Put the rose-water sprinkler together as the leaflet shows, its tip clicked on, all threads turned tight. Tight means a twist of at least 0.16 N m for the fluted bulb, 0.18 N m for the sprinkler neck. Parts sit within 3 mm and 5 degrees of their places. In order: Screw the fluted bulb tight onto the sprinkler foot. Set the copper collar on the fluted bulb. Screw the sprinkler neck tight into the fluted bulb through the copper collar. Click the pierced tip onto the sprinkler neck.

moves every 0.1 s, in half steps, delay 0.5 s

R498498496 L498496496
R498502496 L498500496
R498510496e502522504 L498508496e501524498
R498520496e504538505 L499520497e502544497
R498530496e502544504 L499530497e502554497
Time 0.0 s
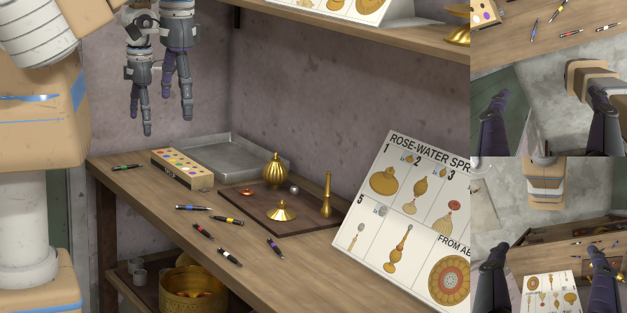C519 R477590578500600500468500595126t500426646i500574647e489511527 L449632690500600500532500405126t500575646i500426647e462539644

R499540497e502546504 L499540497e501560498
R498548496e502548504 L498546496e500564500
R498544495e502544501 L498542496e500556500
R498536495e500540500 L499536497e500548500
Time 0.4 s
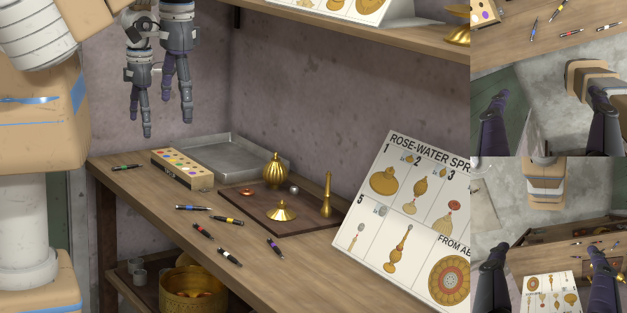C519 R476592578500600500468500595126t500426646i500574647e490513527 L448634689500600500532500405126t500575646i500426647e463541643

R498536496e499540502 L498536496e500550500
R498536496e499538502 L498534496e500548500
R498536496e499540502 L498534499e499546502
R498540496e499544502 L499538497e499550502
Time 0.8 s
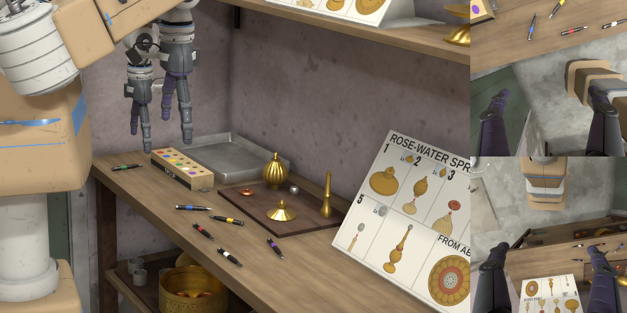C519 R476602578500600500468500595126t500426646i500574647e490523528 L449644689500600500532500405126t500575646i500426647e463554643

R499540497e499544502 L498540496e500552500
R499540497e499544502 L498540496e500552500
R498538496e500542500 L498536499e500550500
R498542496e502544501 L499540497e499554502
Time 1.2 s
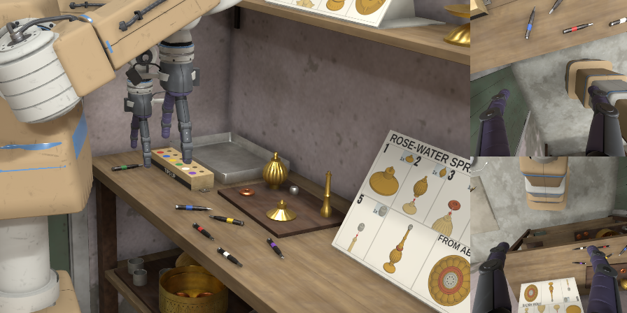C519 R477610578500600500468500595126t500426646i500574647e491531528 L449652689500600500532500405126t500575646i500426647e463564642

R498536496e502540501 L499534497e500546500
R498536496e501540503 L498536496e499546502
R498534496e499538502 L498534496e499542502
R499534497e500536500 L499532497e501538503
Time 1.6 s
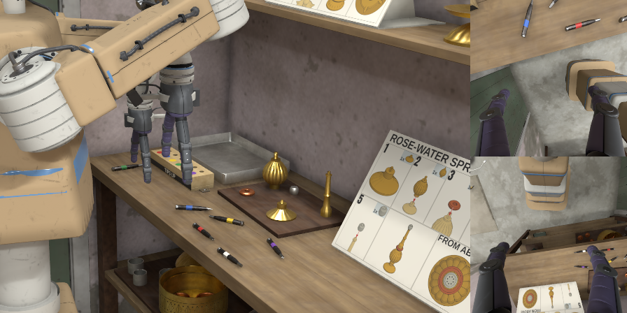C519 R477620578500600500468500595126t500426646i500574647e491540528 L449662689500600500532500405126t500575646i500426647e463575642

R499536497e500540500 L499534497e501540503
R498534496e500540500 L497532498e501540503
R498522496e498530499 L497522498e502530501
R498510496e498518499 L498510499e502516501
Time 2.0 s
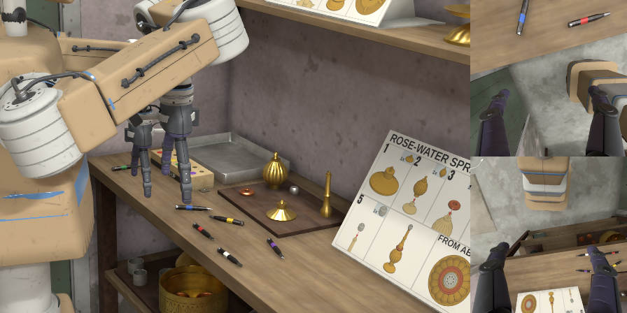C519 R476628578500600500468500595126t500426646i500574647e491549528 L449670689500600500532500405126t500575646i500426647e463586642

L499500497
hold
hold
hold
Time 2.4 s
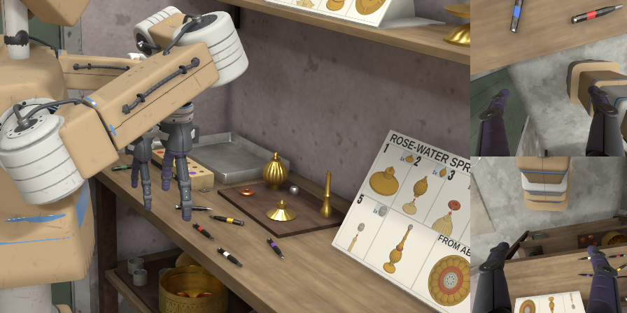C519 R477636578500600500468500595126t500426646i500574647e491558528 L449678689500600500532500405126t500575646i500426647e463594642

hold
B500502497
B500508488
B500517476
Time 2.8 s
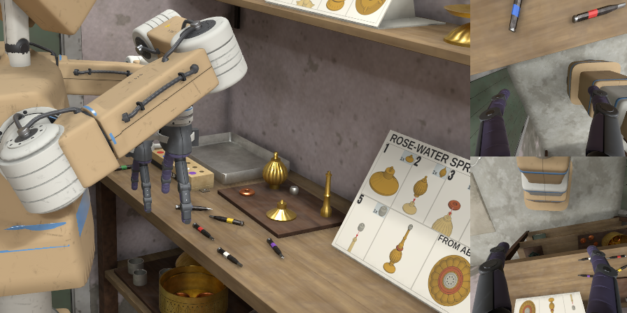C519 R476637578500600500468500595126t500426646i500574647e491559528 L449679689500600500532500405126t500575646i500426647e464596642

B500526464
B501534452
B501541443
B502547434
B502550430
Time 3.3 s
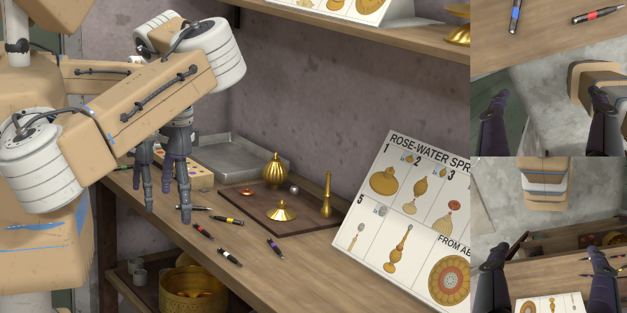C519 R477637578500600500470500595126t500426646i500574647e490560528 L450679690500600500530500405126t500575646i500426647e465596643

B502553426
B503554424
B503555423
B502551428
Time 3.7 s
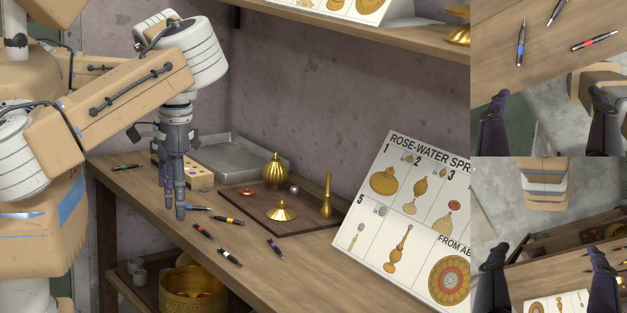C519 R476637583500600500483500599126t500426646i500574647e482560531 L466679697500600500517500401126t500575646i500426647e473596648

B502548433
R496498495 B502541442
B501535450
B500528461
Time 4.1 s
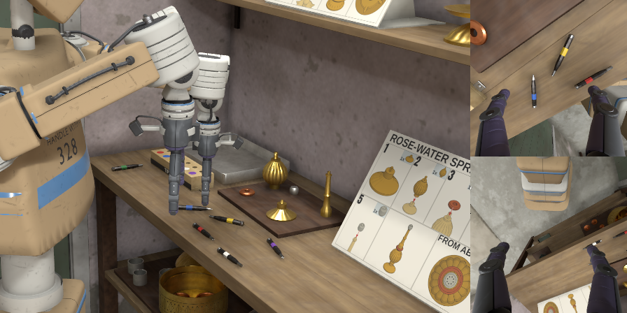C519 R477637590500600500505500600126t500426646i500574647e472560538 L492679704500600500495500400126t500575646i500426647e488596654

B500521472
B500511485
hold
hold
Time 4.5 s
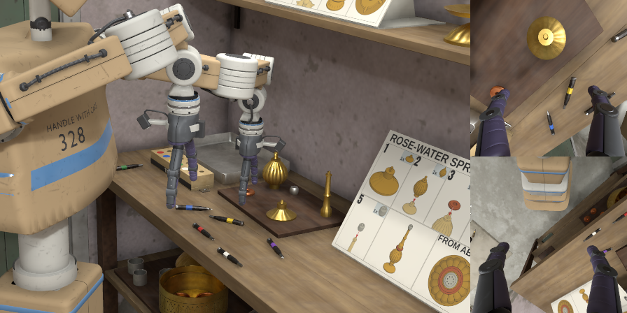C519 R479637596500600500525500597126t500426646i500574647e463560546 L517679705500600500475500403126t500575646i500426647e503596656

hold
hold
hold
L498490515500450500500t500488500i500512500e510454522
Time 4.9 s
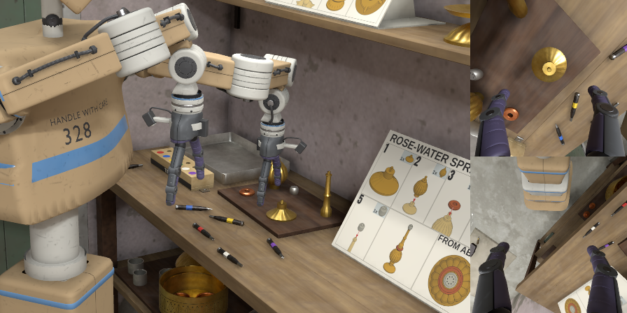C519 R480637599500600500534500594126t500426646i500574647e460560550 L527679704500600500466500406126t500575646i500426647e510596656

L500482528500402500500e514424540
L502482540500384500500t500489499i500511499e514442552
L503486552500382500500t500493499i500510499e511470557
L503490552500380500500t500494500i500510500e508476560
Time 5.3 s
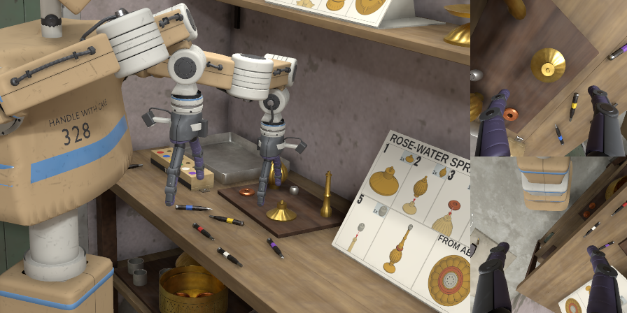C519 R480637599500600500534500594126t500426646i500574647e460560550 L527679703500600500466500406126t500575646i500426647e510596657

L501490539502380501500t500495500i500506500e503474548
L496488519502382501500t500496500i500501500
L490486501501380498500t500496501i500516500
L488486484501382498500t500499500i500501500
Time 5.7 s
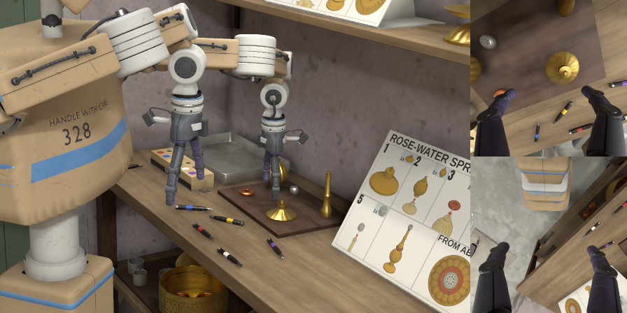C519 R480637599500600500534500594126t500426646i500574647e460559550 L528677709500600499523500403107t500562646i500438647e512585664

L488488473500382500500t500496500i500507500
R497498498 L490490476499380502500t500499500i500494500
L494492487499378502500
L497498505500380500500t500501500e496476523
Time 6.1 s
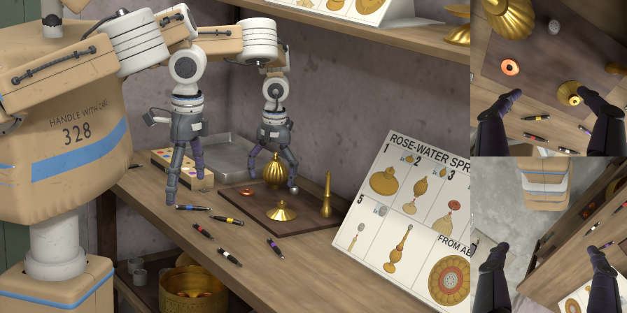C519 R480637599500600500534500594126t500426646i500574647e460560550 L529675718500600499590500457092t500555646i500447646e513579674

L503500523500380500500
L509504544500380500500
L512508560499382502500
L513508570500382500500
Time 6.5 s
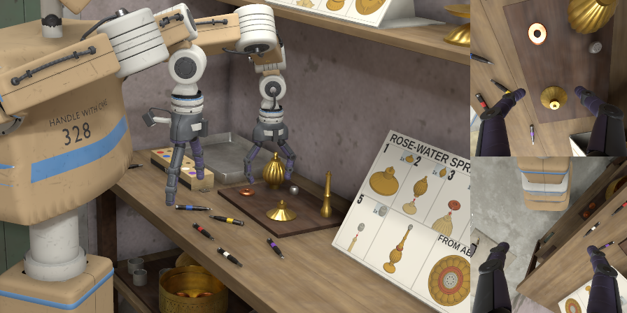C519 R480637599500600500534500594126t500426646i500574647e460560550 L527673714501600499590500543082t500552646i500453647e511572672

L512508571500382500500
L510508563500384500500
L509506553502380501500
L503504539503380499500
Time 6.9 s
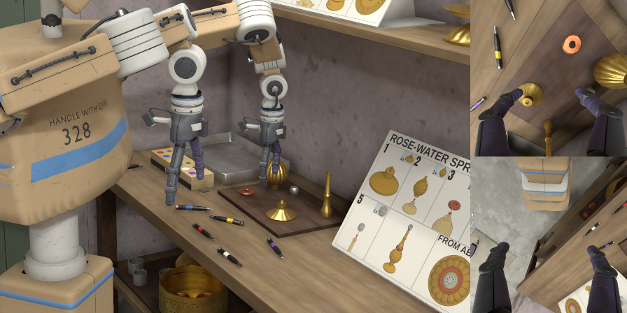C519 R480637599500600500534500594126t500426646i500574647e460560550 L528674719501600500522500597087t500553646i500449647e511568680

L501500526501390498500
L499498513501430498500
hold
hold
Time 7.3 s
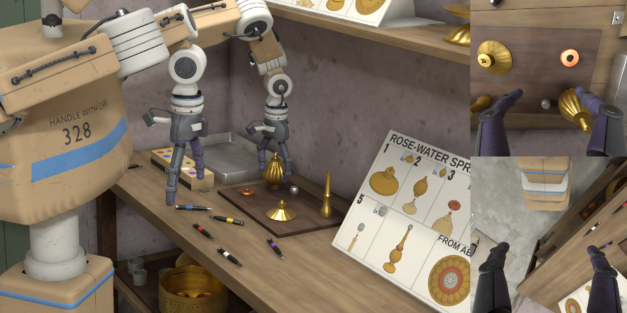C519 R480637599500600500534500594126t500426646i500574647e460560550 L531677734500600499439501579087t500553646i500449647e509569698

L497496498500500500500
hold
hold
hold
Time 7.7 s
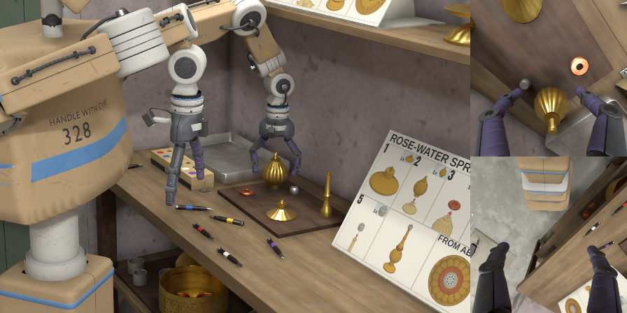C519 R480637599500600500534500594126t500426646i500574647e460560550 L532678740500600499401500517087t500553646i500449647e505568707

hold
L497494498
L495492497
hold
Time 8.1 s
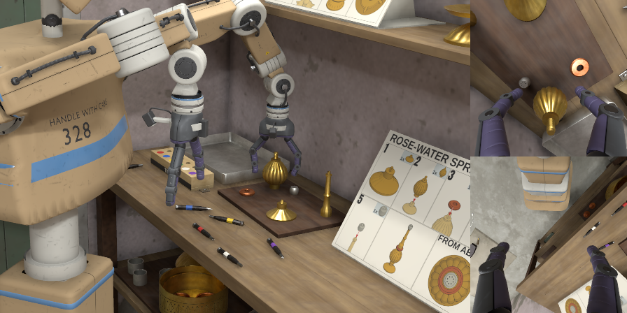C519 R480637599500600500534500594126t500426646i500574647e460560550 L532678740500600500401500515087t500553646i500449647e505568707

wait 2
L498510508
L500524521
L501524531
L502516533
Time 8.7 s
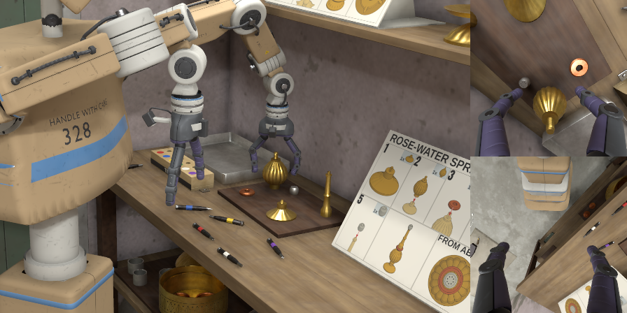C519 R480637599500600500534500594126t500426646i500574647e460560550 L532678740500600500401500515087t500553646i500449647e505567707

L499506527
L498500520t500493500i500505500
L499496511
Li500505500
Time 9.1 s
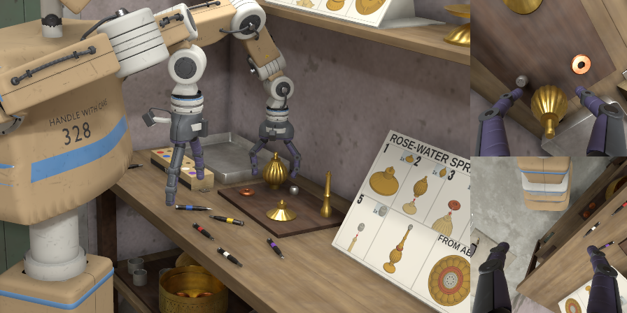C519 R480637599500600500534500594126t500426646i500574647e460560550 L533681743500600500401500515087t500553646i500449647e505571709

Lt500499500i500505500
Li500505500
Lt500499500i500505500
Lt500498500i500505500
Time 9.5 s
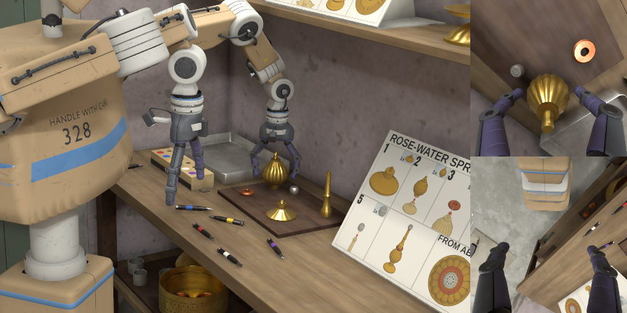C519 R480637599500600500534500594126t500426646i500574647e460560550 L533683749500600500401500515082t500549646i500451647e504575714

Lt500497500i500505500
Lt500497500i500505500
Lt500496500i500499500
Lt500495500i500499500
Lt500500499i500501500
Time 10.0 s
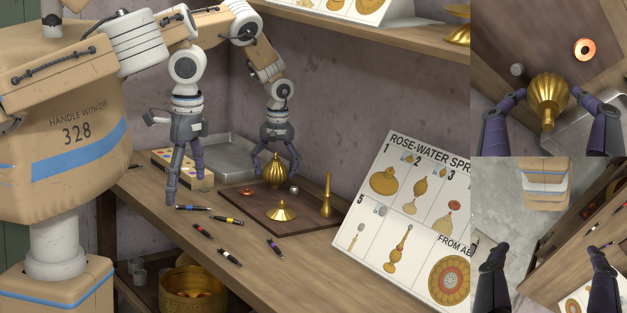C519 R480637599500600500534500594126t500426646i500574647e460560550 L533683749500600500401500515071t500545646i500458647e504576714

Lt500487498i500522496
Lt500473494i500541488
L497494498t500463489i500552478
L497482498t500463488
L497470498t500462487i500553477
L497466498
L497470498
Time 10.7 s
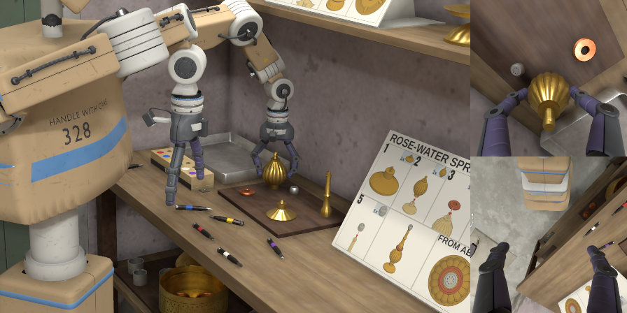C519 R480637599500600500534500594126t500426646i500574647e460560550 L533683749500600500401500515063t500541646i500461646e504576714

L497482498
hold
hold
hold
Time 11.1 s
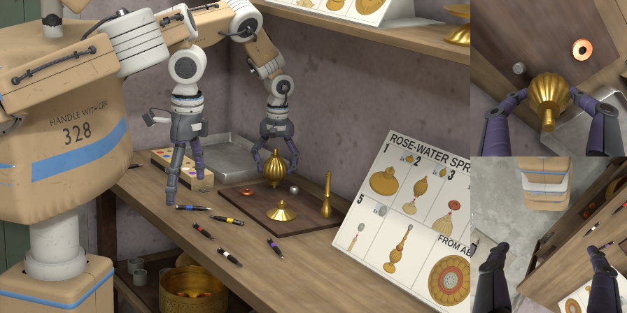C519 R480637599500600500534500594126t500426646i500574647e460560550 L533680749500600500401500515061t500539645i500462646e503573714

L497484477500506500500
L497474452500512500500
L498476423500520500500
L495484403500528500500
L494484389500534500500
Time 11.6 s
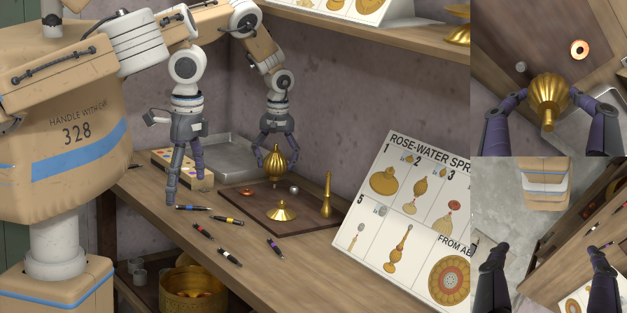C519 R480637599500600500534500594126t500426646i500574647e460560550 L533677749500600500401500515061t500539645i500462646e503571713

L494478384500538500500
L499468389500540500500
L504464399500540500500e498480409
L508472413500538500500e498494414
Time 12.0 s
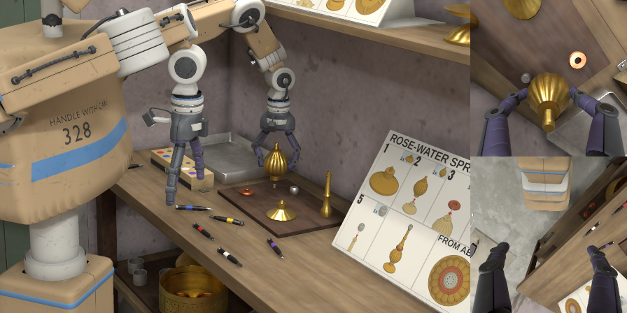C519 R480637599500600500534500594126t500426646i500574647e460560550 L533674740500600500403500524061t500539645i500462646e505565706

L505488430500532500500e501510429
L503504454500524500500e505520455
L500514472500514500500e509526473
L498508487498506499500e507520488
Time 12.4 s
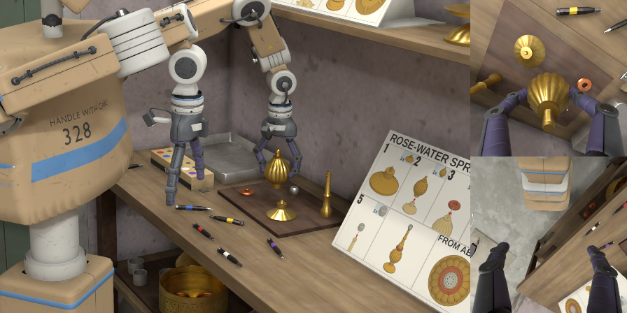C519 R480637599500600500534500594126t500426646i500574647e460560550 L533671716501600500413500549061t500539645i500462646e507558686

Le503508499
hold
L496496500500500500500
L498498499500496500500
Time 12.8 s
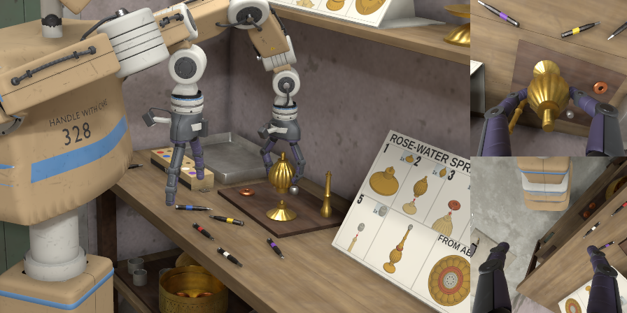C519 R480637599500600500534500594126t500426646i500574647e460560550 L534668701501600501428500569061t500539645i500462646e506559670

L499502502500474500500
L498508503500450500500
L497512501500438500500
L498512499500448500500
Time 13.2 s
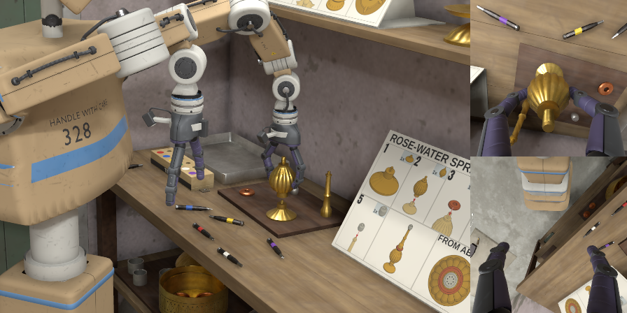C519 R480637599500600500534500594126t500426646i500574647e460560550 L535670699501600500429501571061t500539645i500462646e507561668

L498510499500512500500
L497508501501580498500
L496504500501614498500e510542471
L497504498500622500500
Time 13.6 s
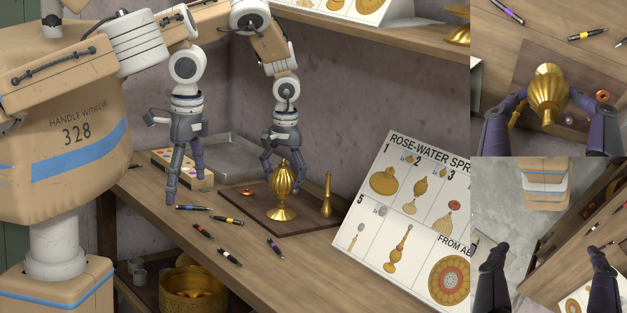C519 R480637599500600500534500594126t500426646i500574647e460560550 L535671700501600500417501556061t500539645i500462646e507561669

L498504499500624500500
L498504499500624500500
L497504498500622500500
L497504498500622500500
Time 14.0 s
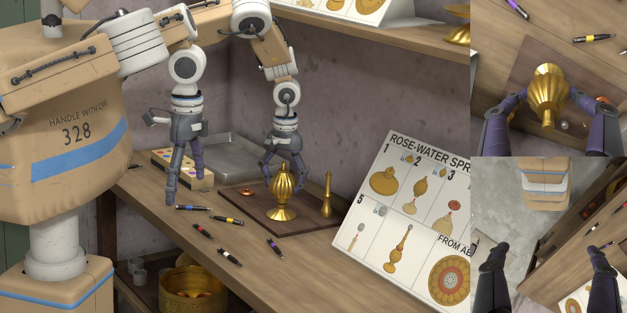C519 R480637599500600500534500594126t500426646i500574647e460560550 L535674700501600500421501561060t500539645i500462646e508564669

L497504498500620500500
L497504498500624500500
L497504498500620500500e504524498
L497504498500622500500
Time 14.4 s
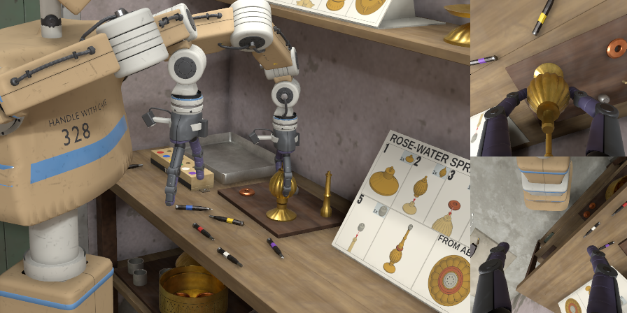C519 R480637599500600500534500594126t500426646i500574647e460560551 L535674700501600500498500600060t500538645i500462646e510570664

L497504498498620499500
L497504498498620499500
L497504498500620500500e501516494
L497504498500622500500e501506498
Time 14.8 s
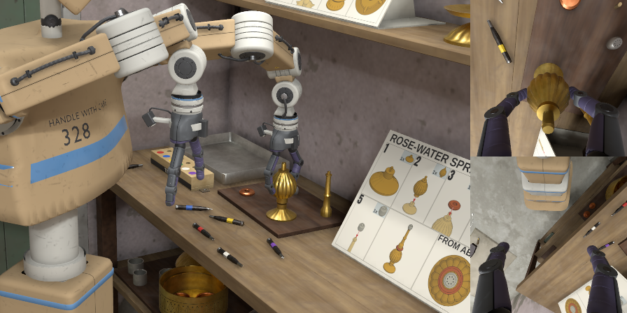C519 R480637599500600500534500594126t500426646i500574647e460560551 L535674700500600499577500564060t500538645i500462646e510576661

L497504498500622500500e501504498
L497504498500620500500e500506500
L495504497500622500500e499508497
L495504497500624500500e498510499
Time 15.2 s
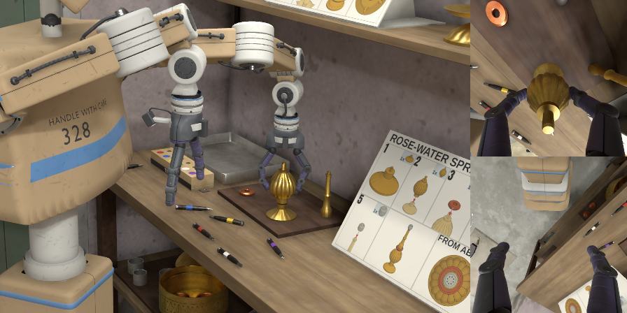C519 R480637599500600500534500594126t500426646i500574647e460560551 L535674700500600498598500480060t500538645i500462646e511581660

L497504498500622500500e499512497
L497504498500622500500e500506496
L494504499500620500500e499508497
L496504500500622500500e499508502
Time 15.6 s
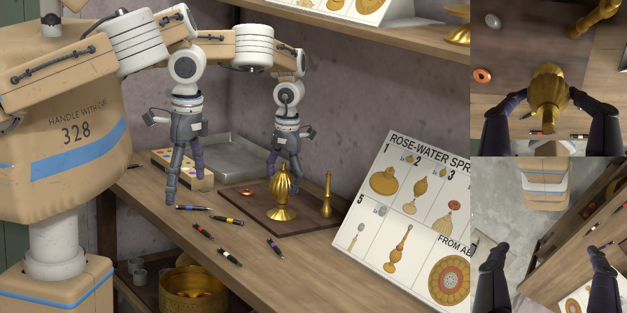C519 R480637599500600500534500594126t500426646i500574647e460560551 L535674700499600500547500412060t500538645i500462646e510581660

L496504500500622500500e500508500
L496504500500612500500
L496500500500572500500
L497494498500528500500
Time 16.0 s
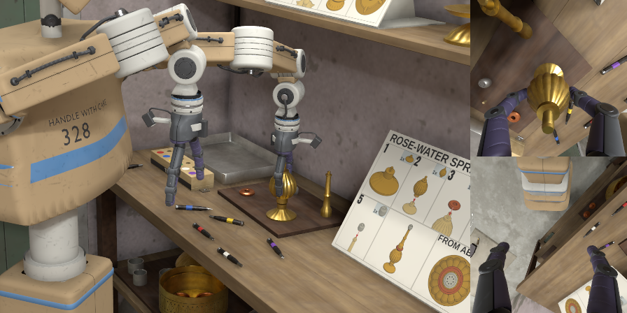C519 R480637599500600500534500594126t500426646i500574647e460560551 L535674700499600501460501409060t500538645i500462646e510581658

L497482498
L497470498e498472503
L497466498e497462505
L497470498e497468505
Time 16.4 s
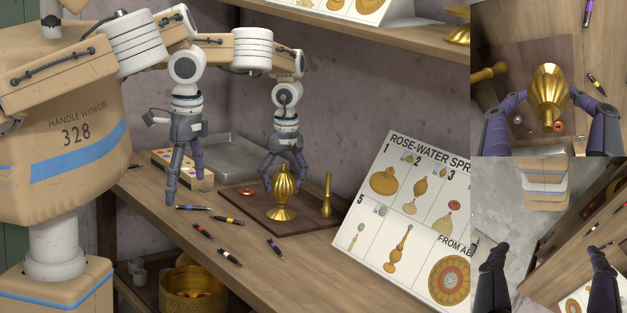C519 R480637599500600500534500594126t500426646i500574647e460560551 L535674700500600501404501472060t500538645i500462646e510583658

L496478500
hold
hold
hold
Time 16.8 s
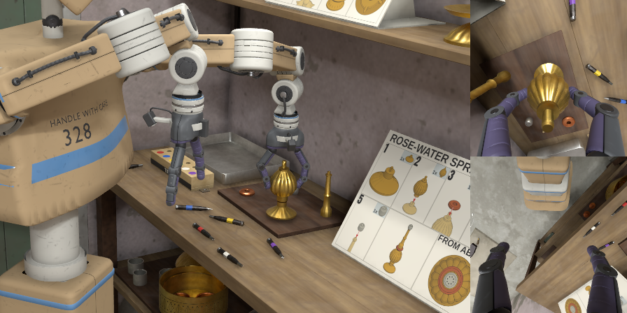C519 R480637599500600500534500594126t500426646i500574647e460560550 L535672700500600501401501484061t500538645i500461646e510581657

hold
L490490490500450500500
L482486483500400500500
L476484477500384500500e489470487
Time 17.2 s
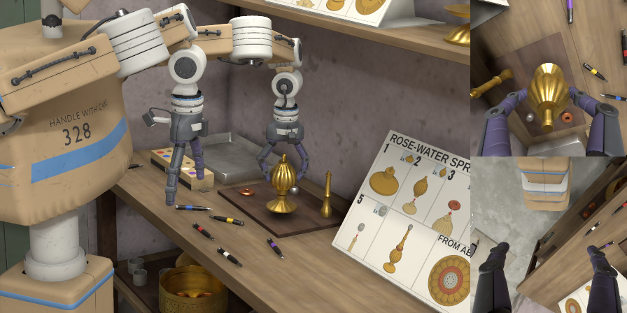C519 R480637599500600500534500594126t500426646i500574647e460560550 L535668700501600501401501484061t500538645i500461646e509576657

L474486474500382500500t500464489i500554476e488468489
L475490475500380500500e488472489
L477496480500380500500e491480495
L480498482499382502500e494482499
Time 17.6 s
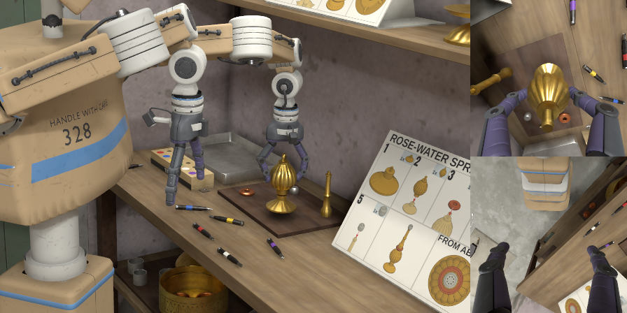C519 R480637599500600500534500594126t500426646i500574647e460560550 L534668699500600501405500469061t500538645i500461646e509575657

L482496483499380502500e495482502
L480494482500382500500e491480495
L475492475500384500500e487478490
L466490467500380500500e482474483
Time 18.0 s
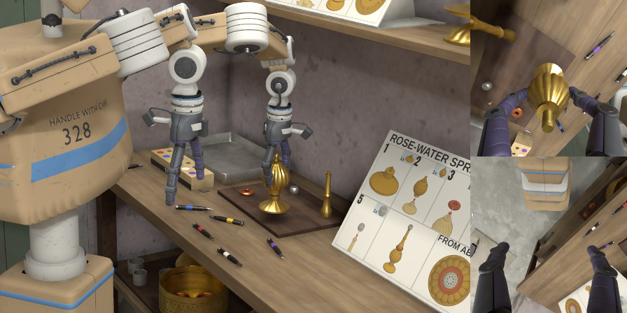C519 R480637599500600500534500594126t500426646i500574647e460560550 L530666695500600501463500407061t500539645i500461646e506569653

L460488461502380501500e477474476
L457490455502382501500e474480469
L453496453500382500500e473486466
L455504454500380500500e477496468
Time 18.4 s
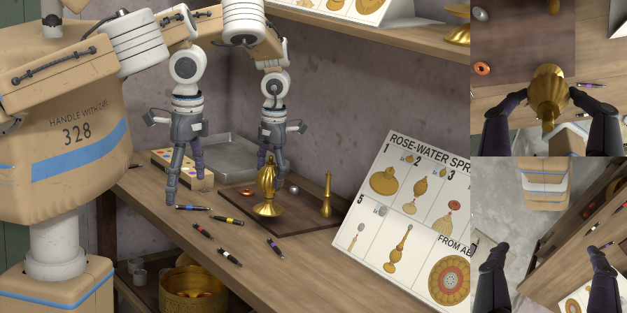C519 R480637599500600500534500594126t500426646i500574647e460560550 L526667691499600499549500413061t500539645i500462646e504565653

L460512461499380502500e484502475
L469520469499378502500e494512485
L480526479500382500500e502508497
L486526488500382500500e507510504
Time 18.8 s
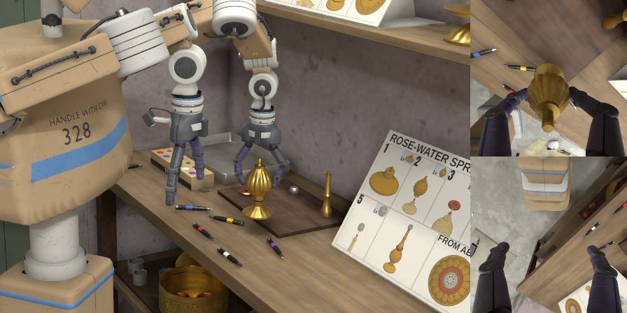C519 R480637599500600500534500594126t500426646i500574647e460560550 L518666683500600499598500482061t500539645i500462646e499559647

L491520492500380500500e507512504
L493516496500378500500e506510501
L496510495500390500500e505506503
L497504498500432500500
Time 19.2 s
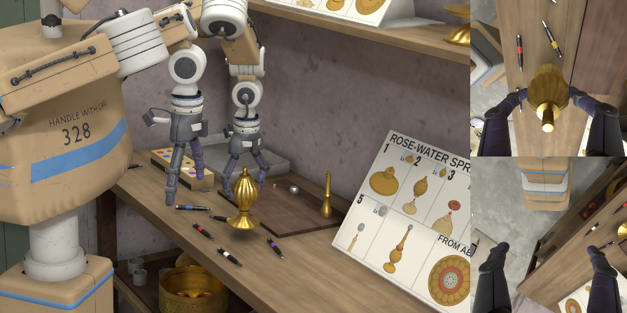C519 R480637599500600500534500594126t500426646i500574647e460560551 L510669675500600499575500567061t500539645i500462646e495559641

L497498498500474500500
hold
hold
hold
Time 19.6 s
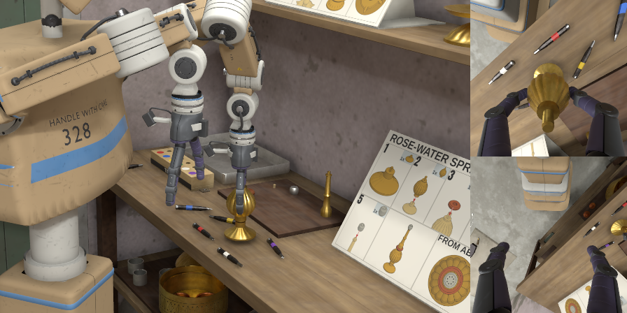C519 R480637599500600500534500594126t500426646i500574647e460560551 L508675673501600500495500600061t500539645i500462646e496562641

L499500502498548499500
L499504502498594499500
L498502499500612500500
L498502499501612498500
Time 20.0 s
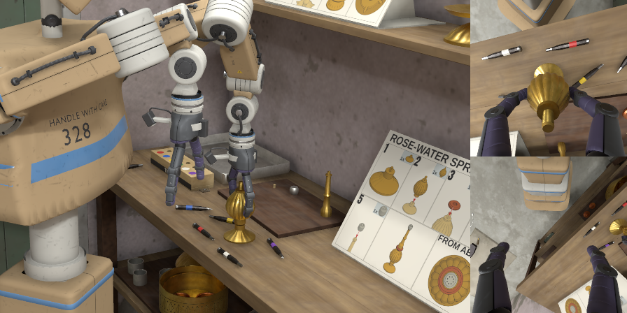C519 R480637599500600500534500594126t500426646i500574647e460560551 L508677673501600500465500594061t500539645i500462646e497562641

L498502499500614500500e502508497
L498502499500612500500
L498502499500612500500
L497502498500614500500
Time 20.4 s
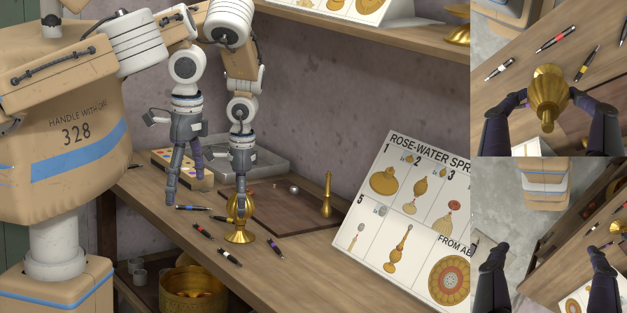C519 R480637599500600500534500594126t500426646i500574647e460560551 L508677673501600499508501600061t500539645i500462646e498563642

L497502498500616500500e499512493
L497502498498612499500
L497502498498612499500e503504502
L497502498500614500500e503496506
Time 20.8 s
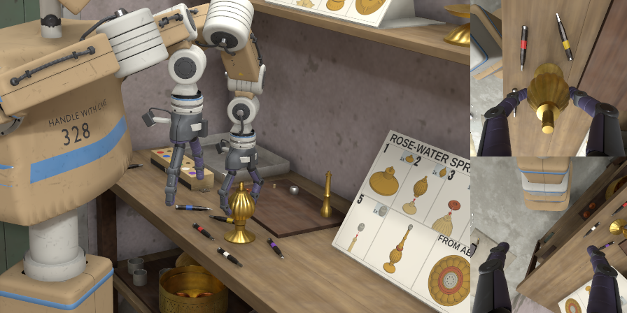C519 R480637599500600500534500594126t500426646i500574647e460560551 L509677673500600499579501561061t500538645i500461646e498565641

L497502498500614500500
L497502498500614500500e501506498
L497502498501612498500e500504500
L497502498500612500500e500500500
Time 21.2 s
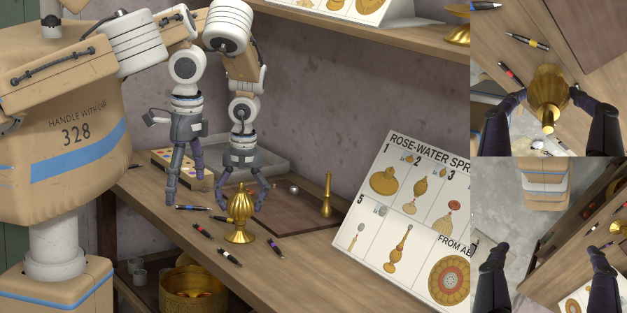C519 R480637599500600500534500594126t500426646i500574647e460560551 L509677673500600499598500480061t500539645i500462646e497567639

L497502498500616500500
L497502498498614499500e502500501
L497502498500614500500e504498509
L497502498500614500500e502500504
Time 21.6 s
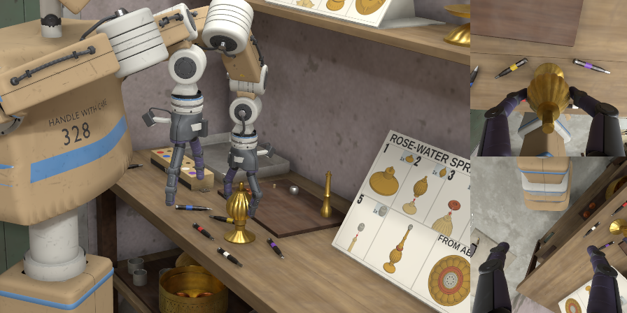C519 R480637599500600500534500594126t500426646i500574647e460560551 L509677673499600500551500414061t500539645i500462646e497566639

L497502498500612500500e502504501
L497502498500612500500e502506501
L496502500500612500500e502502504
L496502500500606500500t500472493i500543485
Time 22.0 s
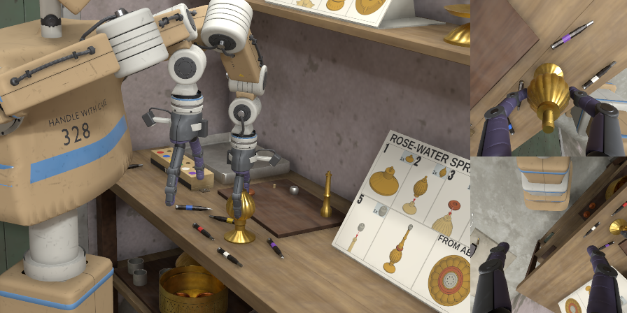C519 R480637599500600500534500594126t500426646i500574647e460560551 L509677673499600501469500405061t500539645i500462646e497566639

L497498498500566500500t500490499i500516498e501500503
L497494498t500501500i500499500
Lt500503500i500497500
Lt500504500i500496500
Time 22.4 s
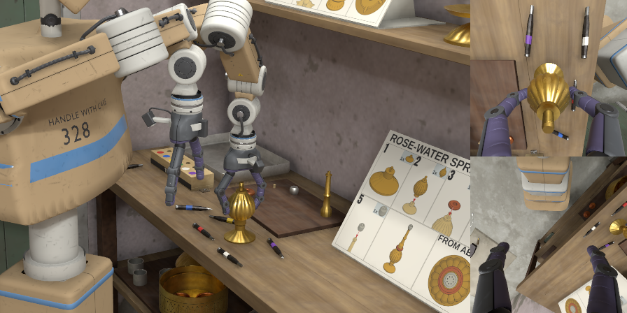C519 R480637599500600500534500594126t500426646i500574647e460560551 L509677673500600501408501460061t500539645i500462646e497565639

Lt500509500i500492500
Lt500507500
L497496501t500504500
L497496501500494500500i500499500
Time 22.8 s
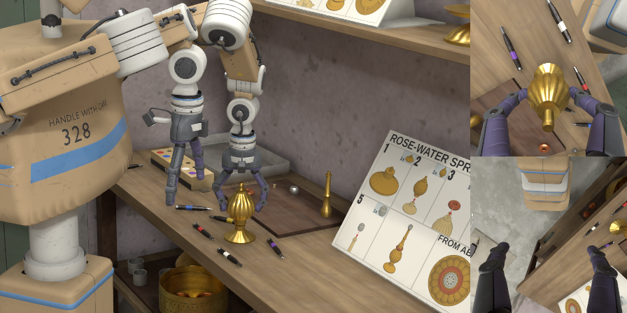C519 R480637599500600500534500594126t500426646i500574647e460560551 L509677673501600501400501499065t500541646i500460647e497564640

L498496499500460500500
L498496499500422500500
L498496499500402500500
L498496499500396500500e505492512
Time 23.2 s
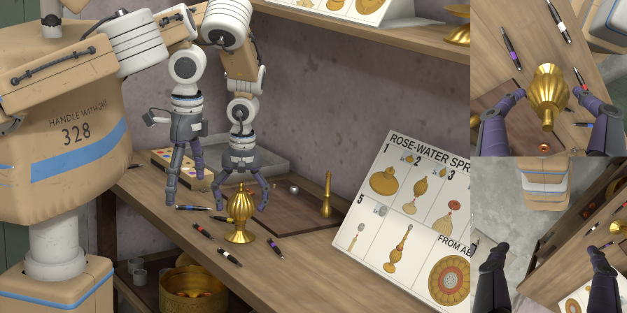C519 R480637599500600500534500594126t500426646i500574647e460560551 L508677673501600501400501498080t500549646i500452647e496564640

L498496499500394500500
L497496498500394500500
L496496500500388500500e504492514
L496496500500388500500
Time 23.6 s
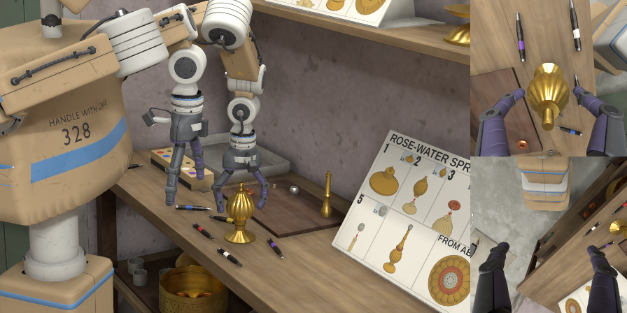C519 R480637599500600500534500594126t500426646i500574647e460560551 L509677673500600501408500461081t500549646i500452647e497563640

L498496499500386500500
L498496499500382500500e505492512
L497496498501382498500
L497496498500380500500
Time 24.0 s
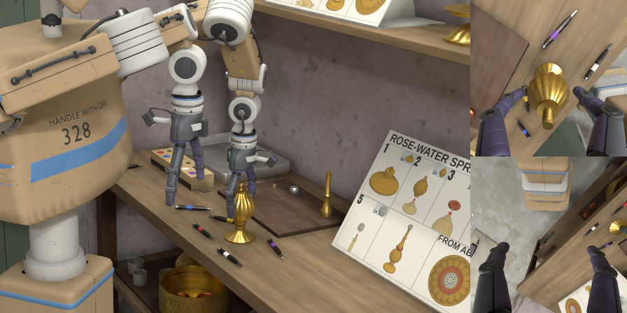C519 R480637599500600500534500594126t500426646i500574647e460560551 L509677673499600500465500407080t500549646i500452647e497562642

L498496499500382500500e500506496
L498496499500380500500
L497496498500380500500
L498496499500380500500
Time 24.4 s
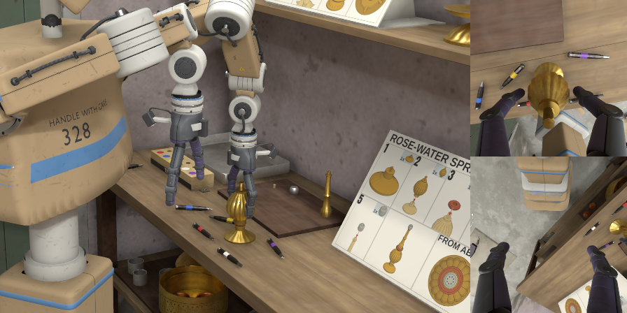C519 R480637599500600500534500594126t500426646i500574647e460560551 L509676673499600499548500412080t500549646i500452647e498560645

L497498501502382501500
L497496501502382501500e498506495
L497496498500382500500
L497496498500384500500
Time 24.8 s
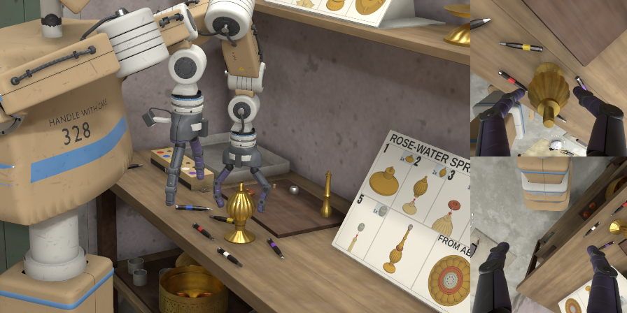C519 R480637599500600500534500594126t500426646i500574647e460560551 L509676673500600499598500482080t500549646i500452647e498560645

L498496499500384500500
L498496499500386500500
L498496499500390500500
L498496499500388500500
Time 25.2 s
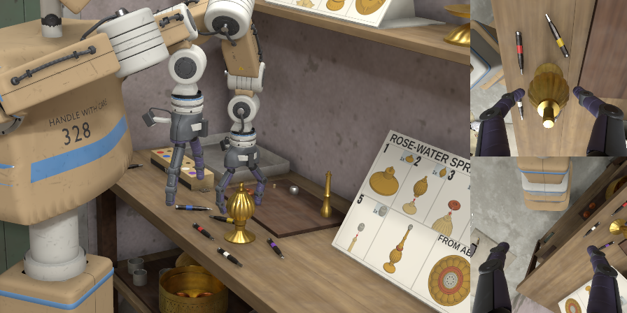C519 R480637599500600500534500594126t500426646i500574647e460560551 L509676673500600500576500565080t500549646i500452647e498559645

L498496499500390500500
L498496499500394500500
L497498498500398500500
L497498498500406500500
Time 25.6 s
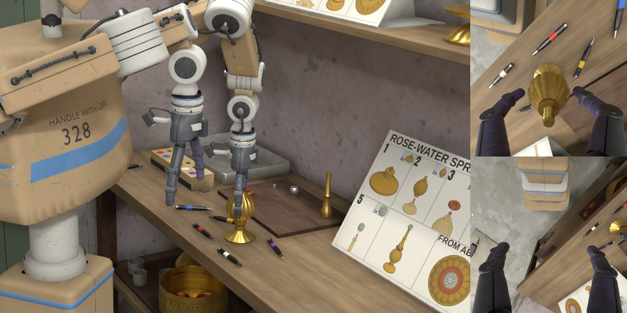C519 R480637599500600500534500594126t500426646i500574647e460560551 L508676673500600500502500600080t500549646i500452647e498559645

L497496498500440500500
hold
hold
hold
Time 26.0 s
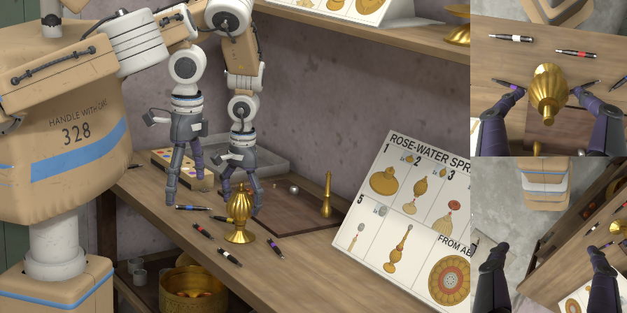C519 R480637599500600500534500594126t500426646i500574647e460560551 L509676673500600500429500571080t500549646i500452647e498558646

L497498501500500500500t500495501i500505500
hold
Li500505500
Lt500498500i500505500
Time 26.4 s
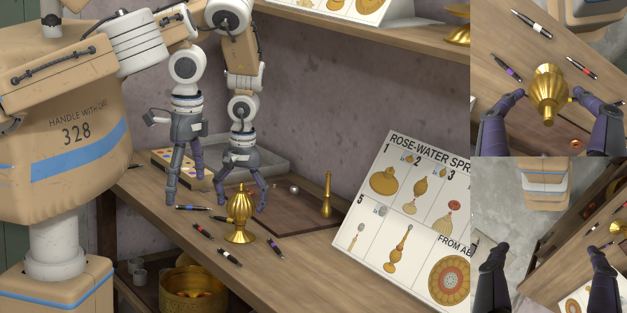C519 R480637599500600500534500594126t500426646i500574647e460560551 L508676673500600500409500541080t500549646i500452647e498558646

Li500505500
Lt500503500i500505500
Lt500497499i500507499
Lt500484498i500523496
Lt500470494i500540488
Lt500463489i500550479
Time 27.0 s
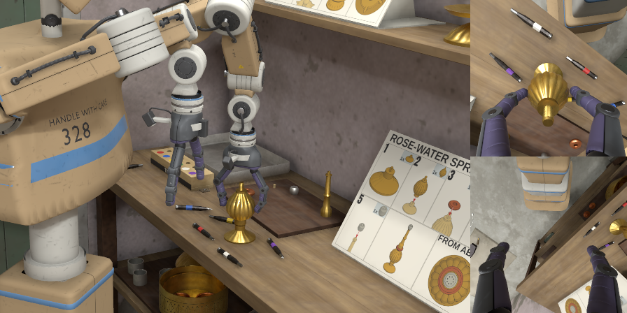C519 R480637599500600500534500594126t500426646i500574647e460560551 L509676673500600500409500541069t500544646i500458647e498558647

L498498499500526500500i500550479
L498504499500574500500t500462488i500553477
L498506499500608500500
L498504499500618500500
L498504499500620500500
L498504499500620500500
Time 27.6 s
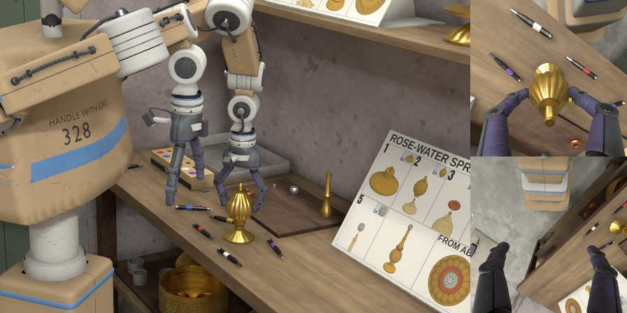C519 R480637599500600500534500594126t500426646i500574647e460560551 L508676673500600500409500541062t500540646i500462646e498558647

L498504499498622499500e503512495
L498504499498622499500
L498504499500622500500
L499504497501620498500e499512490
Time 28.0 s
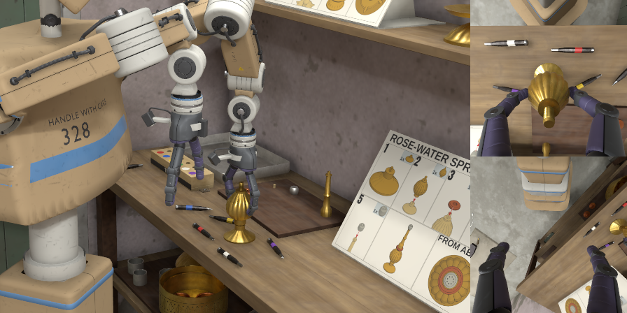C519 R480637599500600500534500594126t500426646i500574647e460560551 L509676673500600500456500590061t500540645i500462646e498560644

L499504497500618500500
L498504499500618500500
L498504499498620499500
L499504497498620499500e503512495
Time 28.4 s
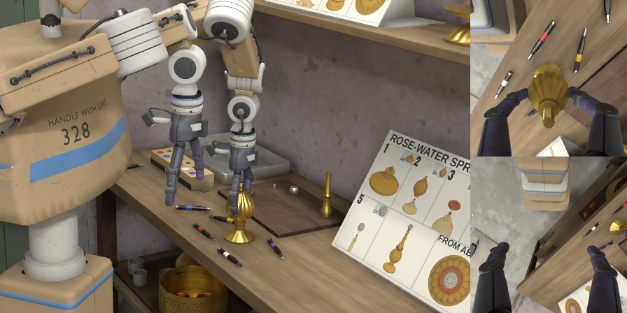C519 R480637599500600500534500594126t500426646i500574647e460560551 L509676673500600499543500591061t500539645i500461646e498562643

L499504497501620498500
L497504498501622498500e501506498
L497504498500620500500
L499504497500620500500e503508502
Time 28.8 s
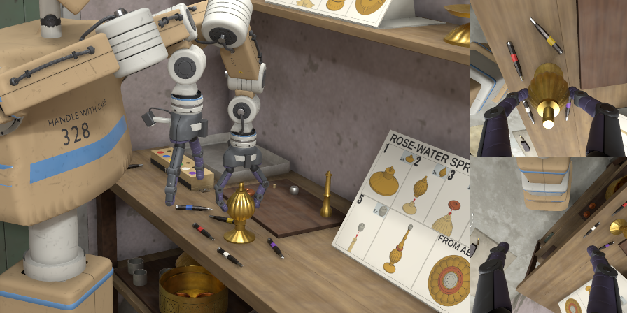C519 R480637599500600500534500594126t500426646i500574647e460560551 L509676673500600500597500524061t500539645i500461646e497564640

L497504498498620499500e504504505
L497504498498622499500
L497504498500620500500e503506502
L498504499500620500500
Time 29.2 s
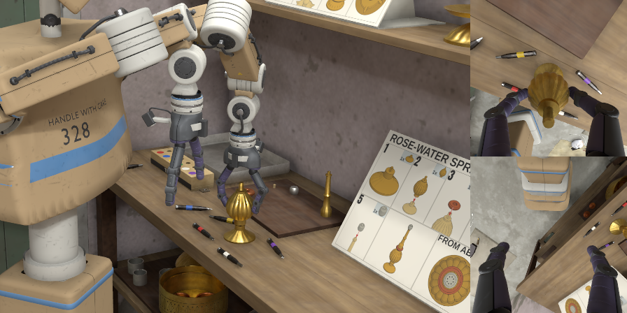C519 R480637599500600500534500594126t500426646i500574647e460560551 L509676673500600500579500439061t500539645i500461646e497565639

L498504499500618500500e503504502
L497504498500620500500e502502504
L497504498500618500500
L498504499500622500500e503508499
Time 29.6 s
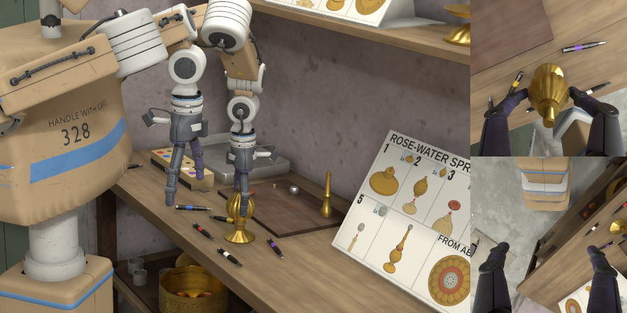C519 R480637599500600500534500594126t500426646i500574647e460560551 L509677673500600500502500400061t500539645i500461646e497565639

L498502499500592500500t500481496i500530493
L498498499500544500500t500499500i500500501e503496506
L497494498500512500500t500502500i500498500
L497496498t500503500i500496500
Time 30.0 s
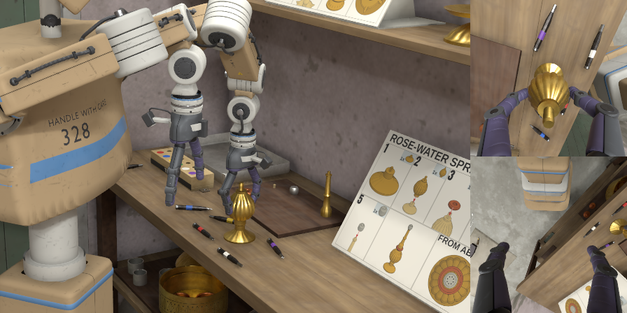C519 R480637599500600500534500594126t500426646i500574647e460560551 L509677673500600500424500435061t500539645i500461646e497565639

Lt500507500i500492500
Lt500508500i500492500
Lt500505500i500495500
Lt500501501
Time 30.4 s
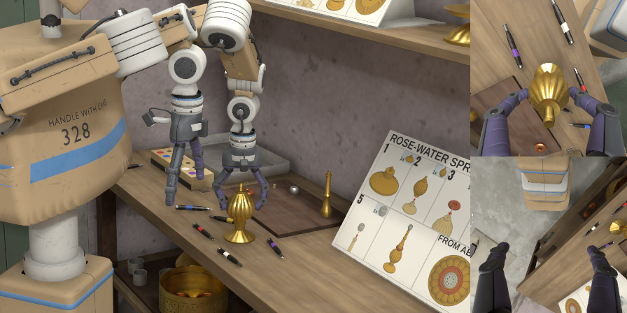C519 R480637599500600500534500594126t500426646i500574647e460560551 L509676673500600500400500494063t500541645i500461646e497564639

L497496501500478500500
L498496499500440500500
L498496499500410500500
L498498499500398500500
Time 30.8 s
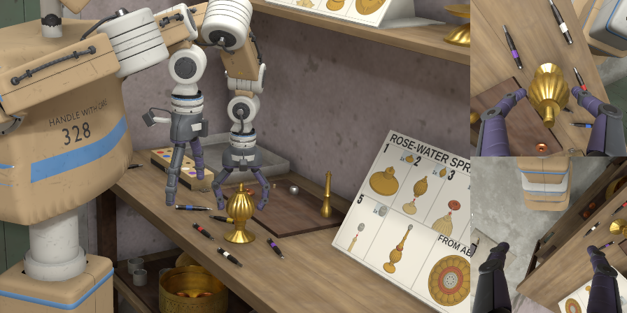C519 R480637599500600500534500594126t500426646i500574647e460560551 L509676673500600500400500495078t500548645i500453647e497564640

L497498498500396500500e503490511
L497498498500392500500
L498496499500392500500
L497496501500386500500
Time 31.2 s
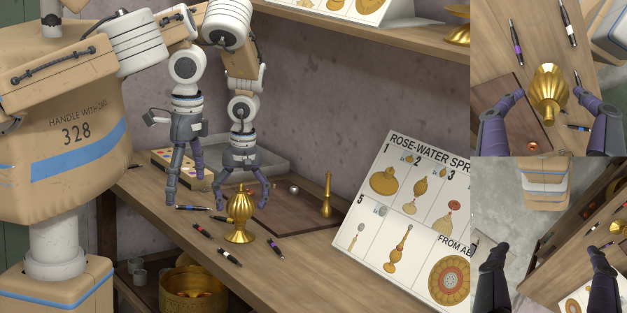C519 R480637599500600500534500594126t500426646i500574647e460560551 L509676673500600500403500475081t500549646i500452647e497564640

L497496498500386500500e503492511
L497498498500384500500
L498498499501386498500
L498496499500384500500e502494508
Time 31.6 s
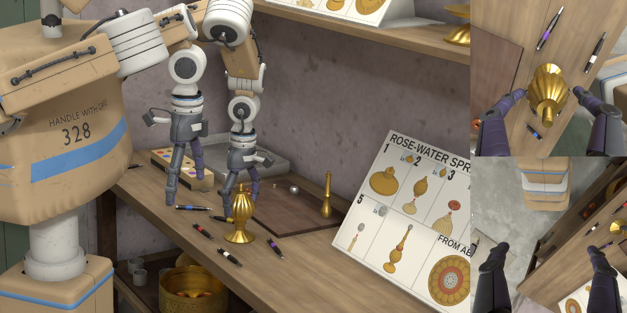C519 R480637599500600500534500594126t500426646i500574647e460560551 L509676673500600500448500415081t500549646i500452647e497562642

L498496499500382500500
L497498501500380500500e503492511
L496498500500382500500
L497496498500382500500e498506492
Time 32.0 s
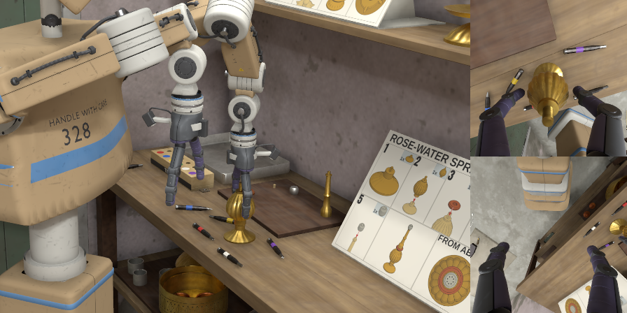C519 R480637599500600500534500594126t500426646i500574647e460560551 L509676673500600500531500405081t500549646i500452647e498561644

L498496499500380500500
L498496499500382500500
L498498499500384500500
L498498499499382502500
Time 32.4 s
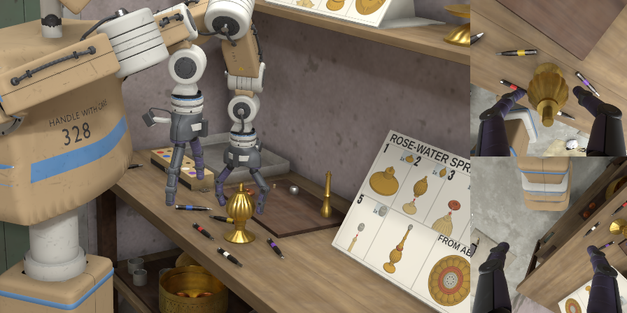C519 R480637599500600500534500594126t500426646i500574647e460560551 L509676673500600500593500464081t500549646i500452647e498559645

L498496499499384502500
L497496498500386500500
L497496498500388500500
L498496499500390500500
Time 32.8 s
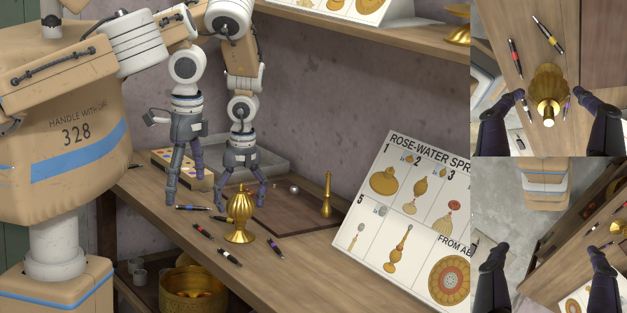C519 R480637599500600500534500594126t500426646i500574647e460560551 L509676673501600500587500549081t500549646i500452647e498559645

L498498499500392500500
L497498498500394500500
L497498498500396500500
L497496501500400500500e500502496
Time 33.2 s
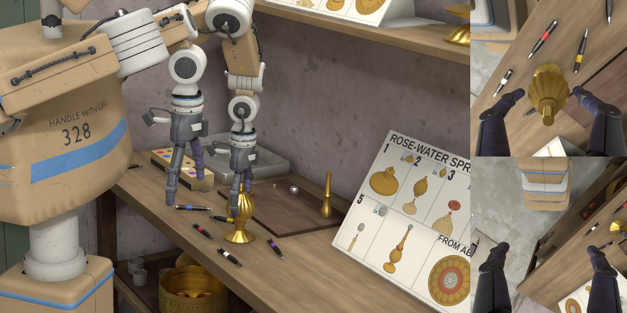C519 R480637599500600500534500594126t500426646i500574647e460560551 L509676673500600500519500598081t500549646i500452647e498559646

L497496501500424500500
L498498499500462500500
hold
hold
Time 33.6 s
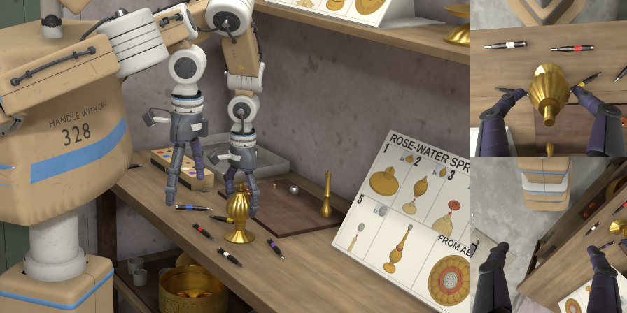C519 R480637599500600500534500594126t500426646i500574647e460560551 L509676673500600500442500581081t500549646i500452647e498558647

hold
Lt500495500i500505500
hold
Li500505500
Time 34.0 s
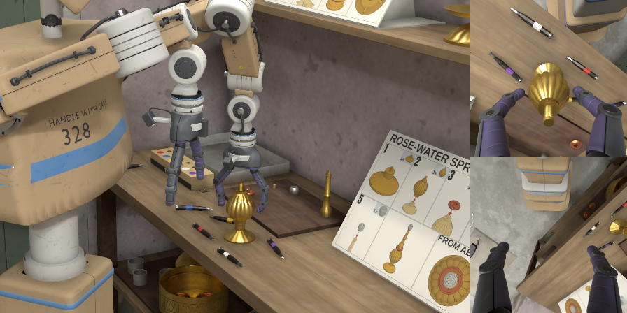C519 R480637599500600500534500594126t500426646i500574647e460560551 L509676673500600500408500540081t500549646i500452647e498558647

Li500505500
Lt500498500i500505500
Li500505500
Lt500496500i500501500
Lt500494499i500509499
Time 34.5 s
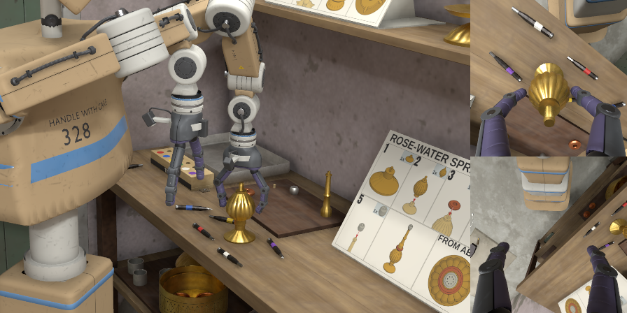C519 R480637599500600500534500594126t500426646i500574647e460560551 L509676673500600500408500540072t500544646i500456647e498558647

Lt500480496i500530493
Lt500467491i500547483
L497498498500526500500t500463489i500552478
L496502500500574500500t500462488i500553477
L496504500500608500500
L497504501500620500500
L497504501500620500500e502512492
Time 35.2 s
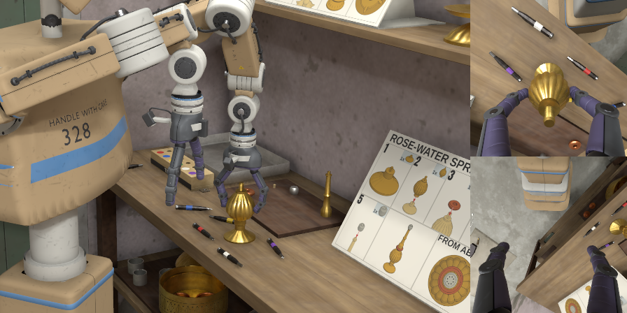C519 R480637599500600500534500594126t500426646i500574647e460560551 L509676673500600500408500540063t500541646i500461646e498558647

L498502499500622500500
L498502499501622498500
L497504498501620498500
L497504498500622500500e501512494
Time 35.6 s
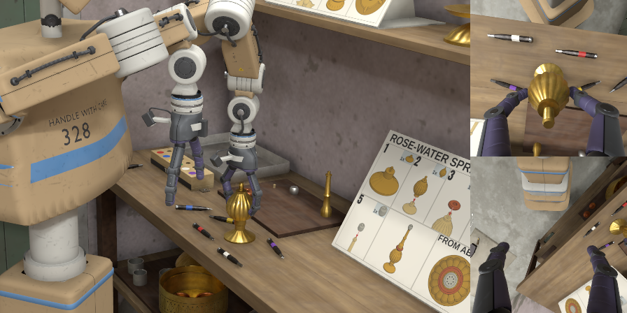C519 R480637599500600500534500594126t500426646i500574647e460560551 L509677673500600500444500583062t500540645i500461646e498560645

L498502499500622500500
L498502499500618500500
L497504498501620498500
L497504498501618498500e500512491
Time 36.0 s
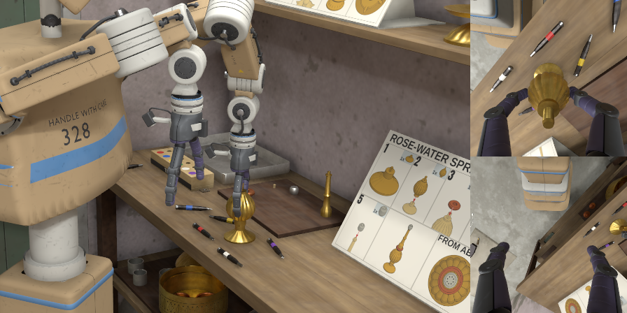C519 R480637599500600500534500594126t500426646i500574647e460560551 L509677673500600500530500595062t500540645i500461646e498562643

L497502498500618500500
L497502498500620500500
L497502498501622498500e498508495
L497502498501620498500
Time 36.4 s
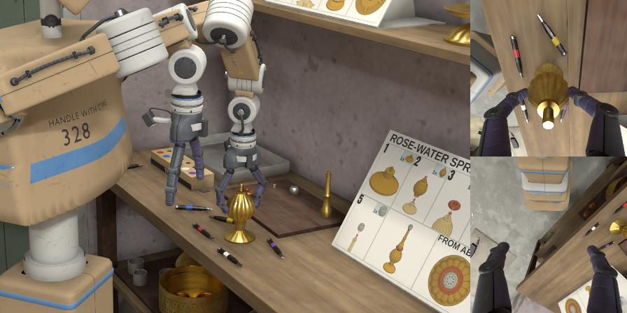C519 R480637599500600500534500594126t500426646i500574647e460560551 L509677673500600500593500536062t500539645i500461646e497563641

L496502500500622500500e503506502
L497504498500618500500e505500507
L497504498498622499500
L496502500498620499500e503506499
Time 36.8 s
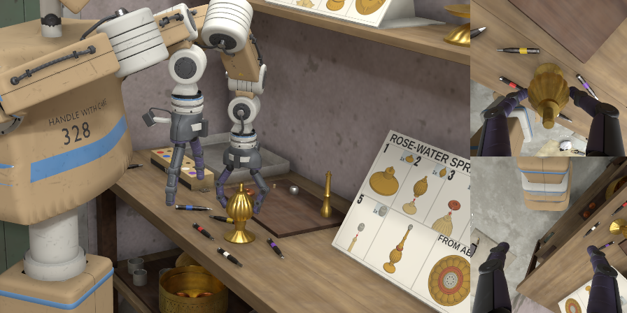C519 R480637599500600500534500594126t500426646i500574647e460560551 L509677673500600500587500451062t500539645i500461646e497565639

L496502500500618500500e503506502
L497504498500622500500
L496504500500620500500e504504505
L496502500500620500500
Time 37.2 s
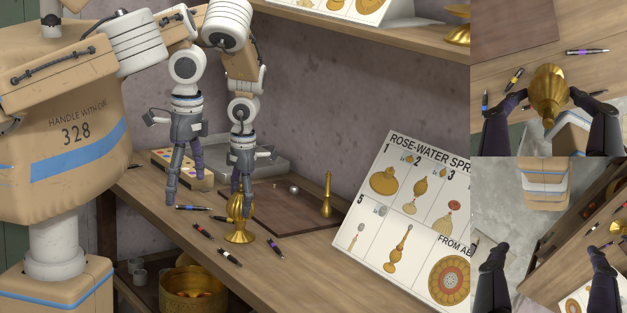C519 R480637599500600500534500594126t500426646i500574647e460560551 L509677673500600500515500401062t500539645i500461646e497565639

L497502501500618500500e503504499
L497500501500592500500t500481496i500530493e504500505
L496496500500544500500t500499500i500500501
L496494500t500502500i500498500
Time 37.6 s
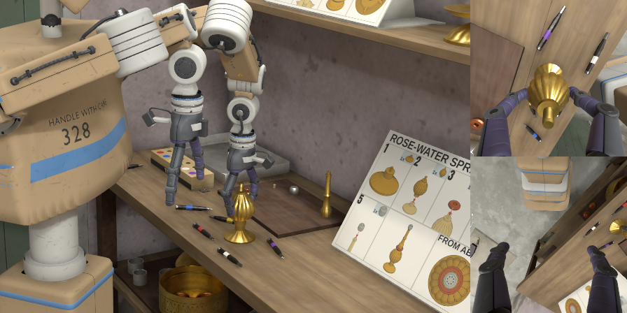C519 R480637599500600500534500594126t500426646i500574647e460560551 L509677673501600500432500427062t500539645i500461646e497566639

L498494499t500504500i500497500
Lt500508500i500493500
Lt500508500i500493500
Lt500504500i500495500
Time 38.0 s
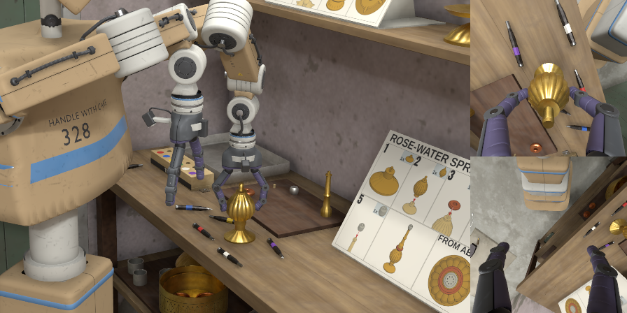C519 R480637599500600500534500594126t500426646i500574647e460560551 L509677673501600500400501491063t500540645i500461646e497565639

Li500499500
L496496500500478500500
L496496500500440500500t500499501
L498498499500412500500e504492509
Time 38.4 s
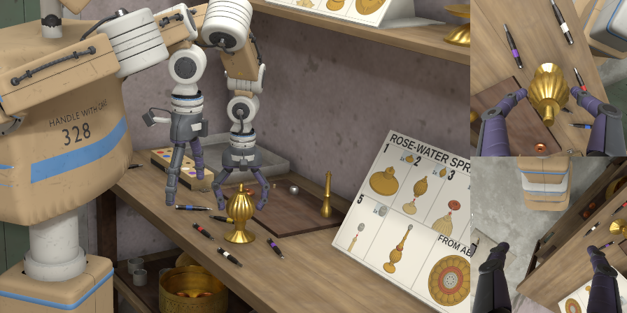C519 R480637599500600500534500594126t500426646i500574647e460560551 L509677673501600500400501493075t500547645i500455647e497565639

L498498499499402502500
L498496499500394500500
L497496498500390500500
L497496498500386500500e501492510
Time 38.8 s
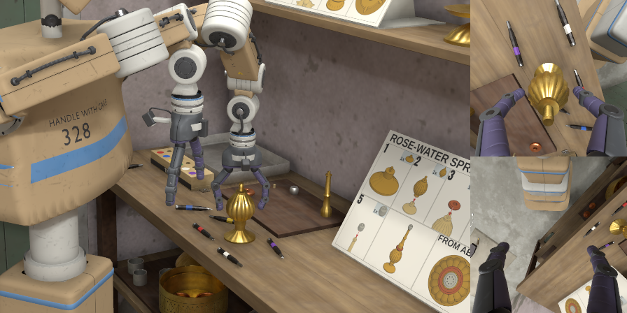C519 R480637599500600500534500594126t500426646i500574647e460560551 L508676673501600500402500480080t500549645i500452647e497564640

L497498501500386500500
L497498501500382500500
L498496499500382500500e502492508
L497496498500380500500
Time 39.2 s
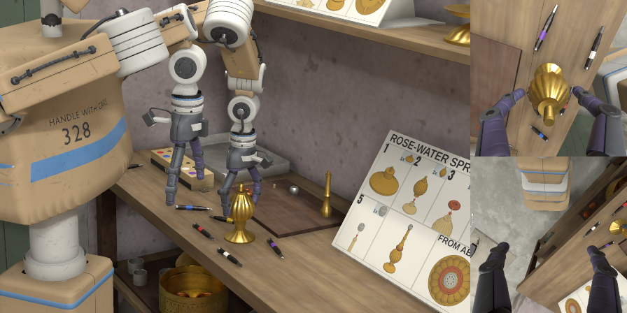C519 R480637599500600500534500594126t500426646i500574647e460560551 L509676673500600500442500419080t500548646i500452647e497563641

L497498498500380500500
L498498499500382500500e503494511
L498496499500384500500
L498496499500382500500
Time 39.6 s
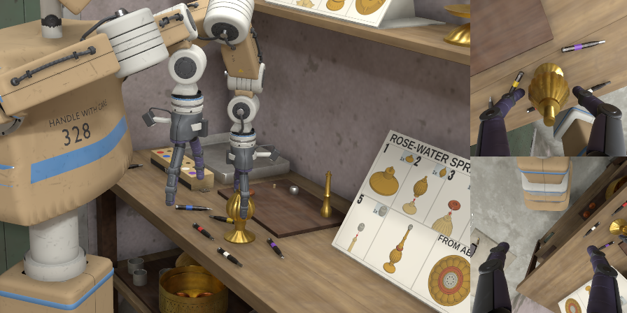C519 R480637599500600500534500594126t500426646i500574647e460560551 L509677673500600500524500403080t500548646i500452647e498562643

L498496499500386500500e499508493
L498498499500390500500
L497498498500394500500
L497498498499398502500
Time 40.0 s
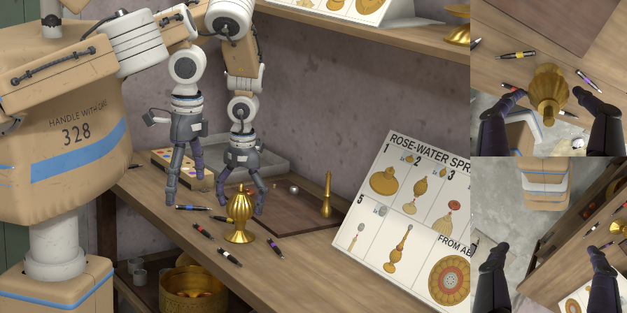C519 R480637599500600500534500594126t500426646i500574647e460560551 L509677673501600499590499457080t500548646i500452647e498560645

L496496500499400502500
L497496501500424500500
L498496499500462500500
L498498499500490500500
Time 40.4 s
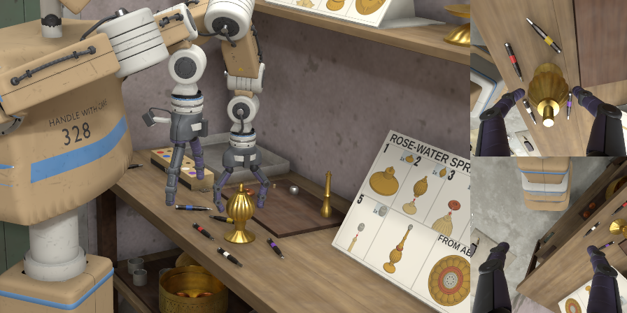C519 R480637599500600500534500594126t500426646i500574647e460560551 L509677673501600500592500539080t500548646i500452647e498560645

hold
hold
L497496498
Lt500496500i500505500
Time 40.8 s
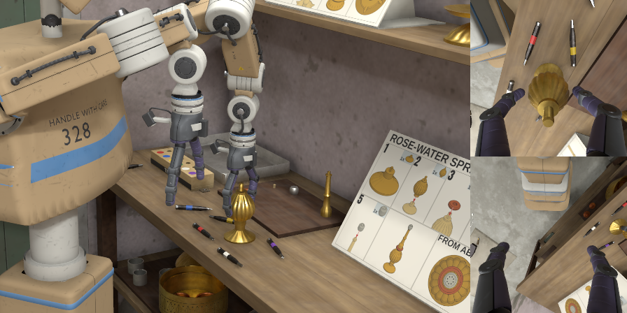C519 R480637599500600500534500594126t500426646i500574647e460560551 L508676673500600500552500585080t500548646i500452647e498559646

hold
Li500505500
Lt500498500i500505500
Lt500498500i500505500
Lt500496500i500505500
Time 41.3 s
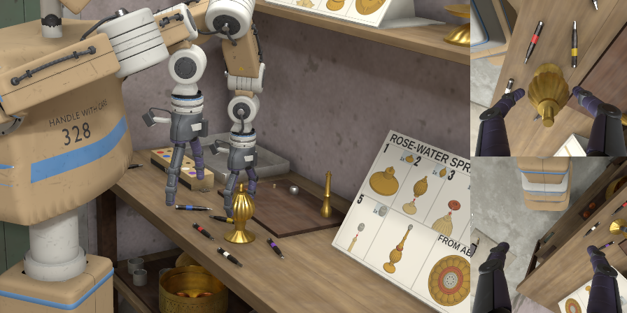C519 R480637599500600500534500594126t500426646i500574647e460560551 L508677673500600500551500586079t500548646i500452647e498559646

Lt500496500i500501500
Lt500500499
Lt500487498i500521496
Lt500473494i500541488
L498498499500508500500t500463489i500553478
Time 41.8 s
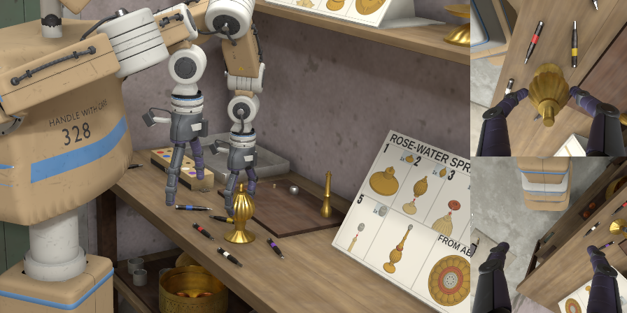C519 R480637599500600500534500594126t500426646i500574647e460560551 L508676673500600500551500586068t500543646i500459647e498559646

L498504499501546498500i500551478e503506502
L498510499501586498500t500462488i500553477
L497508498500608500500
L497508498500610500500
L497508498500612500500
L497508498500610500500e502516492
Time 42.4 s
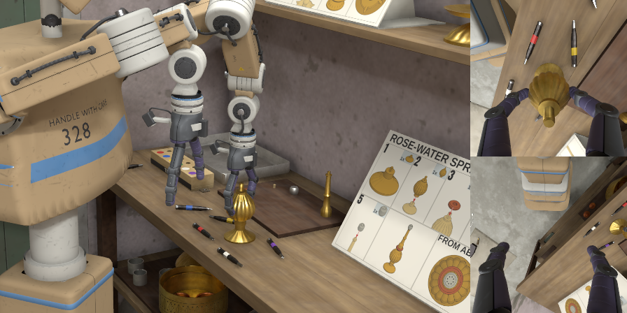C519 R480637599500600500534500594126t500426646i500574647e460560551 L509677673500600500556500583062t500540646i500462646e498559646

L497508498500610500500e503514495
L497508498500612500500e502516492
L497508498500612500500e501518489
L497508498500612500500e501518489
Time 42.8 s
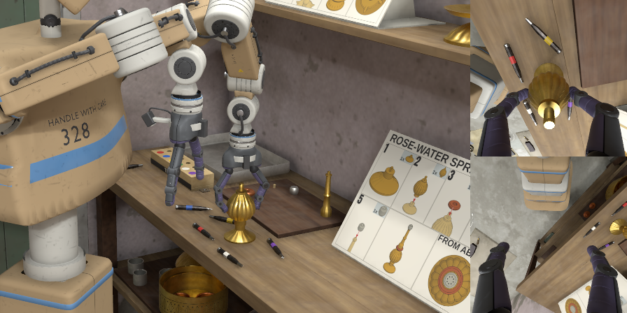C519 R480637599500600500534500594126t500426646i500574647e460560551 L509677673500600500598500519061t500540645i500462646e498561644

L495508497500612500500e502516492
L495508497500608500500
L495508497500590500500
L495508497500568500500
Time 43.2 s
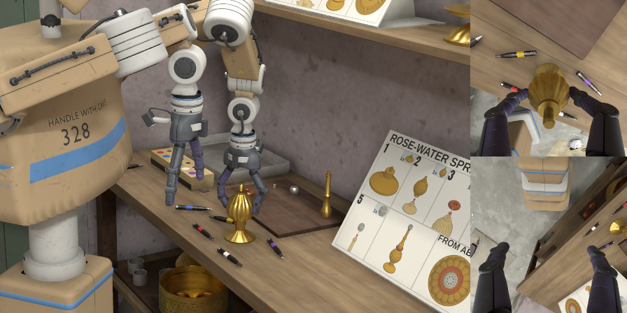C519 R480637599500600500534500594126t500426646i500574647e460560551 L509677673500600500581500441061t500539645i500462646e498563643

L495508497499560502500
L495508497499560502500
L495508497500560500500e503510502
L495508497500560500500e503510502
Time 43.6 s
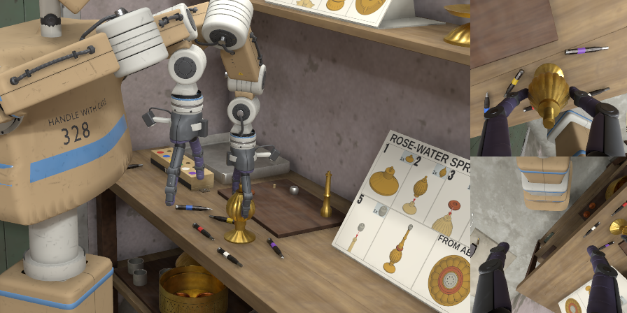C519 R480637599500600500534500594126t500426646i500574647e460560551 L509677673500600500514500401061t500539645i500462646e497564640

L496508500500558500500
L496508500500556500500e505508503
L496508500500536500500e506504506
hold
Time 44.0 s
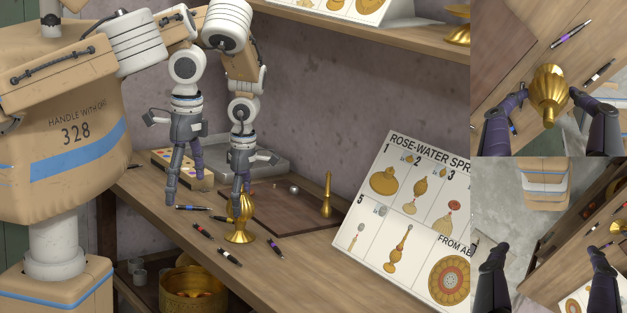C519 R480637599500600500534500594126t500426646i500574647e460560551 L509677673500600500470500405061t500539645i500462646e497566639

hold
Lt500469491i500546484
Lt500473495i500540490
Lt500495504i500515502
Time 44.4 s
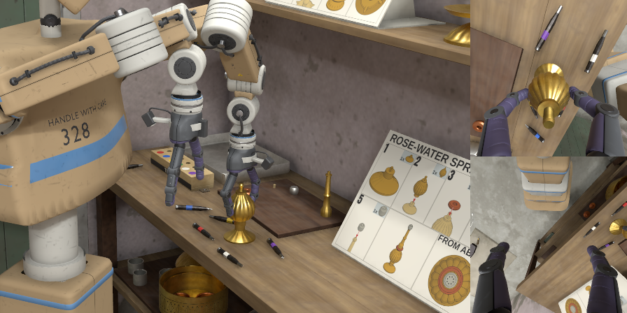C519 R480637598500600500534500594126t500426646i500574647e460560551 L509677673501600500435500424061t500539645i500462646e497565639

Lt500519505i500485505
L496508500499502502500t500532501i500472502
Li500466497
Li500477496
Lt500507497i500489497
Lt500505498
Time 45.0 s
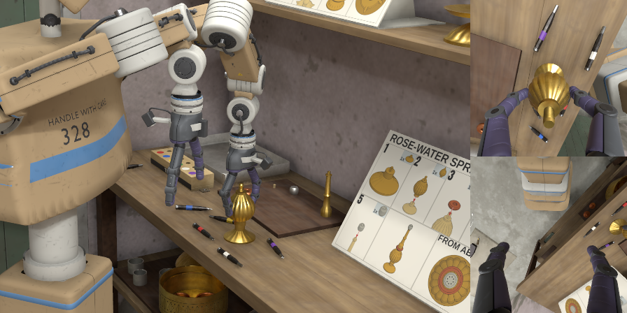C519 R480637599500600500534500594126t500426646i500574647e460560551 L509677673501600500433501425064t500541648i500461648e497565640

L498494499t500496499i500505499
L497474501500496500500t500487500i500511500
L493452505500488500500i500511500e484456507
L484444516500480500500t500490499i500511499e486448517
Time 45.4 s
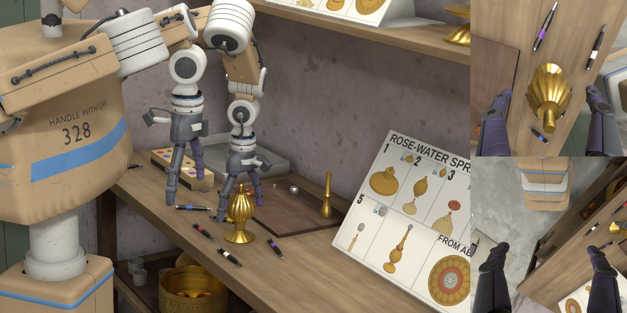C519 R480637599500600500534500594126t500426646i500574647e460560551 L508679673500600500433500426126t500572648i500428648e498566640

L473452531500472500500t500494499i500510499e494456527
L461482552500462500500t500495500i500511500e518482542
L452512569500456500500t500495500i500512500e542512563
L450526580502450501500t500493500i500512496e551528580
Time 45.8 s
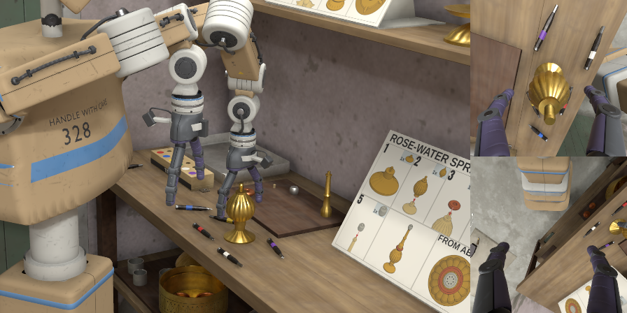C519 R480637599500600500534500594126t500426646i500574647e460560551 L508675673500600500435500424113t500565647i500435647e497564640

L455528583502446501500t500492500i500512492
L481522586503444499500t500492500i500508491
L511516589501442498500t500492497i500505493
L539518593500442500500t500492495i500504494
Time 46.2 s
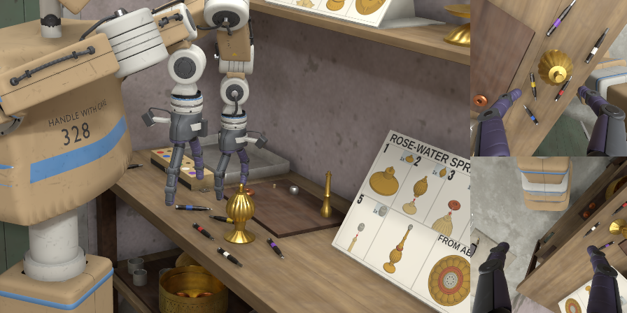C519 R480637599500600500534500594126t500426646i500574647e460560551 L502669682501600499455500411092t500557646i500448647e497556646

L555522598500444500500t500492491e515524580
L558524597503448499500e508526578
L552522591503452499500t500496494
L541520578501460498500t500498496
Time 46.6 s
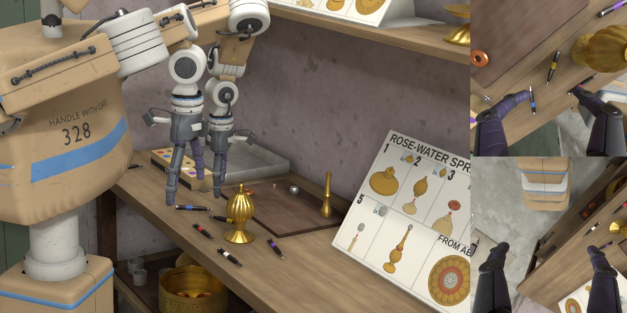C519 R480637599500600500534500594126t500426646i500574647e460560550 L496675701500600500494500400067t500547646i500463638e507562666

L528516564501466498500t500498498
L516510546501476498500t500497503i500507498
L508506530501486498500t500501502i500500499
L503502515503494499500t500499499i500501500
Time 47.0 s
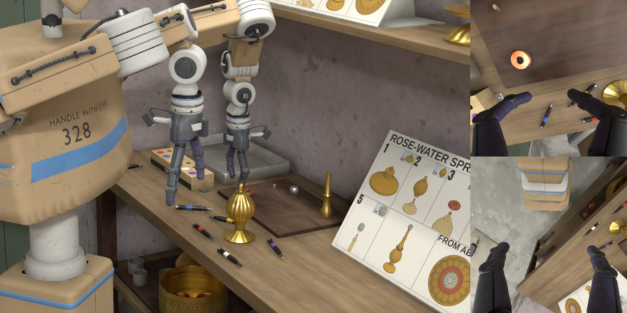C519 R480637599500600500534500594126t500426646i500574647e460560550 L508680722500600500534500406054t500537637i500466634e510567684

Lt500500496i500496501
L498496499501500498500
Li500498500
L497500498
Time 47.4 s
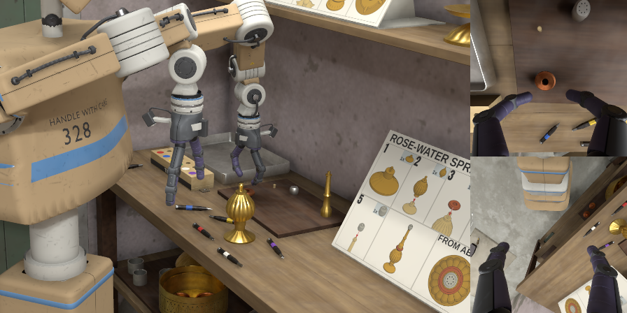C519 R480637599500600500534500594126t500426646i500574647e460560550 L514684735500600500554500416049t500534636i500469633e510572697

L498520499
L500542500
L498544499
L497534501t500495497i500505497
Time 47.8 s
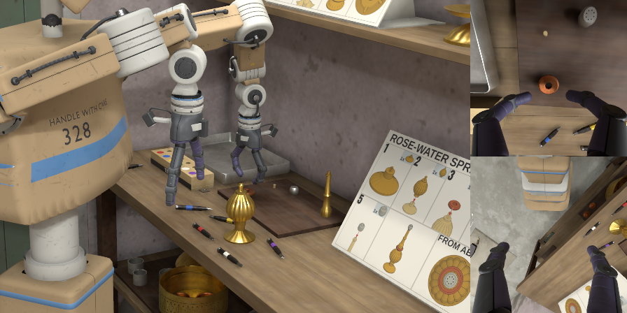C519 R480637599500600500534500594126t500426646i500574647e460560550 L514684736500600501556500417052t500534633i500466633e510573698

L497514501
L497502498t500496498i500505498
Li500505500
Li500505500
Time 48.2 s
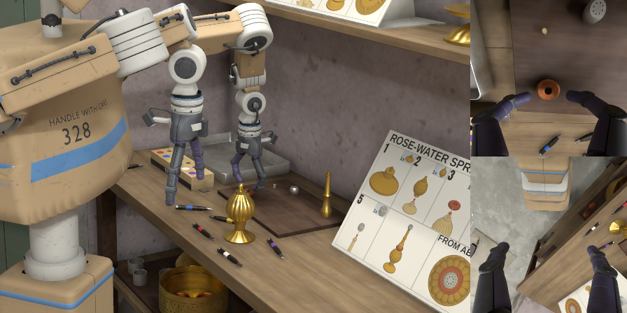C519 R480637599500600500534500594126t500426646i500574647e460560550 L515691736500600500556500417052t500534633i500466633e510577699

Lt500492500i500505500
Lt500494500i500505500
Lt500499500i500503499
L497494498t500499499i500507497
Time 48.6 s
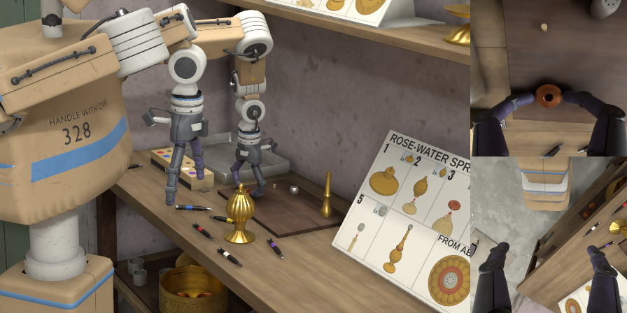C519 R480637599500600500534500594126t500426646i500574647e460560550 L515694736501600500556500417042t500530630i500471631e510581700

L497476498t500498498i500508497
L497460498i500506498e496468500
L497468498t500495498i500506498
Li500507498
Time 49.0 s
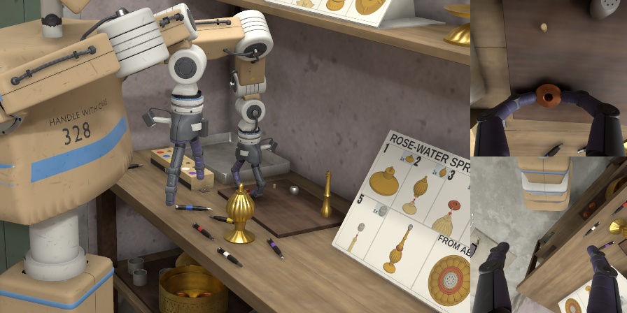C519 R480637599500600500534500594126t500426646i500574647e460560550 L515694736501600501556500417036t500526631i500474631e510581700

Lt500494498
Lt500493498i500509497
L498496499t500493497i500510496
Lt500492497i500512495
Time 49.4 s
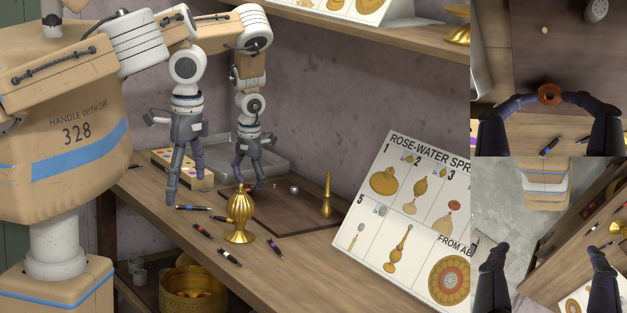C519 R480637599500600500534500594126t500426646i500574647e460560550 L514689736501600501556500417034t500527630i500476630e510577700

L498488487500496500500
L495472468500492500500t500491496i500513494
L492458440500484500500i500514494
L488448415500472500500t500490496i500515493
L487444396499464502500
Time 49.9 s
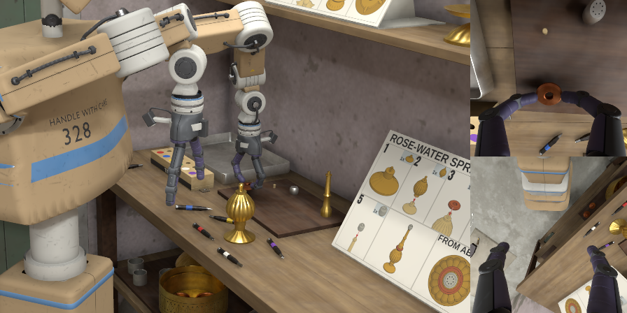C519 R480637599500600500534500594126t500426646i500574647e460560550 L514689736501600500556500417034t500526630i500476631e510576700

L488442387499456502500t500489495i500517492e480434413
L488440387499452502500e471436405
L487436389499450502500t500488494i500518491e464452390
L487436389497448501500e455466376
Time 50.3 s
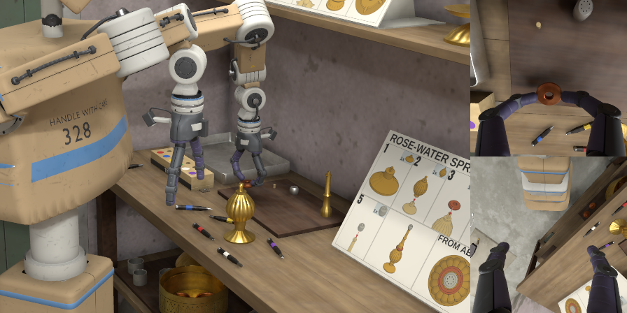C519 R480637599500600500534500594126t500426646i500574647e460560550 L514684729501600500561500421034t500526630i500476631e510571693

L488438392497450501500
L488450404496456502500
L488466415497460501500
L491484435499468502500e462482465
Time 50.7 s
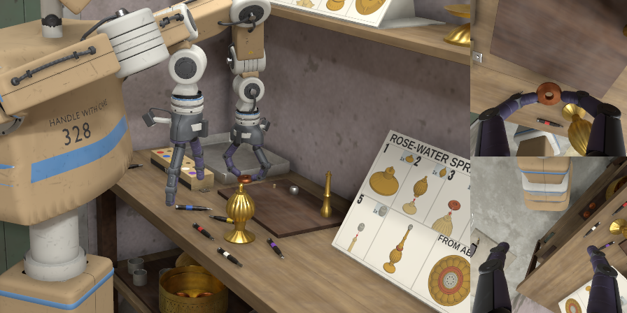C519 R480637599500600500534500594126t500426646i500574647e460560550 L512672706500600501583500444034t500526631i500476631e506556674

L492504457499478502500e486490492
L498510476497488501500
L499506490
hold
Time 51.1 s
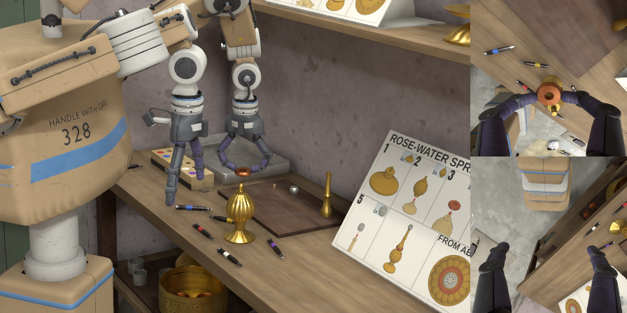C519 R480637598500600500534500594126t500426646i500574647e460560551 L509660683500600500597500477034t500526631i500476631e494548650

hold
hold
L497504501
L498514499
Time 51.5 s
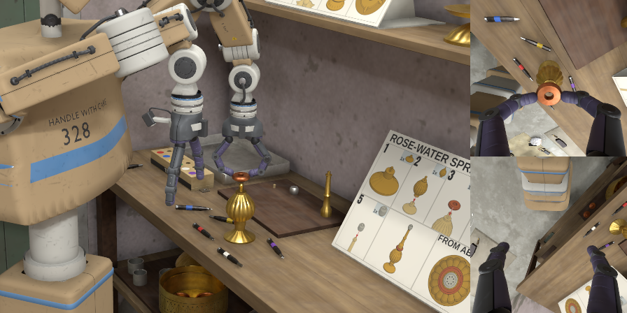C519 R480637599500600500534500594126t500426646i500574647e460560551 L508659673499600499600501495034t500526631i500476631e489546645

L498520499
L498520499
L497518498
L497516498t500491496i500514494
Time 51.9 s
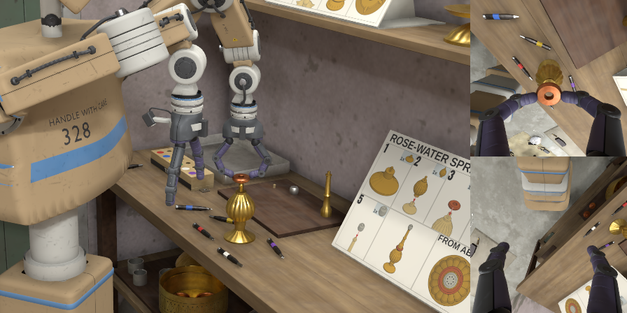C519 R480637599500600500534500594126t500426646i500574647e460560551 L508660673499600499600501495034t500526631i500476631e489546645

Lt500497499i500505499
Lt500501500i500499500
L496498500t500504500i500497500
Lt500506501i500494500
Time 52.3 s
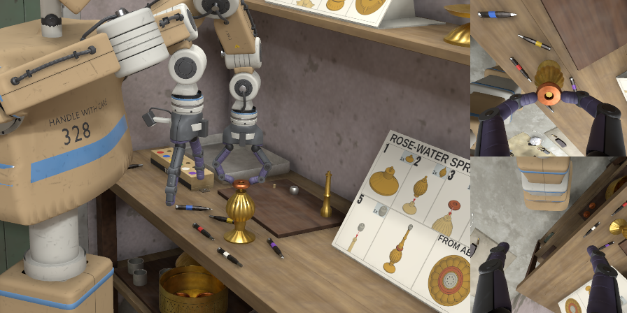C519 R480637599500600500534500594126t500426646i500574647e460560551 L508664673499600499600501495034t500526631i500476631e492550645

Lt500506500i500492500
hold
Lt500501499
Li500499499
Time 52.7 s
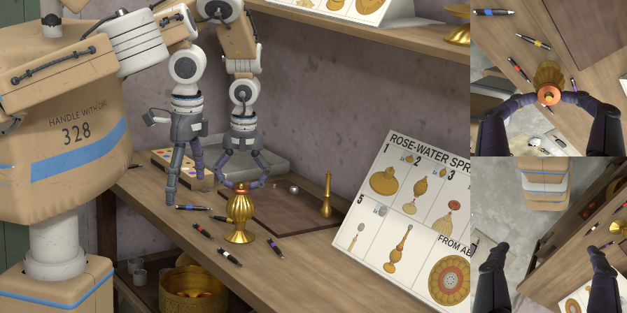C519 R480637599500600500534500594126t500426646i500574647e460560551 L508667673499600499600501495034t500526631i500476631e493551645

hold
hold
L503478506501488498500
L512460516501476498500t500495500i500506500
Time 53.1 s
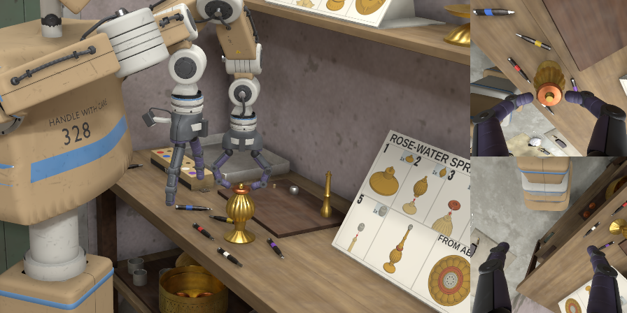C519 R480637599500600500534500594126t500426646i500574647e460560551 L508667673499600499600501495047t500533631i500469631e493552645

L528464536500460500500t500499501i500502500
L547482559500444500500t500497499i500507498
L567504572500428500500t500494499i500505500e548532553
L578524574500418500500t500493500e560568541
L584540559503414499500i500504501e557576541
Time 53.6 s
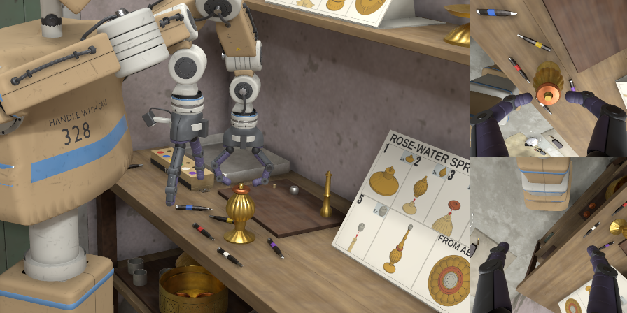C519 R480637599500600500534500594126t500426646i500574647e460560551 L509664674500600499600500501048t500533630i500468630e493550645

L588548543503410499500e550576546
L587542538501410498500t500500499i500504499e540566555
L581534539502414497500t500495497i500510496e533562560
L573522534502422497500t500500499i500503499e524554555
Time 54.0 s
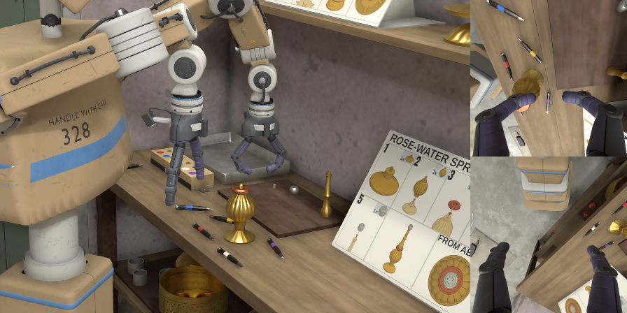C519 R480637599500600500534500594126t500426646i500574647e460560551 L521663687500600499589501545035t500527630i500475630e498550655

L560514525499434497500t500496499i500507498e517546551
L544506511499454497500t500502502i500495503e511534538
L532502504501470498500e507528525
L516500500501484498500t500502501i500494502e504518514
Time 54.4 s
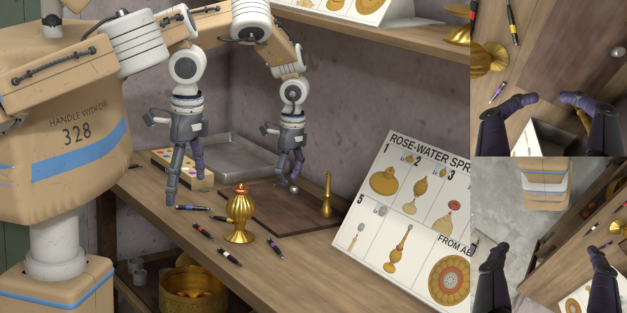C519 R480637599500600500534500594126t500426646i500574647e460560550 L540672698499600500542500591028t500523630i500479630e508566665

Le502508505
hold
hold
L517508498
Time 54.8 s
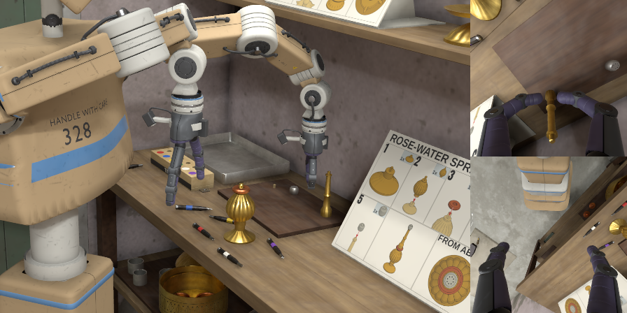C519 R480637599500600500534500594126t500426646i500574647e460560550 L553676703500600500501500600023t500521629i500482629e512575675

L536518497e507554536
L538514501e503556543
L530506501t500494500i500505500e499542543
L514498499e498524529
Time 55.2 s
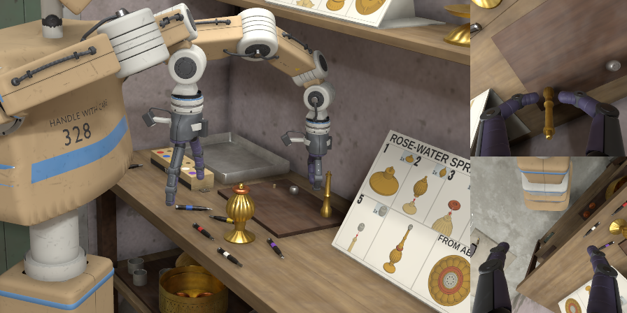C519 R480637599500600500534500594126t500426646i500574647e460560550 L554676703500600500496500600028t500523630i500478631e513577677

Li500505500e500512512
Lt500498500i500505500
Lt500498500i500505500
L496496500t500498500i500505500
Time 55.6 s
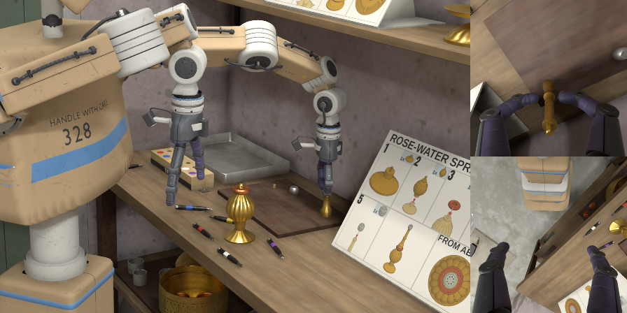C519 R480637599500600500534500594126t500426646i500574647e460560550 L562680703500600501496499600028t500522630i500478631e513584682

Lt500497500i500505500
Lt500501500i500501500
Lt500494496i500511493
Lt500486490i500522484
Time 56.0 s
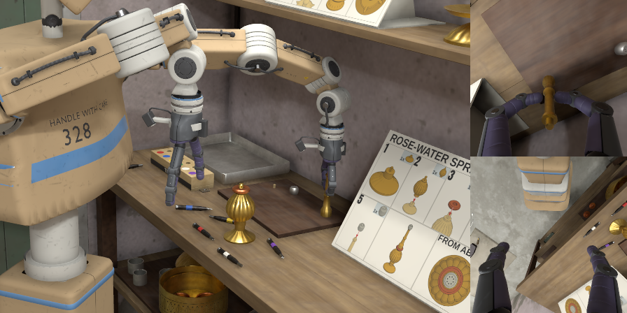C519 R480637599500600500534500594126t500426646i500574647e460560550 L563680703500600500496500600016t500516630i500484631e513587685

L495492497t500481487i500527478
L495474497
L495458497t500481487i500528478
L494468499i500529478
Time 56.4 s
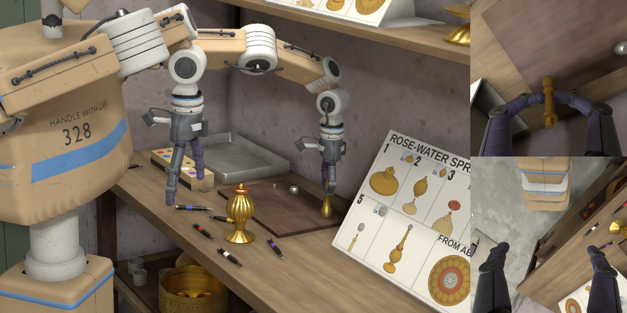C519 R480637599500600500534500594126t500426646i500574647e460560550 L563680703500600500496500600012t500516630i500487631e513587685

Li500529477
L496494500
hold
hold
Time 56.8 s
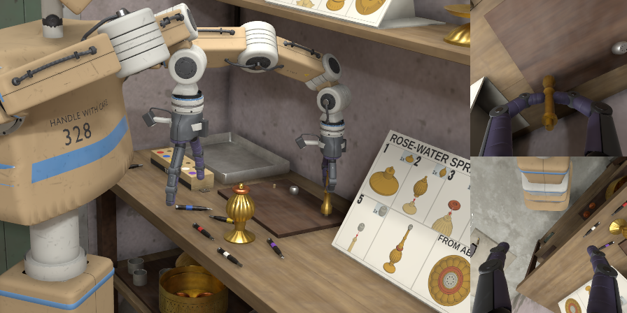C519 R480637599500600500534500594126t500426646i500574647e460560550 L563677703500600500496500600009t500514629i500488630e513585684

hold
L493496496
hold
hold
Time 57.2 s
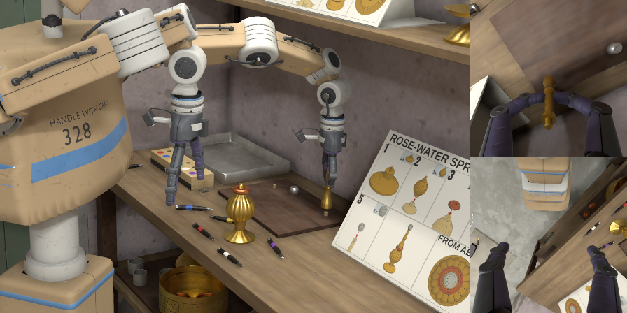C519 R480637599500600500534500594126t500426646i500574647e460560550 L563674703500600500496500600009t500514630i500488631e513582684

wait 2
Le502492505
Le497484510
L492494498
L478494483500504500500
L459492463501508498500
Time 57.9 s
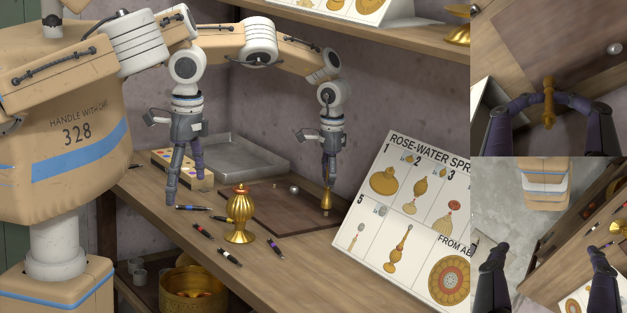C519 R480637599500600500534500594126t500426646i500574647e460560550 L563674703500600500496500600009t500514630i500488631e513582684

L440496440500512500500e491468419
L421500428500516500500e483470408
L409478433500522500500
L403446445499526502500
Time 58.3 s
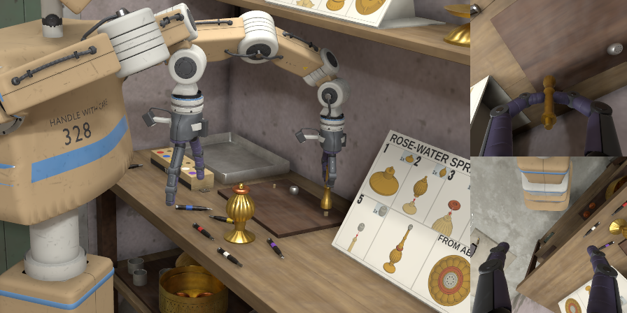C519 R480637599500600500534500594126t500426646i500574647e460560550 L563674703500600500496500600009t500514630i500488631e513579684

L403424456499528502500
L403412464499528502500
L403408464498528503500e434428446
L428434473500520504500e448444470
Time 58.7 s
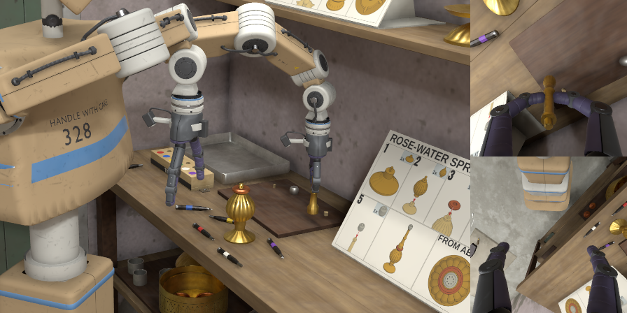C519 R480637598500600500534500594126t500426646i500574647e460560550 L551674691501600500505500600009t500514630i500488631e511572666

L467470488500510504500
L492492498
hold
hold
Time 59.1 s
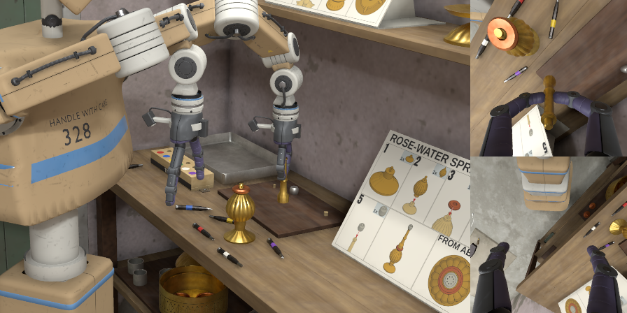C519 R480637599500600500534500594126t500426646i500574647e460560551 L531660682502600500525500597009t500514630i500488631e499559648

hold
Le500492509
Le499482518
L495494497500498500500e497478521
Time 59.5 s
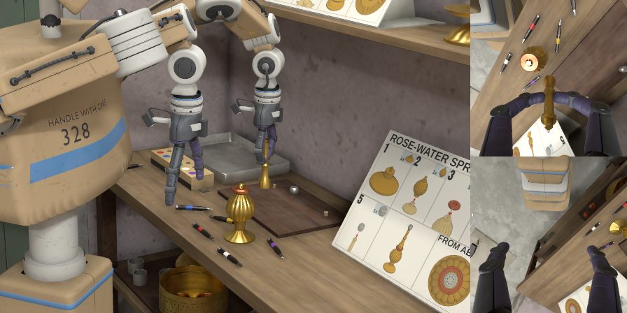C519 R480637599500600500534500594126t500426646i500574647e460560551 L522652678500600499534501594009t500514630i500488631e492551644

L489484496500486500500e488476509
L482472492500472500500
L478476490500452500500
L480482491500434500500
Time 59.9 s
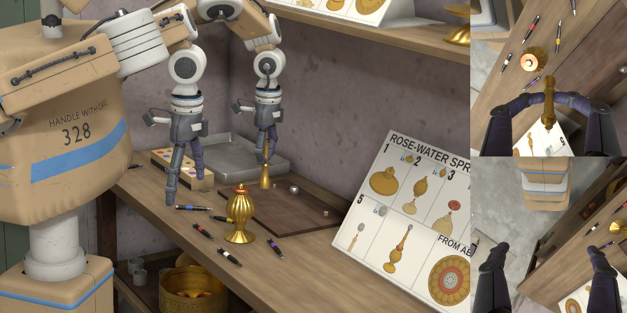C519 R480637599500600500534500594126t500426646i500574647e460560550 L522652678500600499534501594009t500514630i500488631e492550644

L475478491500420500500e478474506
L468470487498414499500e466462508
L459472484498416499500e460464502
L455480482499426502500e462472499
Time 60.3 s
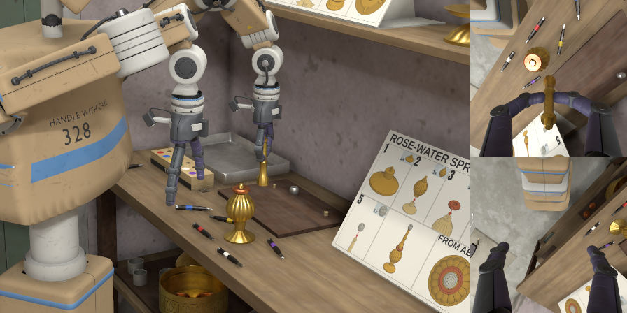C519 R480637599500600500534500594126t500426646i500574647e460560551 L520649678500600499524501597009t500514630i500488631e489545646

L467498486499444502500e481488501
L482512492500462500500e502498505
L490512497500480500500e508500507
hold
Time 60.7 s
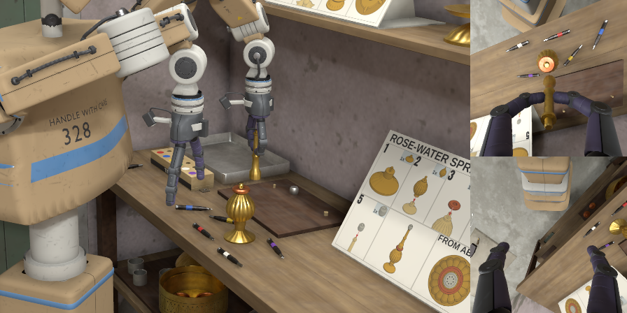C519 R480637599500600500534500594126t500426646i500574647e460560551 L515645675501600499469502595009t500514630i500488631e483539646

hold
hold
hold
hold
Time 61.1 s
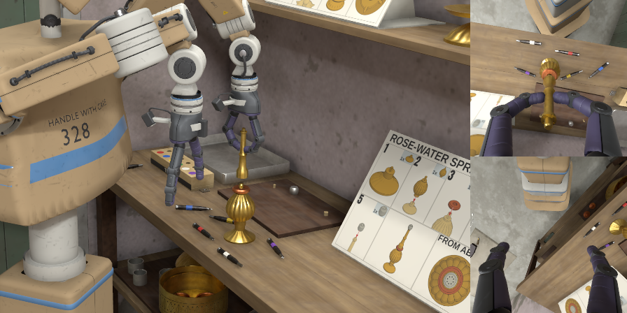C519 R480637599500600500534500594126t500426646i500574647e460560551 L509645673502600499431502573009t500514630i500488631e477535646

L500498500
hold
hold
hold
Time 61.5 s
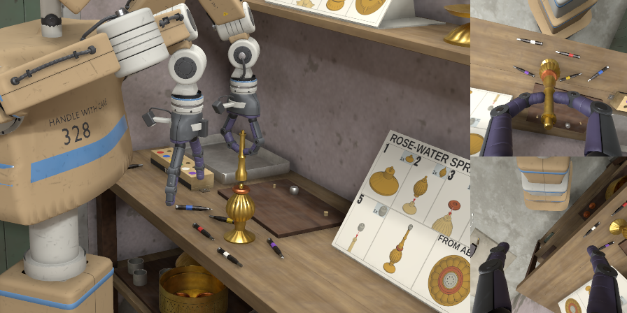C519 R480637599500600500534500594126t500426646i500574647e460560551 L508645673501600499429502571009t500514630i500488631e478535647

L497502498500476500500t500481487i500529475
L497508498500452500500
L497510498500442500500
L497510498500444500500
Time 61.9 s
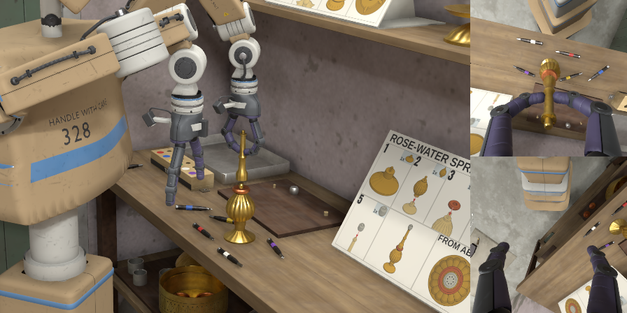C519 R480637599500600500534500594126t500426646i500574647e460560551 L509646673501600499429502571009t500514630i500488631e478535647

L497506498500466500500
L497500498500488500500
L498496499
hold
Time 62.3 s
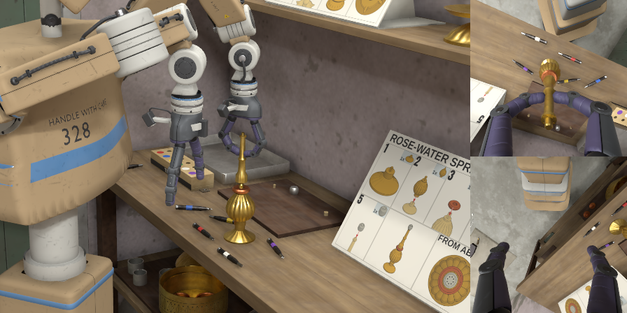C519 R480637599500600500534500594126t500426646i500574647e460560551 L509647673501600499415502553009t500514630i500488631e479536646

L498496499501508498500
L497502498501550498500e506502506
L496506500500596500500
L496504500500614500500
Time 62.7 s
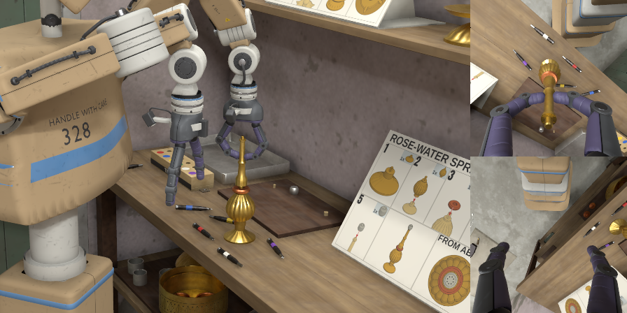C519 R480637599500600500534500594126t500426646i500574647e460560551 L509649673501600499406502534009t500514630i500488631e480537646

L496502500500620500500
L496502500500620500500e508506502
L496502500500622500500
L496502500500618500500
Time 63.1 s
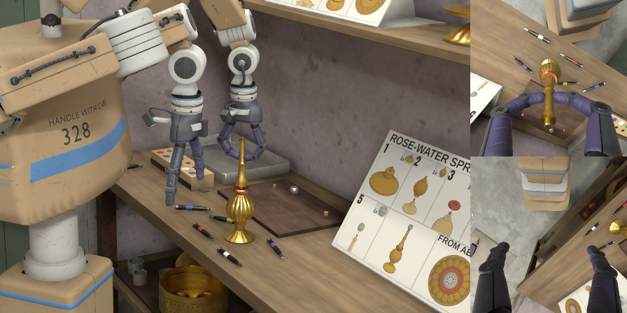C519 R480637599500600500534500594126t500426646i500574647e460560551 L509649673502600499417502556009t500514630i500488631e480537646

L496502500500620500500e506508497
L496502500500620500500
L496502500500620500500e505508496
L497502501500620500500e505502503
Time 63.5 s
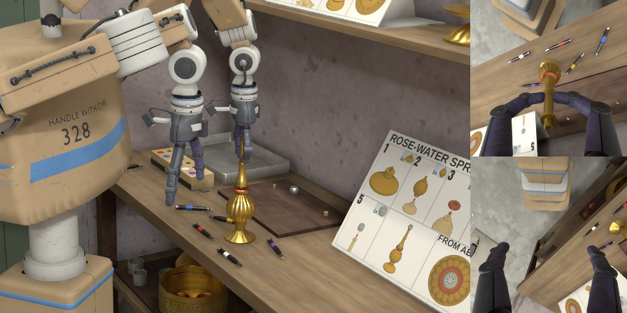C519 R480637599500600500534500594126t500426646i500574647e460560551 L509649673500600498491502600009t500514629i500488631e481538647

L497502501501620498500
L497502501501620498500e503502499
L497502501500620500500e502500501
L497502501500620500500
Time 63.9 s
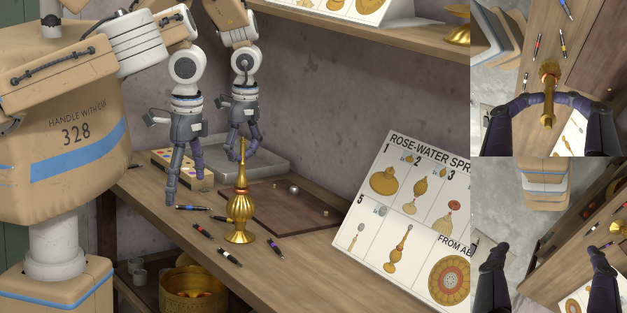C519 R480637599500600500534500594126t500426646i500574647e460560551 L508650673499600498572502569009t500514629i500488631e482539646

L498502499500622500500e500500500
L498502499500620500500
L498502499500622500500e502500501
L498502499501622498500e501498503
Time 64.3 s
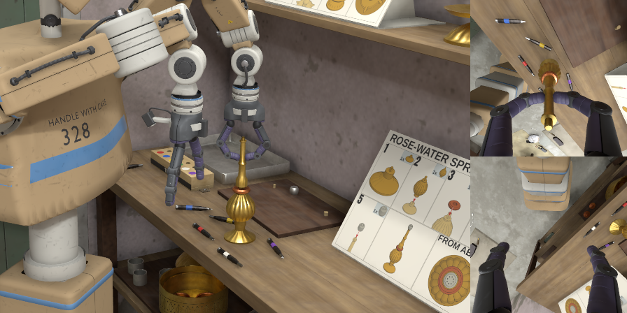C519 R480637599500600500534500594126t500426646i500574647e460560551 L508650673498600500599502488009t500514629i500488631e482539646

L498502499500620500500
L498502499500618500500
L497502498500618500500e504504498
L497502498500620500500
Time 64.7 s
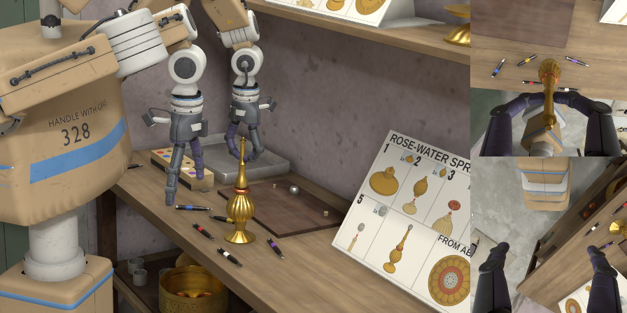C519 R480637599500600500534500594126t500426646i500574647e460560551 L509650673499600501552502415009t500514629i500488630e481538646

L497502498498622499500e506498510
L497502498498620499500
L497500498500614500500t500486491i500524482e506502506
L497498498502568501500t500495497i500510495
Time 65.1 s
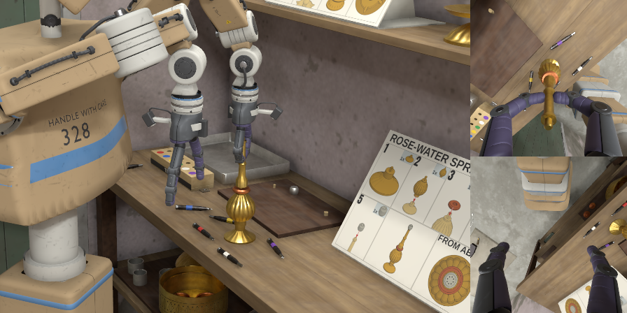C519 R480637599500600500534500594126t500426646i500574647e460560551 L509650673500600502466502406009t500514629i500488631e480538645

L497494498500526500500t500501500i500499500
Lt500503500i500497500
Lt500505500i500495500
Lt500509500i500490499
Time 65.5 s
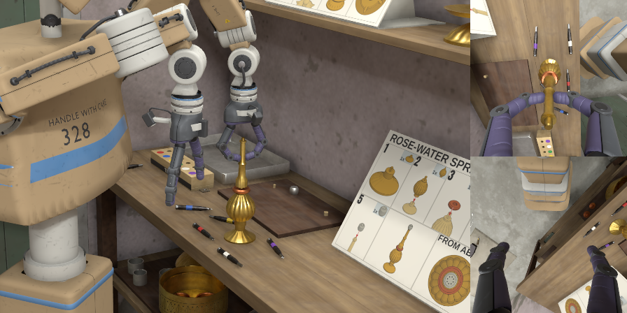C519 R480637599500600500534500594126t500426646i500574647e460560551 L509650673502600500406502467009t500514629i500488631e480537646

Lt500506500i500492500
Lt500502500i500495500
Li500499500
hold
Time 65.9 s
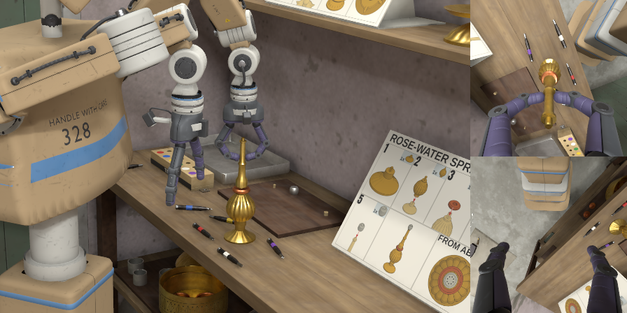C519 R480637599500600500534500594126t500426646i500574647e460560551 L509649673502600500401502488014t500516630i500486631e480537647

L498496499500492500500
L498498499500450500500
L497498498500406500500
L497500498500384500500e503500502
L498500499500382500500
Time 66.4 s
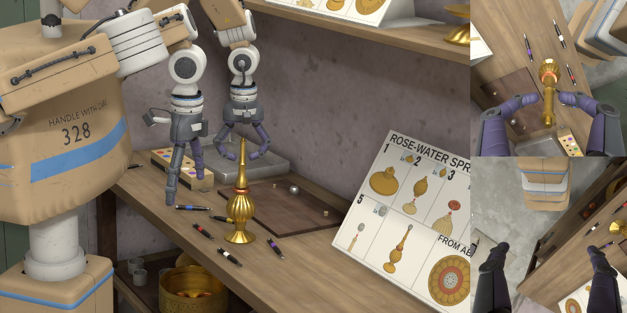C519 R480637599500600500534500594126t500426646i500574647e460560551 L509649673502600500401502488027t500522630i500478631e480537647

L497500501500382500500
L496500500500380500500e503502506
L497500498500380500500
L498500499500380500500
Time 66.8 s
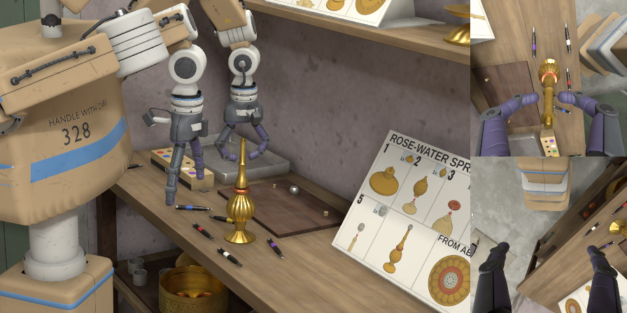C519 R480637599500600500534500594126t500426646i500574647e460560551 L509649673501600500411501454027t500522630i500478631e480537646

L498500499500380500500e508500509
L497500498500380500500
L496500500500382500500
L496500500500380500500e507498511
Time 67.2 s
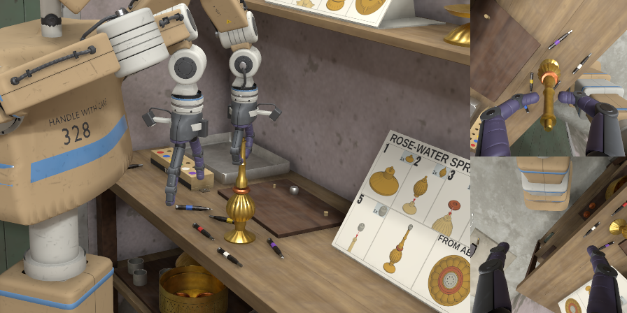C519 R480637599500600500534500594126t500426646i500574647e460560551 L509650673500600501480501402027t500522630i500478631e481537647

L497500498500380500500
L497500498500380500500
L497500501500380500500e504500509
L497498501500380500500
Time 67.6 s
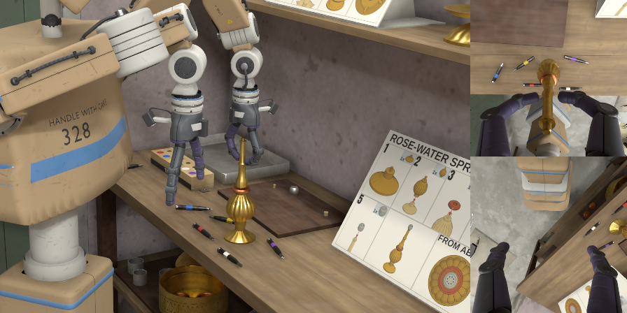C519 R480637599500600500534500594126t500426646i500574647e460560551 L509651673499600501564501423027t500522630i500478631e482537649

L497498498500378500500
L497498498502380501500
L498500499502384501500
L498500499501382498500
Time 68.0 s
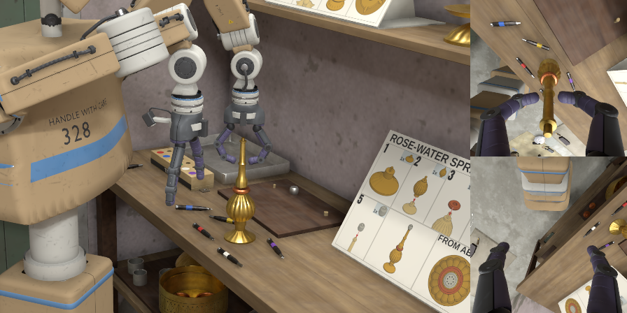C519 R480637599500600500534500594126t500426646i500574647e460560551 L509652673499600500600501502027t500522630i500478631e483536650

L497498498501382498500
L496498500500380500500
L498498499500378500500
L498498499500380500500
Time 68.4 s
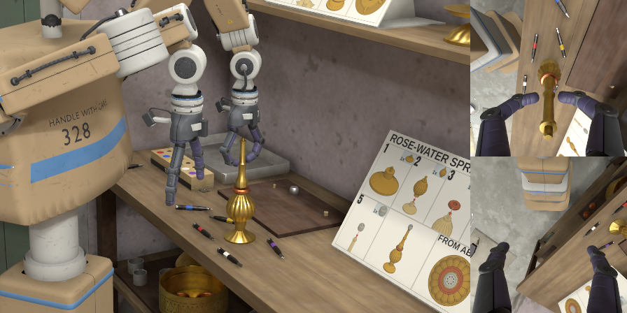C519 R480637599500600500534500594126t500426646i500574647e460560551 L508652673499600499561501579027t500522630i500478631e483536651

L497498498500382500500
L496498500500390500500
L498498499500430500500
L498498499
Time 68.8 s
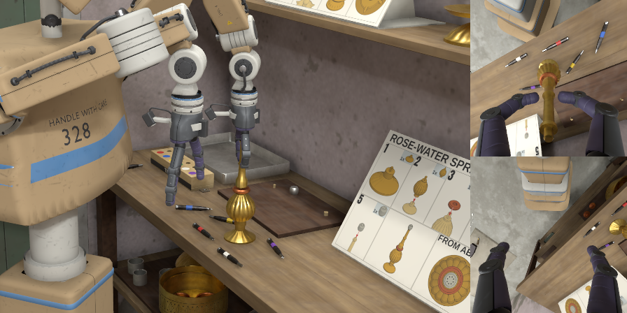C519 R480637599500600500534500594126t500426646i500574647e460560551 L508652673500600500477500597027t500522630i500478631e483537650

hold
L496496500500500500500
Lt500495500i500505500
hold
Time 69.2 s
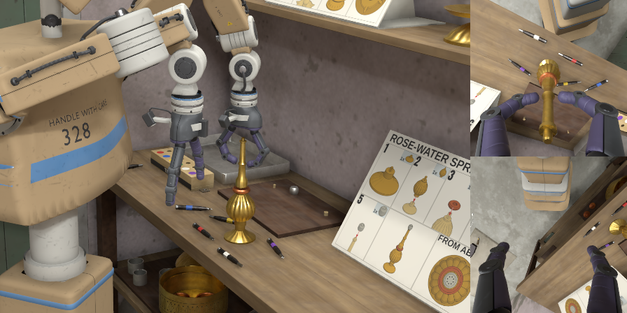C519 R480637599500600500534500594126t500426646i500574647e460560551 L508653673500600500411500546027t500522630i500478631e483537650

L498498499i500505500
Lt500498500i500505500
Lt500498500i500505500
Lt500497500i500505500
Lt500497500i500500499
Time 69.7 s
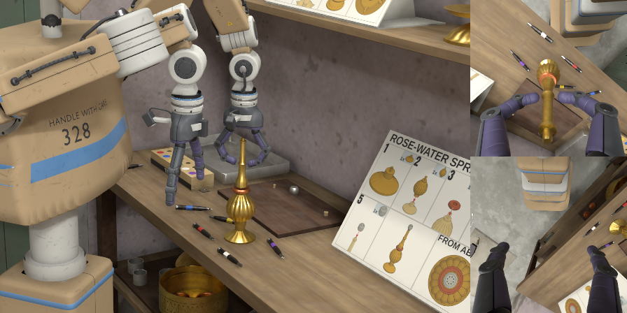C519 R480637599500600500534500594126t500426646i500574647e460560551 L508653673500600500406500535025t500521630i500479631e483537650

Lt500501500i500501499
Lt500494496i500513493
Lt500487491i500524485
L497498498500508500500t500482487i500529478
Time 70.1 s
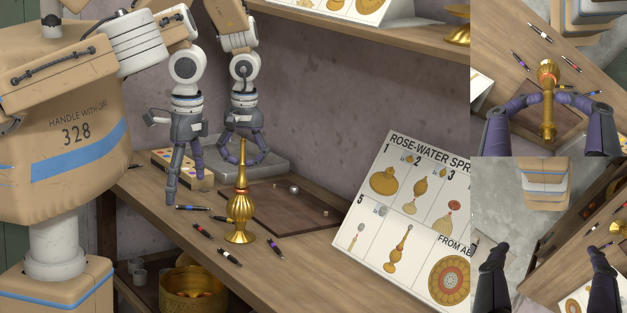C519 R480637599500600500534500594126t500426646i500574647e460560551 L509653673500600500406500535014t500516630i500486631e483537650

L497500498500550500500e506502506
L497504498500594500500t500481487i500529478
L498504499500616500500
L498504499500620500500
L498504499500620500500e505508498
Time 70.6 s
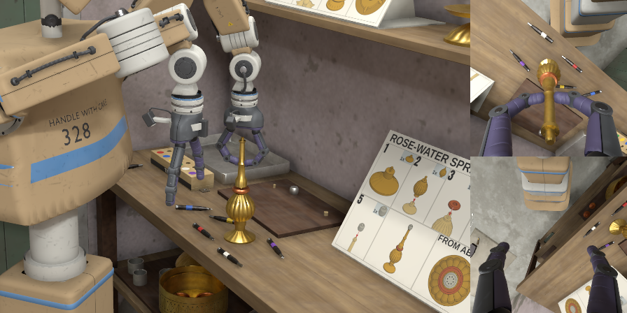C519 R480637599500600500534500594126t500426646i500574647e460560551 L509653673500600500407500536010t500514629i500488630e483537650

L498504499500620500500
L497504501500622500500
L497504501500622500500e507508495
L498504499500620500500
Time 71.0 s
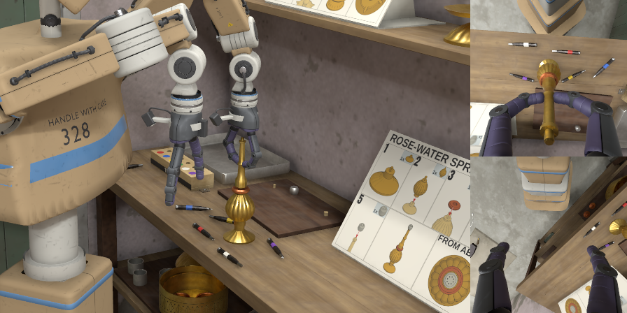C519 R480637599500600500534500594126t500426646i500574647e460560551 L508653673500600500450500587010t500514629i500487630e483538650

L500504500500620500500
L500504500501620498500e506506497
L498504499499622497500
L498504499498620499500
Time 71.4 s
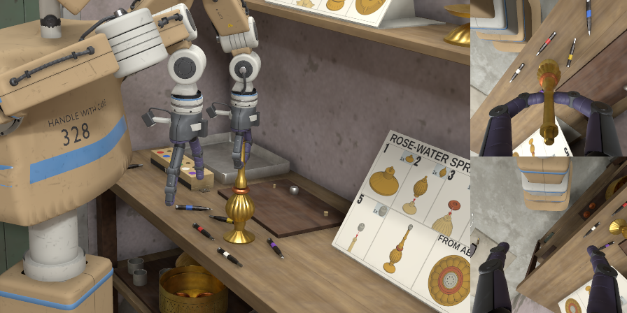C519 R480637599500600500534500594126t500426646i500574647e460560551 L508653673500600500536500593010t500514629i500487630e483539648

L500504500500622500500
L500504500501622498500e503508495
L498504499501622498500
L498504499500622500500
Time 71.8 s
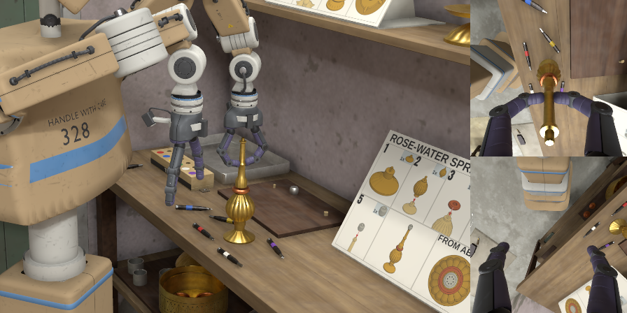C519 R480637599500600500534500594126t500426646i500574647e460560551 L508653673500600500595500530010t500514629i500487630e484539648

L498504499500622500500e508508498
L498504499498620499500
L499504497498620499500
L499502497500622500500
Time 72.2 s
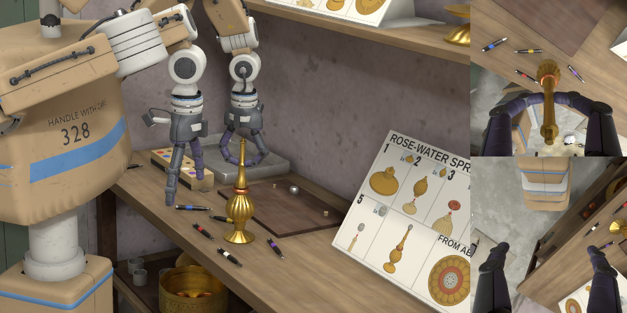C519 R480637599500600500534500594126t500426646i500574647e460560551 L508653673500600500584500446010t500514629i500487630e484540647

L499502497500620500500e505504503
L498504499500622500500e506498513
L498504499498620499500
L498502499498622499500
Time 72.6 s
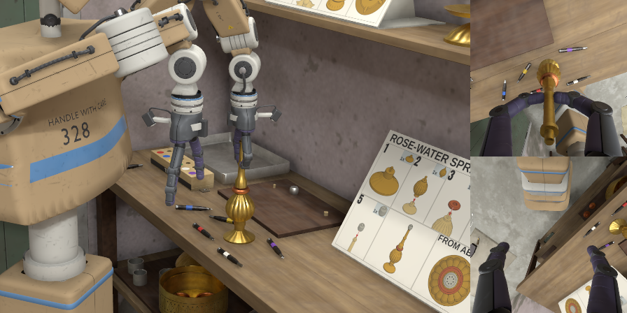C519 R480637599500600500534500594126t500426646i500574647e460560551 L508653673500600500509500400010t500514629i500487630e484540646

L499502497500612500500t500486491i500524484e506508497
L498498496500572500500t500495498i500509496
L497496498500528500500t500501500i500499500
Lt500503500i500497500
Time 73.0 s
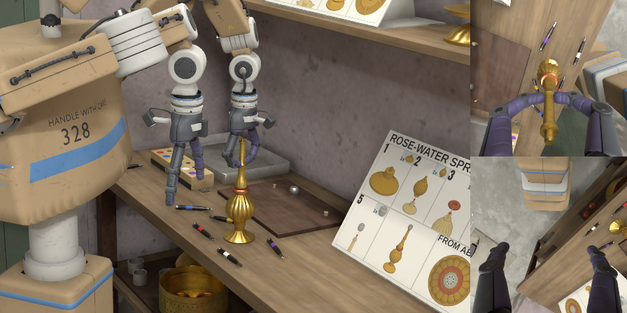C519 R480637599500600500534500594126t500426646i500574647e460560551 L508653673500600500428500430010t500514629i500487630e484540646

L498496499t500505500i500495500
Lt500508500i500491500
Lt500505500i500493500
L497496498
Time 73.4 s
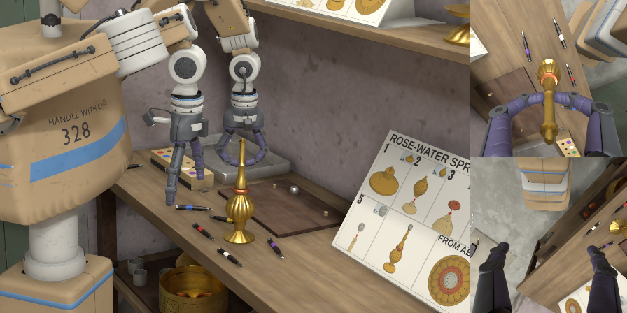C519 R480637599500600500534500594126t500426646i500574647e460560551 L509653673500600500401500487010t500514629i500488630e484541645

Li500499500
hold
L498498499500492500500
L498498499500460500500
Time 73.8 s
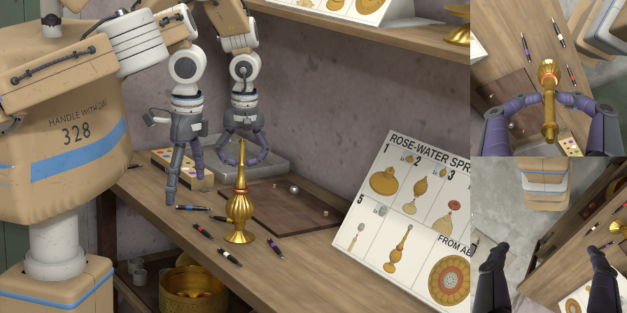C519 R480637599500600500534500594126t500426646i500574647e460560551 L509653673500600500401500489024t500521630i500481630e484540645

L496496500500424500500
L496496500500404500500e501498507
L498498499500398500500
L498498499500394500500
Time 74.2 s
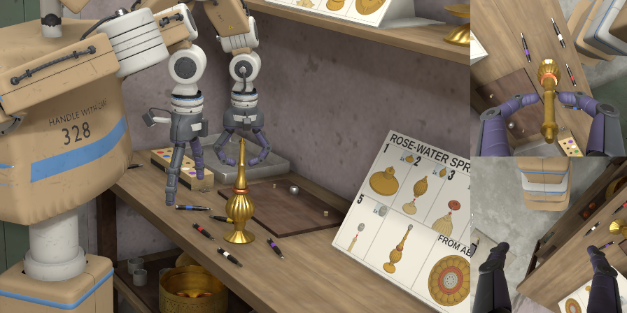C519 R480637599500600500534500594126t500426646i500574647e460560551 L509653673500600500401500488027t500522629i500478630e483540645

L497496498500394500500e502498505
L497496498500388500500
L496498500500386500500
L497498501500388500500e502498505
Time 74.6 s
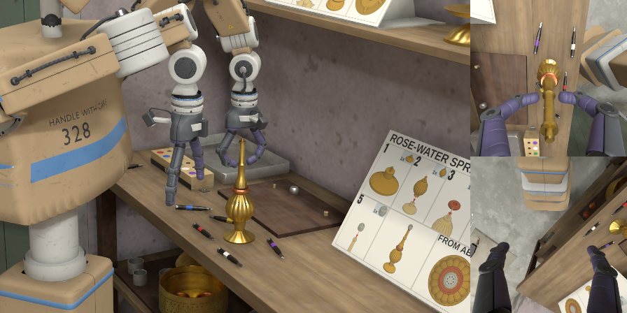C519 R480637599500600500534500594126t500426646i500574647e460560551 L509653673500600500424500436027t500522629i500478630e483540646

L498496499502384501500
L498496499502382501500e502496505
L497498498500380500500
L497498498500382500500
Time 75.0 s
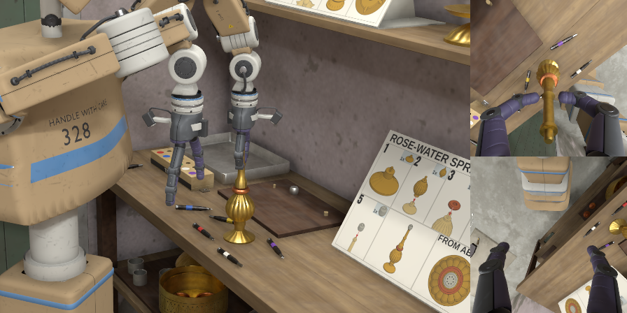C519 R480637599500600500534500594126t500426646i500574647e460560551 L509653673500600499493499400027t500522629i500478630e483539647

L497496498500382500500e500498504
L498496499500380500500
L498498499500382500500
L498498499502380501500e502498504
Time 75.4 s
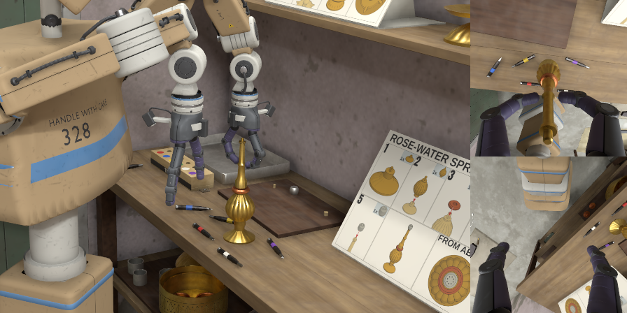C519 R480637599500600500534500594126t500426646i500574647e460560551 L509653673500600500572500431027t500522629i500478630e483539648

L497496498502382501500
L497496498500384500500
L496498500500382500500
L497498501500384500500e502498508
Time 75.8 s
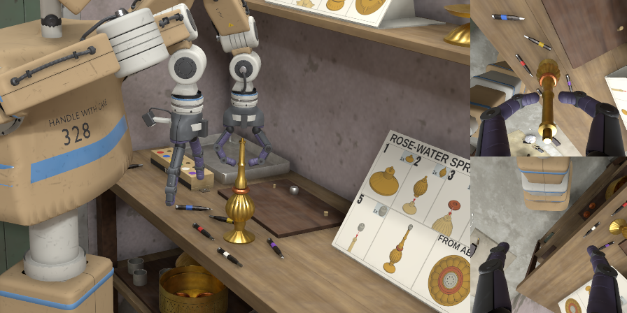C519 R480637599500600500534500594126t500426646i500574647e460560551 L509653673500600499599500512027t500522629i500478630e483538649

L498496499500388500500
L498496499500390500500
L497496498500390500500
L497498498500394500500
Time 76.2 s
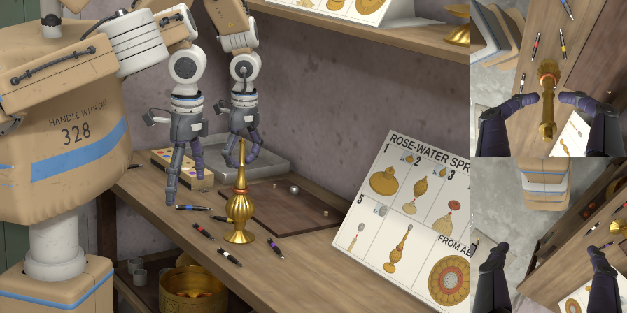C519 R480637599500600500534500594126t500426646i500574647e460560551 L509653673500600500553500585027t500522629i500478630e483538649

L498498499500394500500
L498496499500400500500
L496496500500410500500
L496498500500442500500
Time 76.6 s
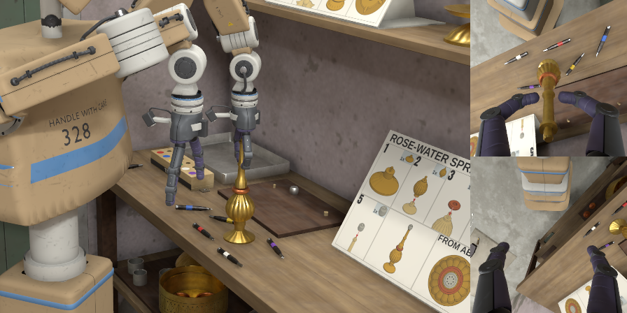C519 R480637599500600500534500594126t500426646i500574647e460560551 L509653673500600500473500596027t500522629i500478630e483537650

L498498499
hold
hold
Lt500495500i500505500
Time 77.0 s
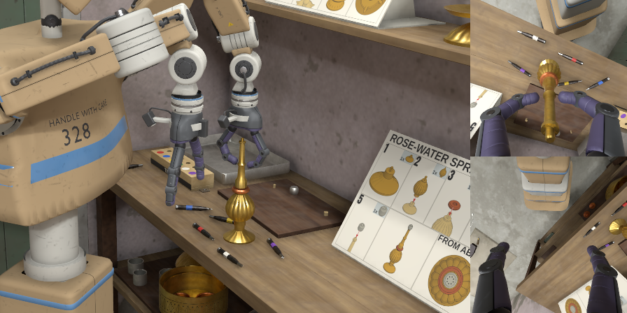C519 R480637599500600500534500594126t500426646i500574647e460560551 L509653673500600500414500550027t500522629i500478630e483537650

hold
Li500505500
Lt500497501i500505500
Li500505500
Lt500497500i500505500
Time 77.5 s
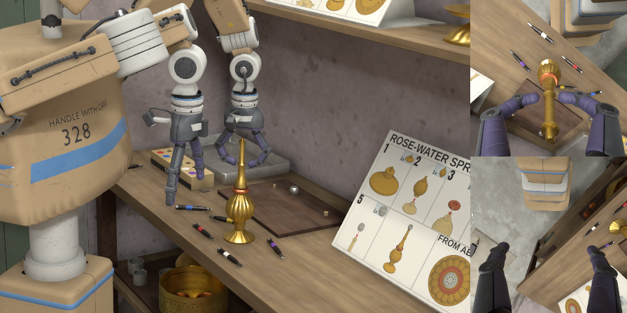C519 R480637599500600500534500594126t500426646i500574647e460560551 L509653673500600500406500535027t500522629i500478630e483538650

Lt500501500i500505500
Lt500498498i500505497
Lt500490493i500516489
Lt500482488i500525480
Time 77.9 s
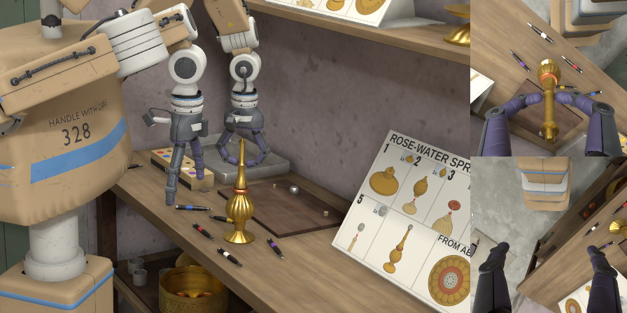C519 R480637599500600500534500594126t500426646i500574647e460560551 L509653673500600500406500535016t500517630i500484630e483537650

L496496500500508500500t500481488i500526479
L496500500500548500500t500480487i500528478e505502503
L497504498501594498500
L497504498501616498500
L497504498500620500500e508508498
L496504500500620500500
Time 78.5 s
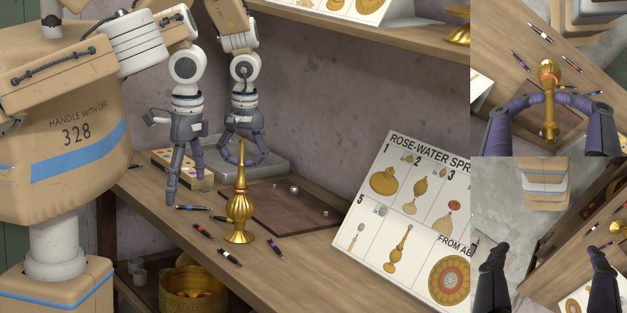C519 R480637599500600500534500594126t500426646i500574647e460560551 L509653673500600500406500535010t500515629i500488630e483538650

L497504501500620500500
L497504501502622501500e506510494
L498504499500622500500
L498504499500620500500
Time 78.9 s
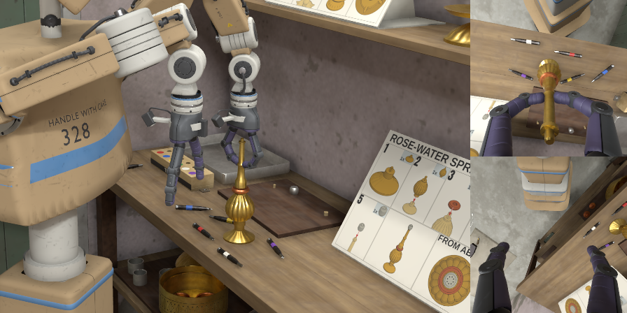C519 R480637599500600500534500594126t500426646i500574647e460560551 L508653673501600500441500581010t500514629i500488630e483538649

L497504501501620498500e506508494
L498504499501622498500
L500504500500620500500
L500504500500620500500e508508498
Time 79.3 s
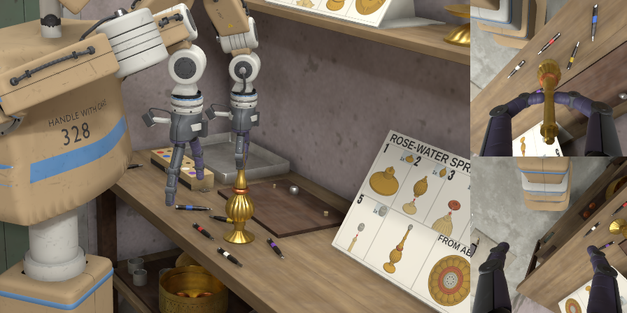C519 R480637599500600500534500594126t500426646i500574647e460560551 L508653673500600500526500597010t500514629i500488630e484538649

L498504499500624500500
L498504499498620499500
L498504499498622499500e505508498
L499504497499620497500
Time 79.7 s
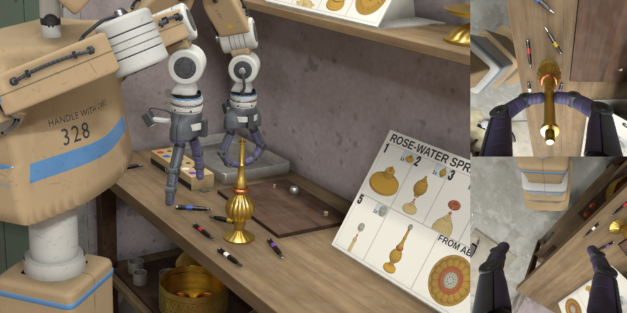C519 R480637599500600500534500594126t500426646i500574647e460560551 L508653673500600500591500541010t500514629i500488630e484539647

L499504497501620498500
L499504497500622500500e506508497
L499504497500620500500
L499504497498624499500
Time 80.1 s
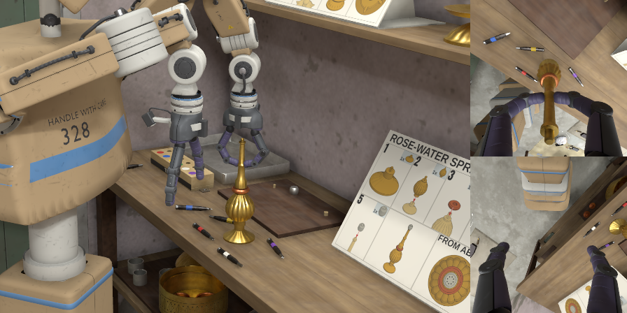C519 R480637599500600500534500594126t500426646i500574647e460560551 L508653673499600500589500454010t500514629i500488630e484540646

L498504496498620499500e507504504
L498504496500620500500e507498508
L498504496500622500500
L498504496500620500500t500481488i500529477
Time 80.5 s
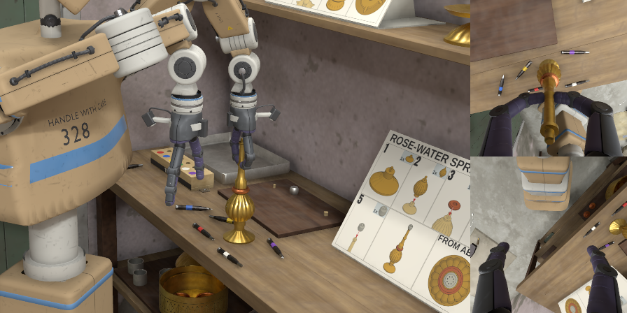C519 R480637599500600500534500594126t500426646i500574647e460560551 L508653673500600500521500402010t500514629i500488630e484541645

L498504496500612500500t500486492i500524484e505508498
L497500498499570502500t500495498i500509496
L497496498499526502500t500501500i500499500
L497496498500506500500t500503500i500497500
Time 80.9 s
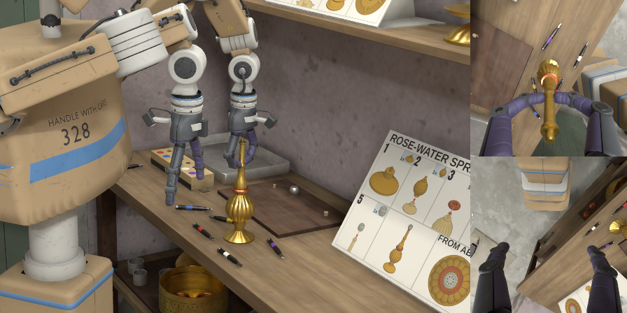C519 R480637599500600500534500594126t500426646i500574647e460560551 L508654673500600500436500423010t500514629i500488630e484540646

Lt500505500i500495500
Lt500508500i500491500
Lt500505500
Li500495500
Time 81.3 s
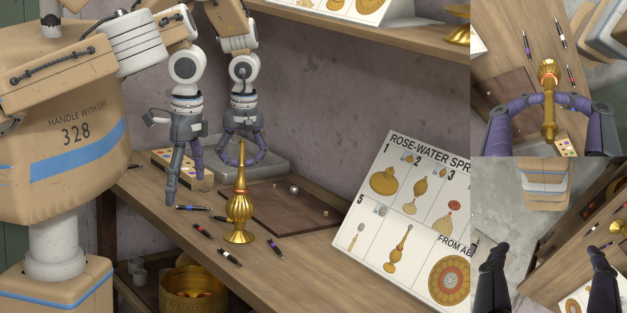C519 R480637599500600500534500594126t500426646i500574647e460560551 L508654673500600500401500486010t500515629i500488630e484541646

hold
hold
L497496498500492500500
L497496498500458500500
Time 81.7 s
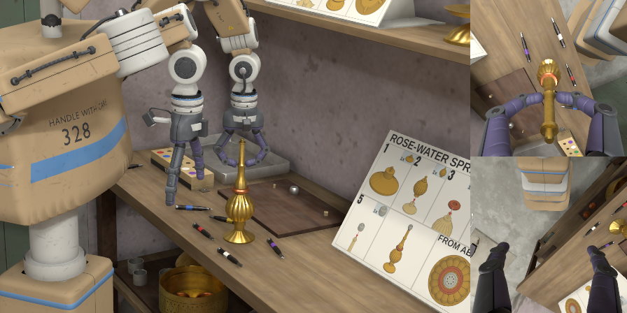C519 R480637599500600500534500594126t500426646i500574647e460560551 L508653673500600500401500488021t500520630i500483630e484541645

L497498498500422500500
L498498499500400500500e502498505
L498496499500392500500
L497496498500388500500
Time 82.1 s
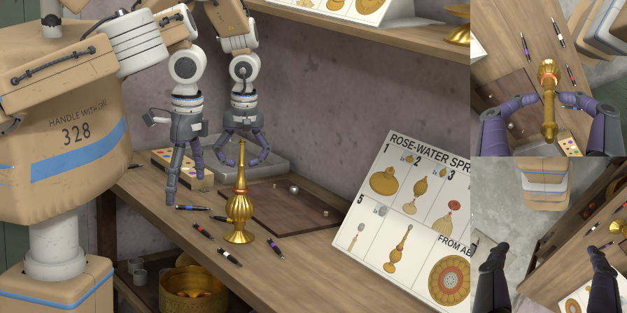C519 R480637599500600500534500594126t500426646i500574647e460560551 L508653673500600500401500488028t500523629i500478630e484541646

L496498500500386500500e502498504
L497498501500384500500
L498498499502384501500e503498506
L498498499502380501500
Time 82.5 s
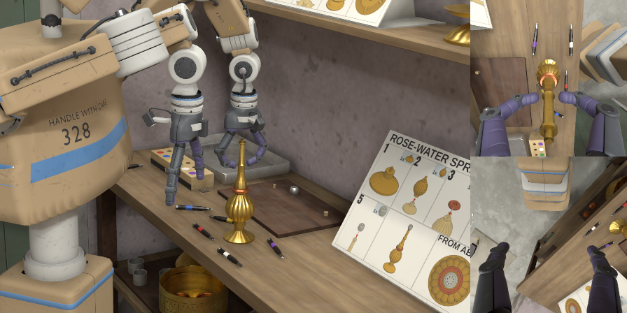C519 R480637599500600500534500594126t500426646i500574647e460560551 L508653673500600500418500442028t500523629i500478630e484540646

L497496498500382500500
L496496500500380500500
L497496498500384500500e502498505
L498498499500386500500
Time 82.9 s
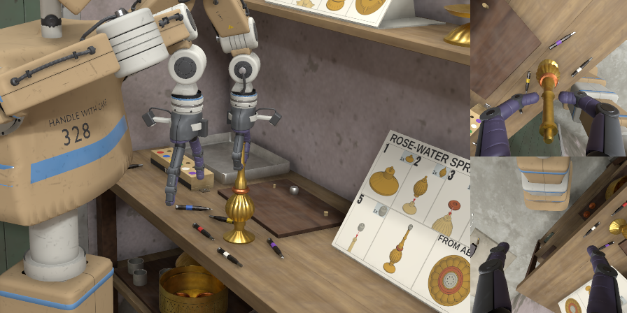C519 R480637599500600500534500594126t500426646i500574647e460560551 L508653673500600499489499401028t500523629i500478630e484540647

L498498499500390500500
L498496499502394501500e502498505
L497496498502404501500
L497496498500444500500
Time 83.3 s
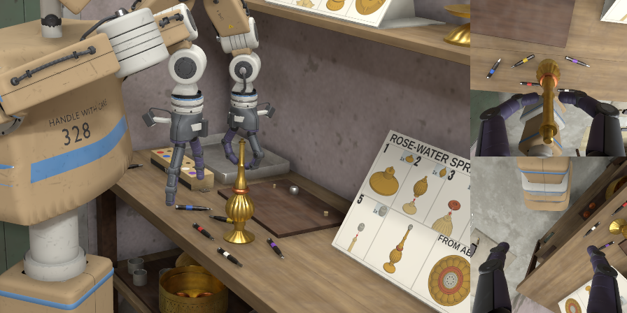C519 R480637599500600500534500594126t500426646i500574647e460560551 L508653673500600499570500429028t500523629i500478630e484539647

L496498500500478500500
hold
L498498499
Lt500495500i500505500
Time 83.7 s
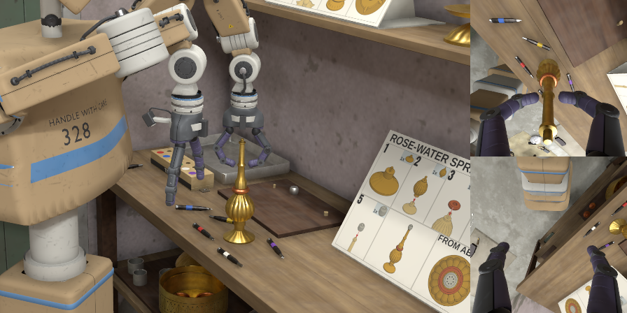C519 R480637599500600500534500594126t500426646i500574647e460560551 L508653673500600500600500504028t500523629i500478630e484538649

hold
Lt500495500i500505500
Li500505500
Li500505500
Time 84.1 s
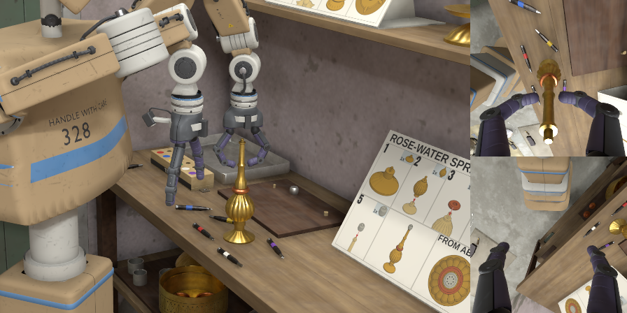C519 R480637599500600500534500594126t500426646i500574647e460560551 L508653673500600500595501530028t500523629i500478630e484538649

Lt500498500i500505500
Lt500497500i500499500
Lt500496501i500499500
Lt500498499i500506497
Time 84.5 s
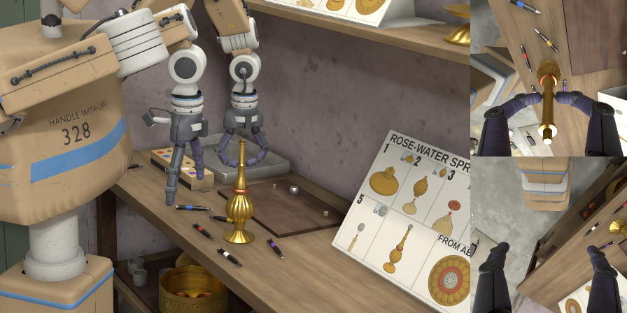C519 R480637599500600500534500594126t500426646i500574647e460560551 L508653673500600500596501530018t500517630i500483630e484538649

Lt500492494i500519489
Lt500485489i500528480
Lt500483487i500529478
L498498499501508498500t500481487i500529478
L497506501501546498500
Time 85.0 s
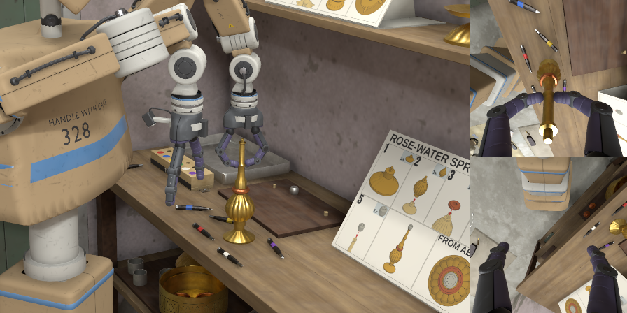C519 R480637599500600500534500594126t500426646i500574647e460560551 L508653673500600500596500530013t500514630i500485631e484538649

L497514501500588500500
L497516501500608500500i500530478e515514502
L497514501500614500500e512512502
L497514501499614502500e513514498
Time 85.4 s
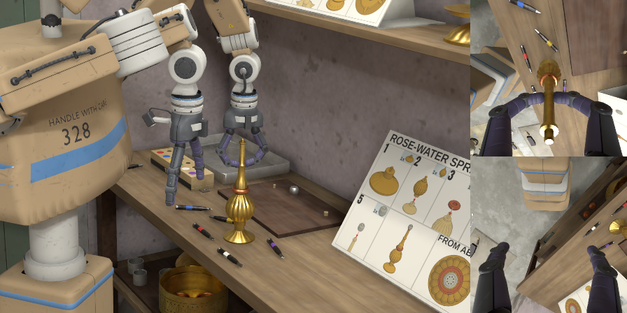C519 R480637599500600500534500594126t500426646i500574647e460560551 L508654673500600500596501529010t500514629i500487630e484538649

L497514501499616502500e514514496
L497514501500616500500e512514495
L497514501500610500500e512514495
L497514501500592500500
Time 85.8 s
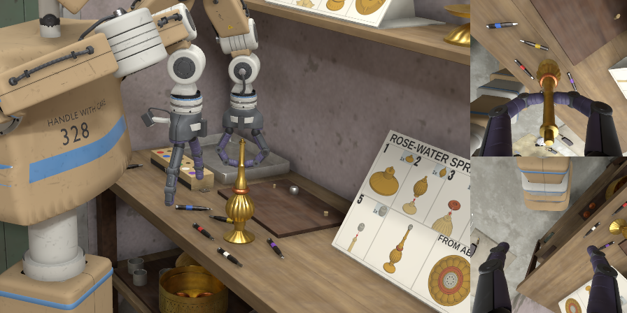C519 R480637598500600500534500594126t500426646i500574647e460560551 L508654673500600500597500476011t500514629i500487629e484539648

L498514499499570502500
L498514499499560502500
L498514499500560500500
L498514499500560500500
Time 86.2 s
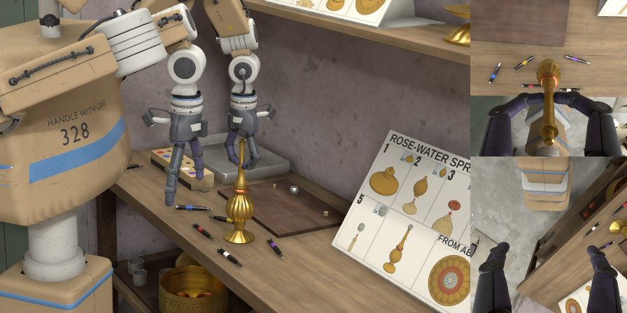C519 R480637598500600500534500594126t500426646i500574647e460560551 L508654673500600500547500412011t500514629i500487629e484540648

L498514499499560502500e512510502
L496512500499560502500e511508504
L496512500500556500500e511508501
L496512500500536500500e512510500
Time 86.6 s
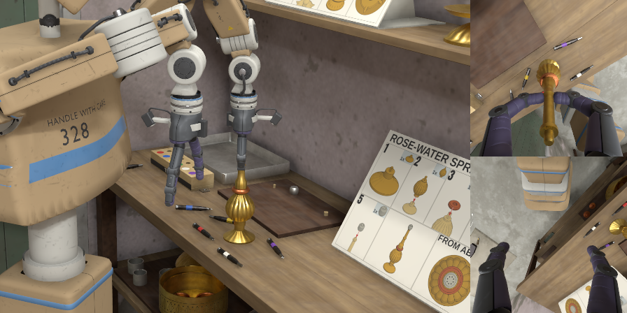C519 R480637598500600500534500594126t500426646i500574647e460560551 L508654673500600500491500400011t500514629i500487629e484541647

L496512500499516502500e512512500
hold
hold
hold
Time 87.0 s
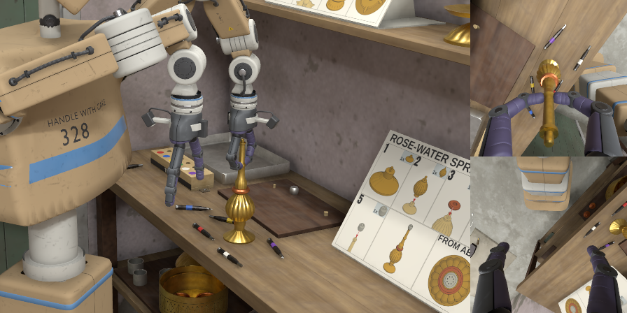C519 R480637598500600500534500594126t500426646i500574647e460560551 L508654673500600500450500414010t500514628i500487629e484541646

L496502500t500490495i500517491
L496494500t500501500i500501500
L496492500t500502500i500498500
Lt500504500i500496500
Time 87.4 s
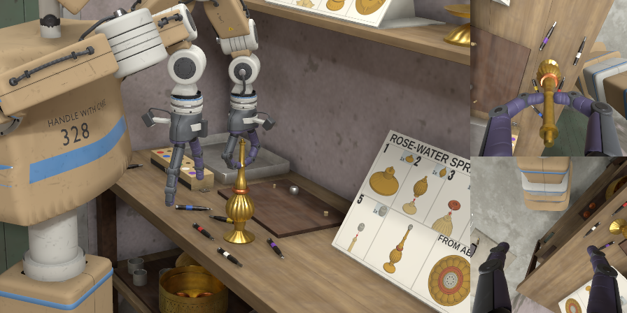C519 R480637598500600500534500594126t500426646i500574647e460560551 L508654673500600500437500422010t500514628i500487629e484541646

Lt500507500i500492500
hold
hold
Lt500501501
hold
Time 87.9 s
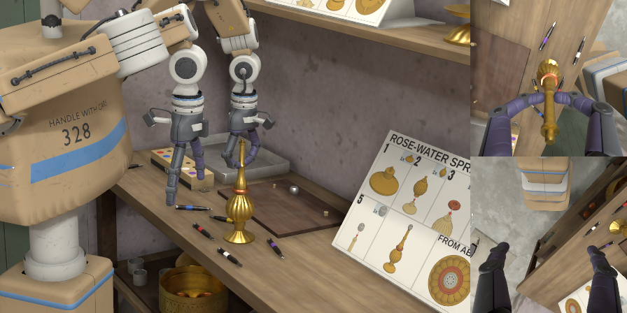C519 R480637599500600500534500594126t500426646i500574647e460560551 L508654673500600500437500423012t500516629i500487630e484540646

L495498502t500504500i500495500
L483500518t500504500
L475504541
L490516563
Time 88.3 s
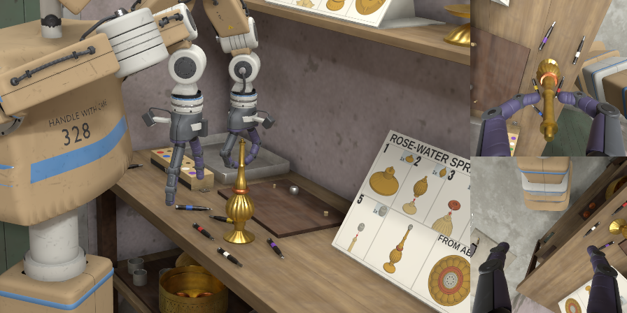C519 R480637599500600500534500594126t500426646i500574647e460560551 L508653673500600500436500423026t500522629i500479630e484540646

L517530579
L550540586e575558554
L570542588501498498500e575578550
L572544592e564572566
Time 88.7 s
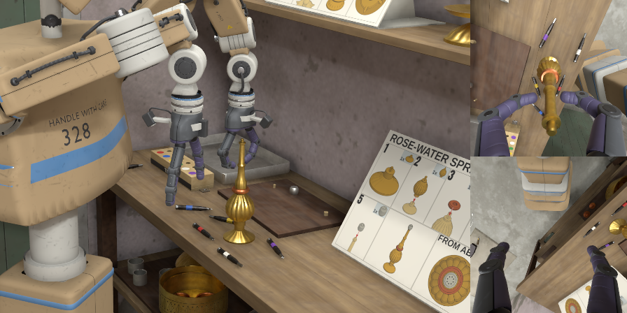C519 R480637599500600500534500594126t500426646i500574647e460560551 L506654676500600500436499423034t500526630i500475630e484540647

L571544598e552564587
L566542599e539560593
L563542600e530564597
L565540597e518564598
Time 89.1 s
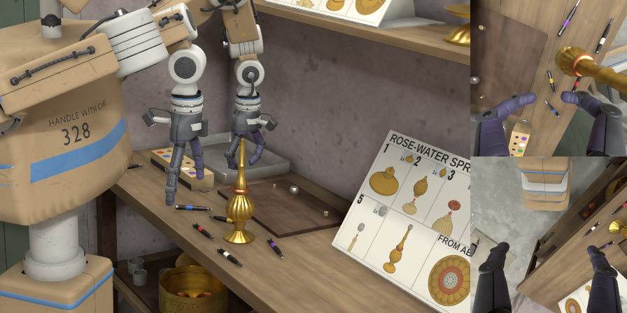C519 R480637599500600500534500594126t500426646i500574647e460560551 L513661693499600499436499423036t500526630i500474630e496546659

L564538587e508566596
L555532573
L546524561
L533514547e492558555
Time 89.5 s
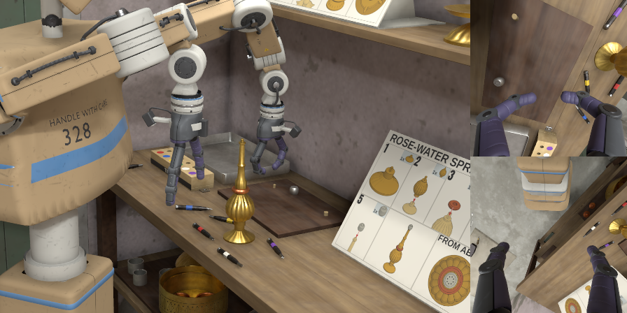C519 R480637599500600500534500594126t500426646i500574647e460560550 L528671715499600499437499422036t500526630i500474630e508561676

L522506531e493546537
L509502512
L502498501
hold
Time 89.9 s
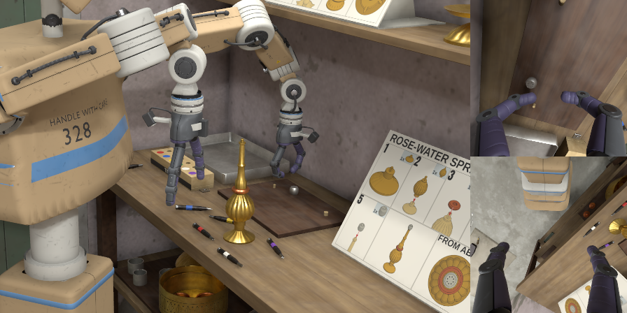C519 R480637599500600500534500594126t500426646i500574647e460560550 L541680733499600499437499422036t500526630i500474630e510574697

hold
hold
hold
hold
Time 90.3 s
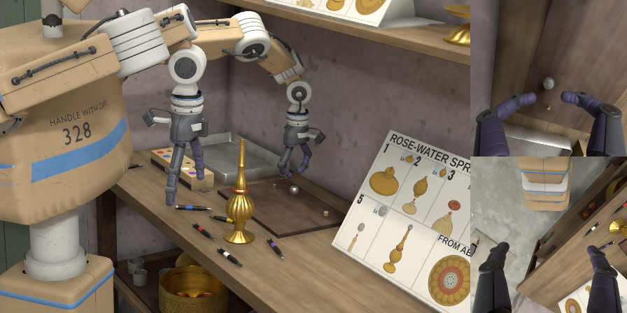C519 R480637599500600500534500594126t500426646i500574647e460560550 L546682739500600500437500422036t500526630i500474630e509583705

L496494495
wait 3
L497514498
L497532498e500546509
L497538498e498554508
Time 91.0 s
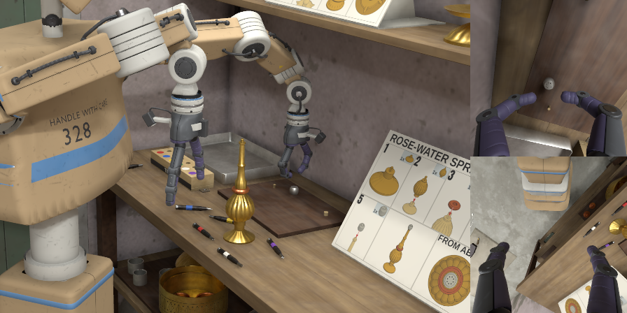C519 R480637599500600500534500594126t500426646i500574647e460560550 L546682739500600500437500422036t500526630i500474630e509583705

L497536498e496550511
L495528497e494540510
L495518497t500493500i500505500
L495508497
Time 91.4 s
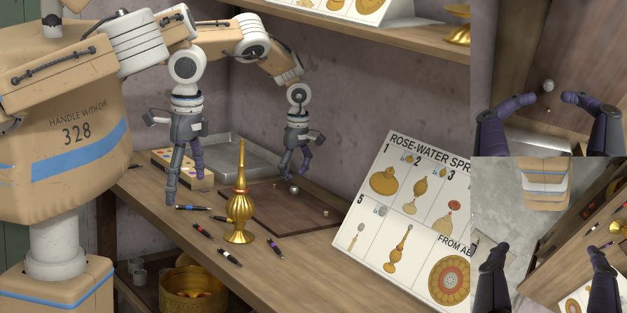C519 R480637599500600500534500594126t500426646i500574647e460560550 L546684739500600500437500422036t500526630i500474630e509584705

Li500505500
Li500505500
Li500505500
Lt500499500i500505500
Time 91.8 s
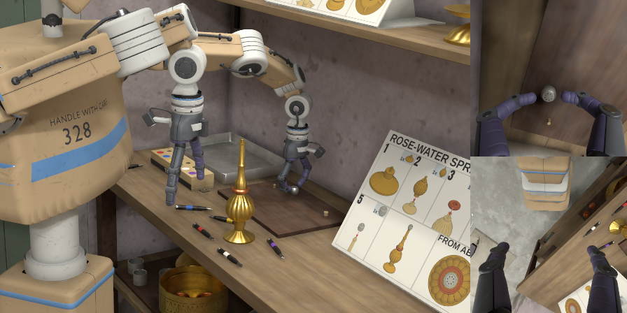C519 R480637599500600500534500594126t500426646i500574647e460560550 L546692739500600500437500422035t500526630i500474630e509593706

Lt500502500i500501500
Lt500494496i500511494
Lt500486491i500521486
Lt500481488i500527480
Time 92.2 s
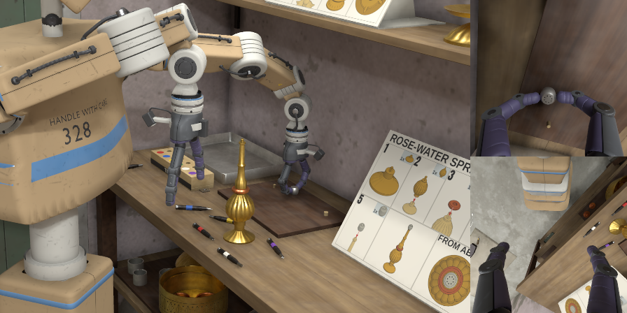C519 R480637599500600500534500594126t500426646i500574647e460560550 L546693738500600500437500422022t500519630i500480630e508595706

L497492498i500526482
L497474498t500481489i500528481
L497458498
L495466497
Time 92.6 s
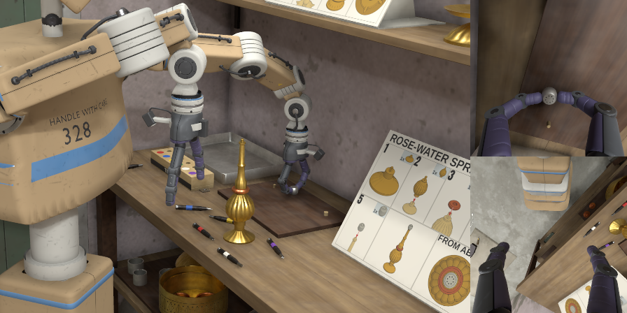C519 R480637599500600500534500594126t500426646i500574647e460560550 L546693738500600500437500422019t500519629i500484629e508595706

Li500529479
hold
hold
hold
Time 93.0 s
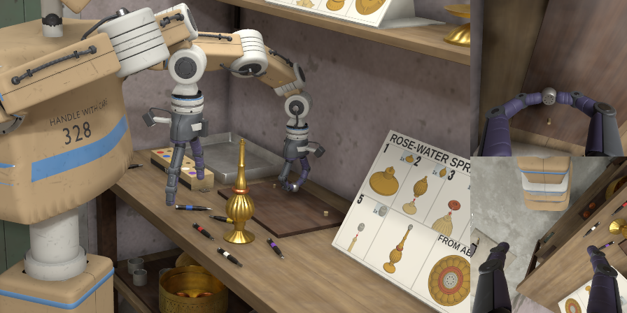C519 R480637599500600500534500594126t500426646i500574647e460560550 L546690739500600500437500422017t500518629i500484630e509593706

hold
hold
Le498494508
L492490491500496500500
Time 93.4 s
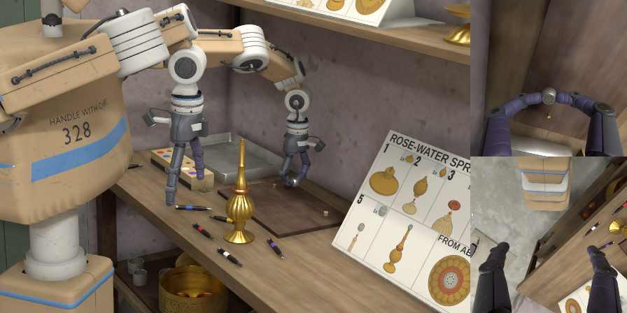C519 R480637599500600500534500594126t500426646i500574647e460560550 L546688739500600500437500422017t500517629i500484630e509590705

L482476476500490500500
L469460457502482501500
L456444436502470501500
L443436422502458501500
L437432416502448501500e490416412
L436430411502438501500
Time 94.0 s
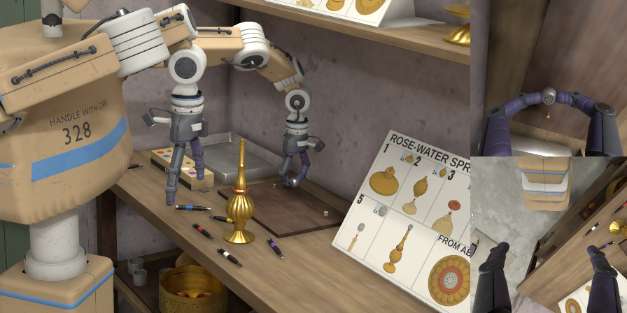C519 R480637599500600500534500594126t500426646i500574647e460560550 L545687738500600499438500422017t500517629i500484630e509588705

L439430408501432503500
L444428408501428503500
L449424407501426503500
L456420408501424503500e433426428
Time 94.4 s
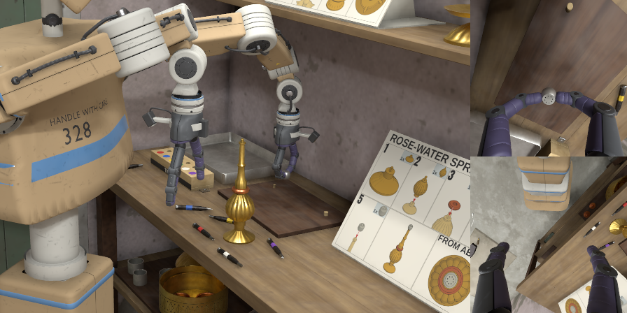C519 R480637598500600500534500594126t500426646i500574647e460560550 L537677726501600501456501410017t500517629i500484630e512574687

L458412412501424503500
L461410418499428502500
L465410425498432503500e411440459
L468418431500438504500e413446476
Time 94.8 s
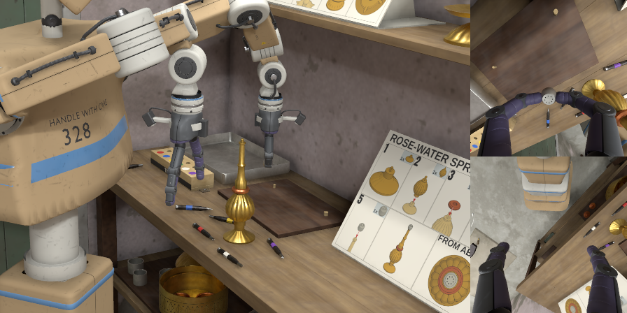C519 R480637599500600500534500594126t500426646i500574647e460560550 L524662706500600502504502400017t500517629i500484630e504556667

L472436440500448504500e426454493
L477458452499458502500e444464505
L483486465499470502500e472480509
L488502477499482502500e493494505
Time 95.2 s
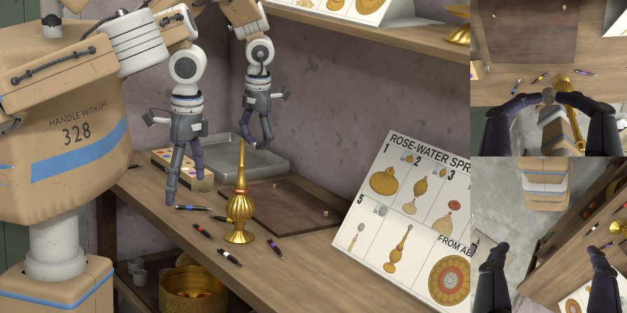C519 R480637599500600500534500594126t500426646i500574647e460560551 L515645688499600502556502417017t500517629i500484630e487540651

L493504489e501500503
hold
hold
hold
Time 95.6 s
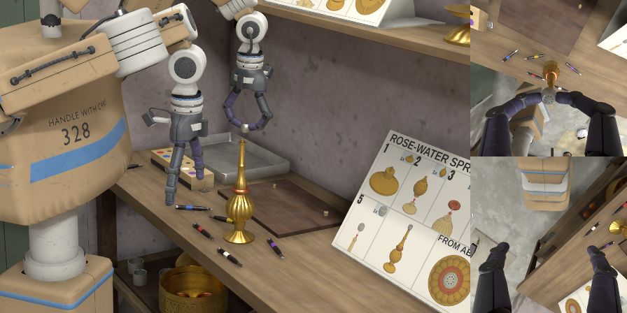C519 R480637599500600500534500594126t500426646i500574647e460560551 L509631675497600501583503445017t500517629i500484630e470530648

L498502499
L499510497
L498512496
L497510498
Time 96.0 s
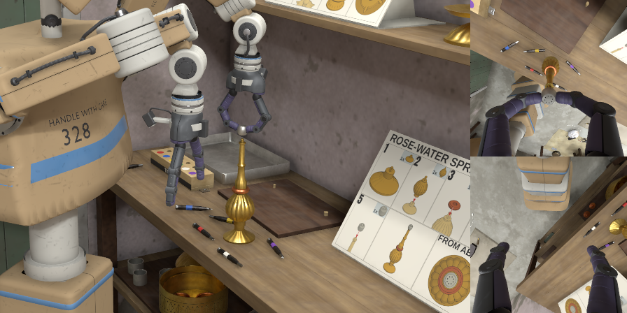C519 R480637599500600500534500594126t500426646i500574647e460560551 L508632673496600501587504452017t500517629i500484630e468529648

L497506498
hold
hold
L498504499
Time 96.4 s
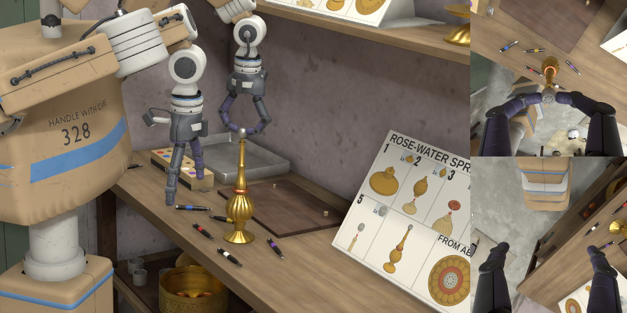C519 R480637599500600500534500594126t500426646i500574647e460560551 L508634672496600501587504452017t500517629i500484630e469529648

L497508501
L496512500
L497516498
L496520500
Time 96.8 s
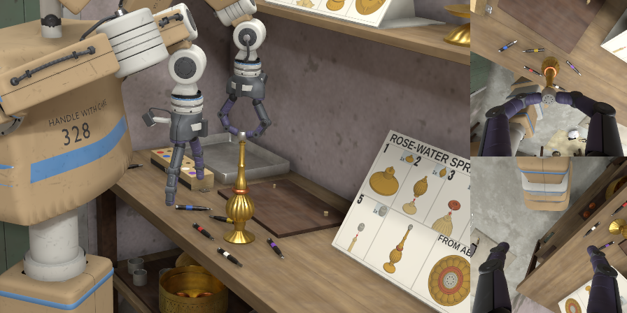C519 R480637599500600500534500594126t500426646i500574647e460560551 L508635672496600501587504452017t500517629i500484630e470530648

L496522500
hold
hold
L496500500
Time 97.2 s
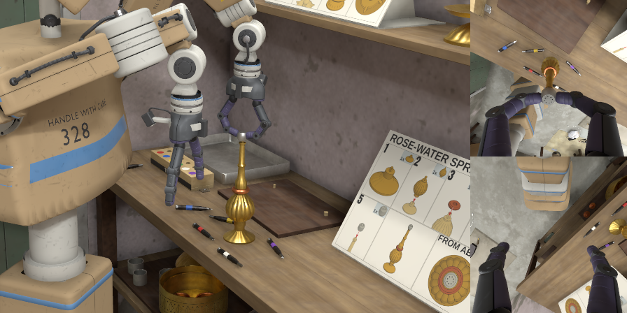C519 R480637598500600500534500594126t500426646i500574647e460560551 L508636672497600501587503452018t500517628i500483629e471531648

L497488501
L497488501
hold
hold
hold
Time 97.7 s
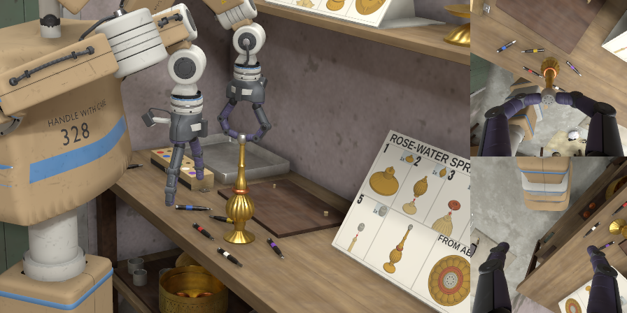C519 R480637598500600500534500594126t500426646i500574647e460560551 L508638672497600501587503451018t500517628i500483629e472531648

hold
hold
hold
hold
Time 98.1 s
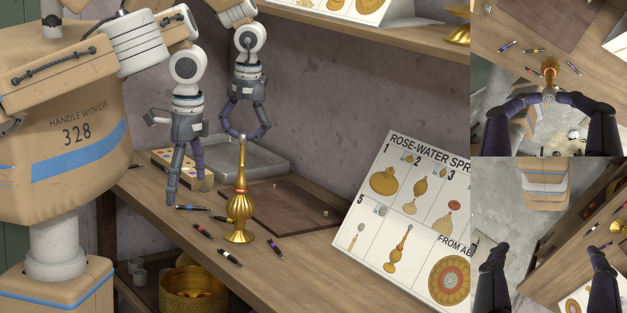C519 R480637599500600500534500594126t500426646i500574647e460560551 L508637673496600501587504452017t500517629i500484630e472531648

hold
hold
hold
hold
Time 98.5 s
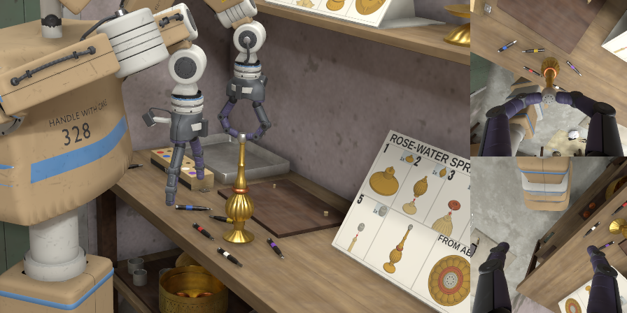C519 R480637599500600500534500594126t500426646i500574647e460560551 L508637673496600501587504451017t500517629i500484630e471531648

hold
hold
hold
L497496498t500488493i500519488
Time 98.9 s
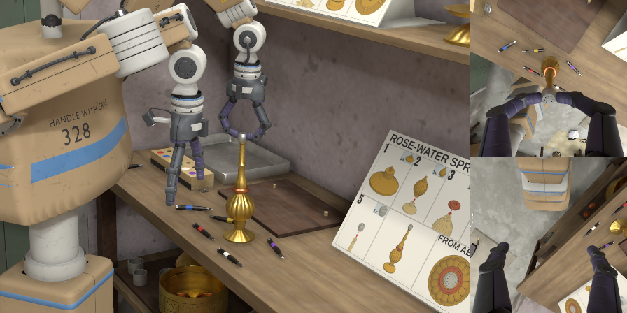C519 R480637599500600500534500594126t500426646i500574647e460560551 L508637673496600501587504452017t500517629i500484630e471531648

L497500498t500498499i500504499
Lt500502500i500499500
Lt500504500i500497500
Lt500508501i500492500
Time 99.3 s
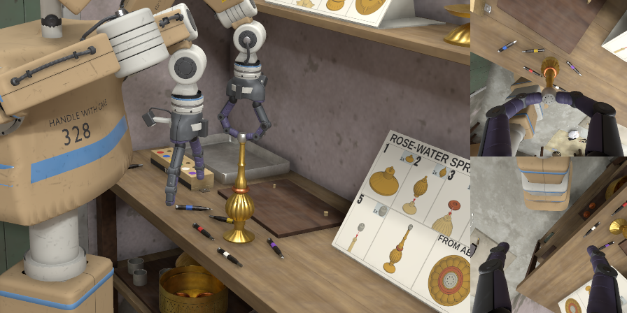C519 R480637599500600500534500594126t500426646i500574647e460560551 L508637673496600501587504451017t500517629i500484630e471531648

Lt500508502i500491500
Lt500504500i500494500
Li500498500
Lt500499499
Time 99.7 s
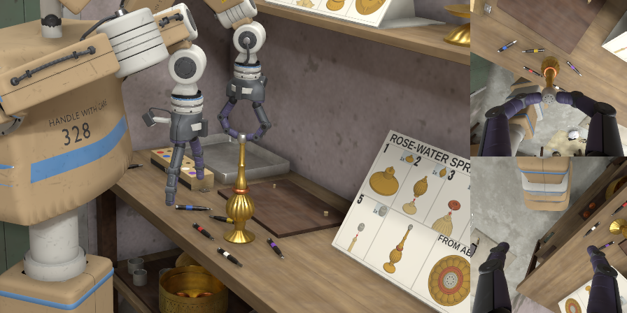C519 R480637599500600500534500594126t500426646i500574647e460560551 L508637673496600501587504452020t500519629i500483631e472531648

L498492499t500504500i500496500
L498472499t500509505i500488508
L499454502t500511508
L499454511501500498500t500507506e478480515
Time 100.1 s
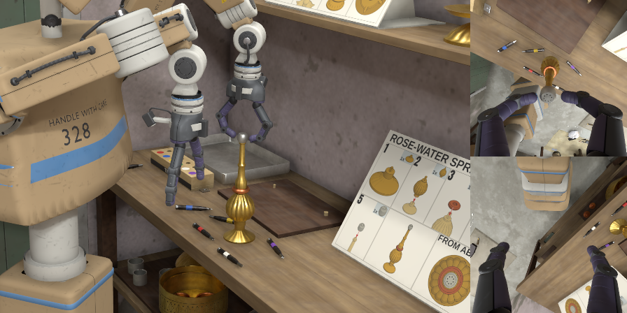C519 R480637599500600500534500594126t500426646i500574647e460560551 L508637672496600501587504451036t500527631i500475631e472531648

L499462522499500497500
L487460543499500497500
L474456559499500497500
L465452565e479486516
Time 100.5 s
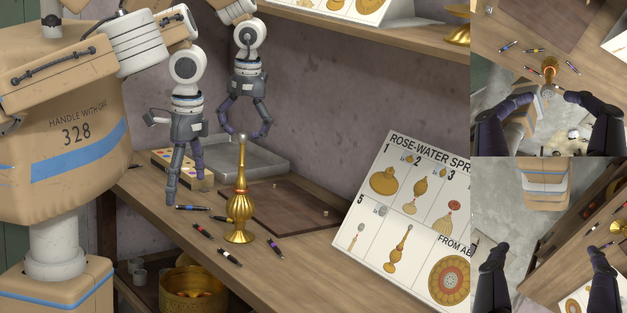C519 R480637599500600500534500594126t500426646i500574647e460560551 L508633673496600501587504452049t500533633i500467635e470530648

L465456565501500498500t500501501e487492511
L475470552501500498500
L484486537
L491494520
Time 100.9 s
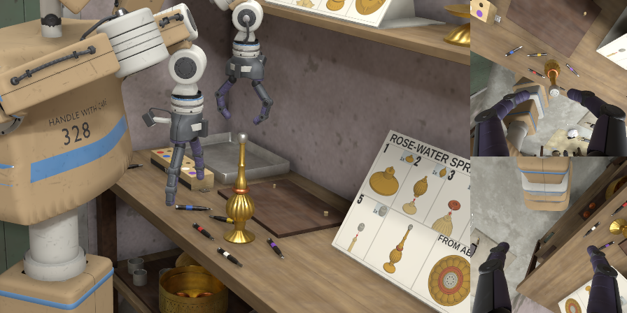C519 R480637599500600500534500594126t500426646i500574647e460560551 L507625680498600500587502451058t500537637i500462639e465526652

hold
hold
hold
hold
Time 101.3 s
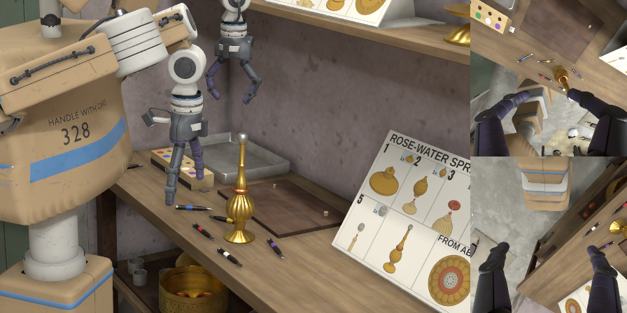C519 R480637599500600500534500594126t500426646i500574647e460560550 L501618692500600499587500452059t500538638i500462639e461523655

L498498499
hold
hold
hold
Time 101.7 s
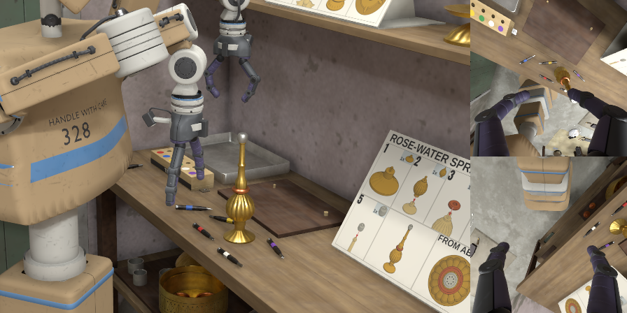C519 R480637599500600500534500594126t500426646i500574647e460560550 L501617694500600500587500452059t500538638i500462639e461522657

hold
hold
hold
hold
hold
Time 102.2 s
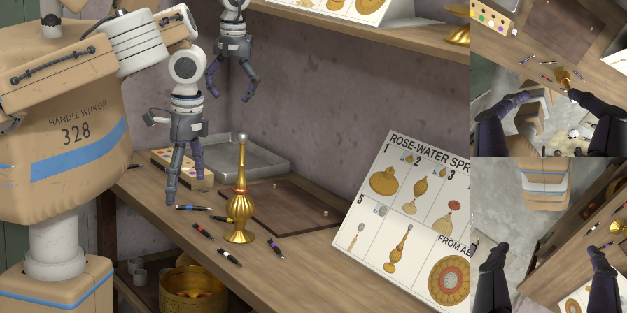C519 R480637599500600500534500594126t500426646i500574647e460560551 L501618694500600500587500452059t500538638i500462639e461523657

hold
hold
hold
hold
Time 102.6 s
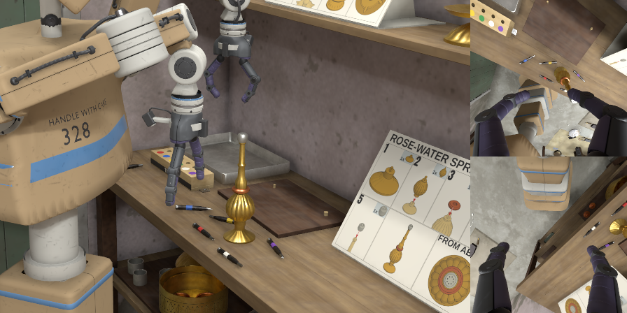C519 R480637599500600500534500594126t500426646i500574647e460560551 L501617694500600500587500452059t500538638i500462639e461523656

hold
hold
hold
hold
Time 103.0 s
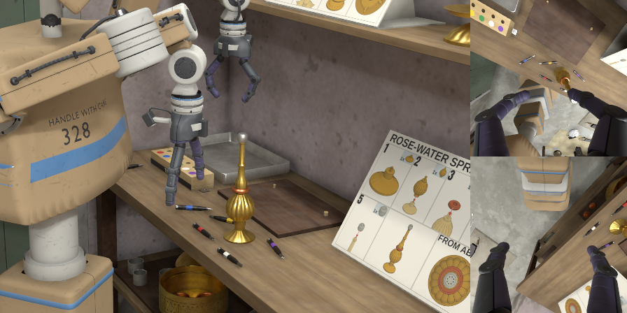C519 R480637599500600500534500594126t500426646i500574647e460560551 L501617694500600500587500452059t500538638i500462639e461523656

done
